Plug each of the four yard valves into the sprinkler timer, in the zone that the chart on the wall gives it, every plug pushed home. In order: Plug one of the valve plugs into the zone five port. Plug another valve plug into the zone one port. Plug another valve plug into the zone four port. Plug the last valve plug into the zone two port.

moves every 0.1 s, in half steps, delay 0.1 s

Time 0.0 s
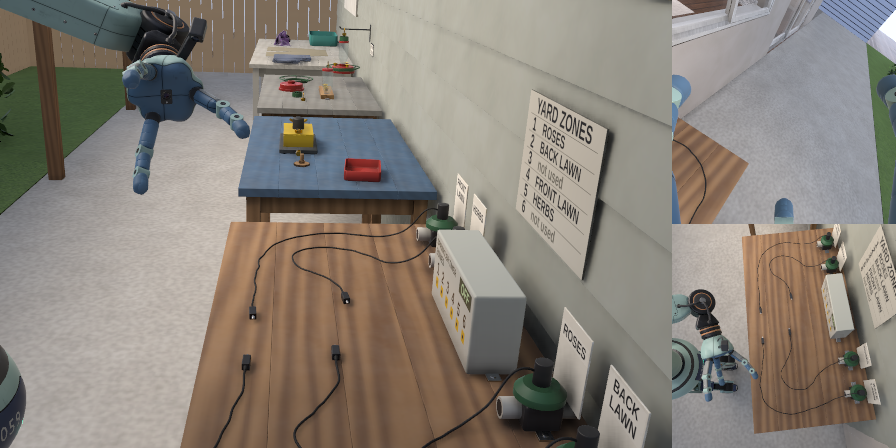C520 R454548459526532409404502473142t500418647i571541647m429541647e361504484

hold
B500501500
B501504500
B501509500
B502514500
B503518500
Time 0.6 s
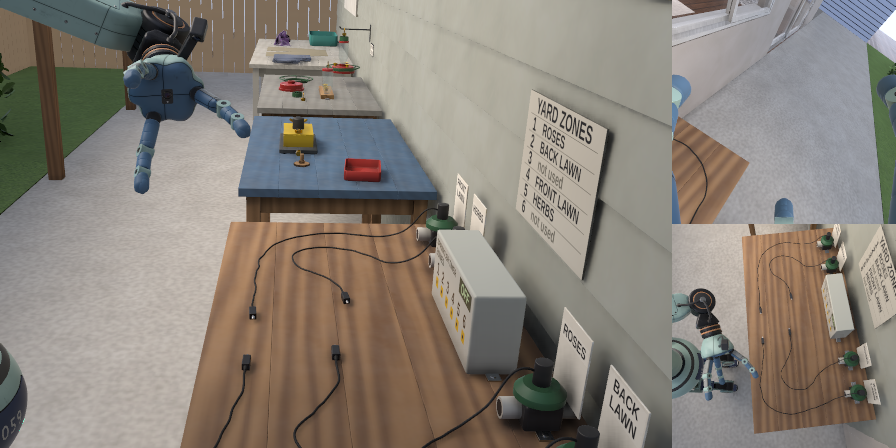C520 R454548460526532409404502473142t500418647i571541647m429541647e361504486

B503522500
B503525500
B504528500
B505531500
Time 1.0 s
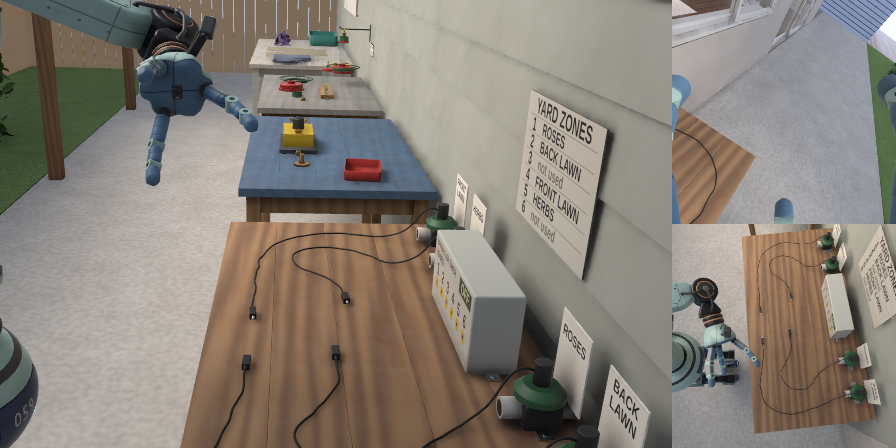C520 R456548469526532409404502473142t500418647i571541647m429541647e362504495

B505534500
B505535500
B505536500
B505538500
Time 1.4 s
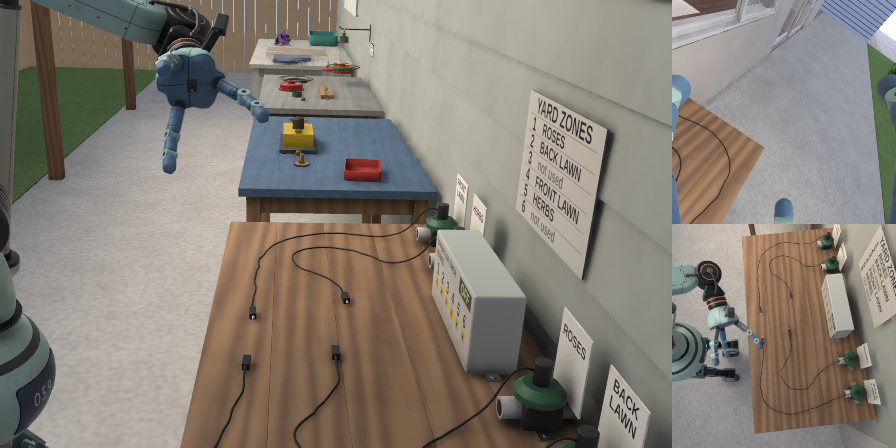C520 R458548484526532409404502473142t500418647i571541647m429541647e364504509

B505538500
B505538499
B505537499
B505536500
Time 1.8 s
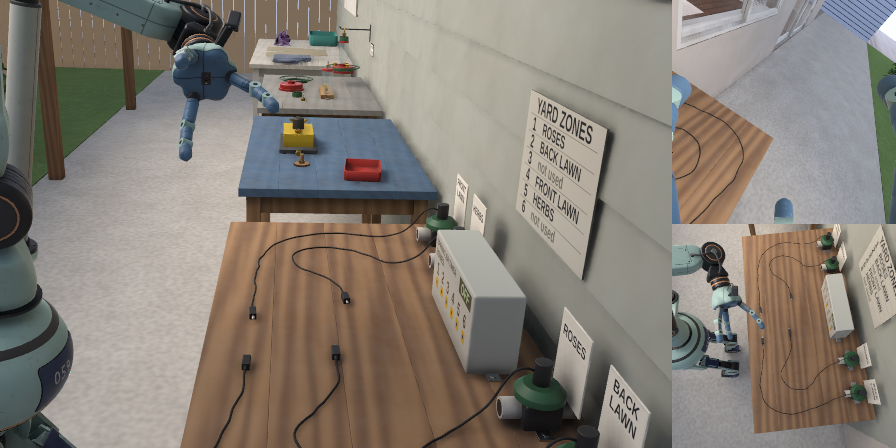C520 R460548500526532409404502473142t500418647i571541647m429541647e367504526

B505534500
B505531500
B504528500
B504525500
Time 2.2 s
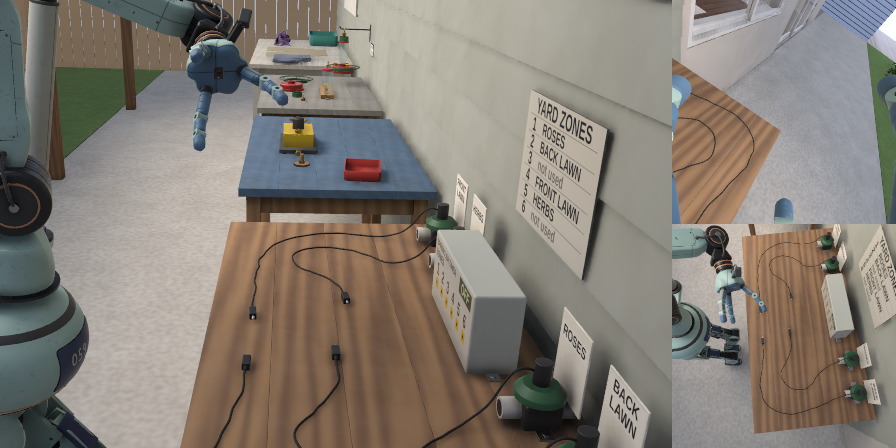C520 R463548515526531409404502473142t500418647i571541647m429541647e369504541

B503522500
B502519500
B502514500
B502509500
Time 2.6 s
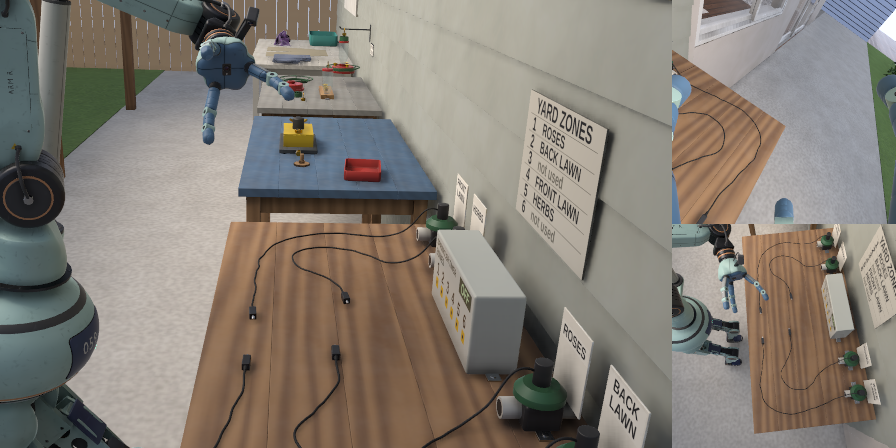C520 R464548525526531409404502473142t500418647i571541647m429541647e371504550

B501505500
hold
hold
hold
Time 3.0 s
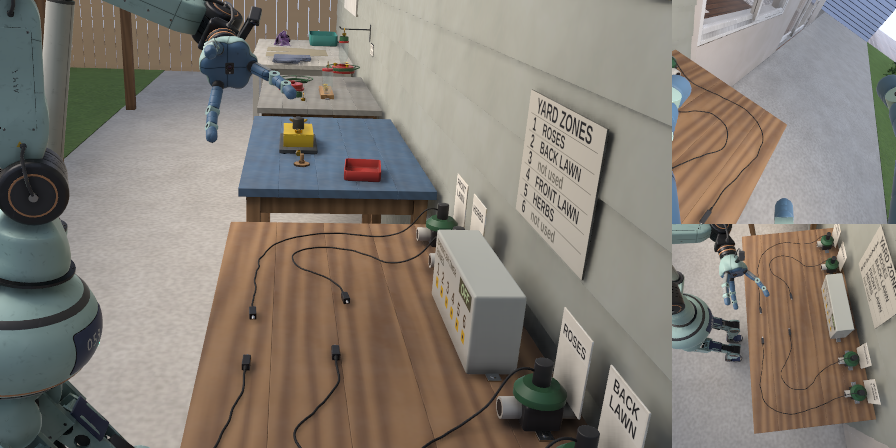C520 R465548528526532409404502473142t500418647i571541647m429541647e371504553

hold
hold
hold
hold
R504504505502500499500t500505500i495497500m505497500
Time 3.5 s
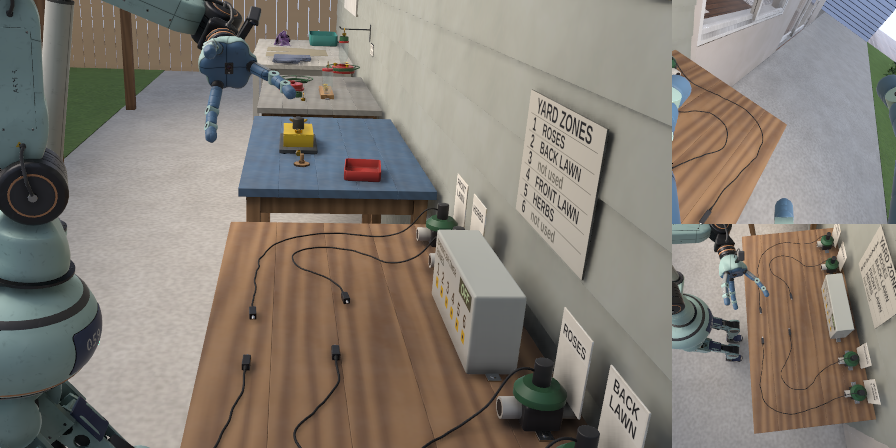C520 R465548527526532409404502473142t500418647i571541647m429541647e371504553

R506510511502502496500t500512500i490494500m510494500
R512520521505506491500i490494500m510494500
R516528531509508488500t500509499i491495499m509495499
R521536537511510484500t500506500i491495500m509495500
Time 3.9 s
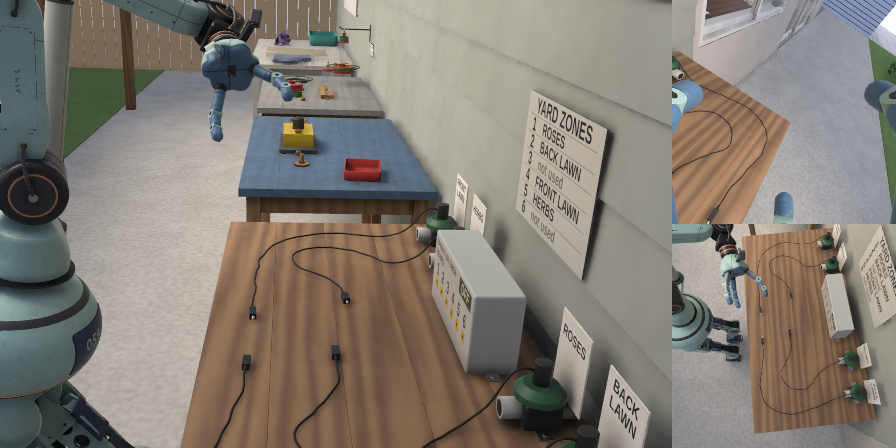C520 R466550530525533409403506475127t500428647i562535647m438535647e374504554

R523540543512512480500t500506500i490495500m510495500
R526544546511514479500t500506500i490494500m510494500
R525546549510514480500t500507500i490494500m510494500
R525548549511512481500t500507500i490494500m510494500
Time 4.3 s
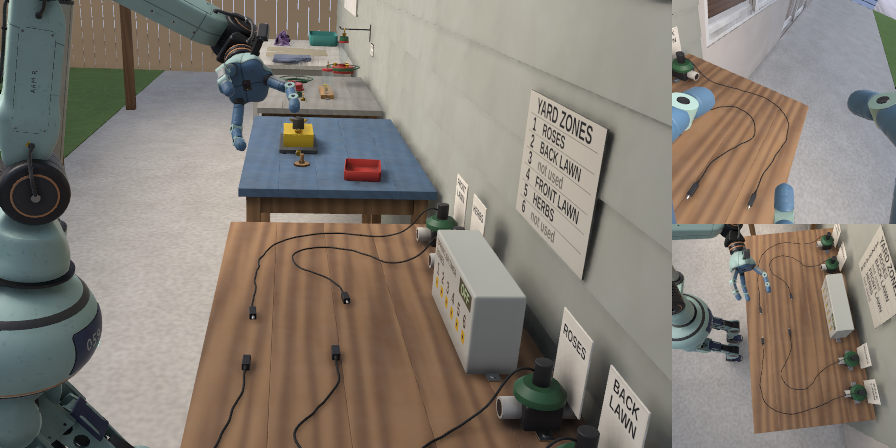C520 R471559539522537410403521485105t500436647i551529647m449529647e384505558

R526550550511512481500t500508500i490494500m510494500
R526550550509512483500t500508500i490494500m510494500
R528552552508512484500t500509500i490494500m510494500
R528552552508512484500t500509500i489494500m511494500
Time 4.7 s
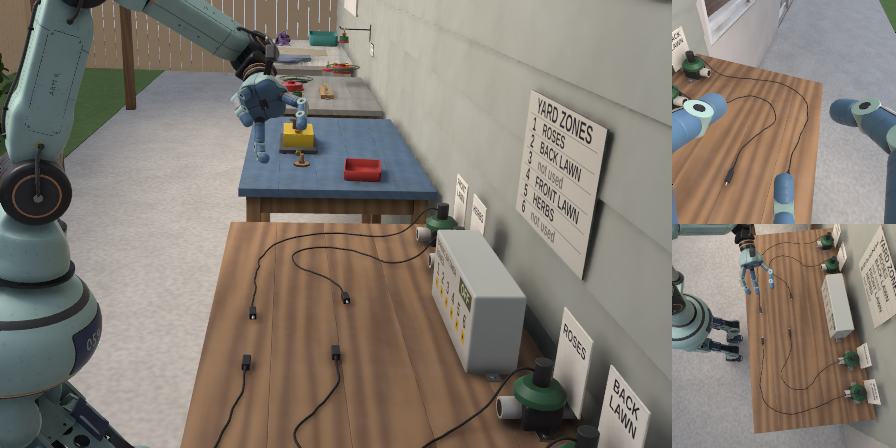C520 R476569550519540410406535496080t500446647i539523647m461523647e397508565

R528550552509512483500t500511500i489494500m511494500
R528550552509512483500t500512500i489494500m511494500
R528552552508512484500t500512500i490494500m510494500
R528554552508510484500t500512500i495497500m505497500
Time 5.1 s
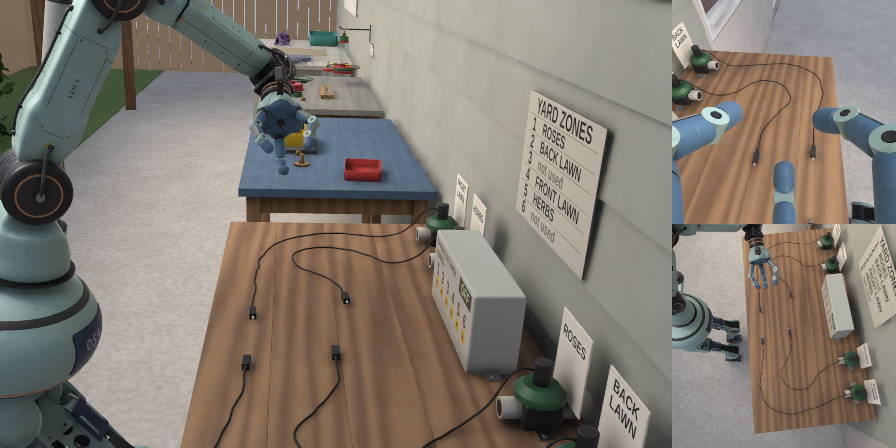C520 R482581562516543411412547507053t500458647i527516647m473516647e408514573

R528554552509510483500t500512500i496498500m504498500
R526554550508512481500t500506500i498499499m502499499
R525554549508512481500t500508497i487493495m513493495
R526554550508512481500t500505500i499499500m501499500
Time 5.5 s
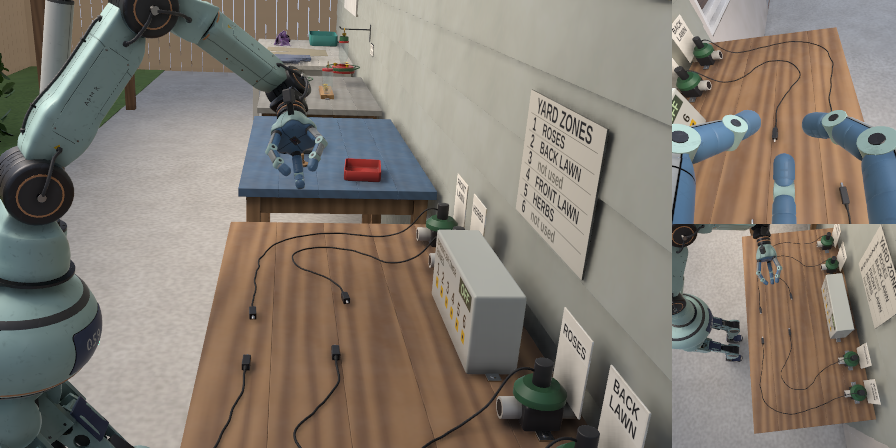C520 R487592573514546412420557517035t500472647i521512647m479512647e418521582

R526552550508512481500t500509497i490494496m510494496
R527552548510512480500t500501501i505503502m495503502
R527554548510512480500
R526554546510512480500
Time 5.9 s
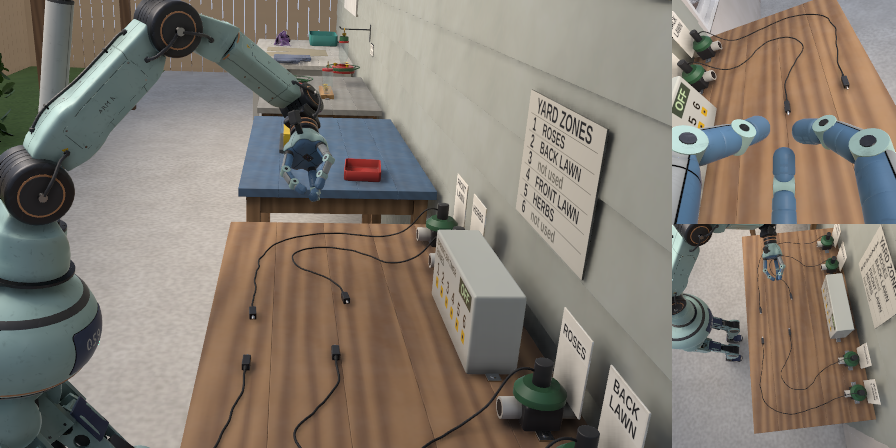C520 R493604584512549414431567528018t500480645i513508644m487508644e426531590

R524556547511512479500t500499501
R524554544511514479500
R524554544510514477500
R525554542512514476500
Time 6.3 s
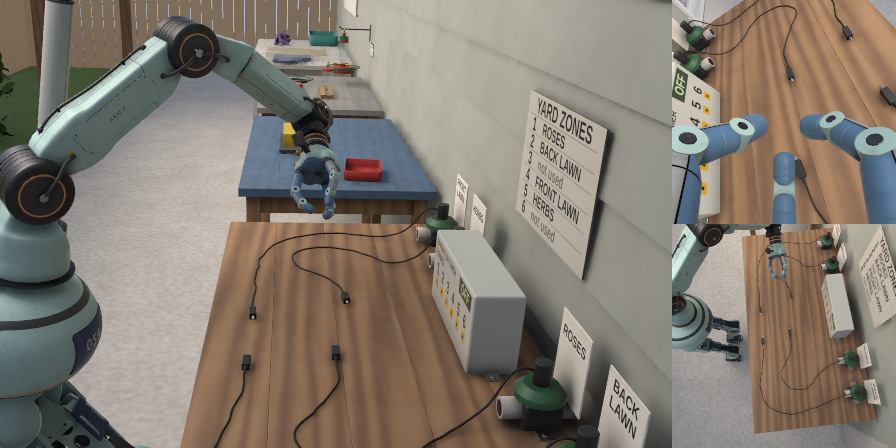C520 R498616594512554416445574540029t500477647i519511646m481511646e433541597

R523554540512516476500
R523554536512516476500
R521552534513516475500
R518550529512516476500
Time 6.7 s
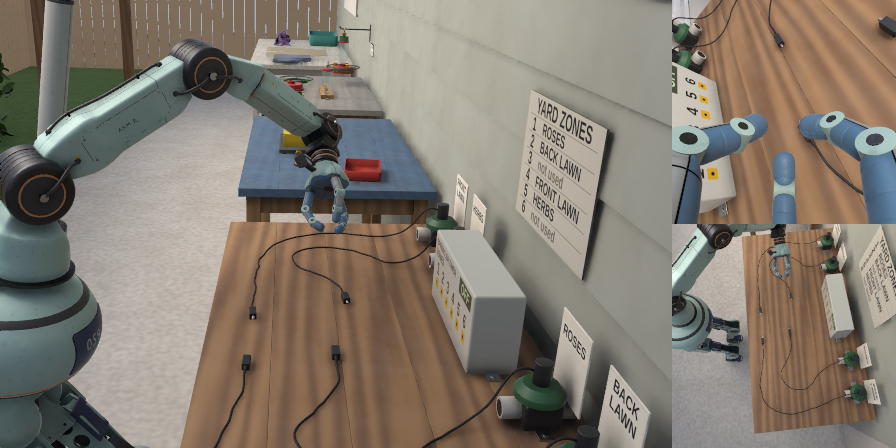C520 R504628603512558419465578551029t500477647i519511646m481511646e438552603

R516548523510516477500
R514544515508514481500
R511536507506510485500
R507526502503506490500
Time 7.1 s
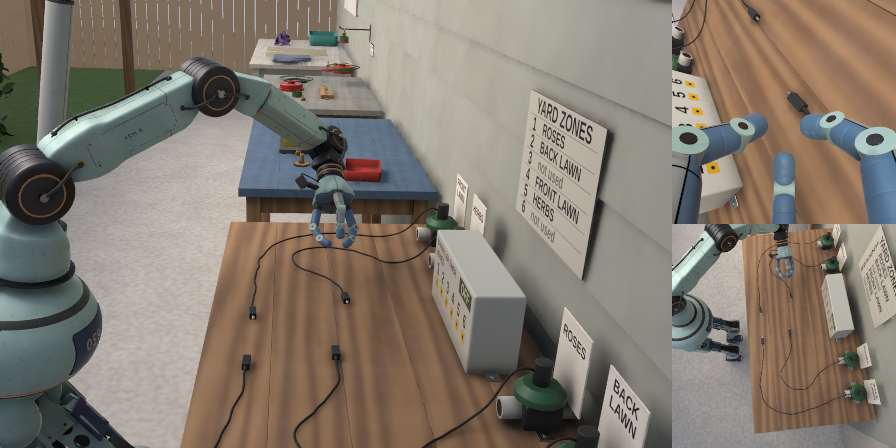C520 R507638608512562422485579560029t500477647i519511646m481511646e441560606

R504516499502504496500
hold
R499502498500500500500
R499500498
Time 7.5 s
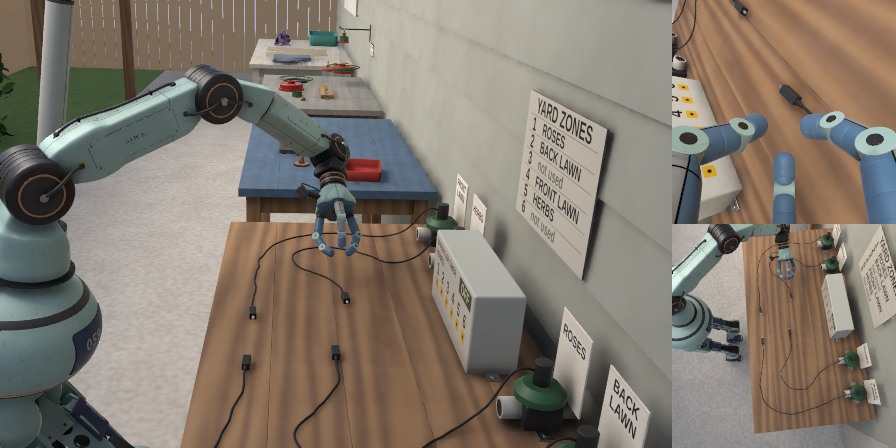C520 R508642608512562423490578562029t500477647i519511646m481511646e442563607

hold
R502502499
R501508492
R502514483498500501500
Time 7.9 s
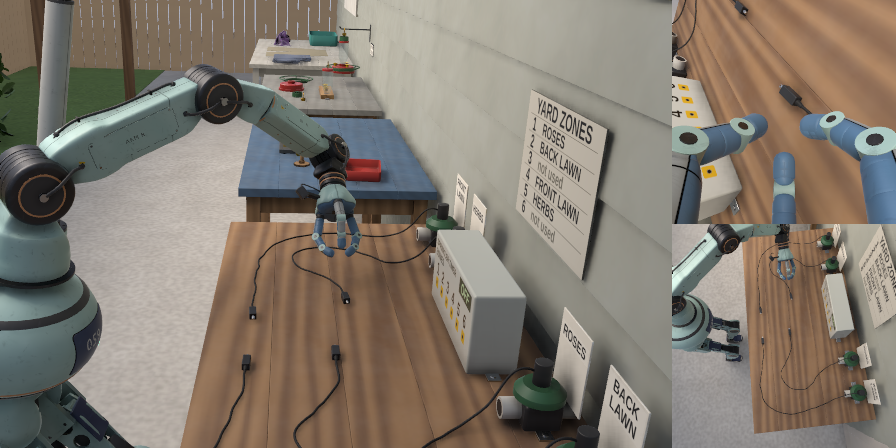C520 R508643608512562423490578561029t500477647i519511646m481511646e442563607

R502524470
R503532462
R504536456500496500500
R503538455
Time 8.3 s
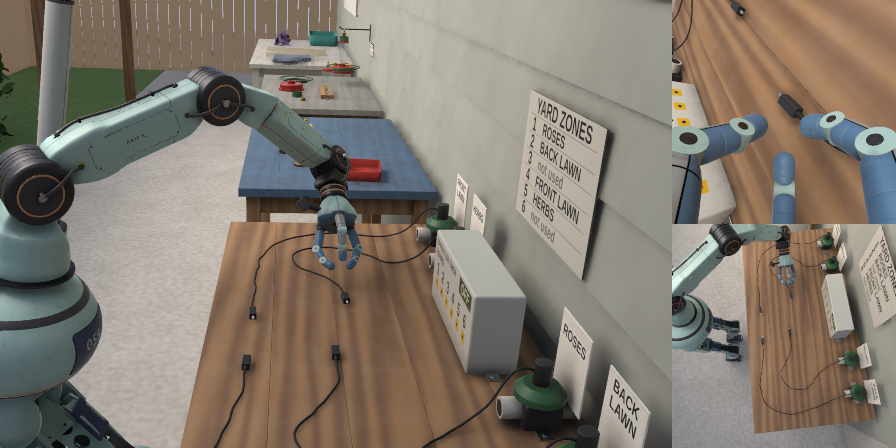C520 R509648601512562422490579561029t500477647i519511646m481511646e443564604

R504536456502494499500
R505536461503494498500
R503532468
R503526478500502500500
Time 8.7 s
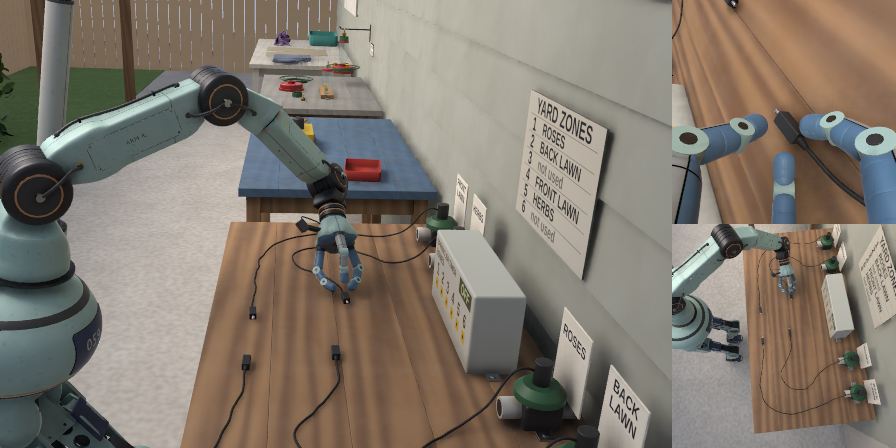C520 R510657592516562423488578561029t500477647i519511646m481511646e445563600

R503520488
R502514493
R500510497i501502501
Ri501504501m499503501
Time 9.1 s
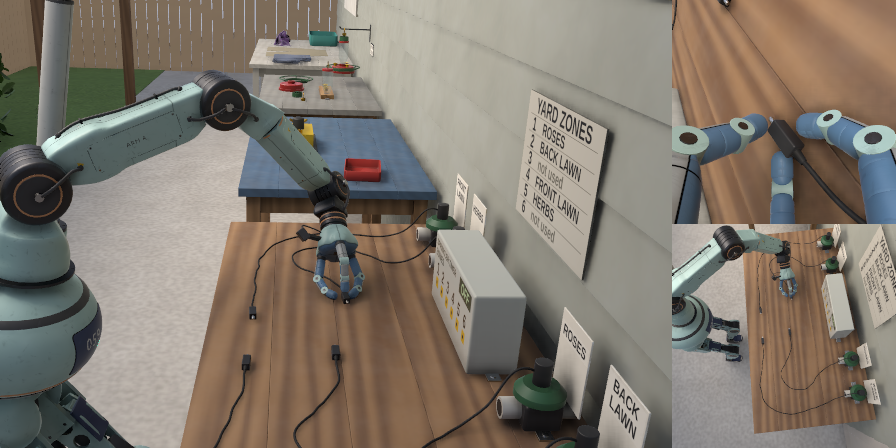C520 R510659590515562423489578561027t500477647i519508645m481509646e447565599

R500508497t500511500i492498501m509498501
Rt500508497i491498497m509498497
Rt500519490i477490487m523490487
Rt500528482i466484473m534483473
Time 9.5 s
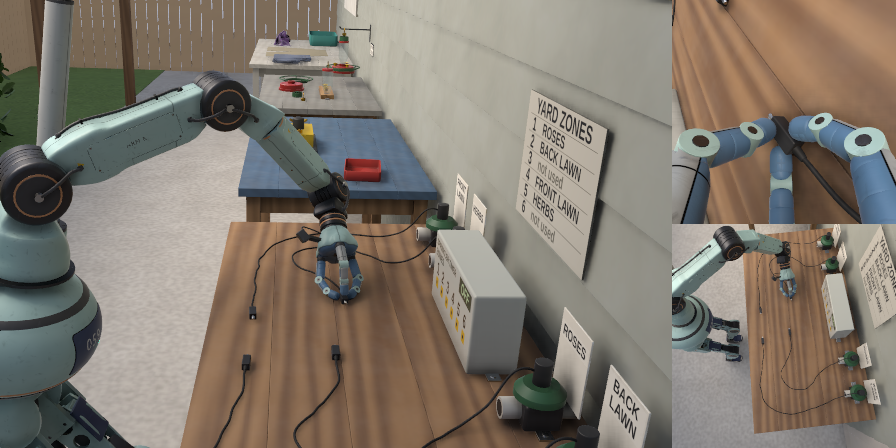C520 R510660590515562423489578561013t500485645i513504645m487505645e447565599

Rt500526483i465483471m535483471
Rt500521487m535484471
R501496502i465485471
R501488502i465485470m535485470
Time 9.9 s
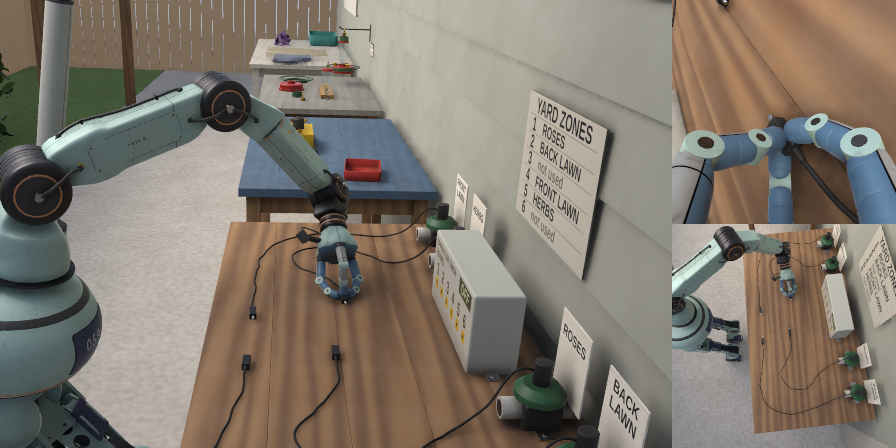C520 R510660589515562423489579561004t500493641i512502644m488503644e447565599

R500478500
R500470500i465485469m535485469
R500468500
R500468500
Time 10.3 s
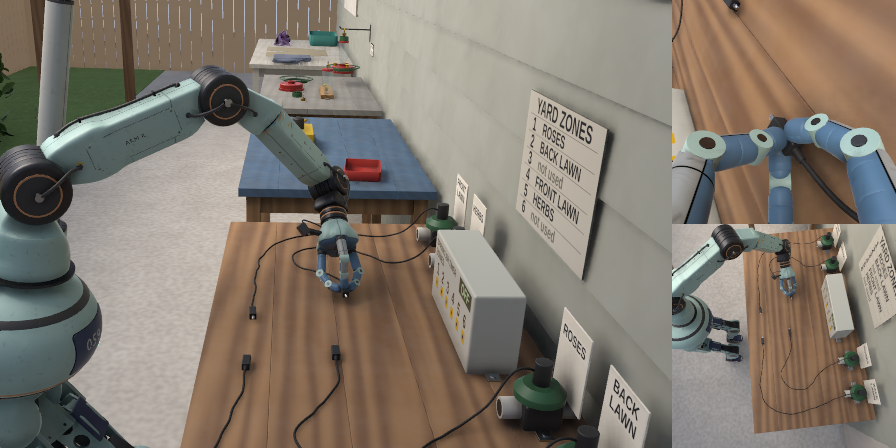C520 R511655590515562423489578561004t500494641i512502644m488503644e446562599

R500474500
R500480500
R500488500
Rt500518488i464486469m536486469
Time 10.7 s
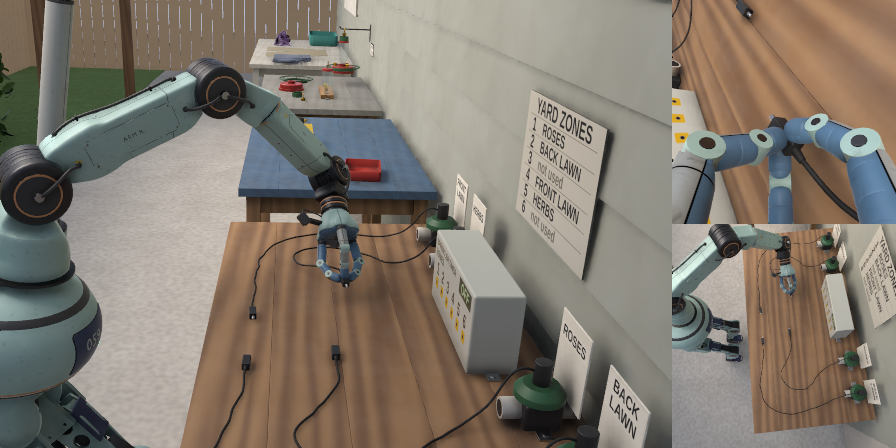C520 R511650590515562423489578561004t500494641i512502644m488503644e445559598

hold
hold
R504496495496496501500
R507488487494488502500
R512482473496476505500
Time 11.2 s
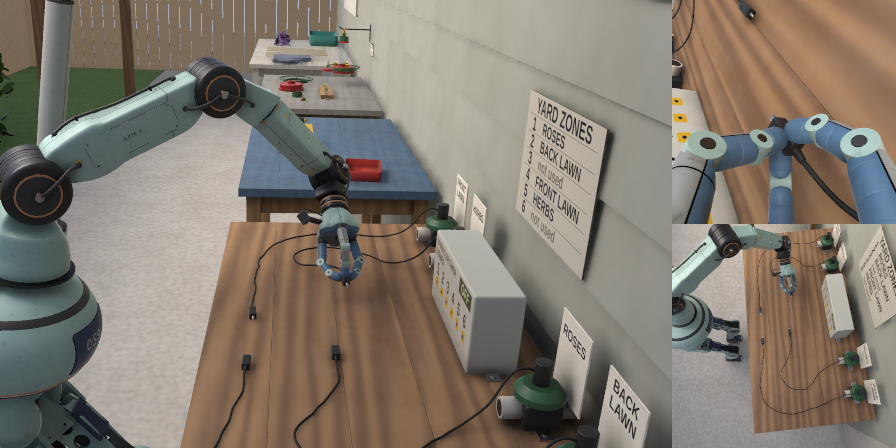C520 R511650589516561423488579560004t500494641i512503644m488503644e445558598

R515478461499464508500i463486468m537486468
R516478452508456514500
R517480447516454521500
R519482443523454520500t500517489
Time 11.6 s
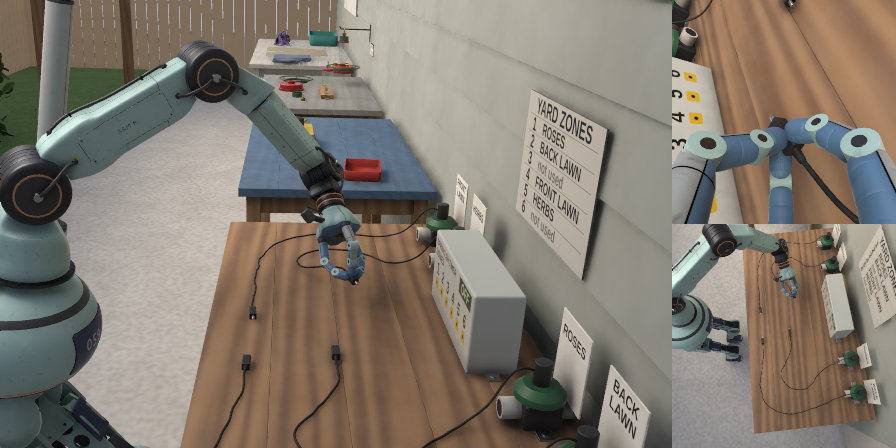C520 R515646582530563429469577555004t500494641i512503644m489503644e441548591

R520486441527456519500
R520490441529456515500
R520492444530458510500t500516489i463486467m537486467
R522494443530458502500
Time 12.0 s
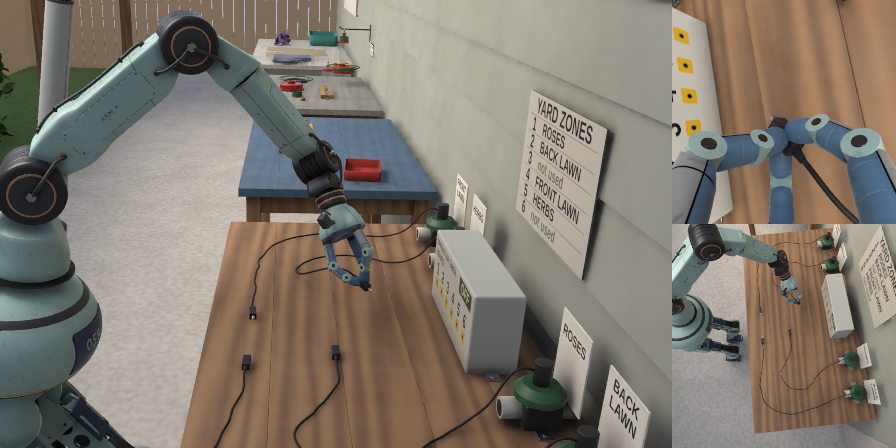C520 R519643570540579454440561552004t500494641i512503644m489504644e436534575

R523496442528458496500
R523500444523460490500
R524502446519462485500t500515490i462487466
R527504446514464479500
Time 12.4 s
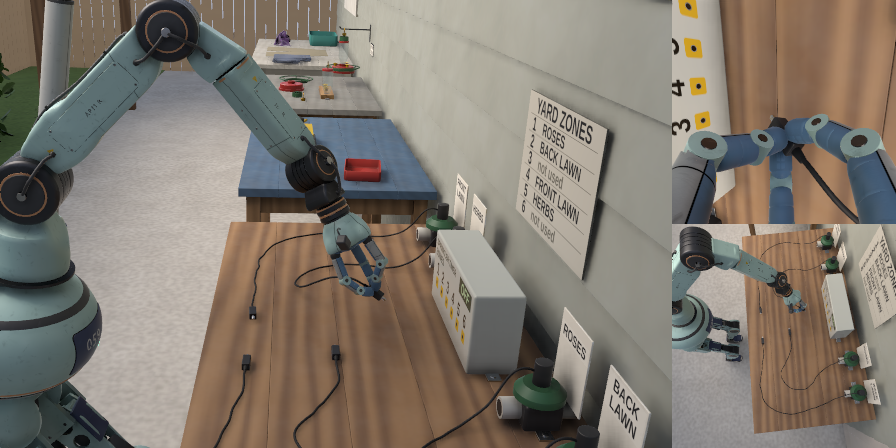C520 R525643558551585484426552542004t500494641i512503644m489504644e432528562

R530506444511464471500
R531512448503466468500m538486466
R535514450495470464500
R538514458489476466500
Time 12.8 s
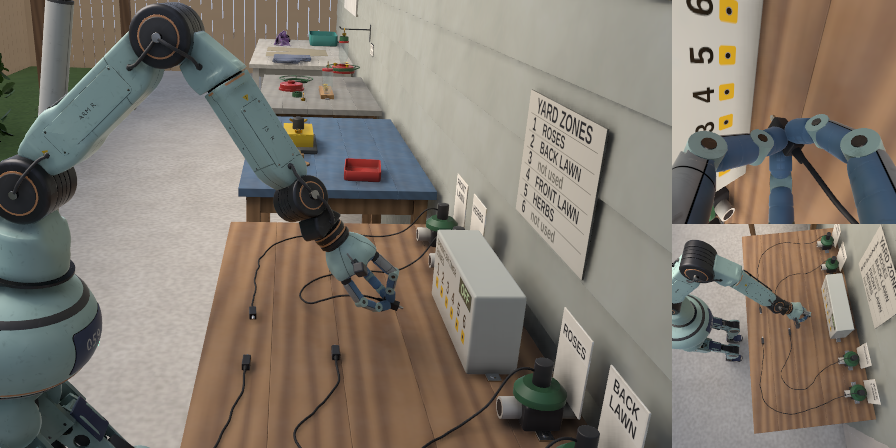C520 R531644548567574506427563526004t500494641i511503644m488504644e434531551

R539516465485482471500
R540518474484488477500t500514491i461486465m538486465
R541518481487492483500
R533514490490496490500
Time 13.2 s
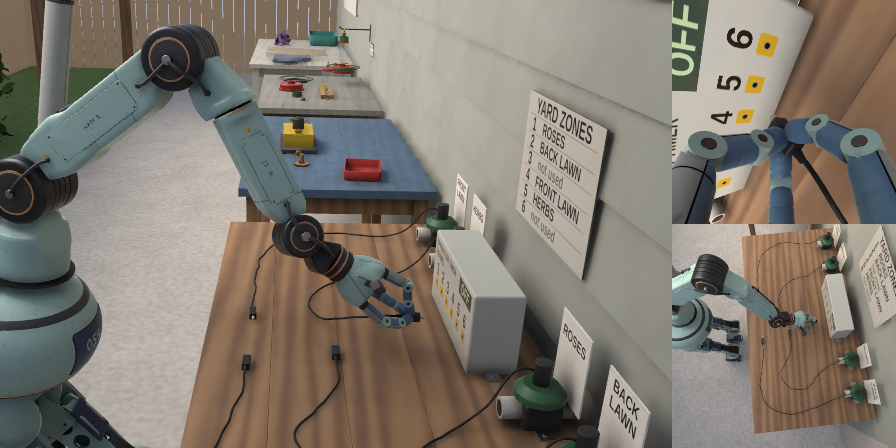C520 R540647540580560510440579509004t500494642i511503644m488504644e441539545

R522510498495498494500
R511506501
hold
Rt500513492i461487464m539487465
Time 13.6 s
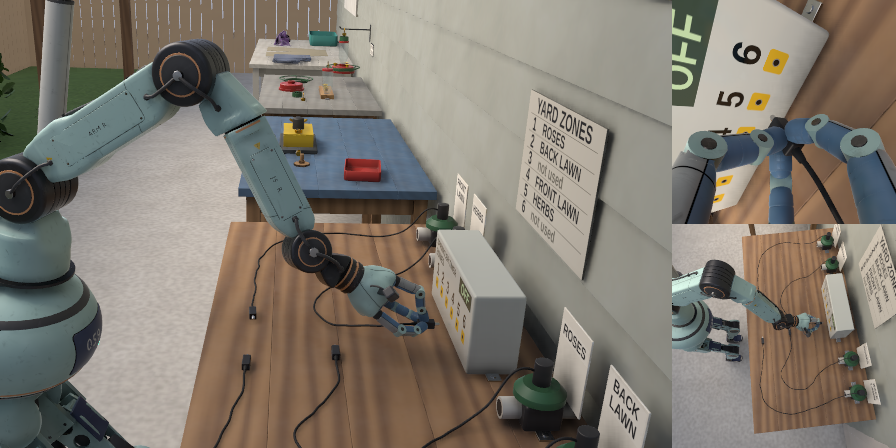C520 R545650539583556510444583504004t500494642i511503644m488503644e444544544

hold
hold
R508500504
R516504508
R519506508
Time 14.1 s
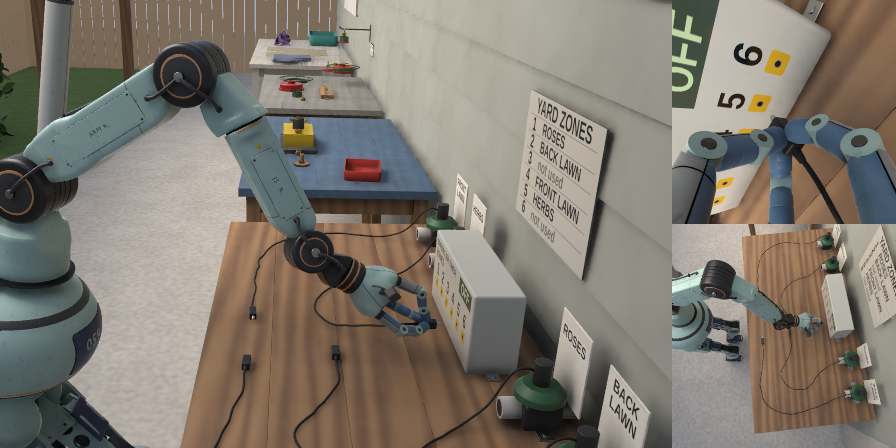C520 R547650540583556510444583504004t500494642i511503644m489504644e445544544

R519506508
R518502507499498498500t500512493
R514502505
R512502503
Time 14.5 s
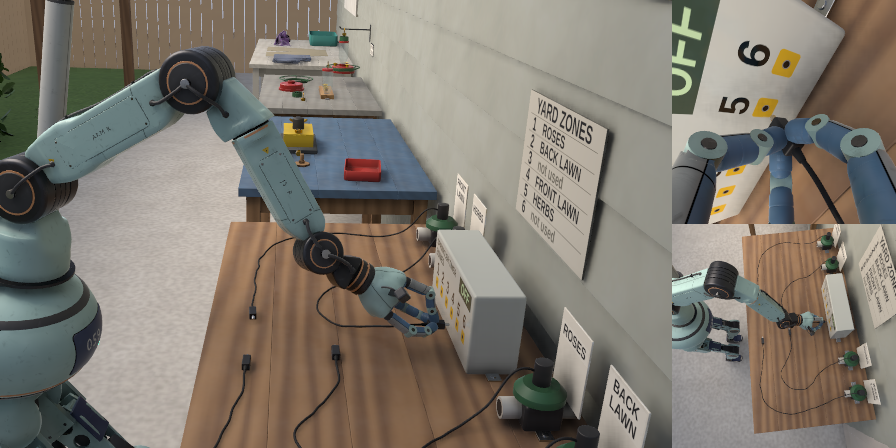C520 R551651541583555510444583503004t500494642i511503644m489504644e447547545

R514502502i461488465m538488466
R514502502
R514500502
R513500500t500511494i462488466m538488467
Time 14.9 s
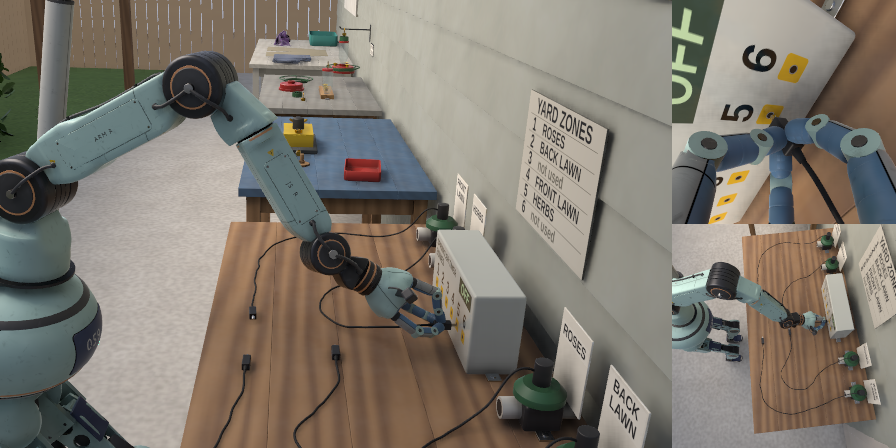C520 R553651542583555510444583503004t500494642i511503644m488504644e448548545

R516502501t500519485i467484471m533484471
R518504501
R521504501t500519486
R521504501t500518487i466484470m534483470
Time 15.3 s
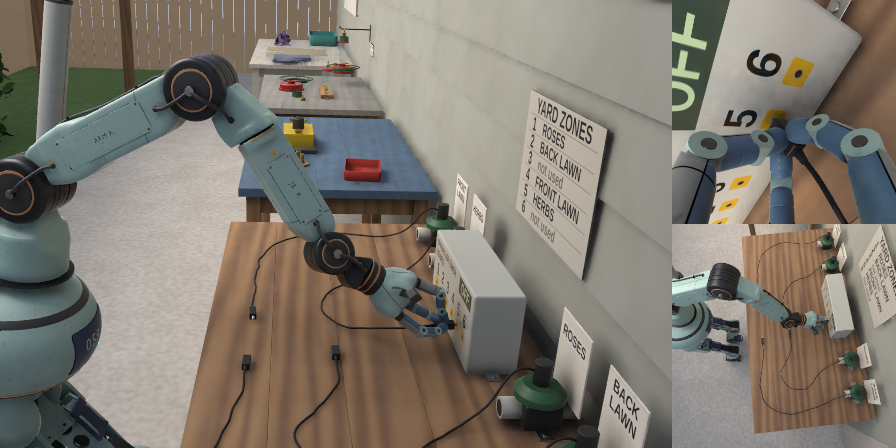C520 R555651542583555510444583503004t500495641i512504644m488504644e449550545

R524504502
hold
hold
R508506501
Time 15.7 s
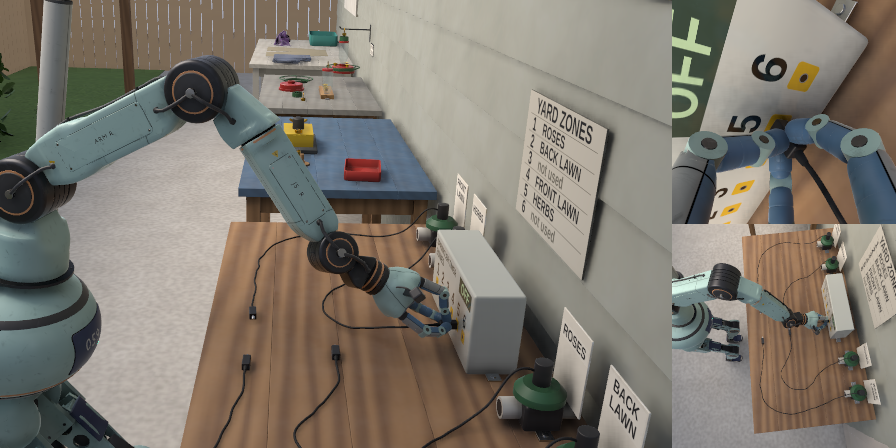C520 R556651542583555510444583503003t500496640i511503644m488503644e449550545

R503504500
R497502500
R497502500
R497502500
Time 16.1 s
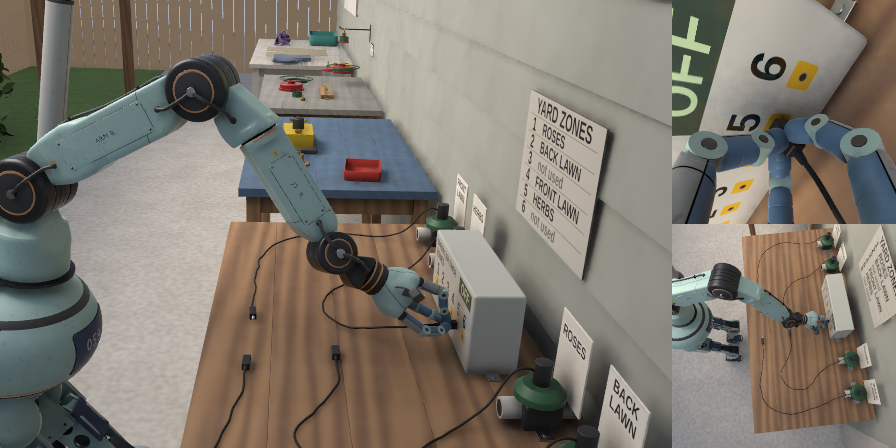C520 R556651542583555510444583503003t500495641i511503644m488503644e449550545

hold
Rt500519486i466485471m534485471
hold
Rt500516488i470487476m530486476
R500500500t500507496i486494492m514494492
R503500500t500499500i501500500m499500500
Rt500497500i502501500m498501500
Rt500497500i502501500m498501500
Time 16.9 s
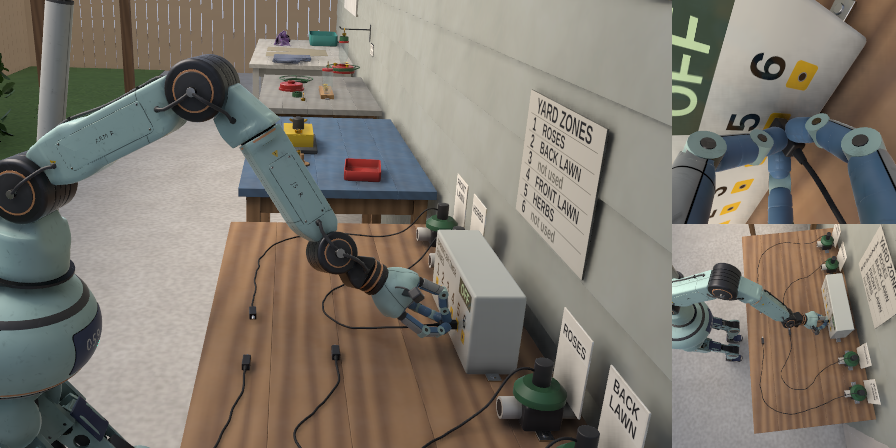C520 R556651542583555510444583503006t500494641i513503645m487503645e449550545

hold
hold
R492494499t500497501i502502500m498502500
R478486497498498501500t500492503i504505501m496505501
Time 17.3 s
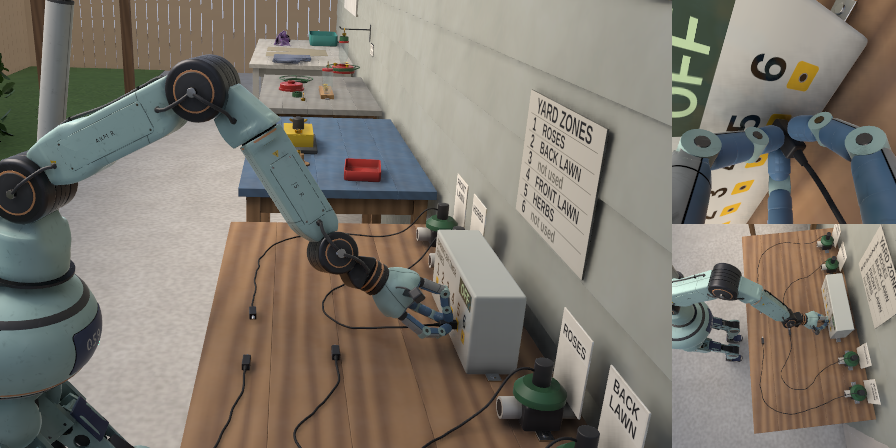C520 R556651542583555510444583503010t500491641i514504644m485504645e449550545

R463478491497490502500t500489504i504506502m496506502
R449474484496480501500t500490504i504505502
R442476477492470499500m498503501
R441480473490462497500t500496501i502502500
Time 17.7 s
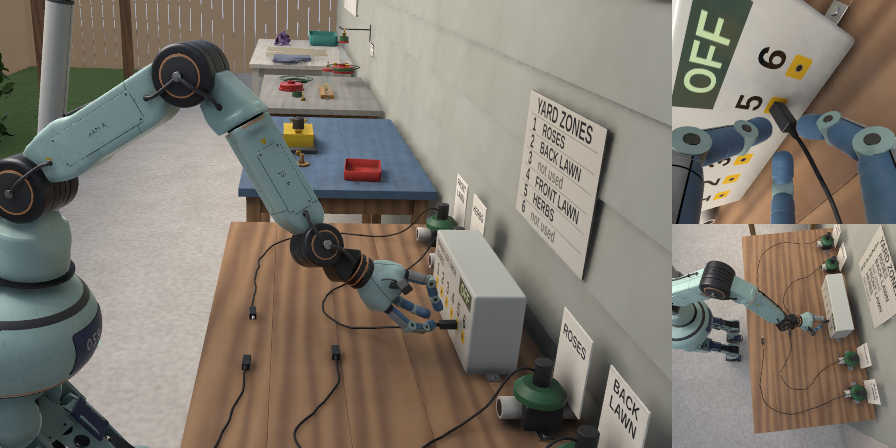C520 R547646539581556516444583495025t500480646i519510646m481510646e444544543

R441484470490456497500i501501500
R439488467492454499500
R439492464494452499500m500501500
R439494461494450499500
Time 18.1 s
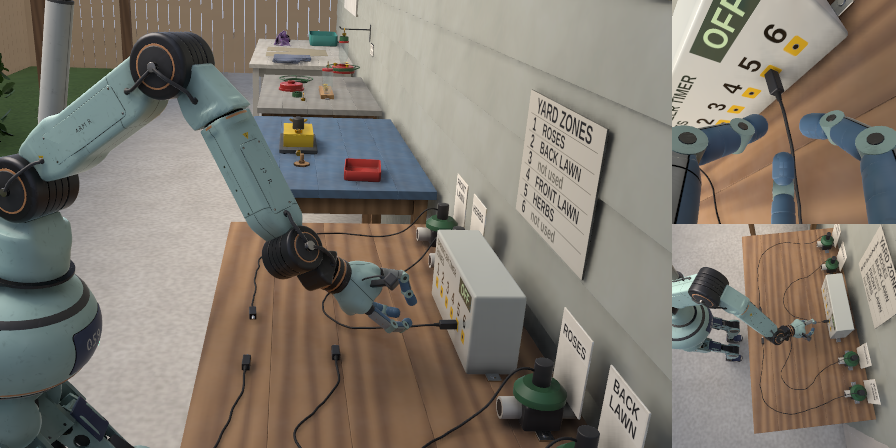C520 R535642533574556537451583472029t500477646i520511646m480511646e439540535

R440498458496448501500i500501500
R440502458496446501500
R443508458495446504500
R448510462495444504500
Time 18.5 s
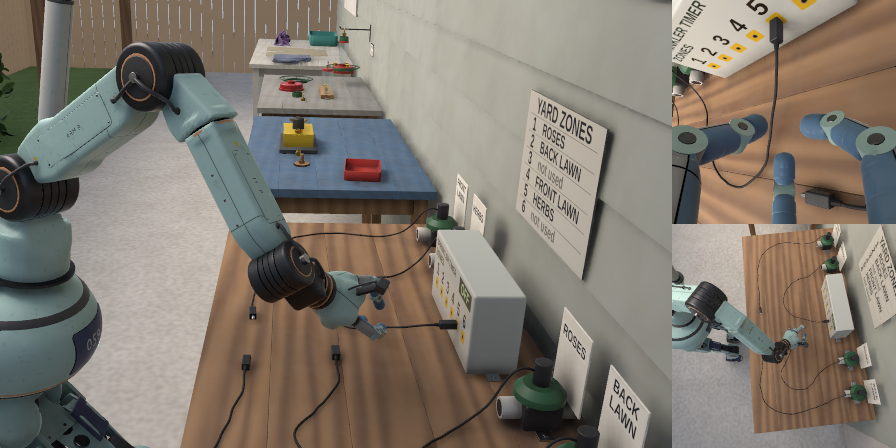C520 R521642525556558559466581453030t500477646i520512646m480512646e437543524

R451514467496442505500
R457518470496442505500
R466520476496444505500
R475522484498446507500
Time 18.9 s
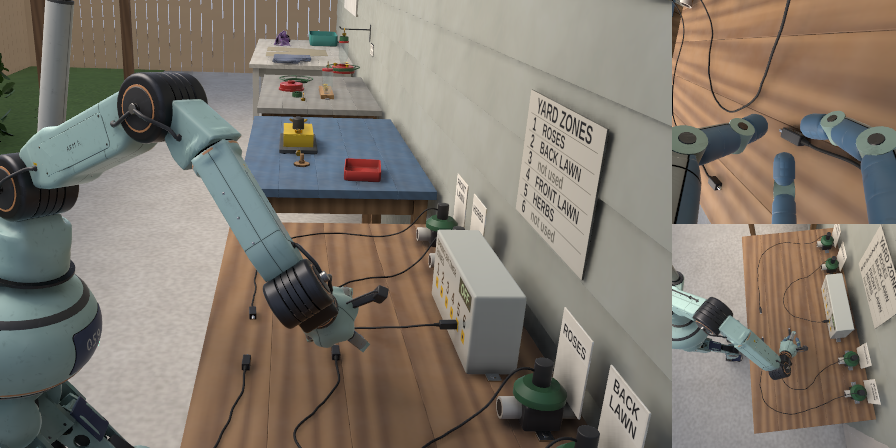C520 R511645519526561575486579440030t500477646i520512646m480512646e439552515

R482524493498456507500
R487526500499466506500
R492522503501478504500
R495516504501488504500
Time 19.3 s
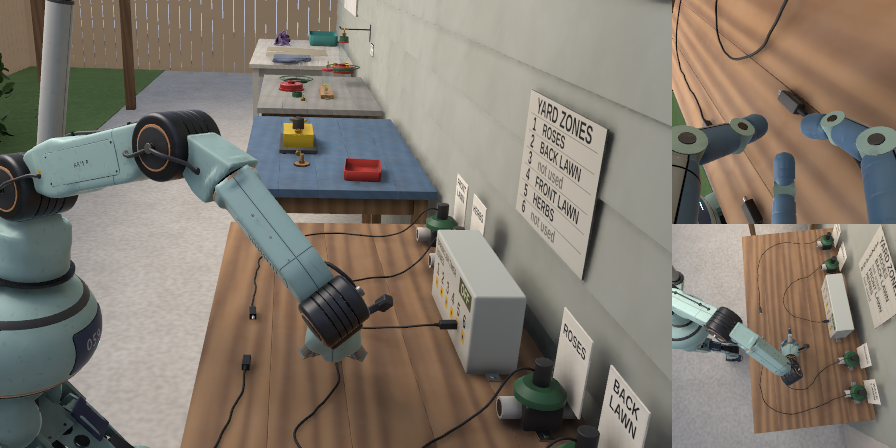C520 R507650518500563578501578437030t500477646i520512646m480512646e444566512

R500508503
hold
hold
hold
R503506510
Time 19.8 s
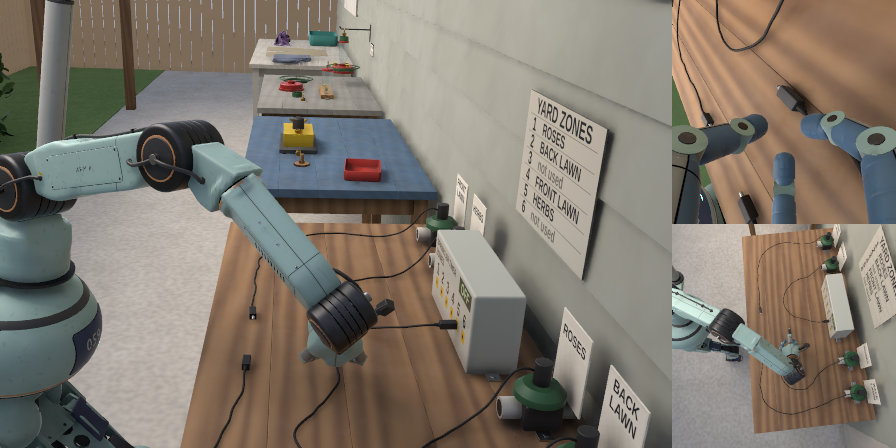C520 R506652518497563578502578437030t500477646i520512646m480512646e446570512

R508512524499498498500
R511522537
R510528545500498497500
R506532541
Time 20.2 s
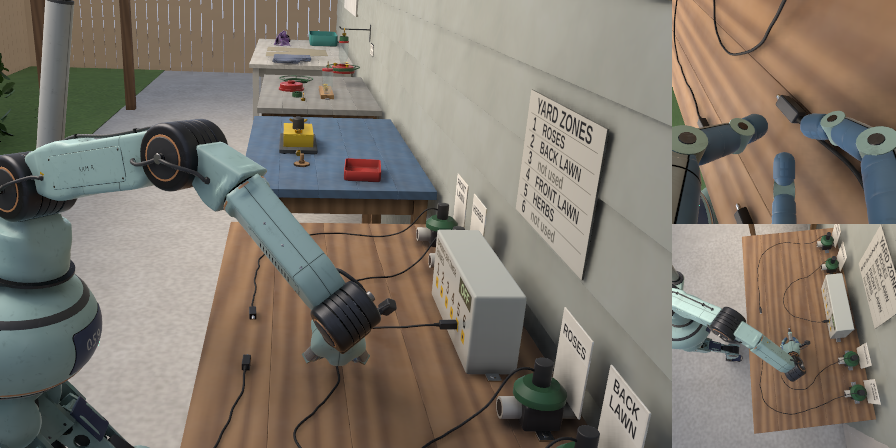C520 R508655523496563577503578437030t500477646i520512646m480512646e447570514

R503530530500498500500
R502522519501498502500
R502514509
R500512503m499502501
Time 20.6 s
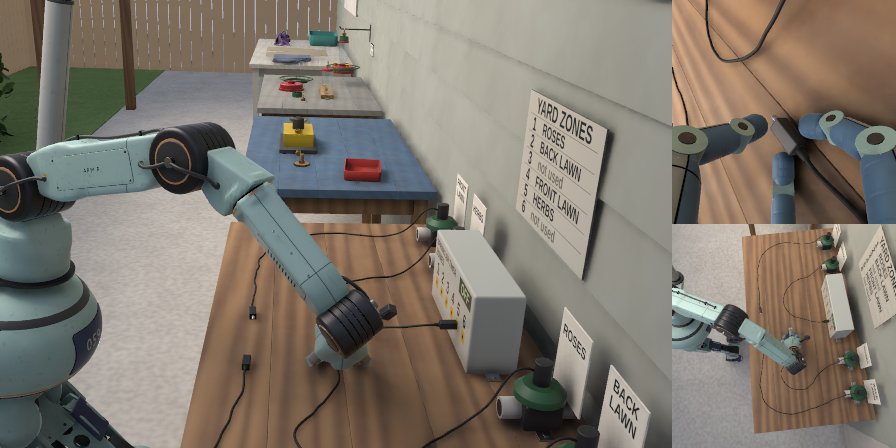C520 R509660530495563578505578438028t500477646i519510645m481510646e449572517

Rt500505500i497501501m504500501
Ri498502501m503502500
Rt500512495i485495494m516495493
Rt500523487i472487482m529487481
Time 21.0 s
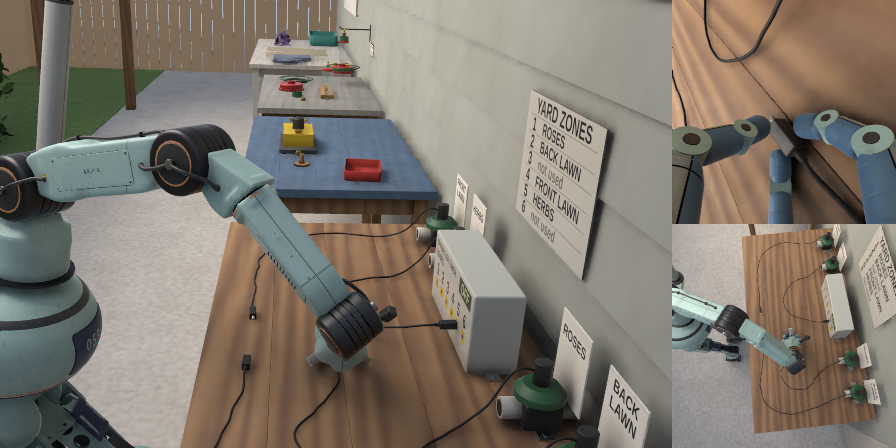C520 R509661530495563578505578438021t500481646i517506645m483506646e450573517

Rt500528481i465483471m535483471
Rt500520487i468486473m532485473
Rt500518489i468487474
R500492500t500517489
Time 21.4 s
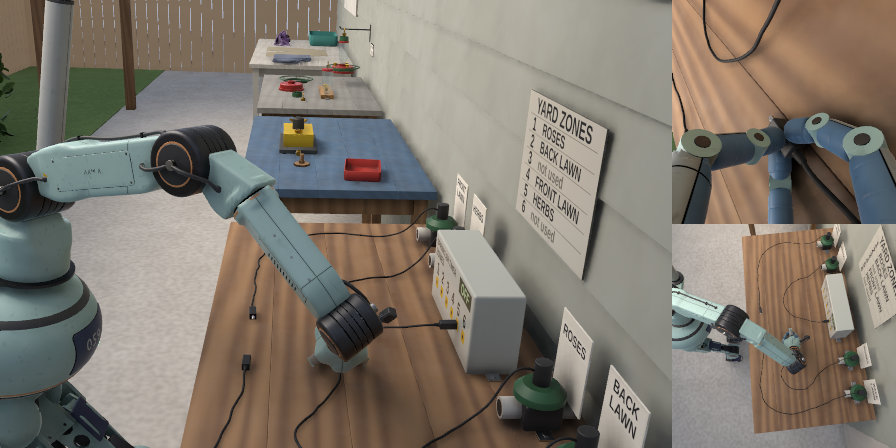C520 R509662530495562578504578438005t500493640i512502642m489503642e450573517

R500484500m532486473
R500474500t500516489i467487473
R500468500
R500466500
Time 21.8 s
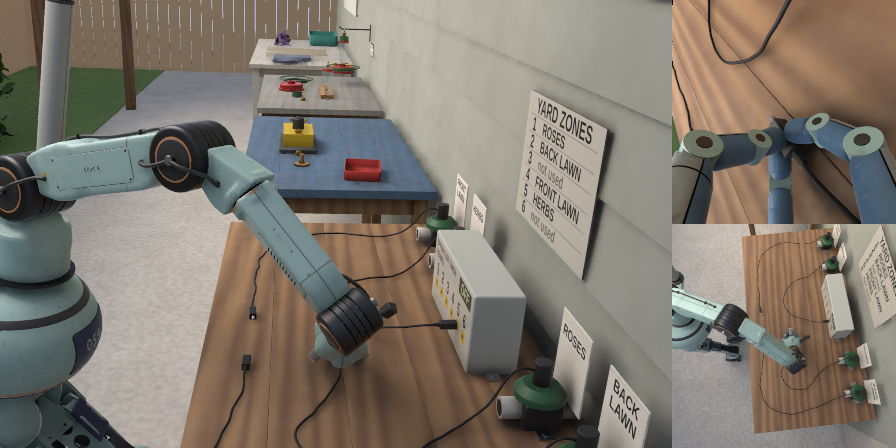C520 R509659530495562578504578438005t500493640i512502643m489503643e449570517

R499470498
R500476500
R500486500i467488473m533487473
R500492500
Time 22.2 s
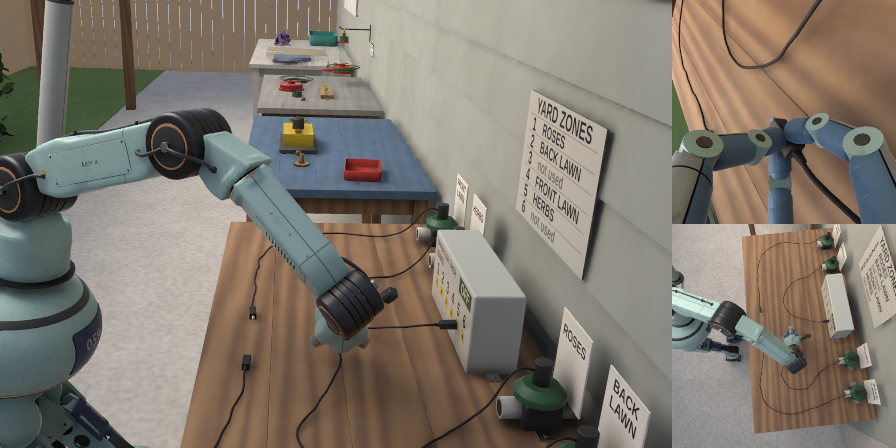C520 R509652530495563578504578438005t500493640i512502643m489503643e448566518

hold
hold
Rt500515490m533487472
R501500502
R505494506503504500500
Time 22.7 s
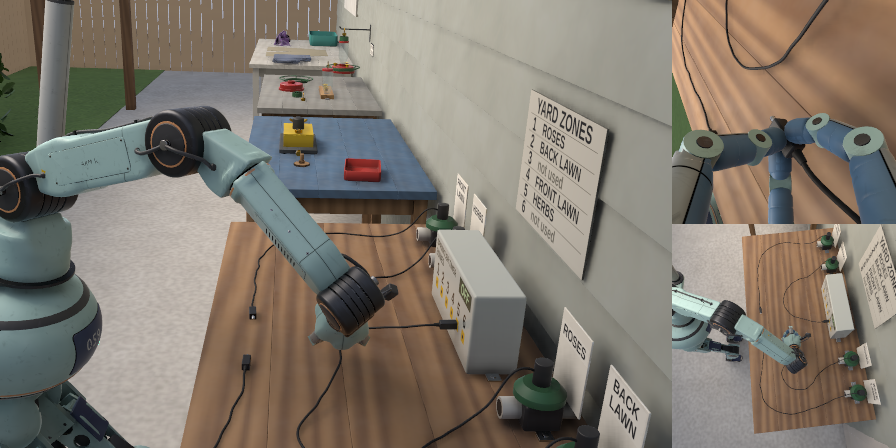C520 R509651530495562578504578438005t500493640i512503643m489503643e448566518

R509488515506512501500i466488473m534488472
R513484530505526504500
R517480542501538507500
R522480554494546512500t500514491i465489472
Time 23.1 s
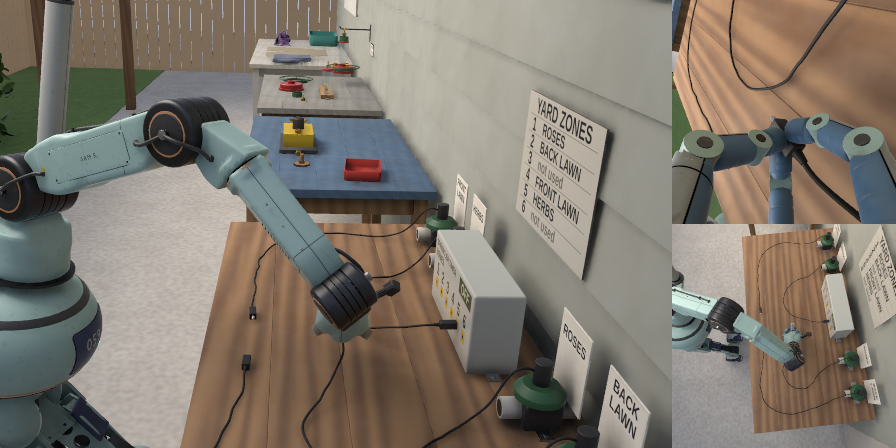C520 R511648535505560580494580440004t500494640i512503643m489503643e447562519

R522482561485550517500m534487471
R523486563477550516500i465489471
R525488564471548515500
R524492567470546513500t500513492
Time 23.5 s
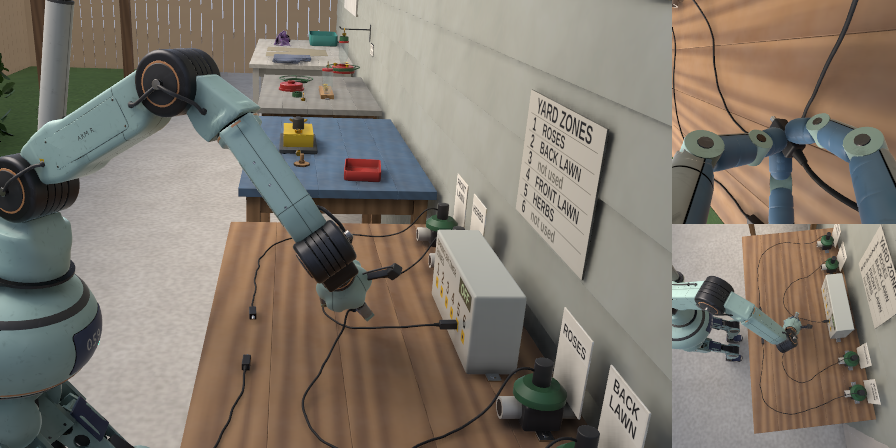C520 R517645548525571566464570439004t500494640i512503643m489503643e442545530

R525496564467544510500m535487470
R526500563467544503500
R527500565469544499500
R527502565471544492500i464489470
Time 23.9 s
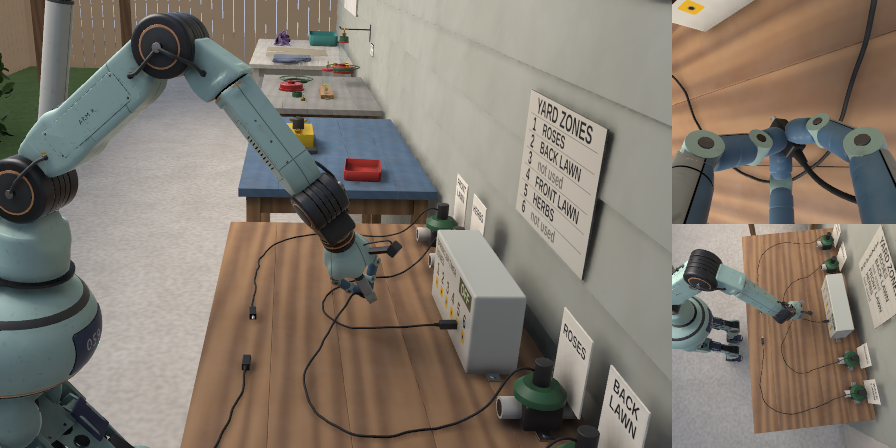C520 R523645561539584537440554441004t500494641i512503643m489503643e436533546

R532506564475544484500t500512492
R533510563481542479500
R536512563486540473500m535487469
R536514556492536471500
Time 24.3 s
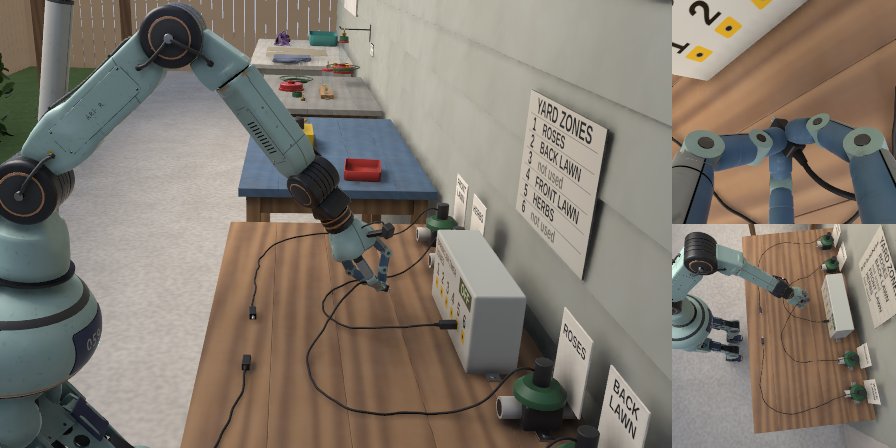C520 R530646574557582509429554455004t500494641i512503643m489503643e435531560

R535516549498532468500t500512493
R540514542506526468500t500511493i464489469m536487469
R541516537511520469500
R540520529513514475500
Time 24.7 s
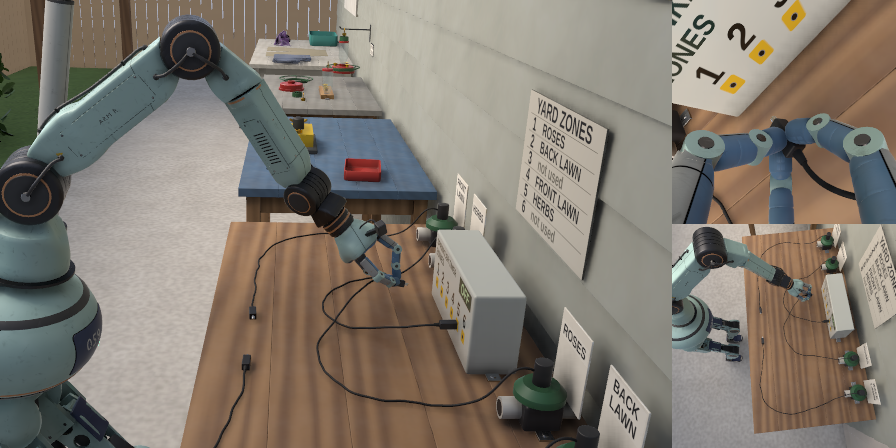C520 R538648583574567496435570471004t500494641i512503643m489503643e439537570

R540520522512510480500
R533516513509506485500m536488468
R523510507505502491500
R512506503t500510494
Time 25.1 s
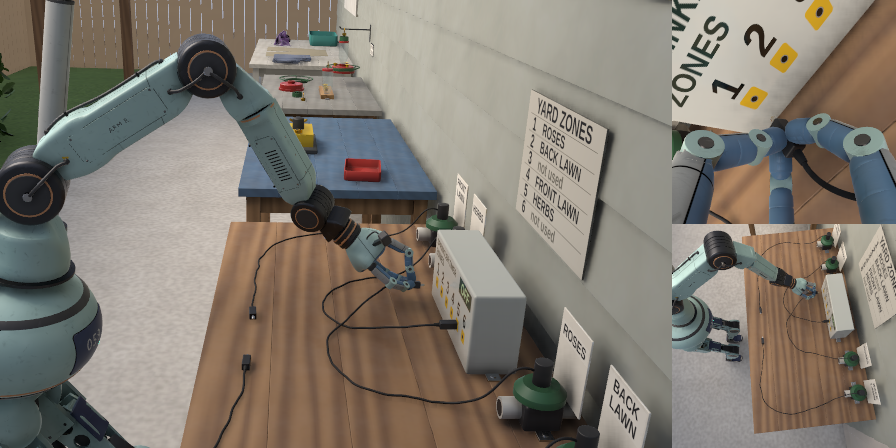C520 R546651588582557496444580481004t500494641i512503643m489504643e445545574

hold
Ri463489468
hold
Rm537488467
R504498499500500497500
R510494500501502494500
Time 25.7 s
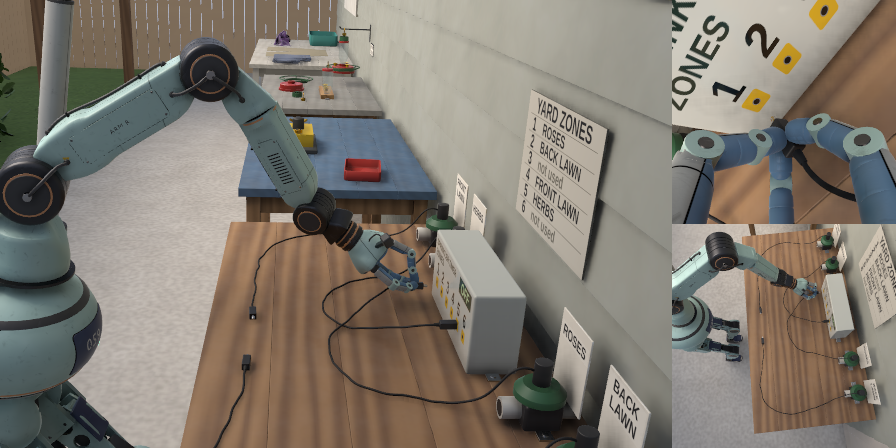C520 R547652588583556496444581482004t500494641i512503643m489504643e446546574

R513492500501502494500
R511494501499502496500t500509495
R511496501499500496500
R514498502i462489467
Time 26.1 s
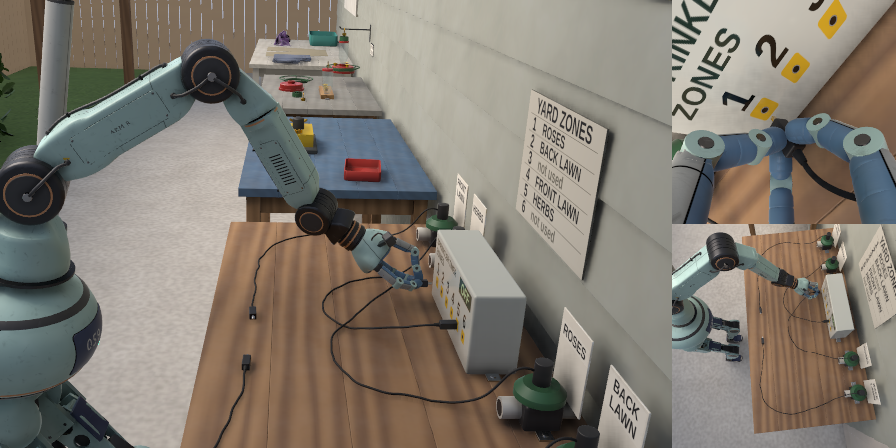C520 R549650588585553495447583483005t500493641i512503643m489504643e446547575

R516500501m537488466
R514502499
R513500500t500509495
R516504501m537488467
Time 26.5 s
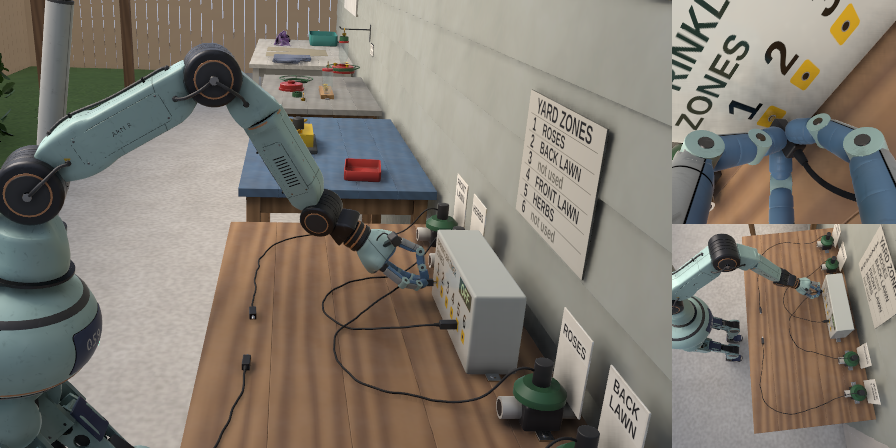C520 R552650588585552496448584482005t500493641i512503643m489504643e447549575

R518504501t500508495i463490468
R521504501i463490469m536489468
R523504500t500507496i464490470m536489470
R523504500t500516489i468485474m531484474
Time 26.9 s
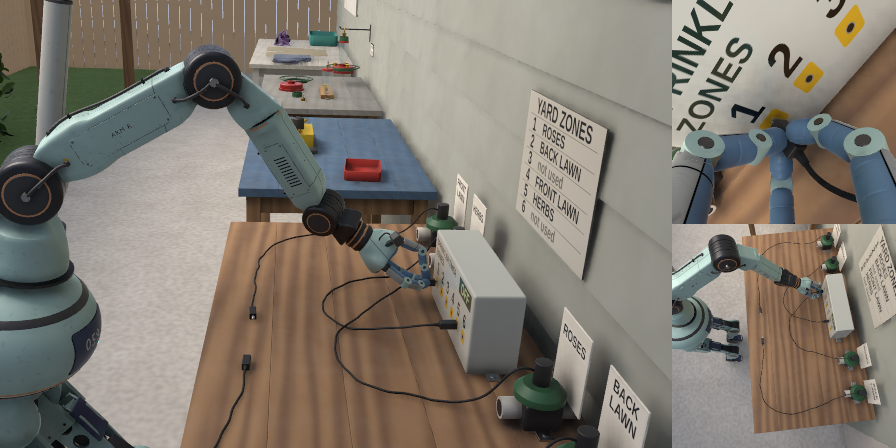C520 R553650589585552495448584482005t500494640i512504643m489504643e448550575

hold
hold
R512504499
R504502499
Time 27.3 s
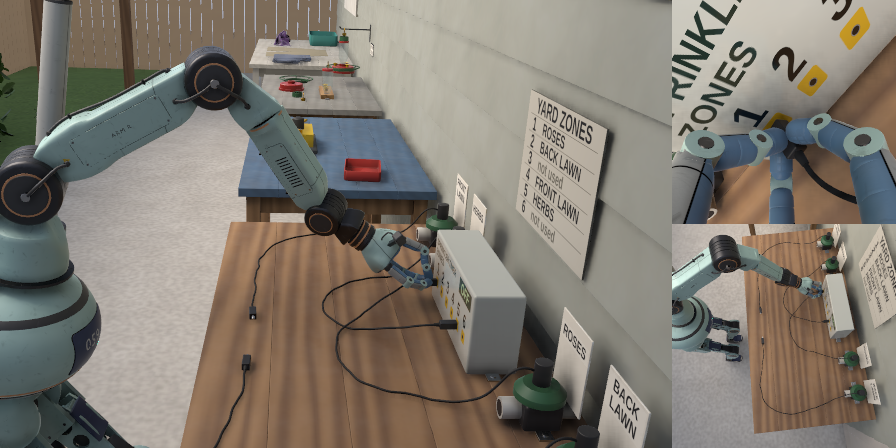C520 R554650589585552495448584482004t500494640i512504643m489504643e448550575

R502502499
R500502500
R500502500
hold
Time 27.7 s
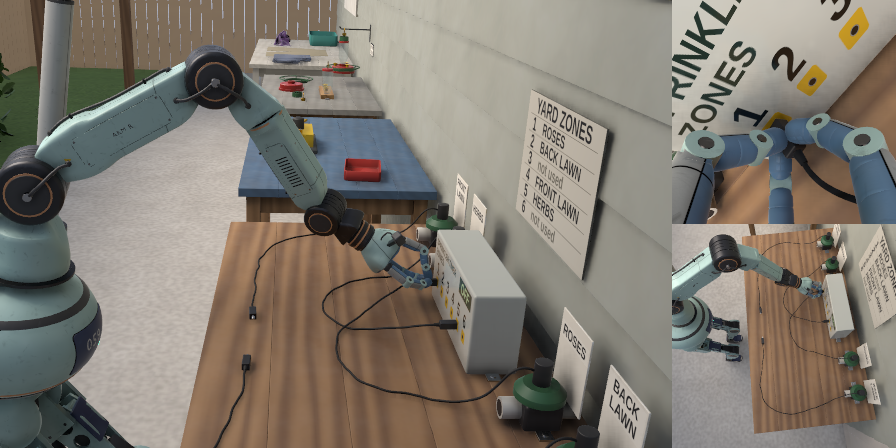C520 R554650589585552496448584482004t500494640i512503643m488503643e448550575

hold
R503502500t500511493i478490485m522490485
R504502499t500503498i494497497m506497497
Rt500498500i501501500m499501500
Rt500497500i503502500m497501500
Ri502501500m498501500
R503502500
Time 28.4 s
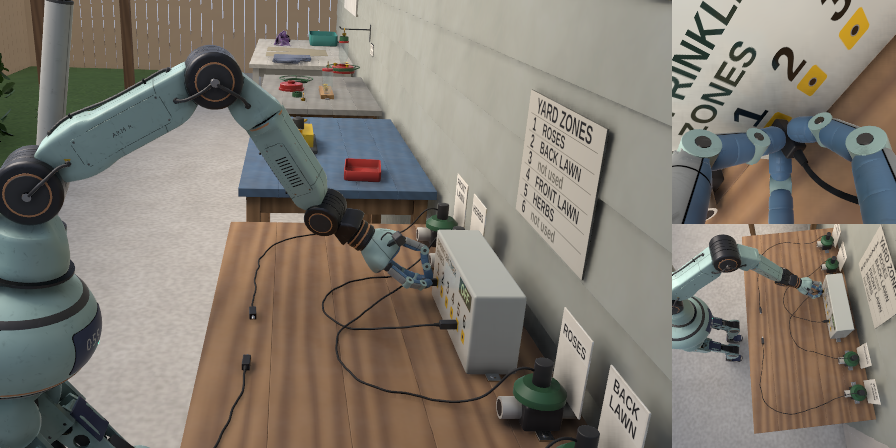C520 R554650589585552496448584482009t500492640i514504643m486504643e448550575

R500500500t500498501i501501500m499501500
R490494500501502502500
R476486498t500498501
R453478498504510502500t500497501m499501500
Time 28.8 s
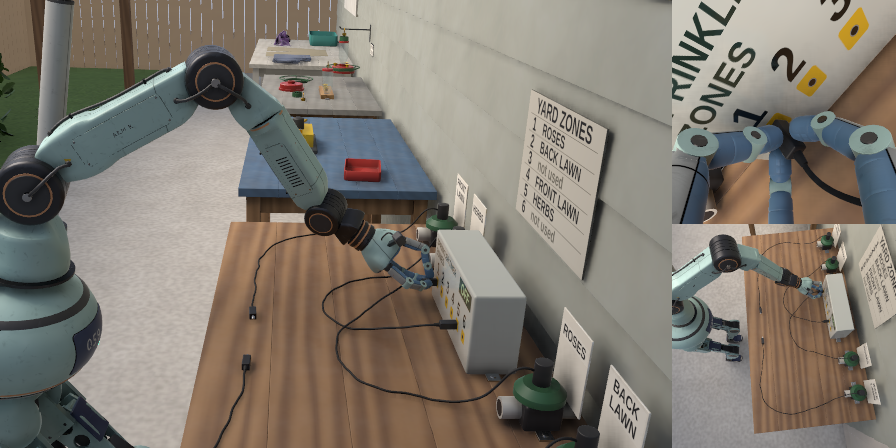C520 R554649588585552495448584483012t500490641i515505643m485505643e448549575

R432474500507520502500t500495502i502502501m498503501
R414476501510530500500t500493503i502504502m497504502
R404480501513540500500t500492504i503505503m497504503
R399484500513546500500t500493503m497503502
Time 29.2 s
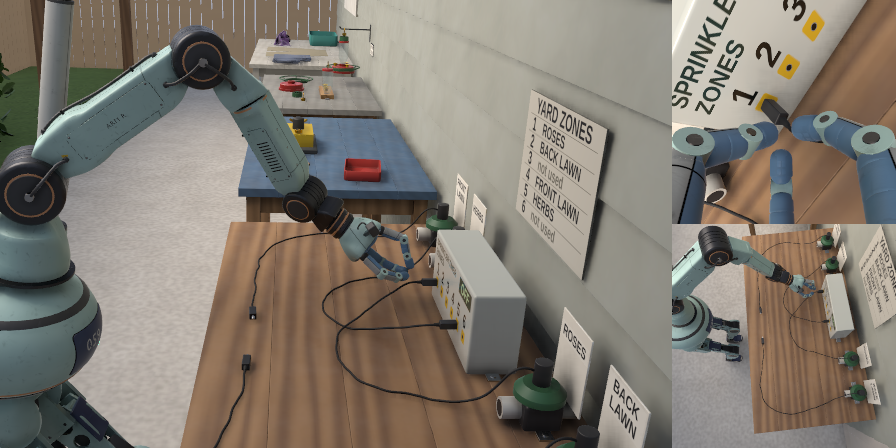C520 R540644588584553487446584494018t500485643i517507644m483507644e441540577

R396488500511548501500i502503501m498502501
R392492498511550501500t500497501m499502501
R391496496510550503500
R392500498508548504500
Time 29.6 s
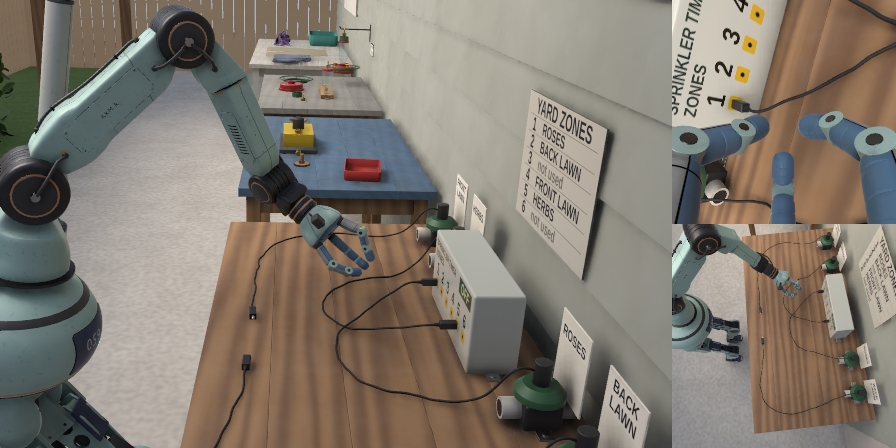C520 R517642587575556465448583521028t500478646i519511646m481511646e432533583

R392502498507550502500
R394506496505552504500
R397510494506552505500
R403514492506554505500
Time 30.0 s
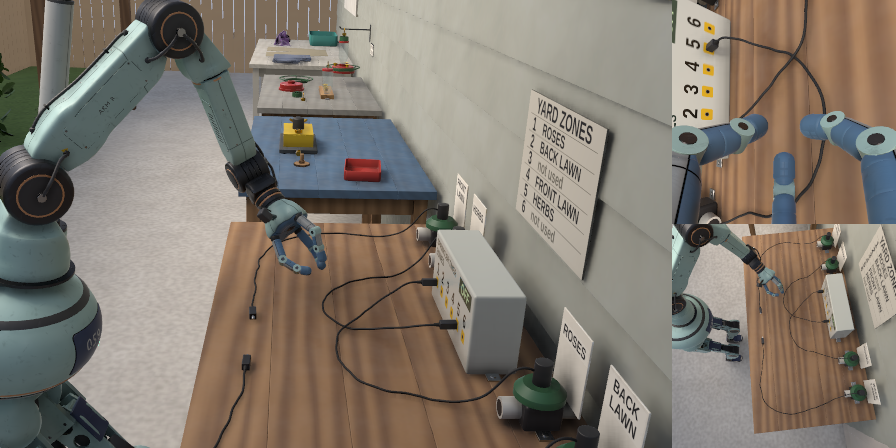C520 R493642585558559445459581542029t500477646i520511646m480512647e426530589

R407518491506558505500
R423522492506556505500
R437524491504554505500
R453526488504546505500
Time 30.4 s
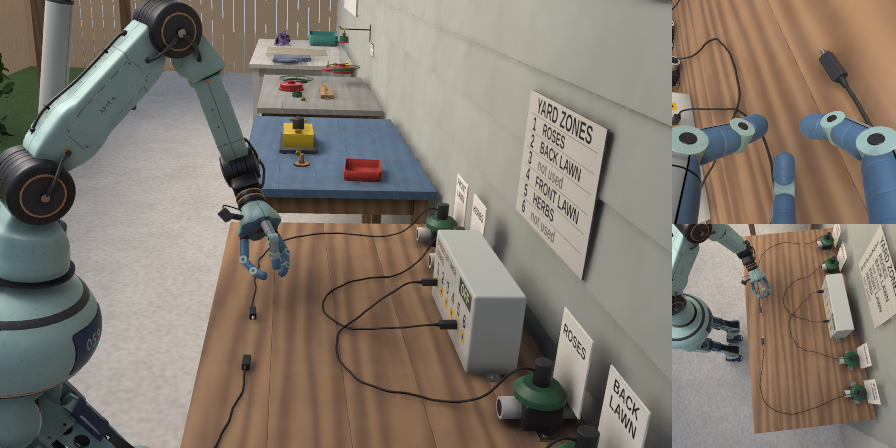C520 R473646583532564430477577560029t500477646i520511646m480512647e425531593

R467526487504538505500
R483522488502526503500
R493518491500514503500
R498510497
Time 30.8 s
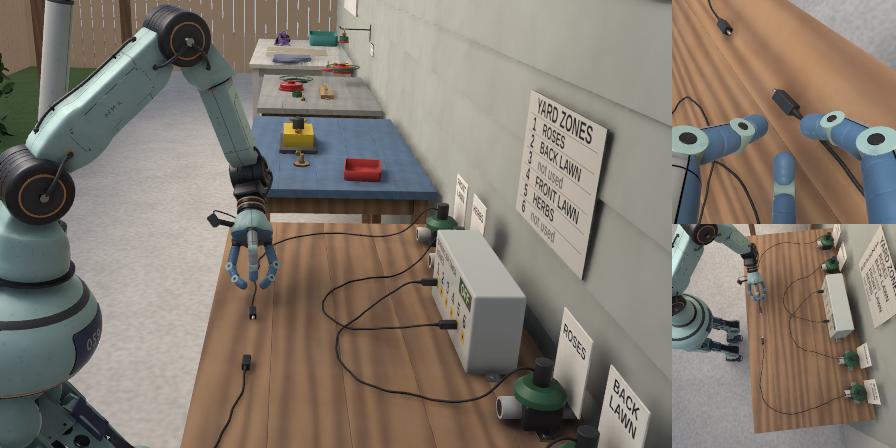C520 R465651580510566425492575565029t500477646i520511646m480512647e429535594

R499504498500502500500
hold
hold
R503504490
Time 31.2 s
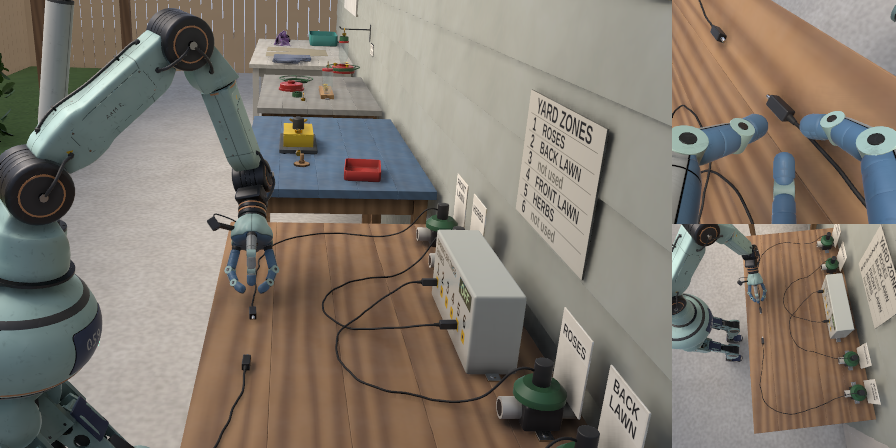C520 R464652579508566425494575565029t500477646i520511646m480512647e430536594

R503508478500496500500
R503516465502492499500
R503524458503490498500
R503528462502496499500
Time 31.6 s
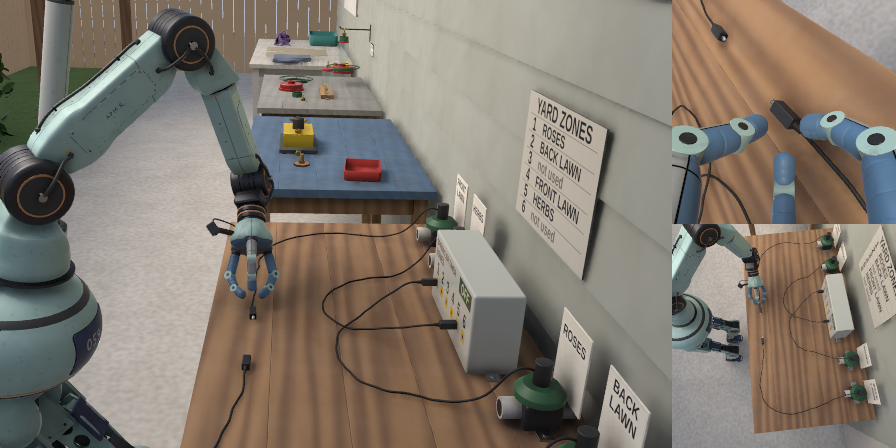C520 R465654575510566425492575565029t500477646i520511646m480512647e431536592

R504528472498500501500
R502522483497502502500
R501514494i500500501
R500510497i501503502m499503501
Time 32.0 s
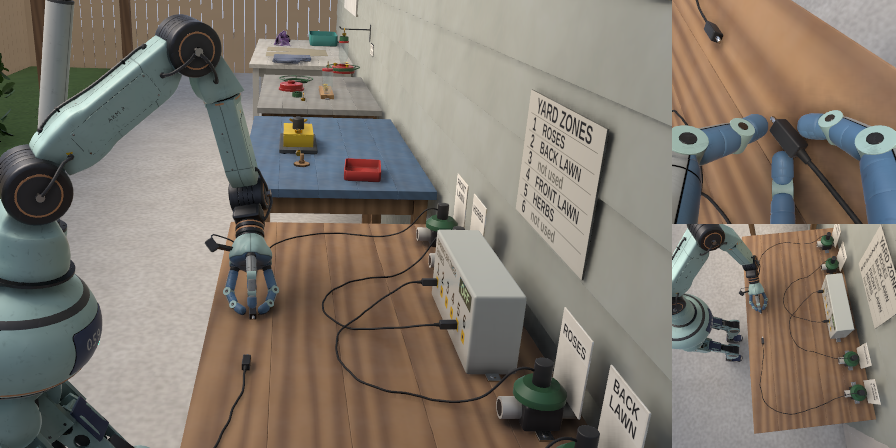C520 R466659569511566425491575565027t500477646i519509645m481509646e434539591

Rt500505500i497502502m505501501
R501508494i498503500m504502499
Rt500513494i485495493m517495492
Rt500523487i472488482m529487481
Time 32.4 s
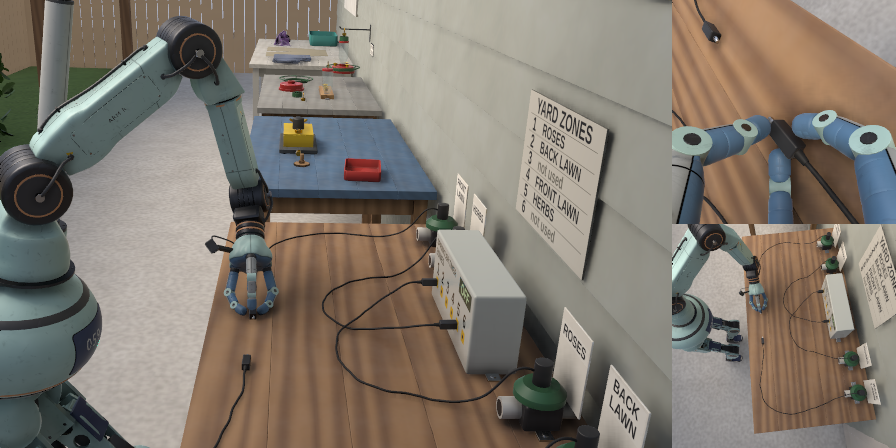C520 R466660568511566425491576565020t500481646i517505645m483505645e435539591

Rt500528481i466484472m534483472
Rt500521487i467485473
R501500502t500520487i467487474m532486473
R501494502
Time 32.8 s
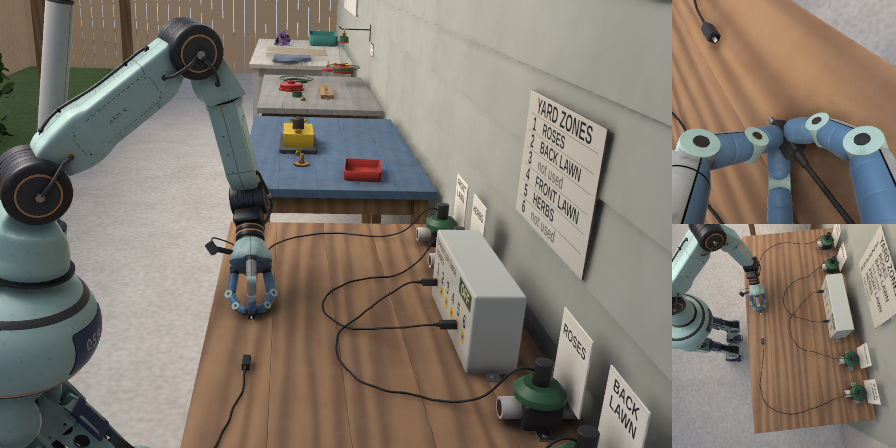C520 R466661568511565425491576565006t500491641i512502642m489502642e435540591

R501484502m533487473
R498474501t500517489i467487473
R498468501
R500466500i466487472m534486472
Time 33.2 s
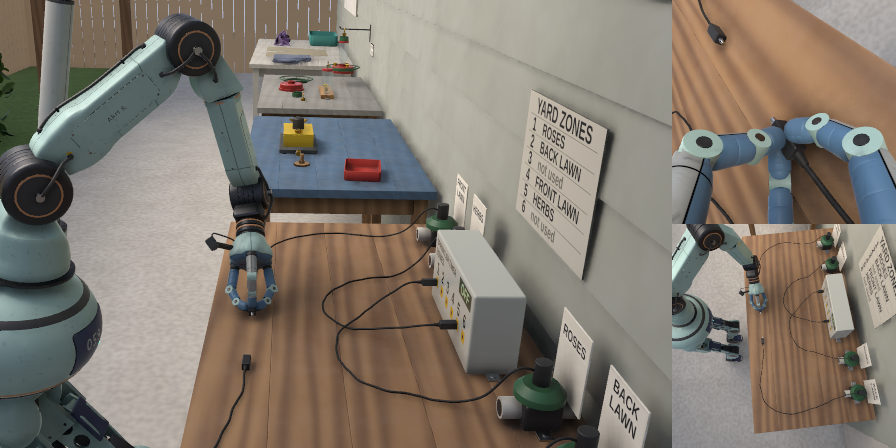C520 R466658568511566425491576565005t500493641i512502643m489503643e433537590

R500470500
R500478500
R500486500t500516490m534487471
R501492502
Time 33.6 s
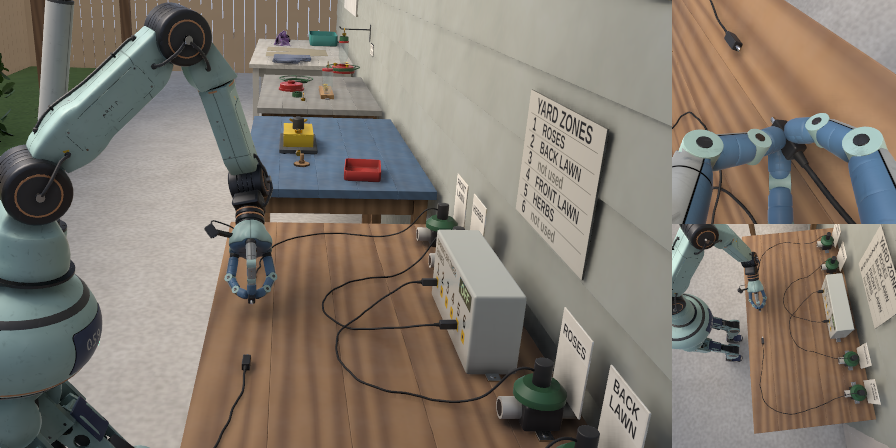C520 R466651568511566425491575565005t500493641i512502643m489502643e430533588

hold
Rt500515490i465488471m534487470
hold
R502500499
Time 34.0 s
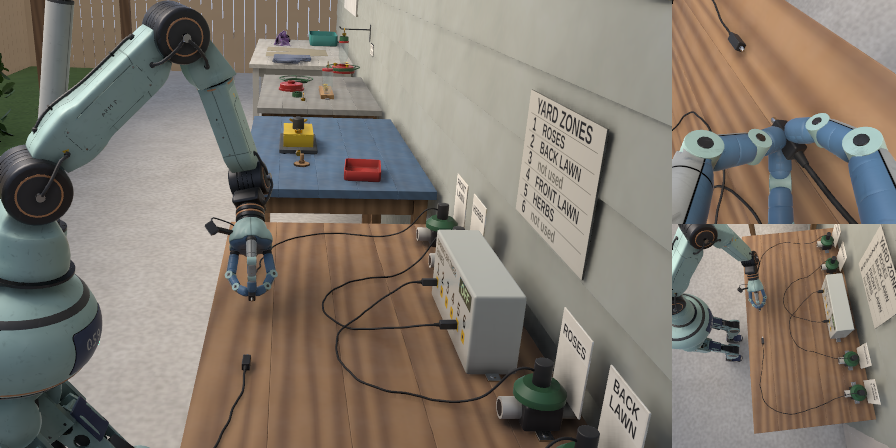C520 R466650568511566425491575565005t500493641i512503643m489503643e429532588

R509494498498496501500
R519488495494488502500i465488470m535488469
R538484491494474505500
R556480487496464511500t500514491
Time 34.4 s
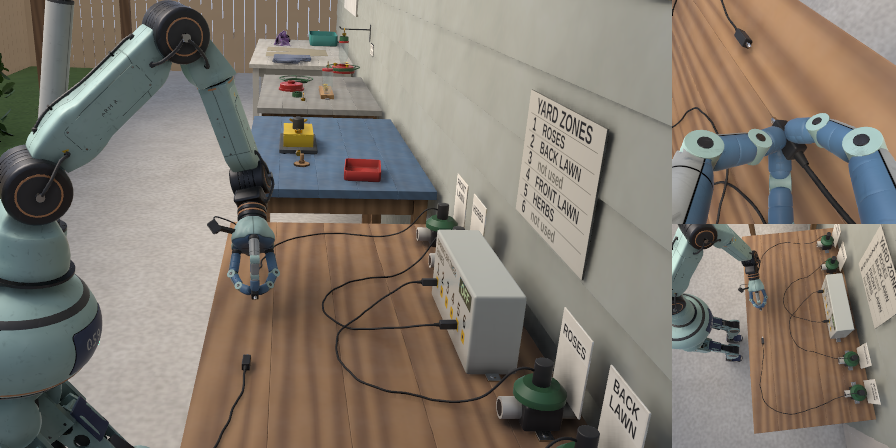C520 R468649568513564424488577563005t500493641i512503643m489503643e429532588

R572478482508460517500
R581478478519460518500i464488469
R583482476526460518500t500513491m536488468
R581486478532460516500t500513492
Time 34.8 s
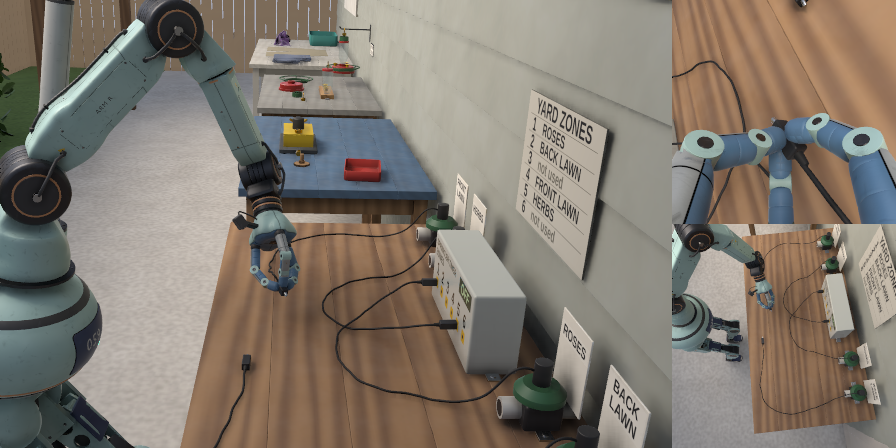C520 R483645564525570433462571560005t500493641i512503643m489503643e428528580

R578490477533460510500
R578492477534458504500
R577496478532456498500t500512492i464488468
R577496478529454492500i463488468m536488467
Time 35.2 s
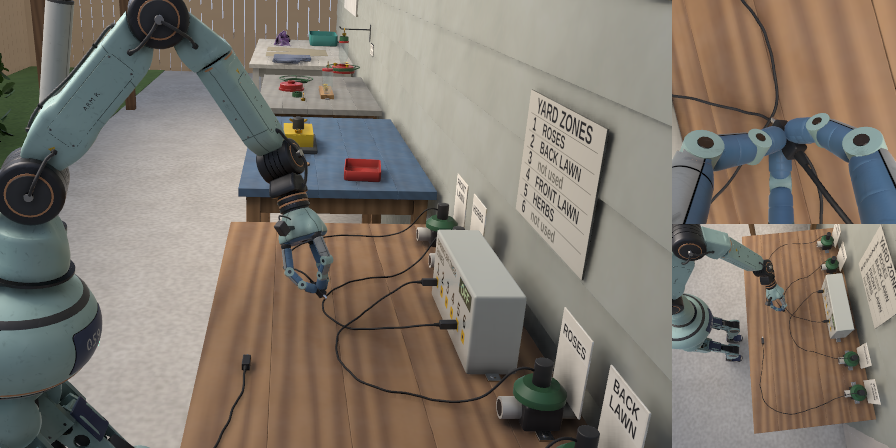C520 R500644560534585460438552559005t500493641i512503643m489503643e426524568

R575500480525454486500t500512493
R575502480521456478500m537488467
R575504480515458473500
R577506481510458467500t500511493i463488467
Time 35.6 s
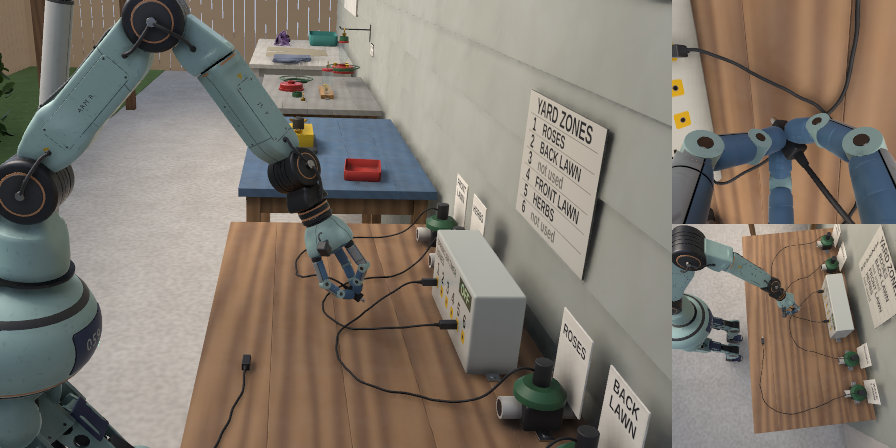C520 R517644557549587490424548545005t500493641i512503643m489503643e428525559

R576508484505460464500m537488466
R578510483498464461500t500511494
R573512484493472462500
R567514486491478466500t500510494
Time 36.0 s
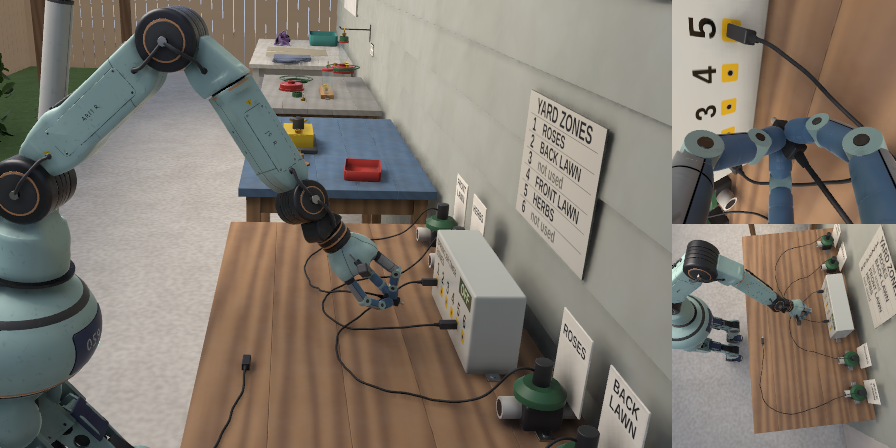C520 R534646555568572510428565524005t500493641i512503643m489503643e437533553

R561516491491486472500
R553518497493492478500i462489466m538488465
R538514501495496486500t500510494
R523508500497498492500
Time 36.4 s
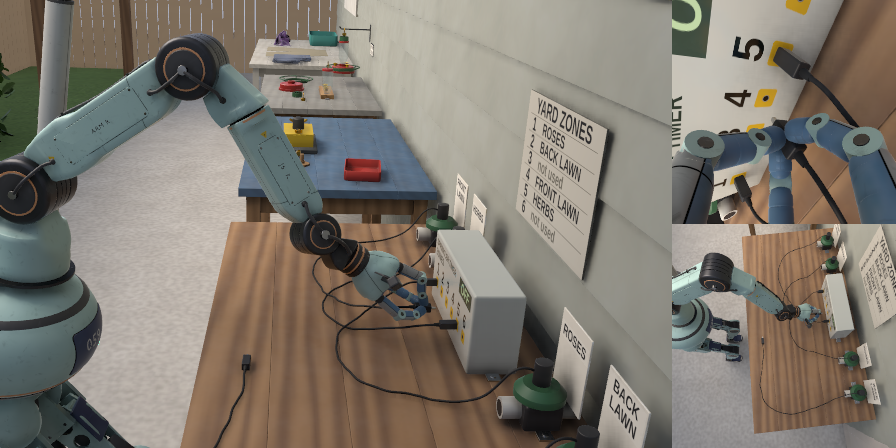C520 R548649553580558515440579512005t500493642i512503643m489503643e445543549

R510504500t500509495
hold
hold
R503504500
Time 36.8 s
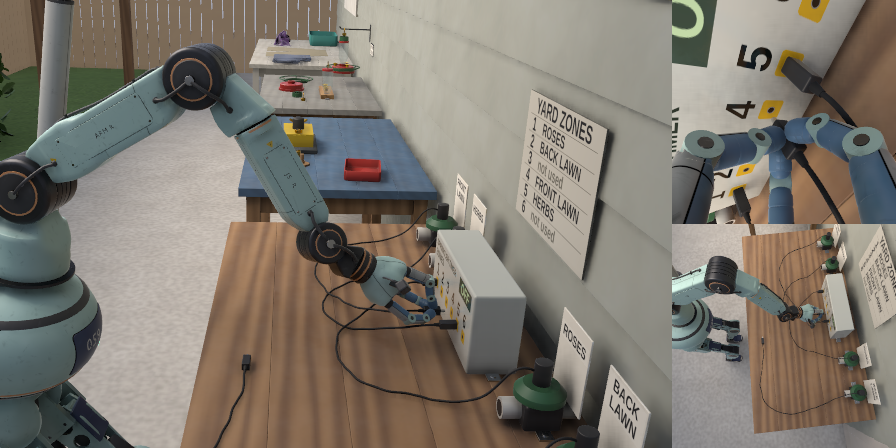C520 R551650553582556515443581510005t500493642i512503643m489503643e447546549

R504506499
R504506499t500508495
R506506501t500520486i466485472m533484472
R508504501
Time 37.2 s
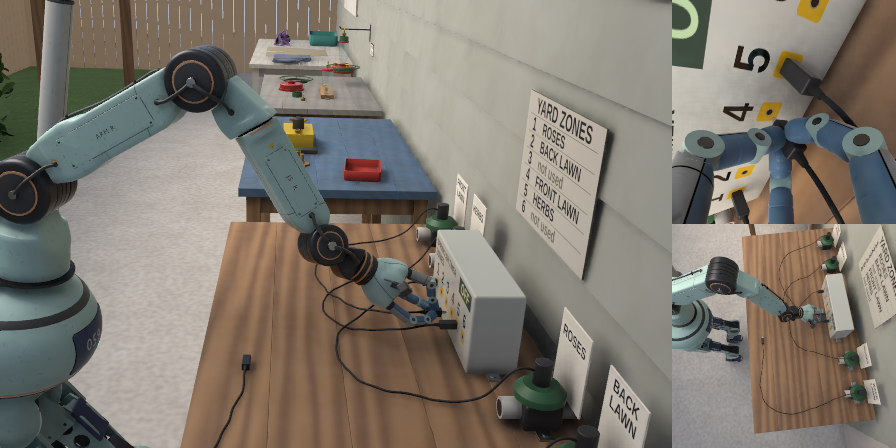C520 R551651553582556515443581510005t500493642i512503643m489503643e447547549

R513502500
R514500502m534484471
R514502502t500520486
R514502502t500518487i466485471
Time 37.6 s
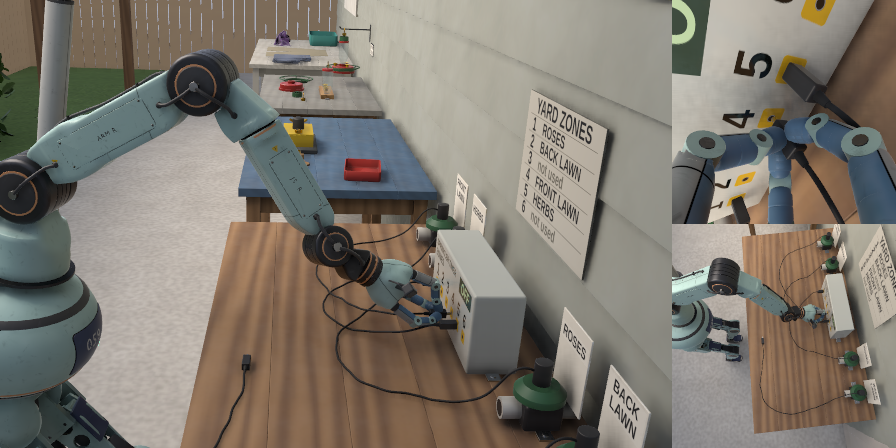C520 R554651553582556515443581510003t500495640i512502643m489502643e448548549

R516500501t500509494i466487472
R516504501t500498504i476491481m521500487
R511502501t500491511i485492488m511506499
R506500501t500474520i513507509m485517516
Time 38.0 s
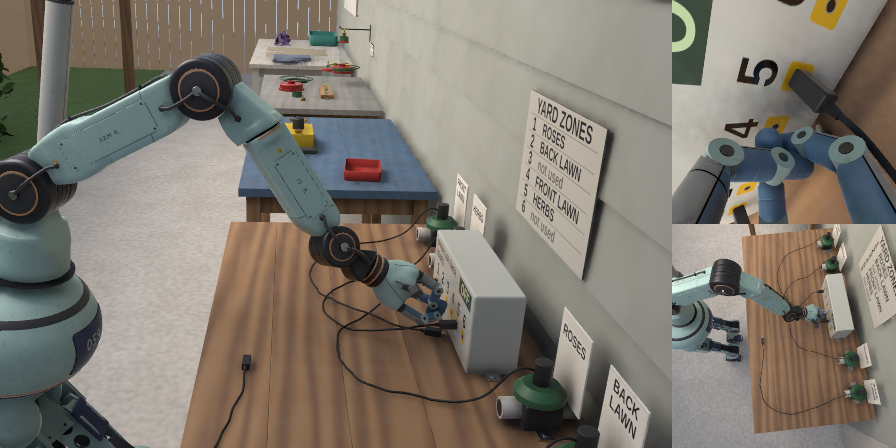C520 R557652553582556515443581510006t500516625i498499638m504486631e450550550

R503500500t500473522m487517512
Rt500475519
Rt500481512i503506502
Rt500487507i499504500m501506501
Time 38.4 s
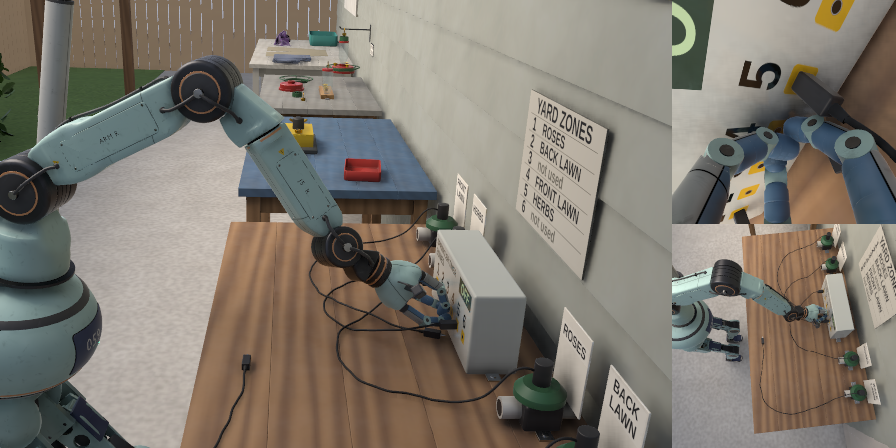C520 R558652554582556515443581510001t500501639i512503647m488499646e450551550

Rt500491505i499503500
Rt500495501m501502500
Rt500494501
Rt500490501i503502500m498503500
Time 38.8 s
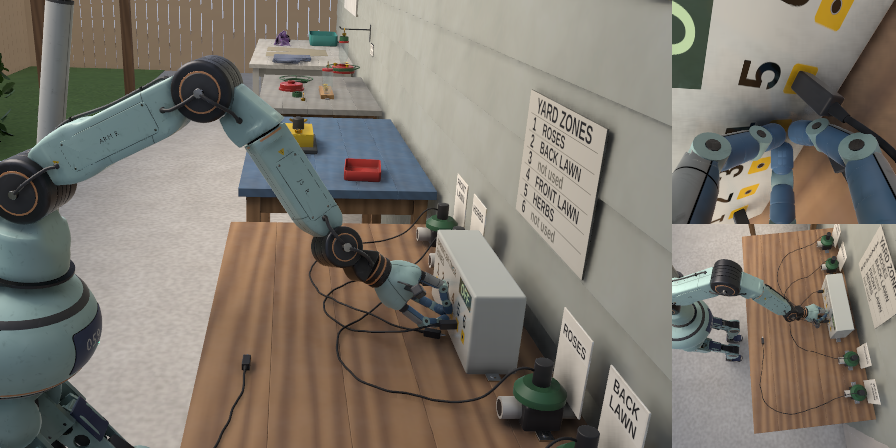C520 R557652554582556515443581510005t500492645i510507647m489505647e450551550

R497500500501500502500t500480501i512507499m491506499
R496498501504498505500t500478501i514507499
R492496503506498511500t500479502i513507499m493504500
R488496504505498516500t500482504i509505500
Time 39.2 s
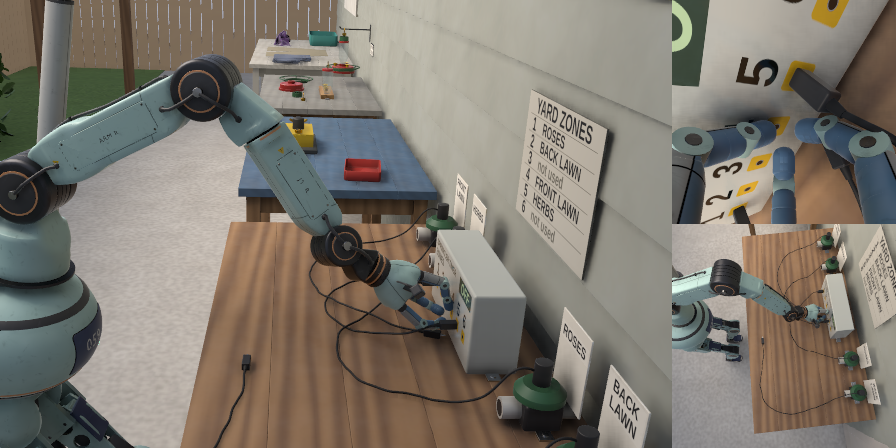C520 R557652554580557516441580510022t500482643i517511646m484509646e450550549

R484496505502502522500i506503500
R482496506495506526500t500490504i503501501
R481498508490510526500t500495503i501499501
R478500507484514522500t500500502i496497501
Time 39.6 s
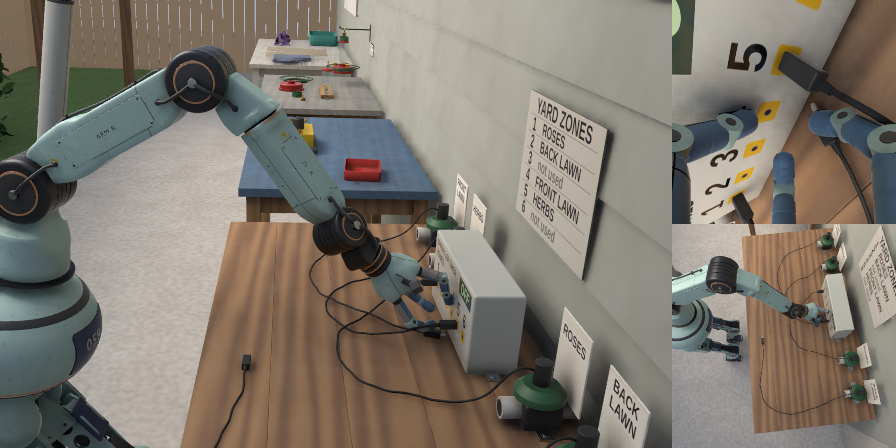C520 R553651554572568515430571512041t500468646i526515646m480511647e447546551

R476498506481518515500t500507500i494496500
R478498507477520510500t500510499
R473504508478520504500t500509499
R475506507479518499500
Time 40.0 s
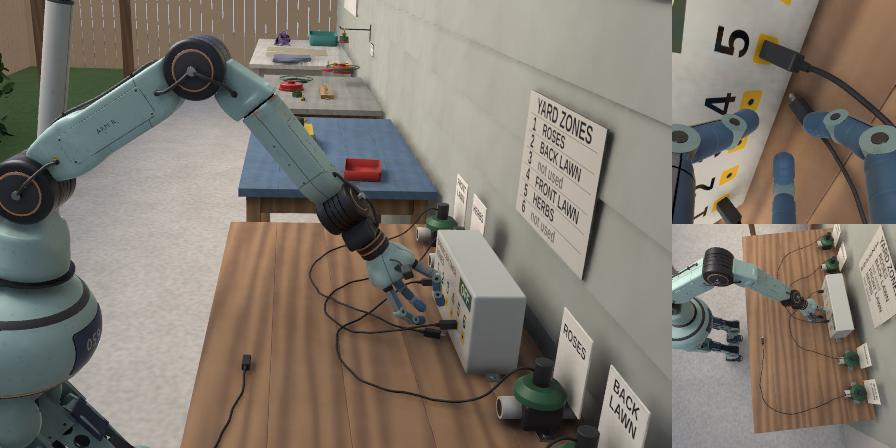C520 R548650555564577497424564512034t500472647i521512646m480511647e445543557

R478506504480516490500
R478506504483514485500
R481506505490510480500
R482508503497506480500
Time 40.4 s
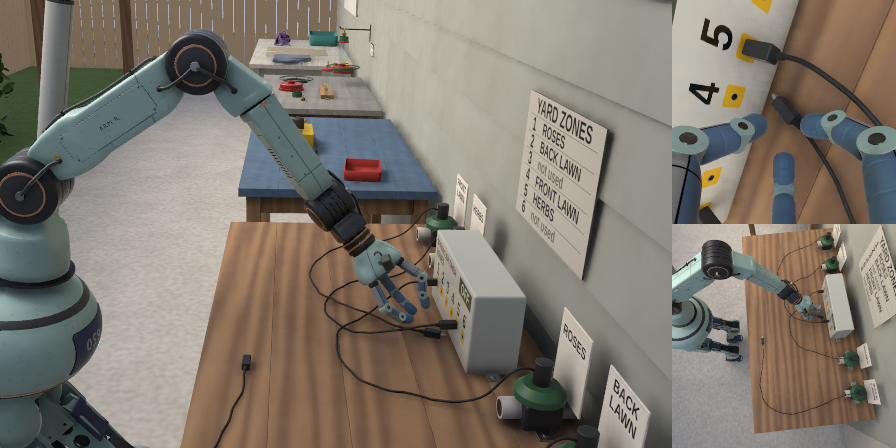C520 R544651556568571479430570511030t500477647i520511646m480511647e444542562

R485510504502504483500
R491510502506502488500
R496510501507500492500
R499510498505498496500
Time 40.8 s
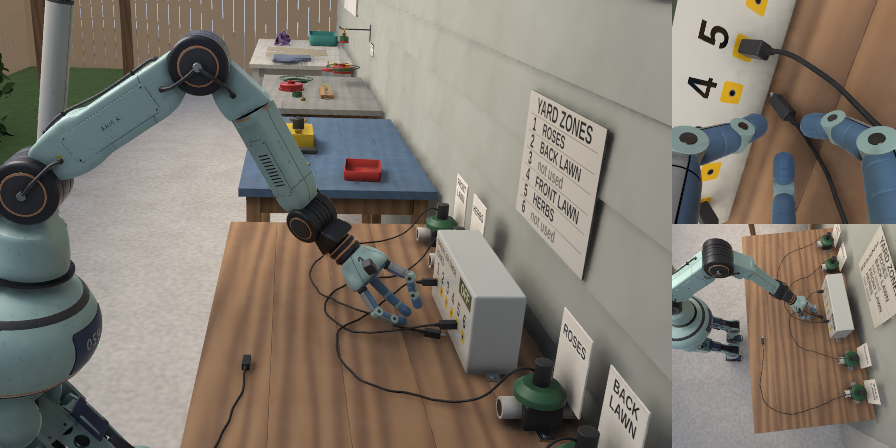C520 R541652557575562477440579514030t500477647i520511646m480511647e445542564

R499508498504498499500
hold
hold
R510500497500502500500
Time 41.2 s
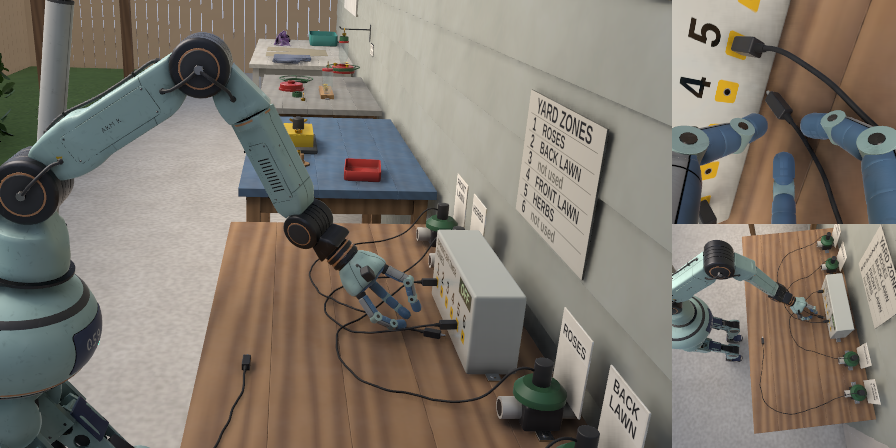C520 R541654557577561480441579516030t500477647i520511646m480511647e445543563

R524502494
R537510492500506500500
R545518490498506501500
R541524491500504500500
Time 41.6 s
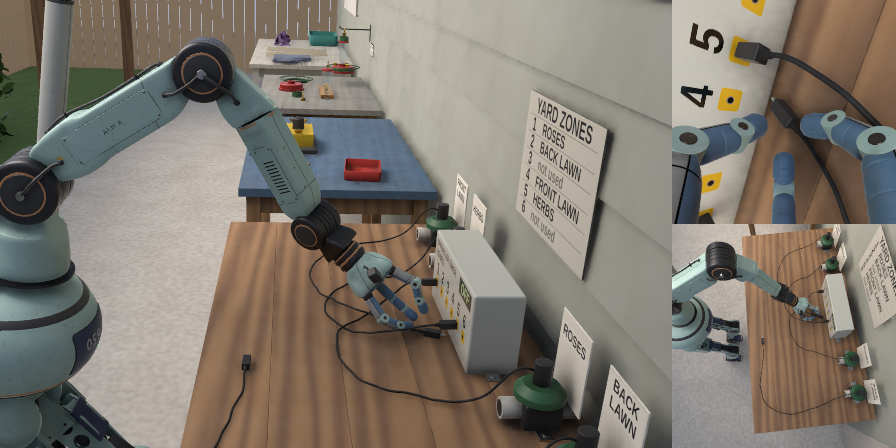C520 R545655555576561478442579517030t500477647i520511646m480511647e447546563

R528524491499504498500
R515520493
R506512498500500500500
R502510499i500502501m499502500
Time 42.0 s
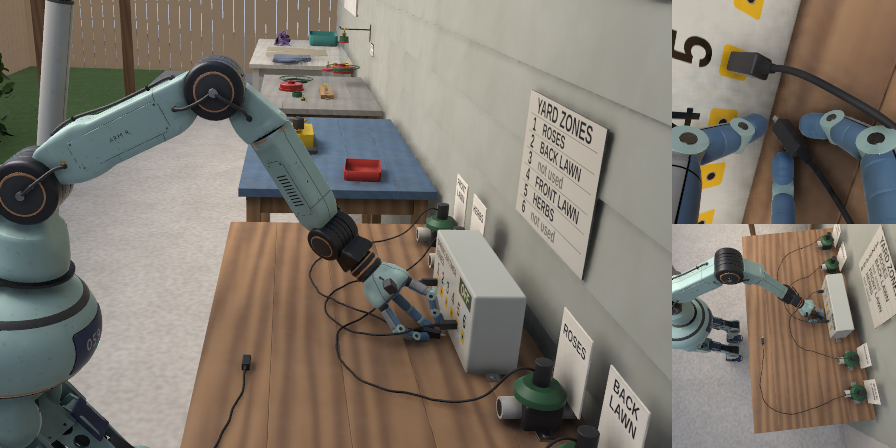C520 R552659554576561475442580518029t500477647i520510646m481510646e451553563

R502510499m499504501
Ri500505502
Rt500511500i491499501m509498501
Rt500508497i491498497m509498497
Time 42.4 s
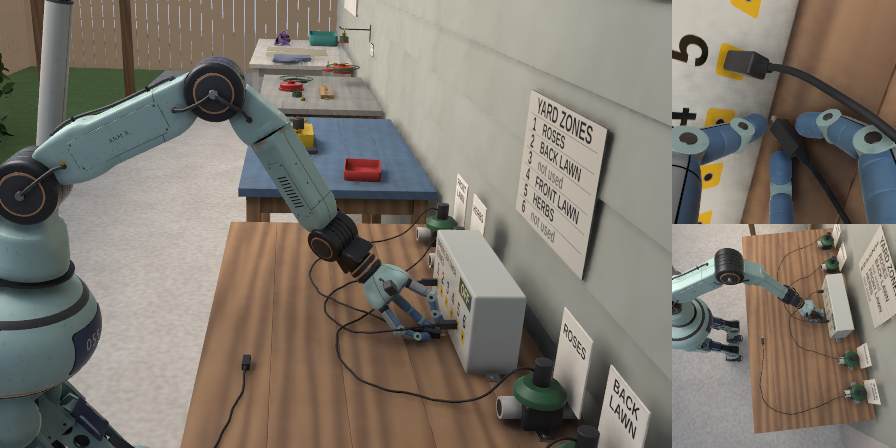C520 R552659554576561476442579518027t500477647i519508646m481508646e451553563

Rt500520491i477490487m524490487
Rt500528482i466484473m534483473
Rt500527483i465483471m535483471
R500500500t500522485m534484471
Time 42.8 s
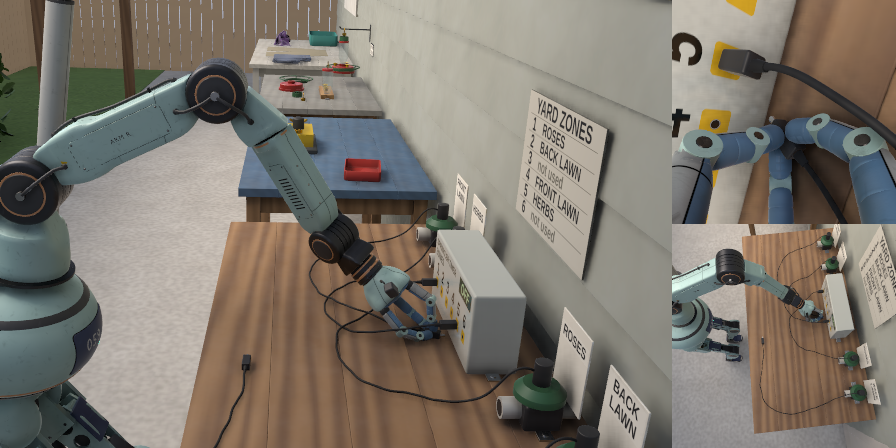C520 R552660554576561476442579518006t500492642i512503643m488503643e452554563

R500496500
R500490500i465485470m535485470
R500478500t500520486
R500470500
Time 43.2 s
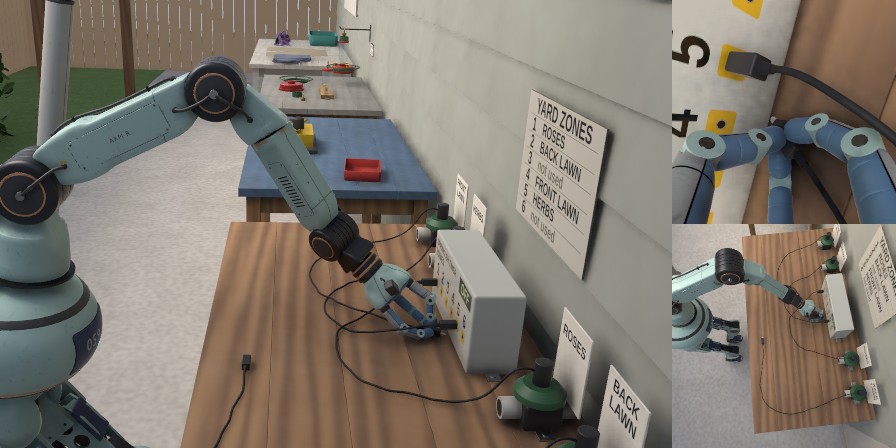C520 R552659553576561476442579518005t500493642i512502644m489503644e451553563

R500466500
R500468500
R498474501
R500482500
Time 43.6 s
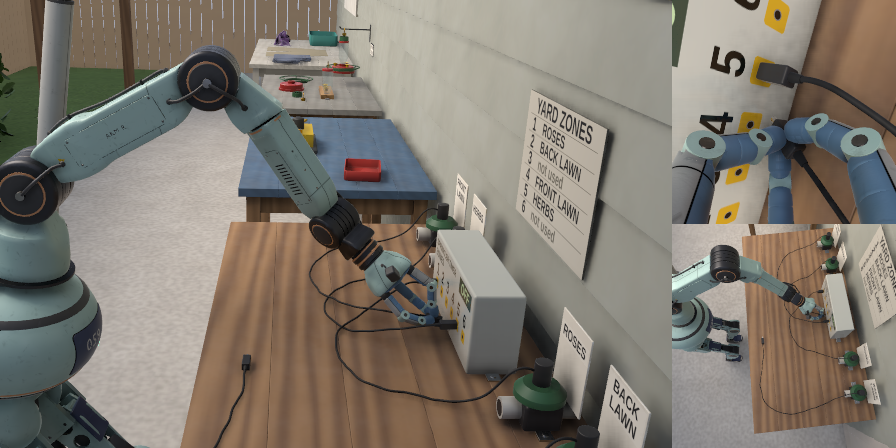C520 R552652553575561476442579518004t500493642i512503644m489503644e449548562

R500490500
Rt500519487i464486469m536486469
hold
hold
R500500500501500504500
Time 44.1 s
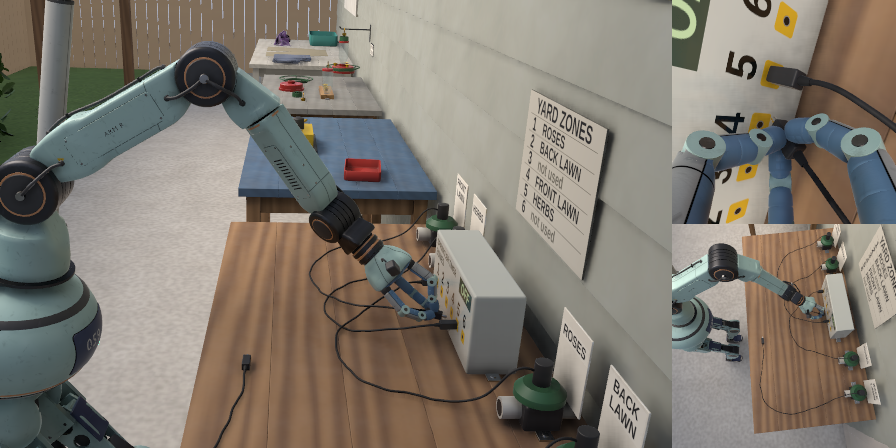C520 R552650554575561476442579518004t500493642i512503644m489503644e448547562

R500498500502498509500
R500496500505494514500
R499496498509492518500
R499496498513488517500
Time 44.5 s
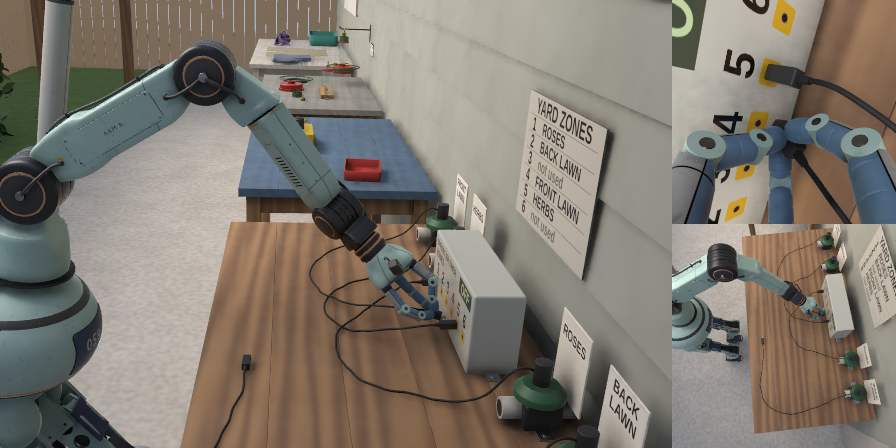C520 R552650554572566478437575518004t500493642i512503644m489503644e447546562

R497498500517484515500t500518488i463487469
R498496497521480507500
R499496496524478502500
R495500496525478496500i463487468m537486468
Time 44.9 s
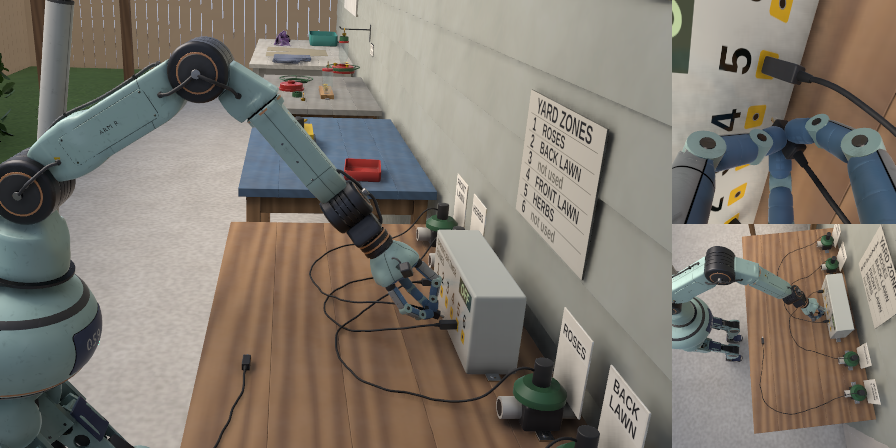C520 R551650554566575494427566519004t500494642i512503644m488503644e446544557

R495500496521478488500
R496498495518482481500
R496500495513486475500
R495502496505492471500t500517489i463486467m538486467
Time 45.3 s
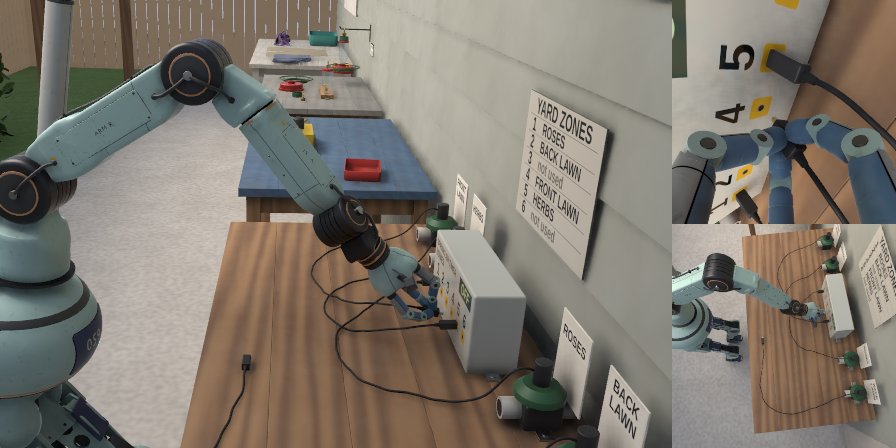C520 R551650554570570516429568519004t500494642i512503644m488503644e446544550

R496502495496496472500
R499500498491500479500
R499500498491502485500
R498502501490504490500t500516489i462486466m538486466
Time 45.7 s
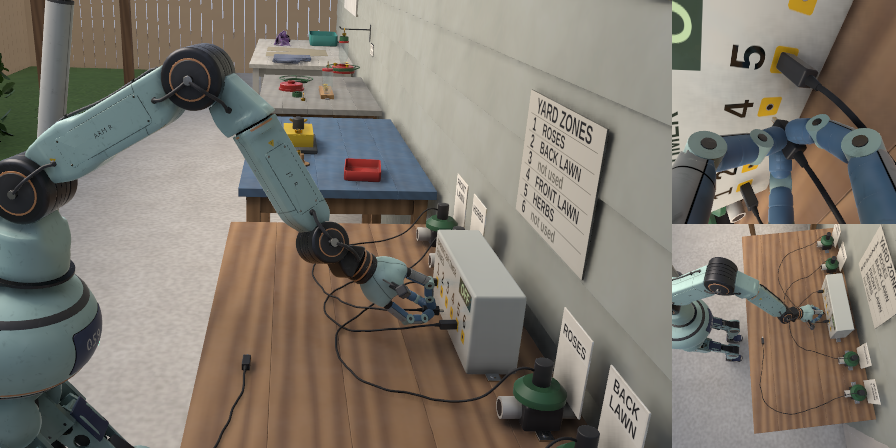C520 R550650553581556519442580516004t500494642i512503644m488503644e447546548

R500502500491502495500
hold
R500500500497502500500t500515490
hold
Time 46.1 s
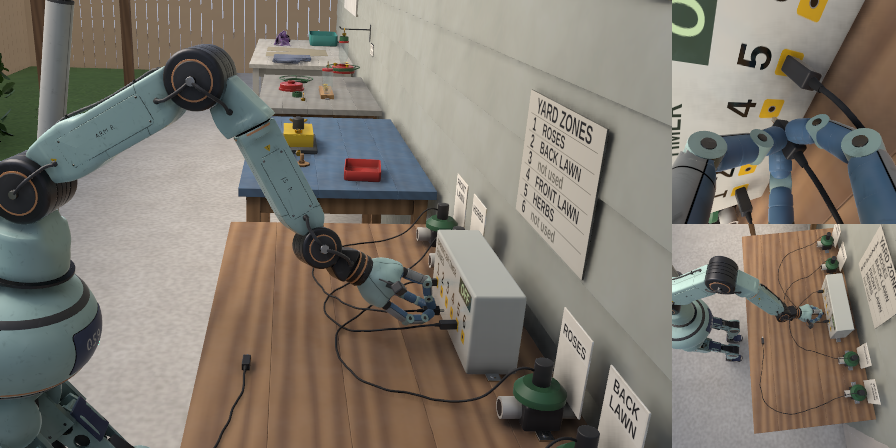C520 R550650553584553515446583512004t500494642i511503644m488503644e447546549

R500500500500500500500
hold
Rt500515491i462486465m539487465
R503502500
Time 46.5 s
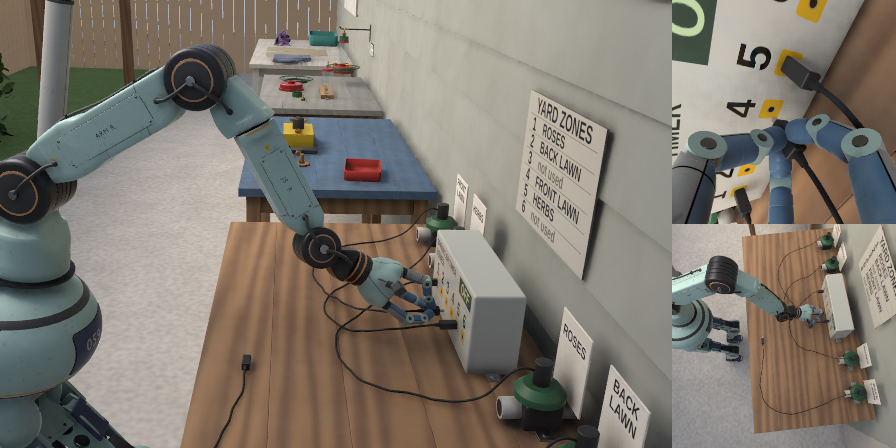C520 R550650553584553514446583511004t500494642i511503644m488503644e447546550

R508504501501496502500
R510504500500496503500
R509504498500496503500
R506504501t500521484i466483470m535483470
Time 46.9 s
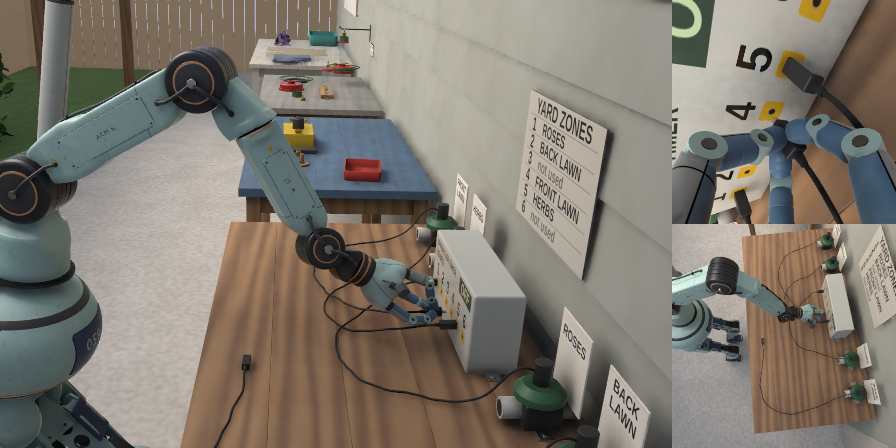C520 R551650553583553515445583511004t500494642i512503644m489503644e448547549

hold
hold
hold
hold
R503500500
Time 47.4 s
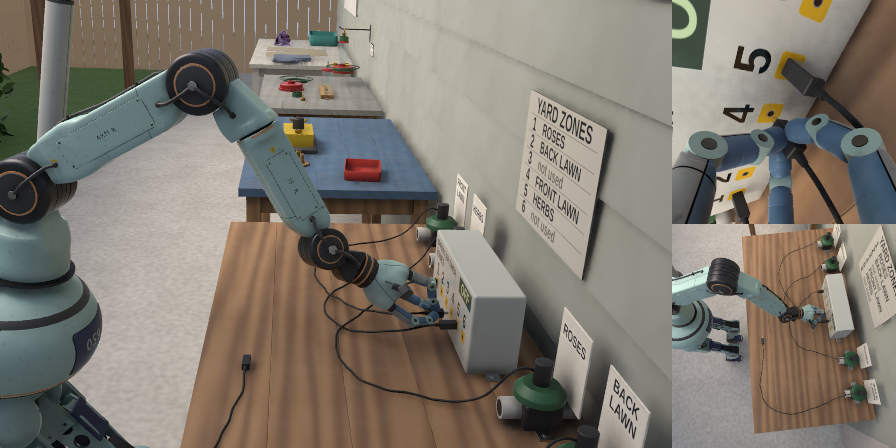C520 R552651553583554516444582510004t500494642i512503644m489503644e448548549

R504500499
R507500499
R511500501
R514500502
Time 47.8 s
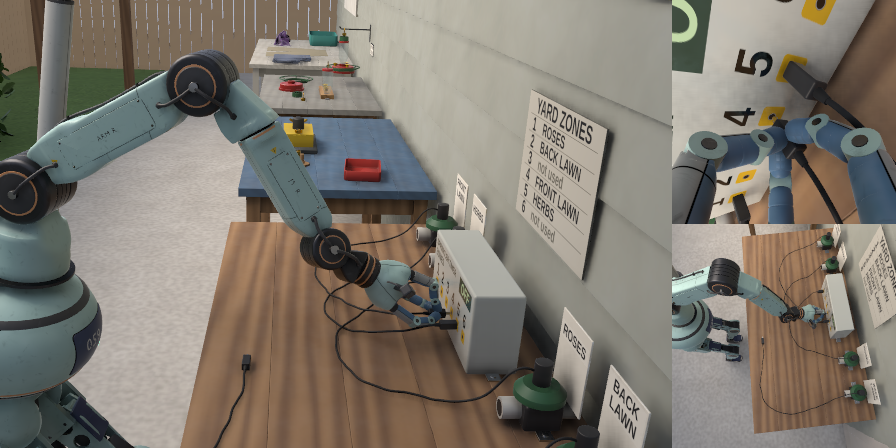C520 R553651553583554516444582510004t500494642i512503644m489503644e448548549

R514502502
R517504502
R518504501
R520504502
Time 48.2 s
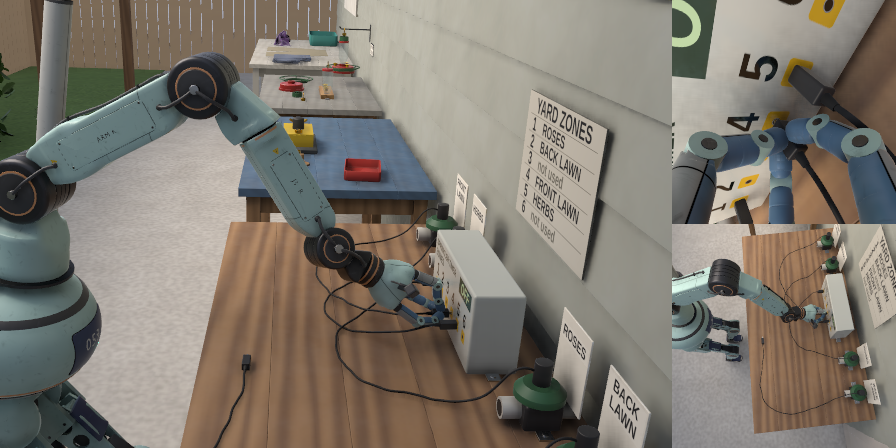C520 R555651553583554516444582510004t500495641i512504644m489504644e449549549

R520506502
R520506502
hold
hold
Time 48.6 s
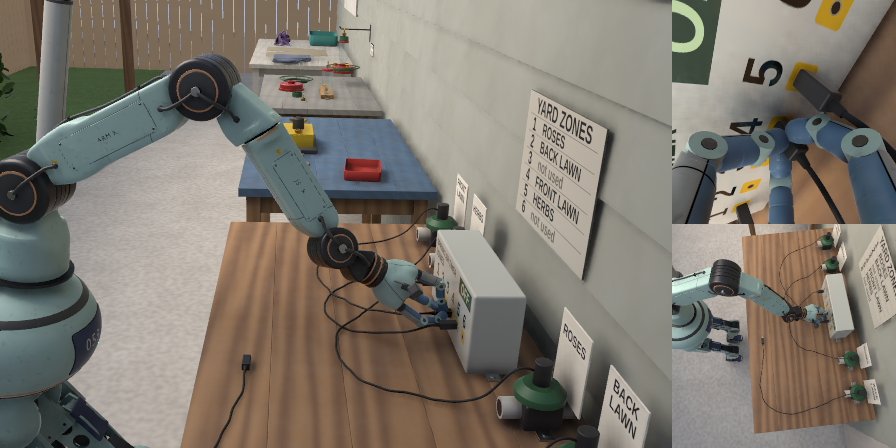C520 R556651553583554516444582510003t500495641i512503644m489503644e450550549

R507504502
R501502502
R498502501
R497502500
hold
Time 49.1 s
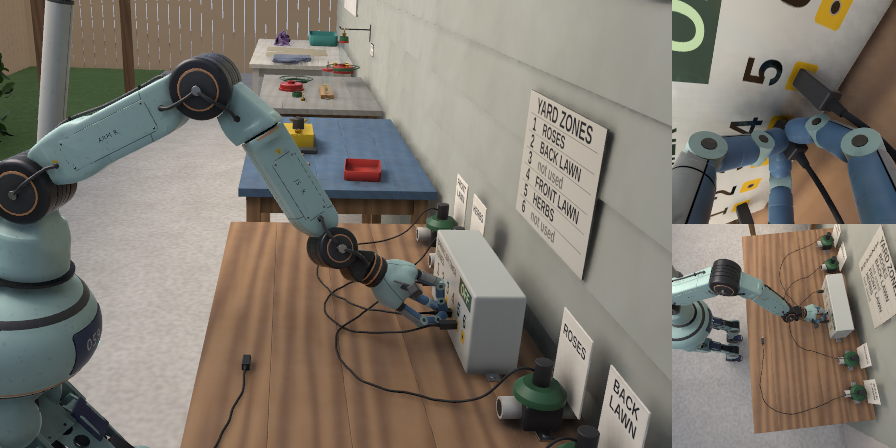C520 R556651553583554516444582510003t500495641i512503644m489503644e449550549

hold
R500500500t500517488i468485474m532485473
R503500500t500505497i481493489m519493488
Rt500491504i499503500m501503500
Rt500485506i506507503m494507503
Rt500484505i506508502m494508502
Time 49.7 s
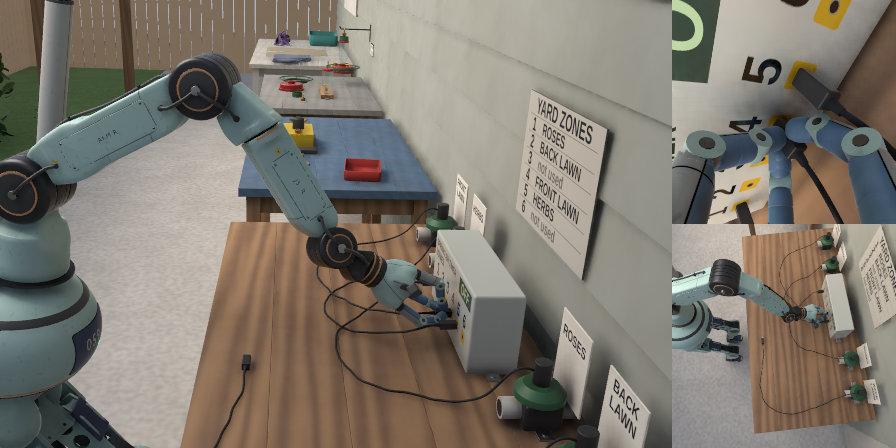C520 R556651553583554516444582510008t500491643i513504645m487504645e449550549

R503502500t500490503i506508502m494508502
Ri504506502m497503501
Ri503504501m499500500
R500498500t500492502i505504501m498500500
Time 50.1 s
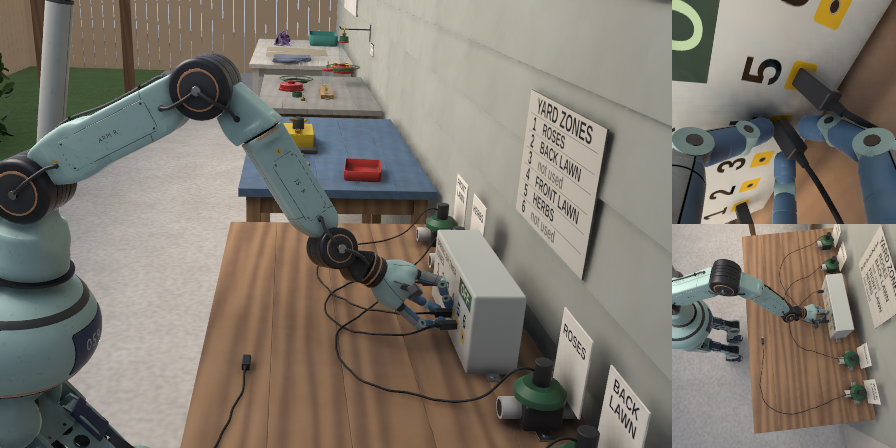C520 R556651553583554516444582510024t500483645i518511647m482511647e449550549

R492494499500498500500t500490502
R481488495498498501500t500490502i505503500
R459480486496492501500t500492502
R439474477493484501500t500501500i502501500
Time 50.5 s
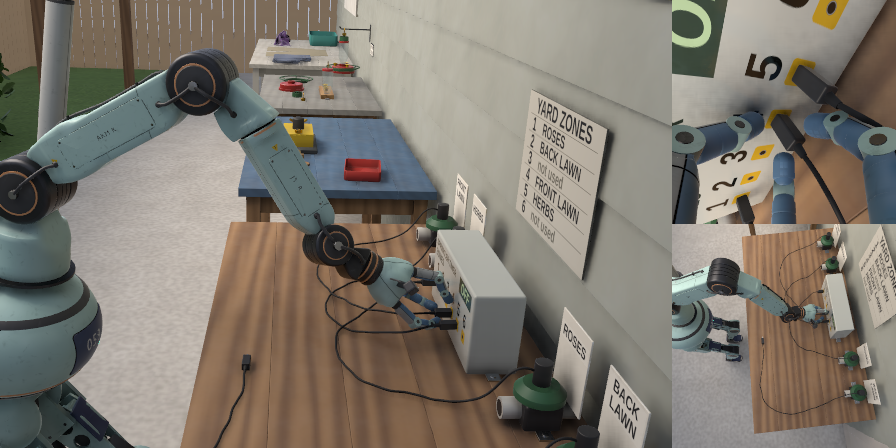C520 R553649553582554517444582508034t500473647i522514647m480511647e448548549

R424476468490472500500t500504499i501500500
R417480461489464499500i499498500
R412484455489460499500i497497500
R409488451489458499500t500501500
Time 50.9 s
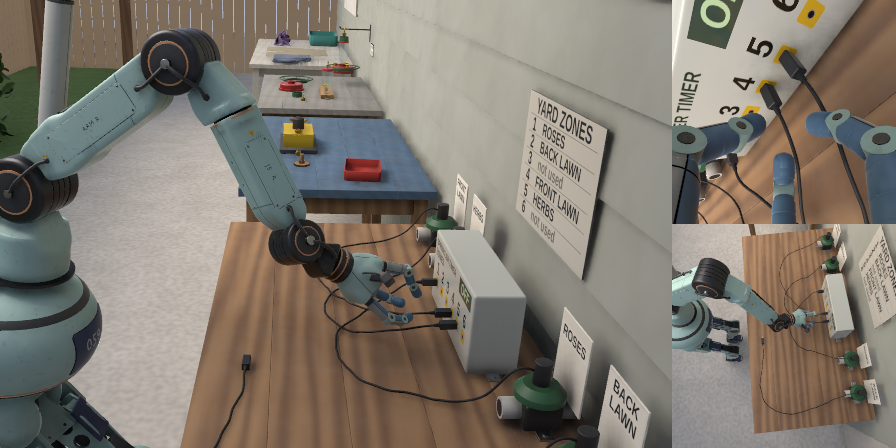C520 R537644545578555529445583490033t500476647i523514647m480511647e441539543

R407490448490458497500t500501500
R407494445492460499500
R406496444493460501500
R405498442494458502500
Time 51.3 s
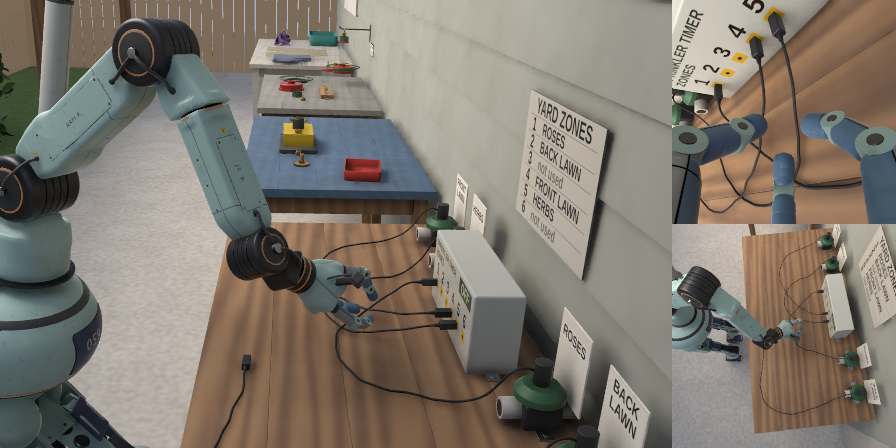C520 R517642534568557546453582468030t500477647i520512647m480511647e433535532

R405500442494458502500
R406504441494456502500
R409506441494454502500
R410508443494452502500
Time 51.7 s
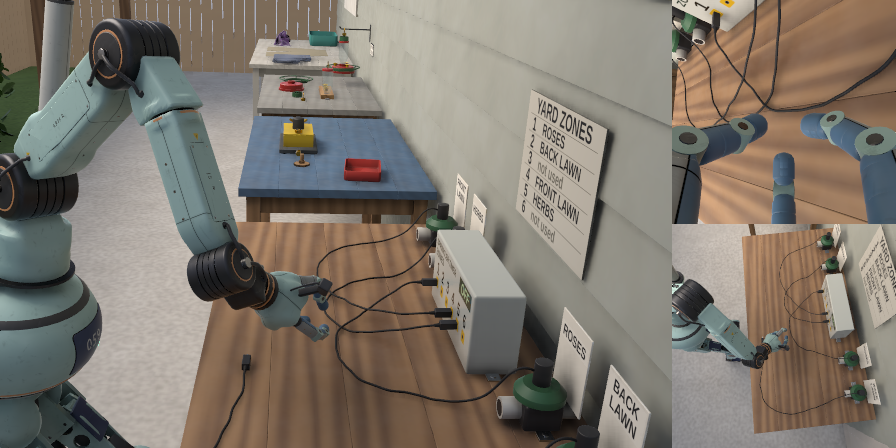C520 R496642522551560562465580451030t500477646i520512647m480511647e428535521

R416512446494450502500
R421516450495448504500
R430520458494448505500
R441522467494450505500
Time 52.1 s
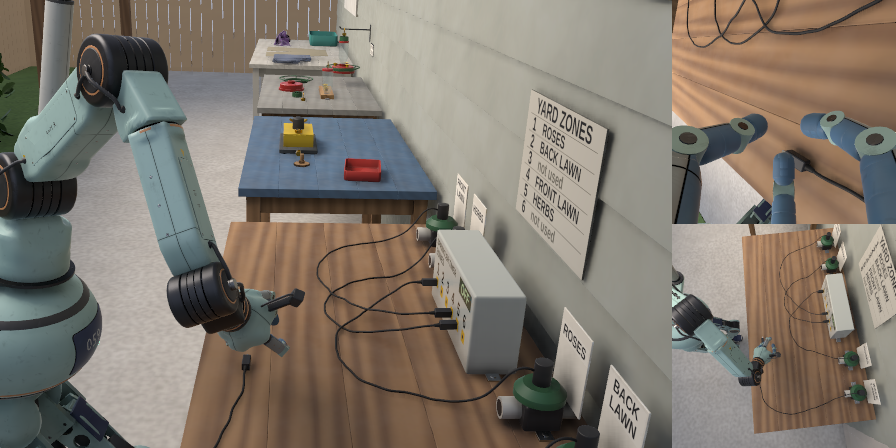C520 R478645511525563573484577438030t500477646i520512647m480511647e426539511

R457524480496456505500
R471524489499464506500
R483522498501476504500
R491518502500486503500
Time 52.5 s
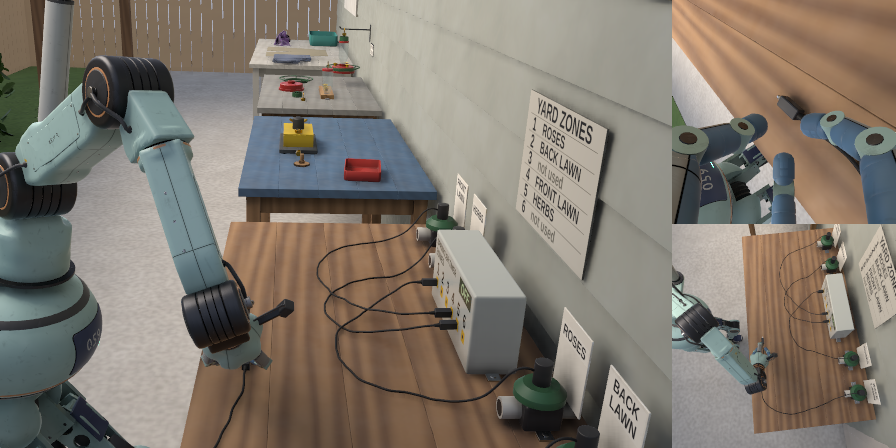C520 R469650508501565576501576435030t500477646i520512647m480511647e428546507

hold
hold
hold
R505506509
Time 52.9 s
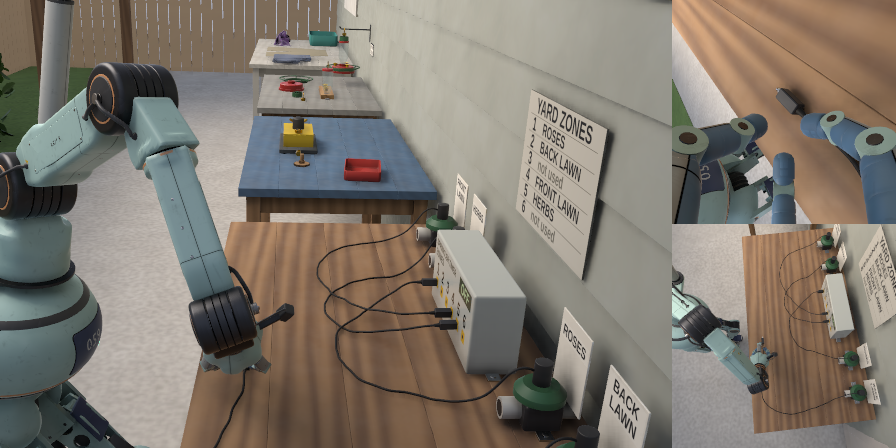C520 R468652508498566575503576434030t500477646i520512647m480511647e430548506

R508514519
R509522534499500498500
R509528541
R505530536
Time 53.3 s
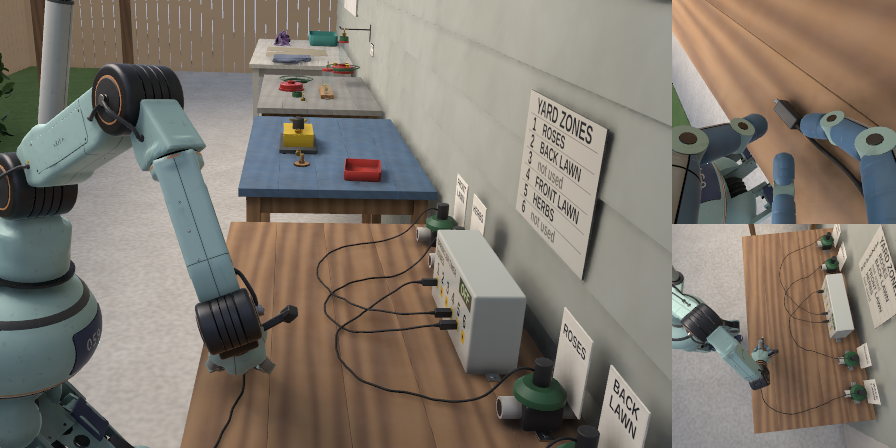C520 R470655513498566575503575434030t500477646i520512647m480511647e432549508

R502530526501498502500
R501522514
R501514507501500502500
R500510503501500502500
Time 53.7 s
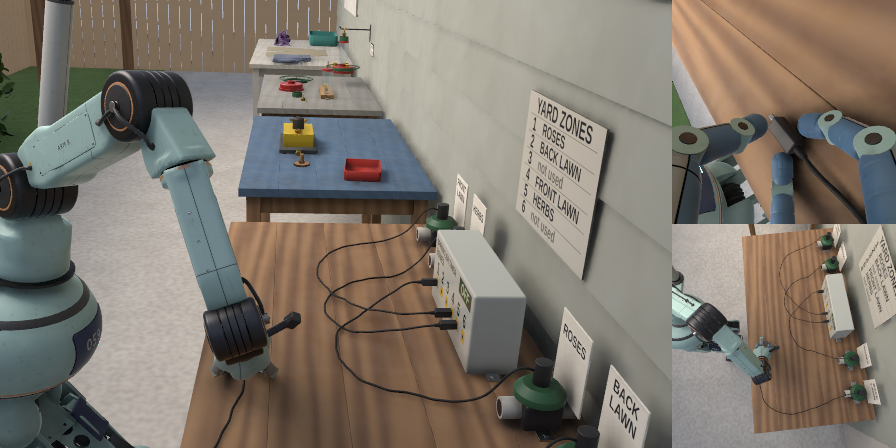C520 R470660518497565576503576435028t500477646i519509646m480509646e434551509

R500508503t500506500i495500500m505500500
Rt500505499i496501499m504501499
Rt500513494i483494492m517494492
Rt500523487i471487481m529487481
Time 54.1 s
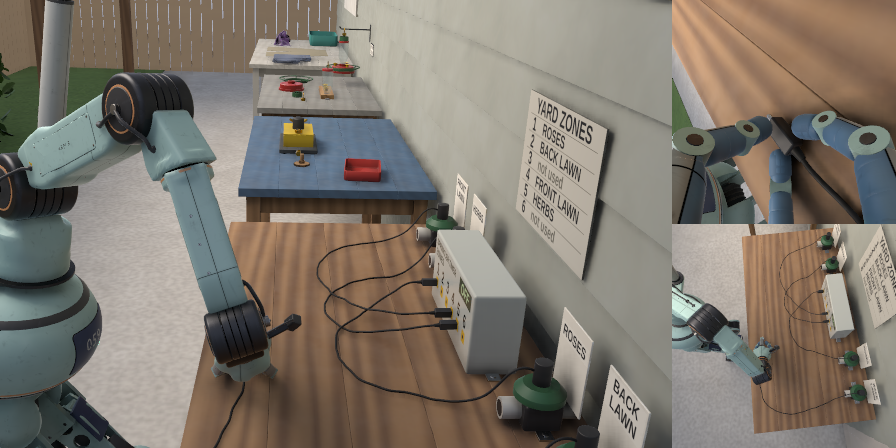C520 R470661518496565576503576435019t500482646i516506645m483506645e435552509

Rt500528482i466483472m535482472
Rt500520487m533485473
R500498500t500517488
R500492500t500517489i468486473
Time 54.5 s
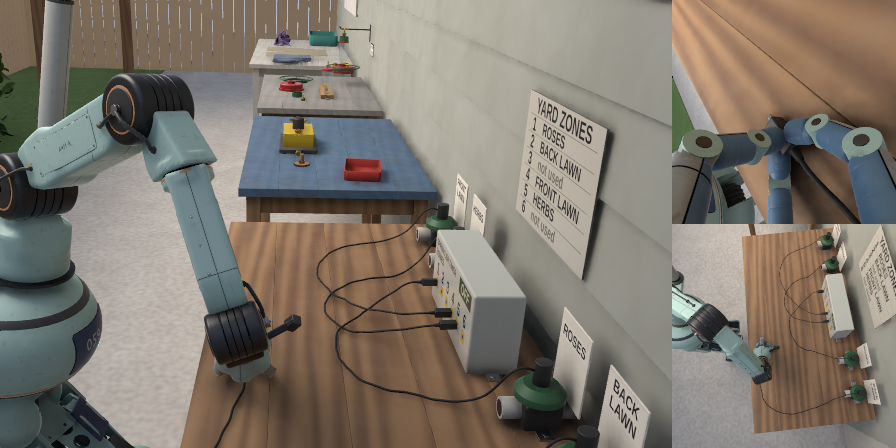C520 R470661518496565576503576435005t500493641i511502643m488503643e435552509

R500484500t500516489
R500474500m533487472
R500468500
R500466500
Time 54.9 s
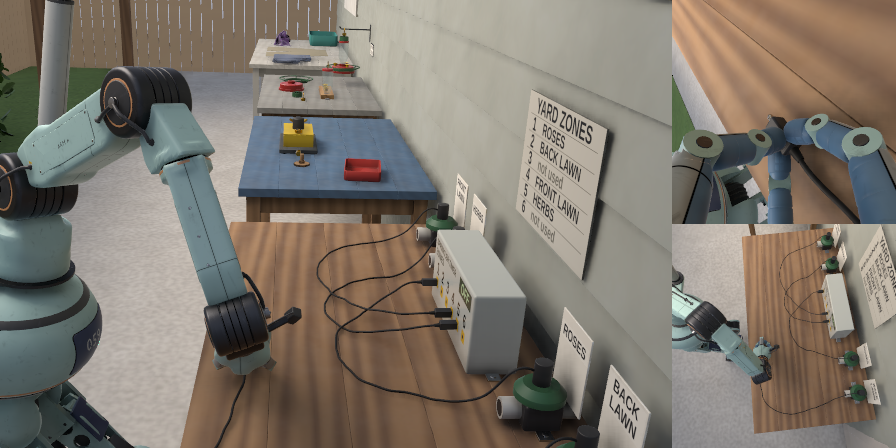C520 R470657518497565576503576435005t500493640i511502643m488503643e434550510

R500470500i467487472
R500478500
R500486500
R502492499
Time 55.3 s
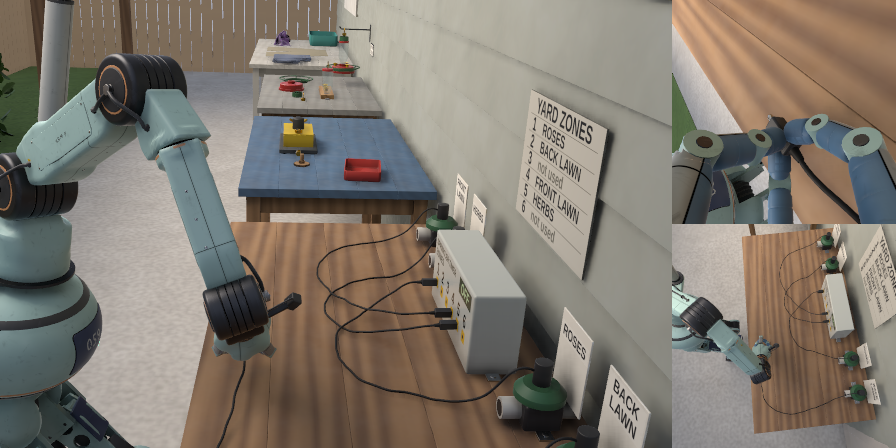C520 R470652518497565576503576435005t500493640i511502643m488503643e432546512

Rt500515490m534488472
R500500500
hold
R501500502
R508494507500504500500i466488472m535488472
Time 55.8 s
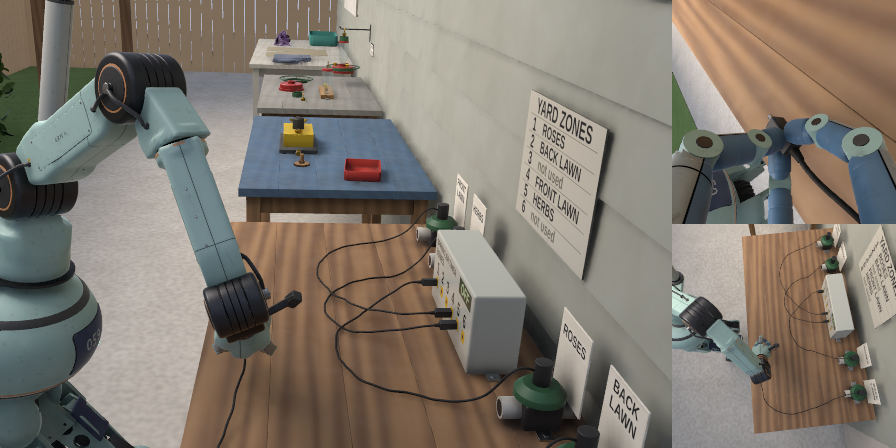C520 R470651518496565576503576435005t500493640i511502643m488503643e432545512

R517490515500512497500
R530484525500526497500m535488471
R541482537502538496500t500514491i466488471
R552482548503546498500i465488471
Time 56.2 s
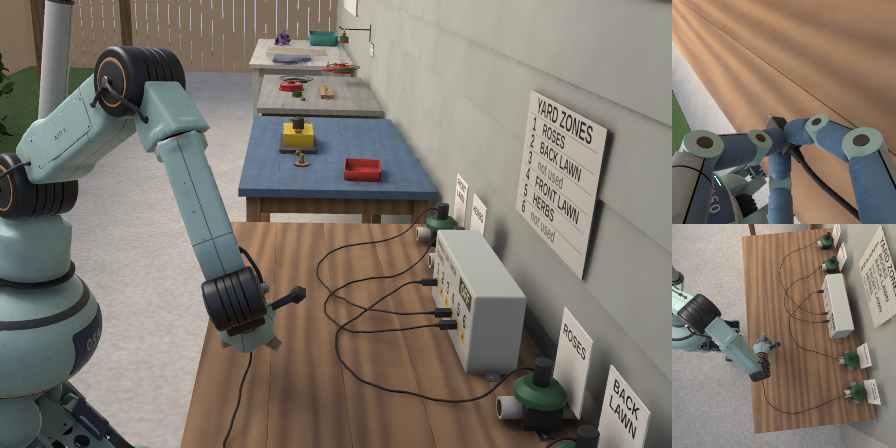C520 R474649522505565576497576435004t500493640i511503643m488503643e431543514

R560482555506550498500
R565486561507550499500m535488470
R567490564507550499500t500513492i465488470
R571494566507548499500m536488470
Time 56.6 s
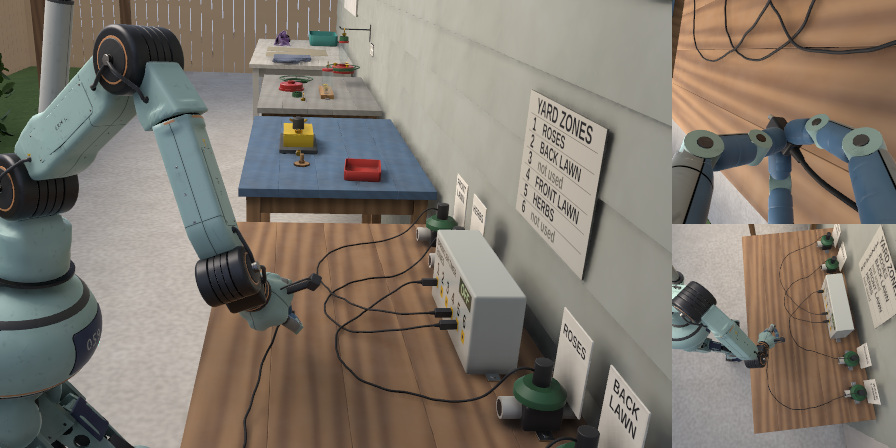C520 R487645533532562572476579443004t500494640i511503643m488503643e429536522

R574496569508548501500
R575500568507546502500
R577500570507544502500m536488469
R577504567510542503500t500512492i464488469
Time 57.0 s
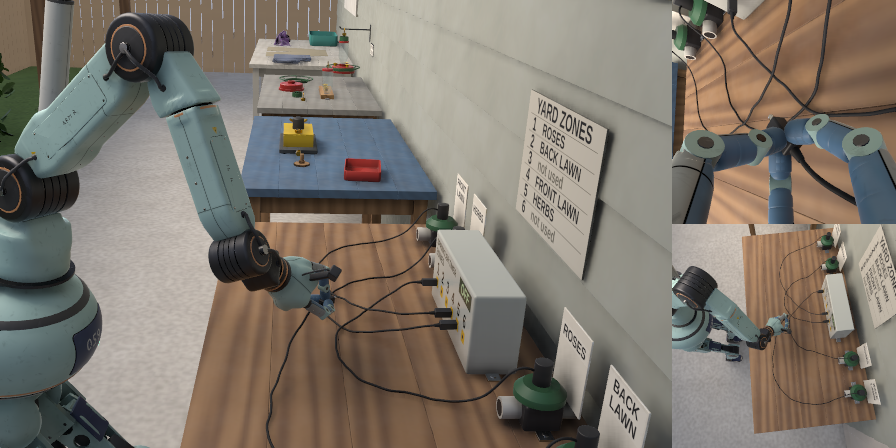C520 R504644547554559560458581459004t500494641i511503643m488503643e432533533

R577506564510542503500
R576508562510542503500t500512493
R577510560510542503500
R574512554510542503500
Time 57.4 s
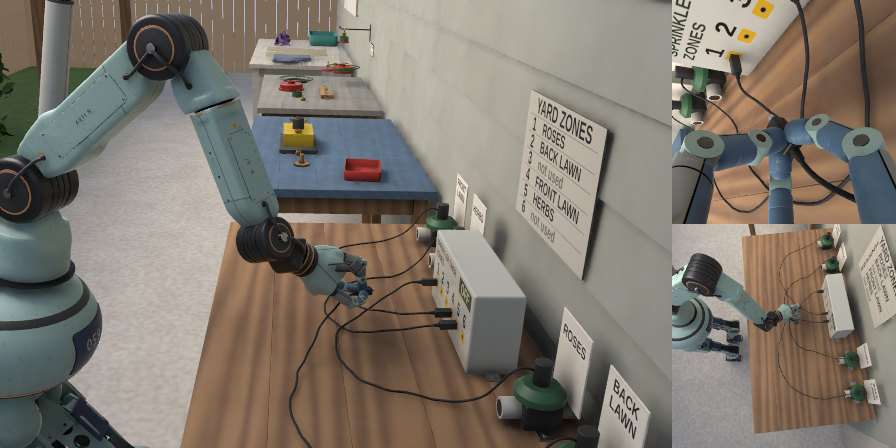C520 R520645561569557545446582480004t500494641i511503643m488503643e436534544

R572512548512542503500t500511493
R565514541512538503500i464488468m537488468
R560514535511532501500
R552514525508526501500
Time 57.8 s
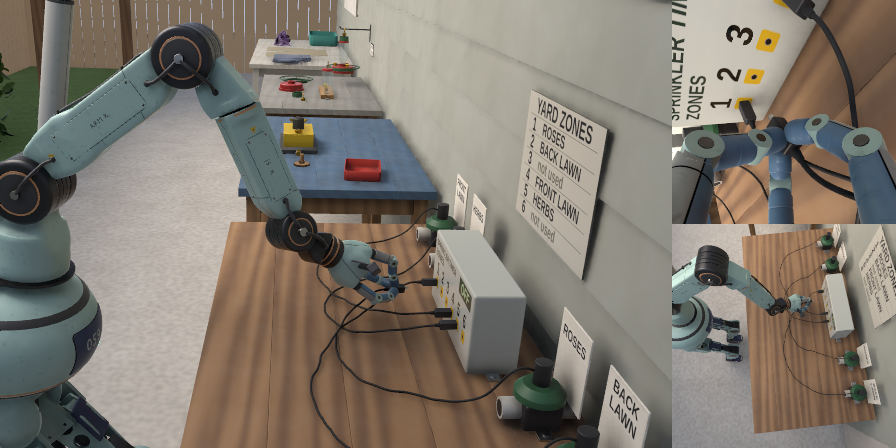C520 R536648571578556529441580504004t500493641i511503643m488503643e442539555

R546512517507518499500i463488468
R535510509503510498500
R522508503502506499500t500510494
R511502501i463488467m537488467
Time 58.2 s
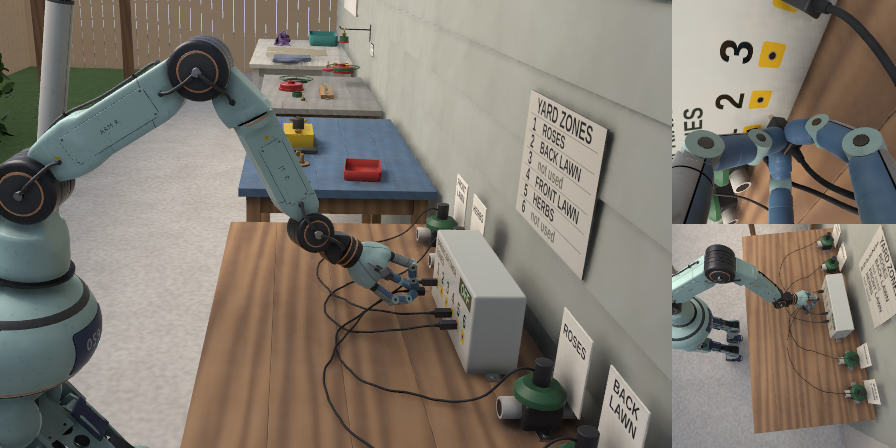C520 R545651575581555521442580517004t500493641i511503643m488503643e446544559

hold
R500500500
hold
Rm538489467
R508500501500502497500t500509495
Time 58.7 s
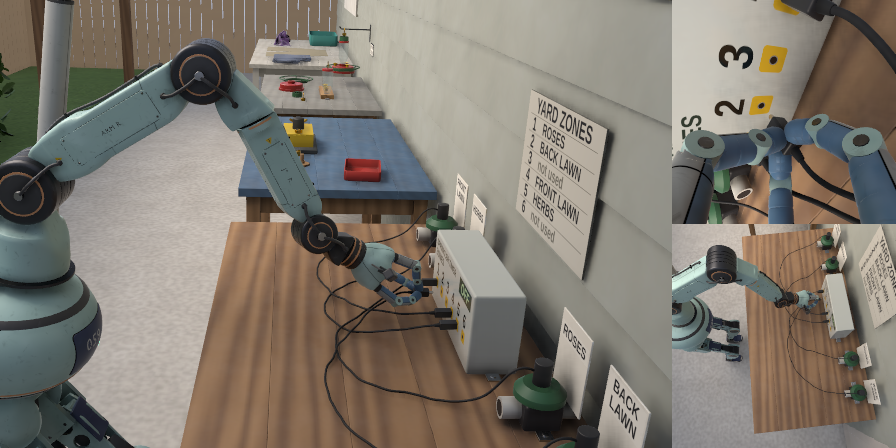C520 R547651575581555520442580518004t500493641i511503643m488503643e447545560

R515500503
R518500504i462488466m538488466
R516498501
R514498499
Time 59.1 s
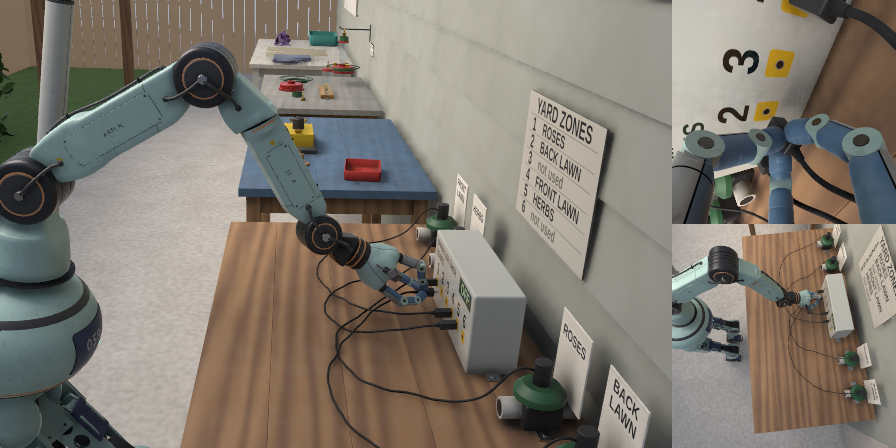C520 R550651576582554520443580518005t500493641i511503643m488503643e448547560

R513502500i462489466
R514504502t500508495m538489467
R517504502m537489468
R520504502i463490468m537490469
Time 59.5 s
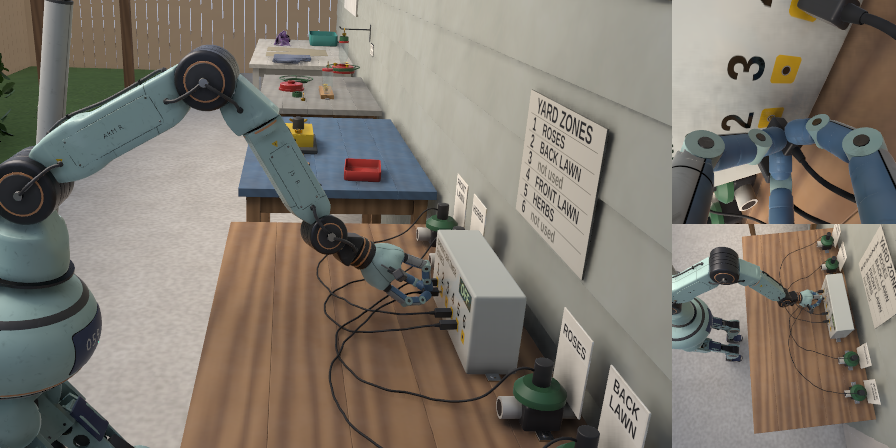C520 R552651576582554520443580518005t500494641i511503643m488504643e449548560

R522504503t500507496i463490469
R525502503i464490470
R527502502t500516489i468484473m532484473
Rt500515489
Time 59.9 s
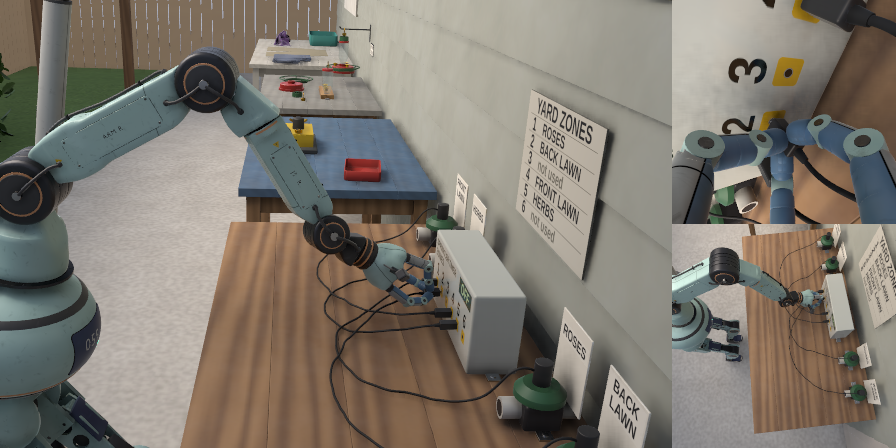C520 R553651576582554520443580518004t500494640i512504643m488505643e449549560

R514506502
R511504501
R503502500
R500502500
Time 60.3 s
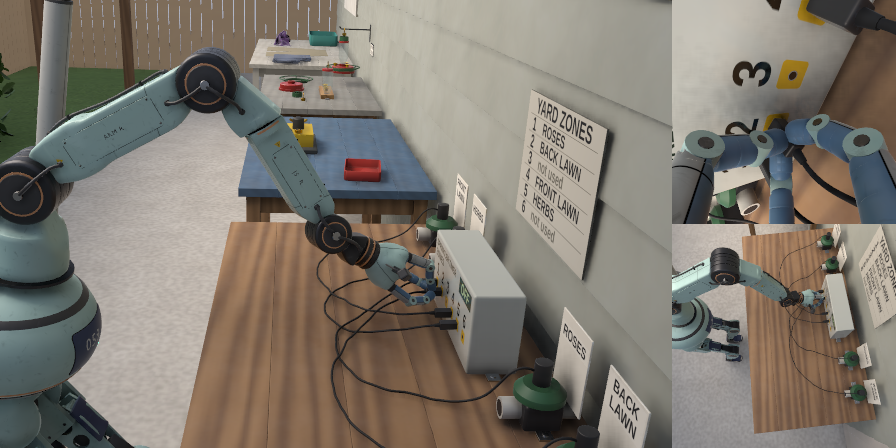C520 R554651576582554520443580518004t500495639i511503643m488504643e449549560

R500502500
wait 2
R503500500t500508495i482492489m518492489
R506500501t500501500i499500500m501500500
Rt500498500i502501500m498501500
Rt500499500i500500499m500500499
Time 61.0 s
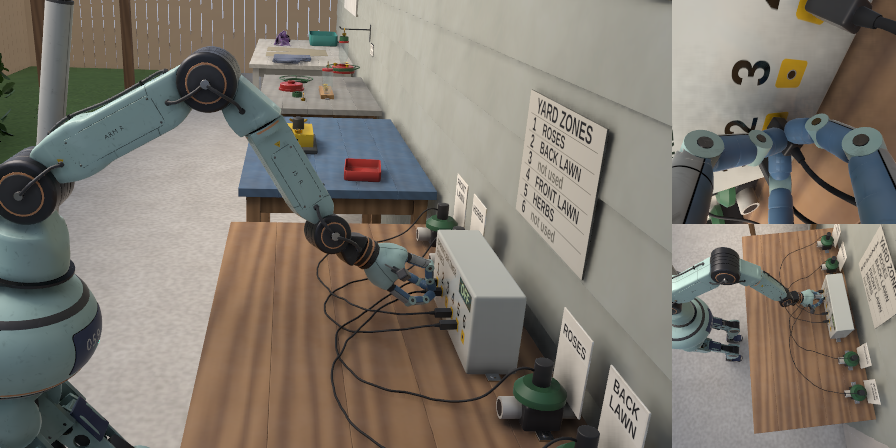C520 R553651576582554520443580518005t500494640i512503643m487504643e449549560

R500500500t500497500i501501500m499501500
R493494501t500499500i499500500m501500500
R483486498t500490503i506505501m495505501
R475478497t500487504i508508502m493507502
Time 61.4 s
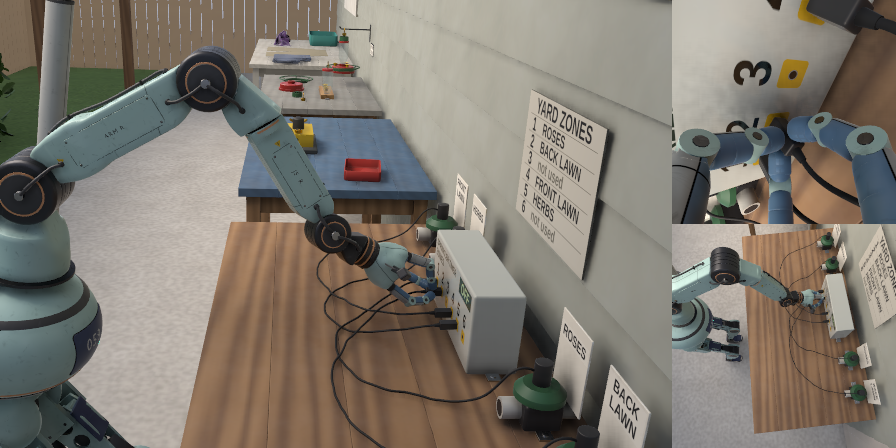C520 R553650576582554519443580518010t500492640i514504644m485505644e449548560

R463470498t500485505i511511502m491507502
R456462499t500488504i507507502m493506502
R448454498t500490502i506505501m494505501
R444450496t500491501i505503501m494505501
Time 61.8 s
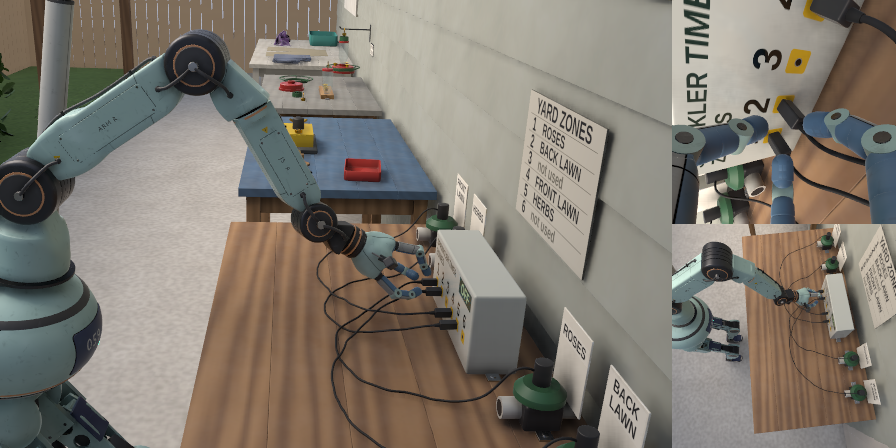C520 R546644576582553519443580518035t500476645i524513646m478512646e443540560

R444448496t500493501i505503501m494504501
R446448496t500494500i505503500m494503500
R455456497t500495500i504503500m495503500
R464466500t500495500i504502500m496502500
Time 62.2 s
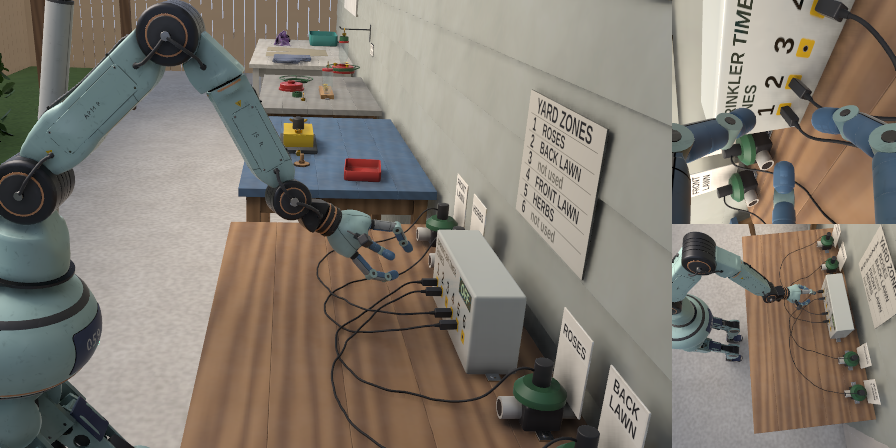C520 R534633575582553519444581518051t500467646i529517647m471517647e432528559

R477478500
R487488500
R494496499
hold
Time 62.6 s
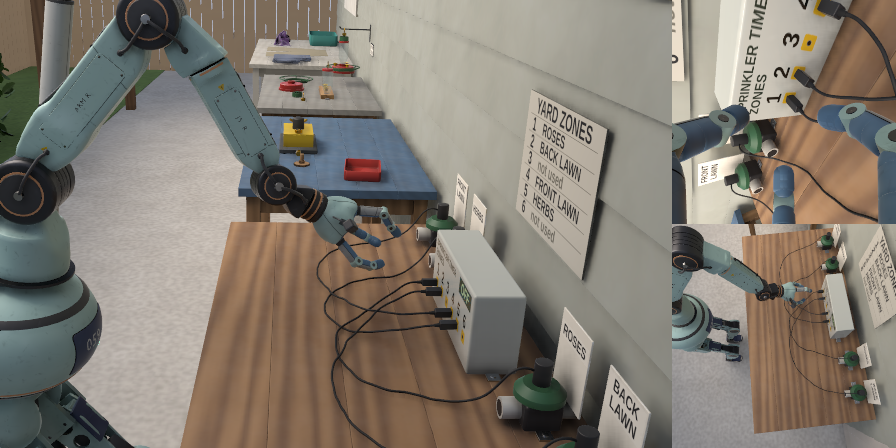C520 R528628574582553519443580518059t500462646i532518647m468519647e426523559

hold
hold
hold
hold
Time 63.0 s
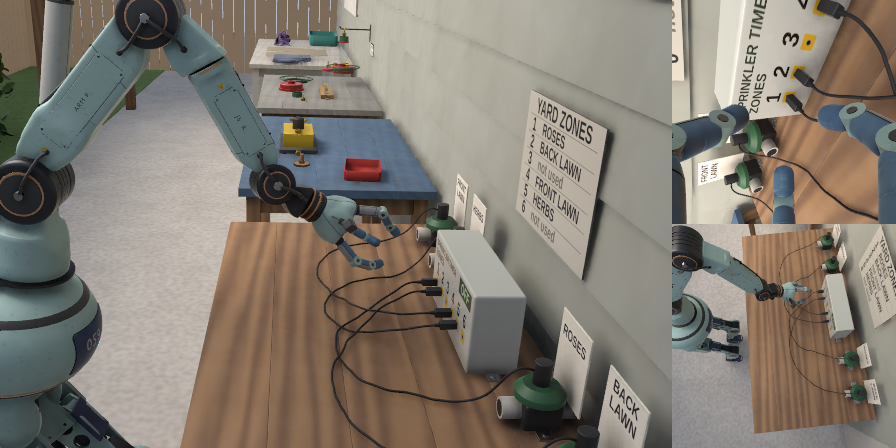C520 R528628574582554520443580518059t500462646i533518647m468519647e426523559

hold
hold
hold
hold
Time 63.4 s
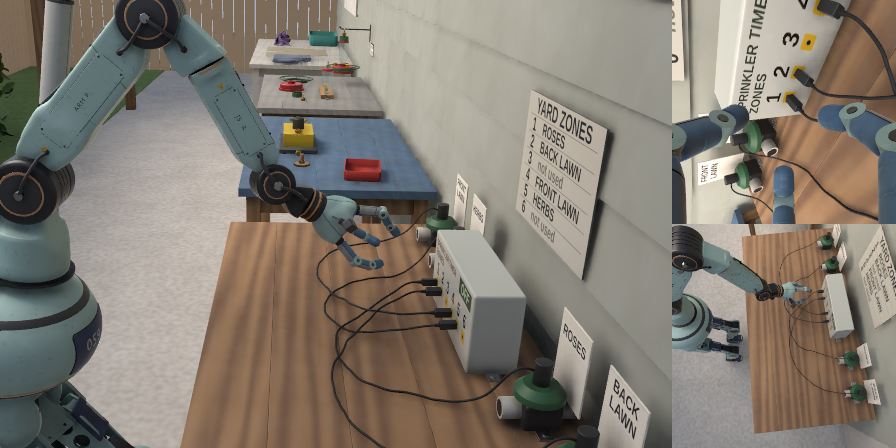C520 R528628574582554520443580518059t500462646i533518647m468519647e426523559

done
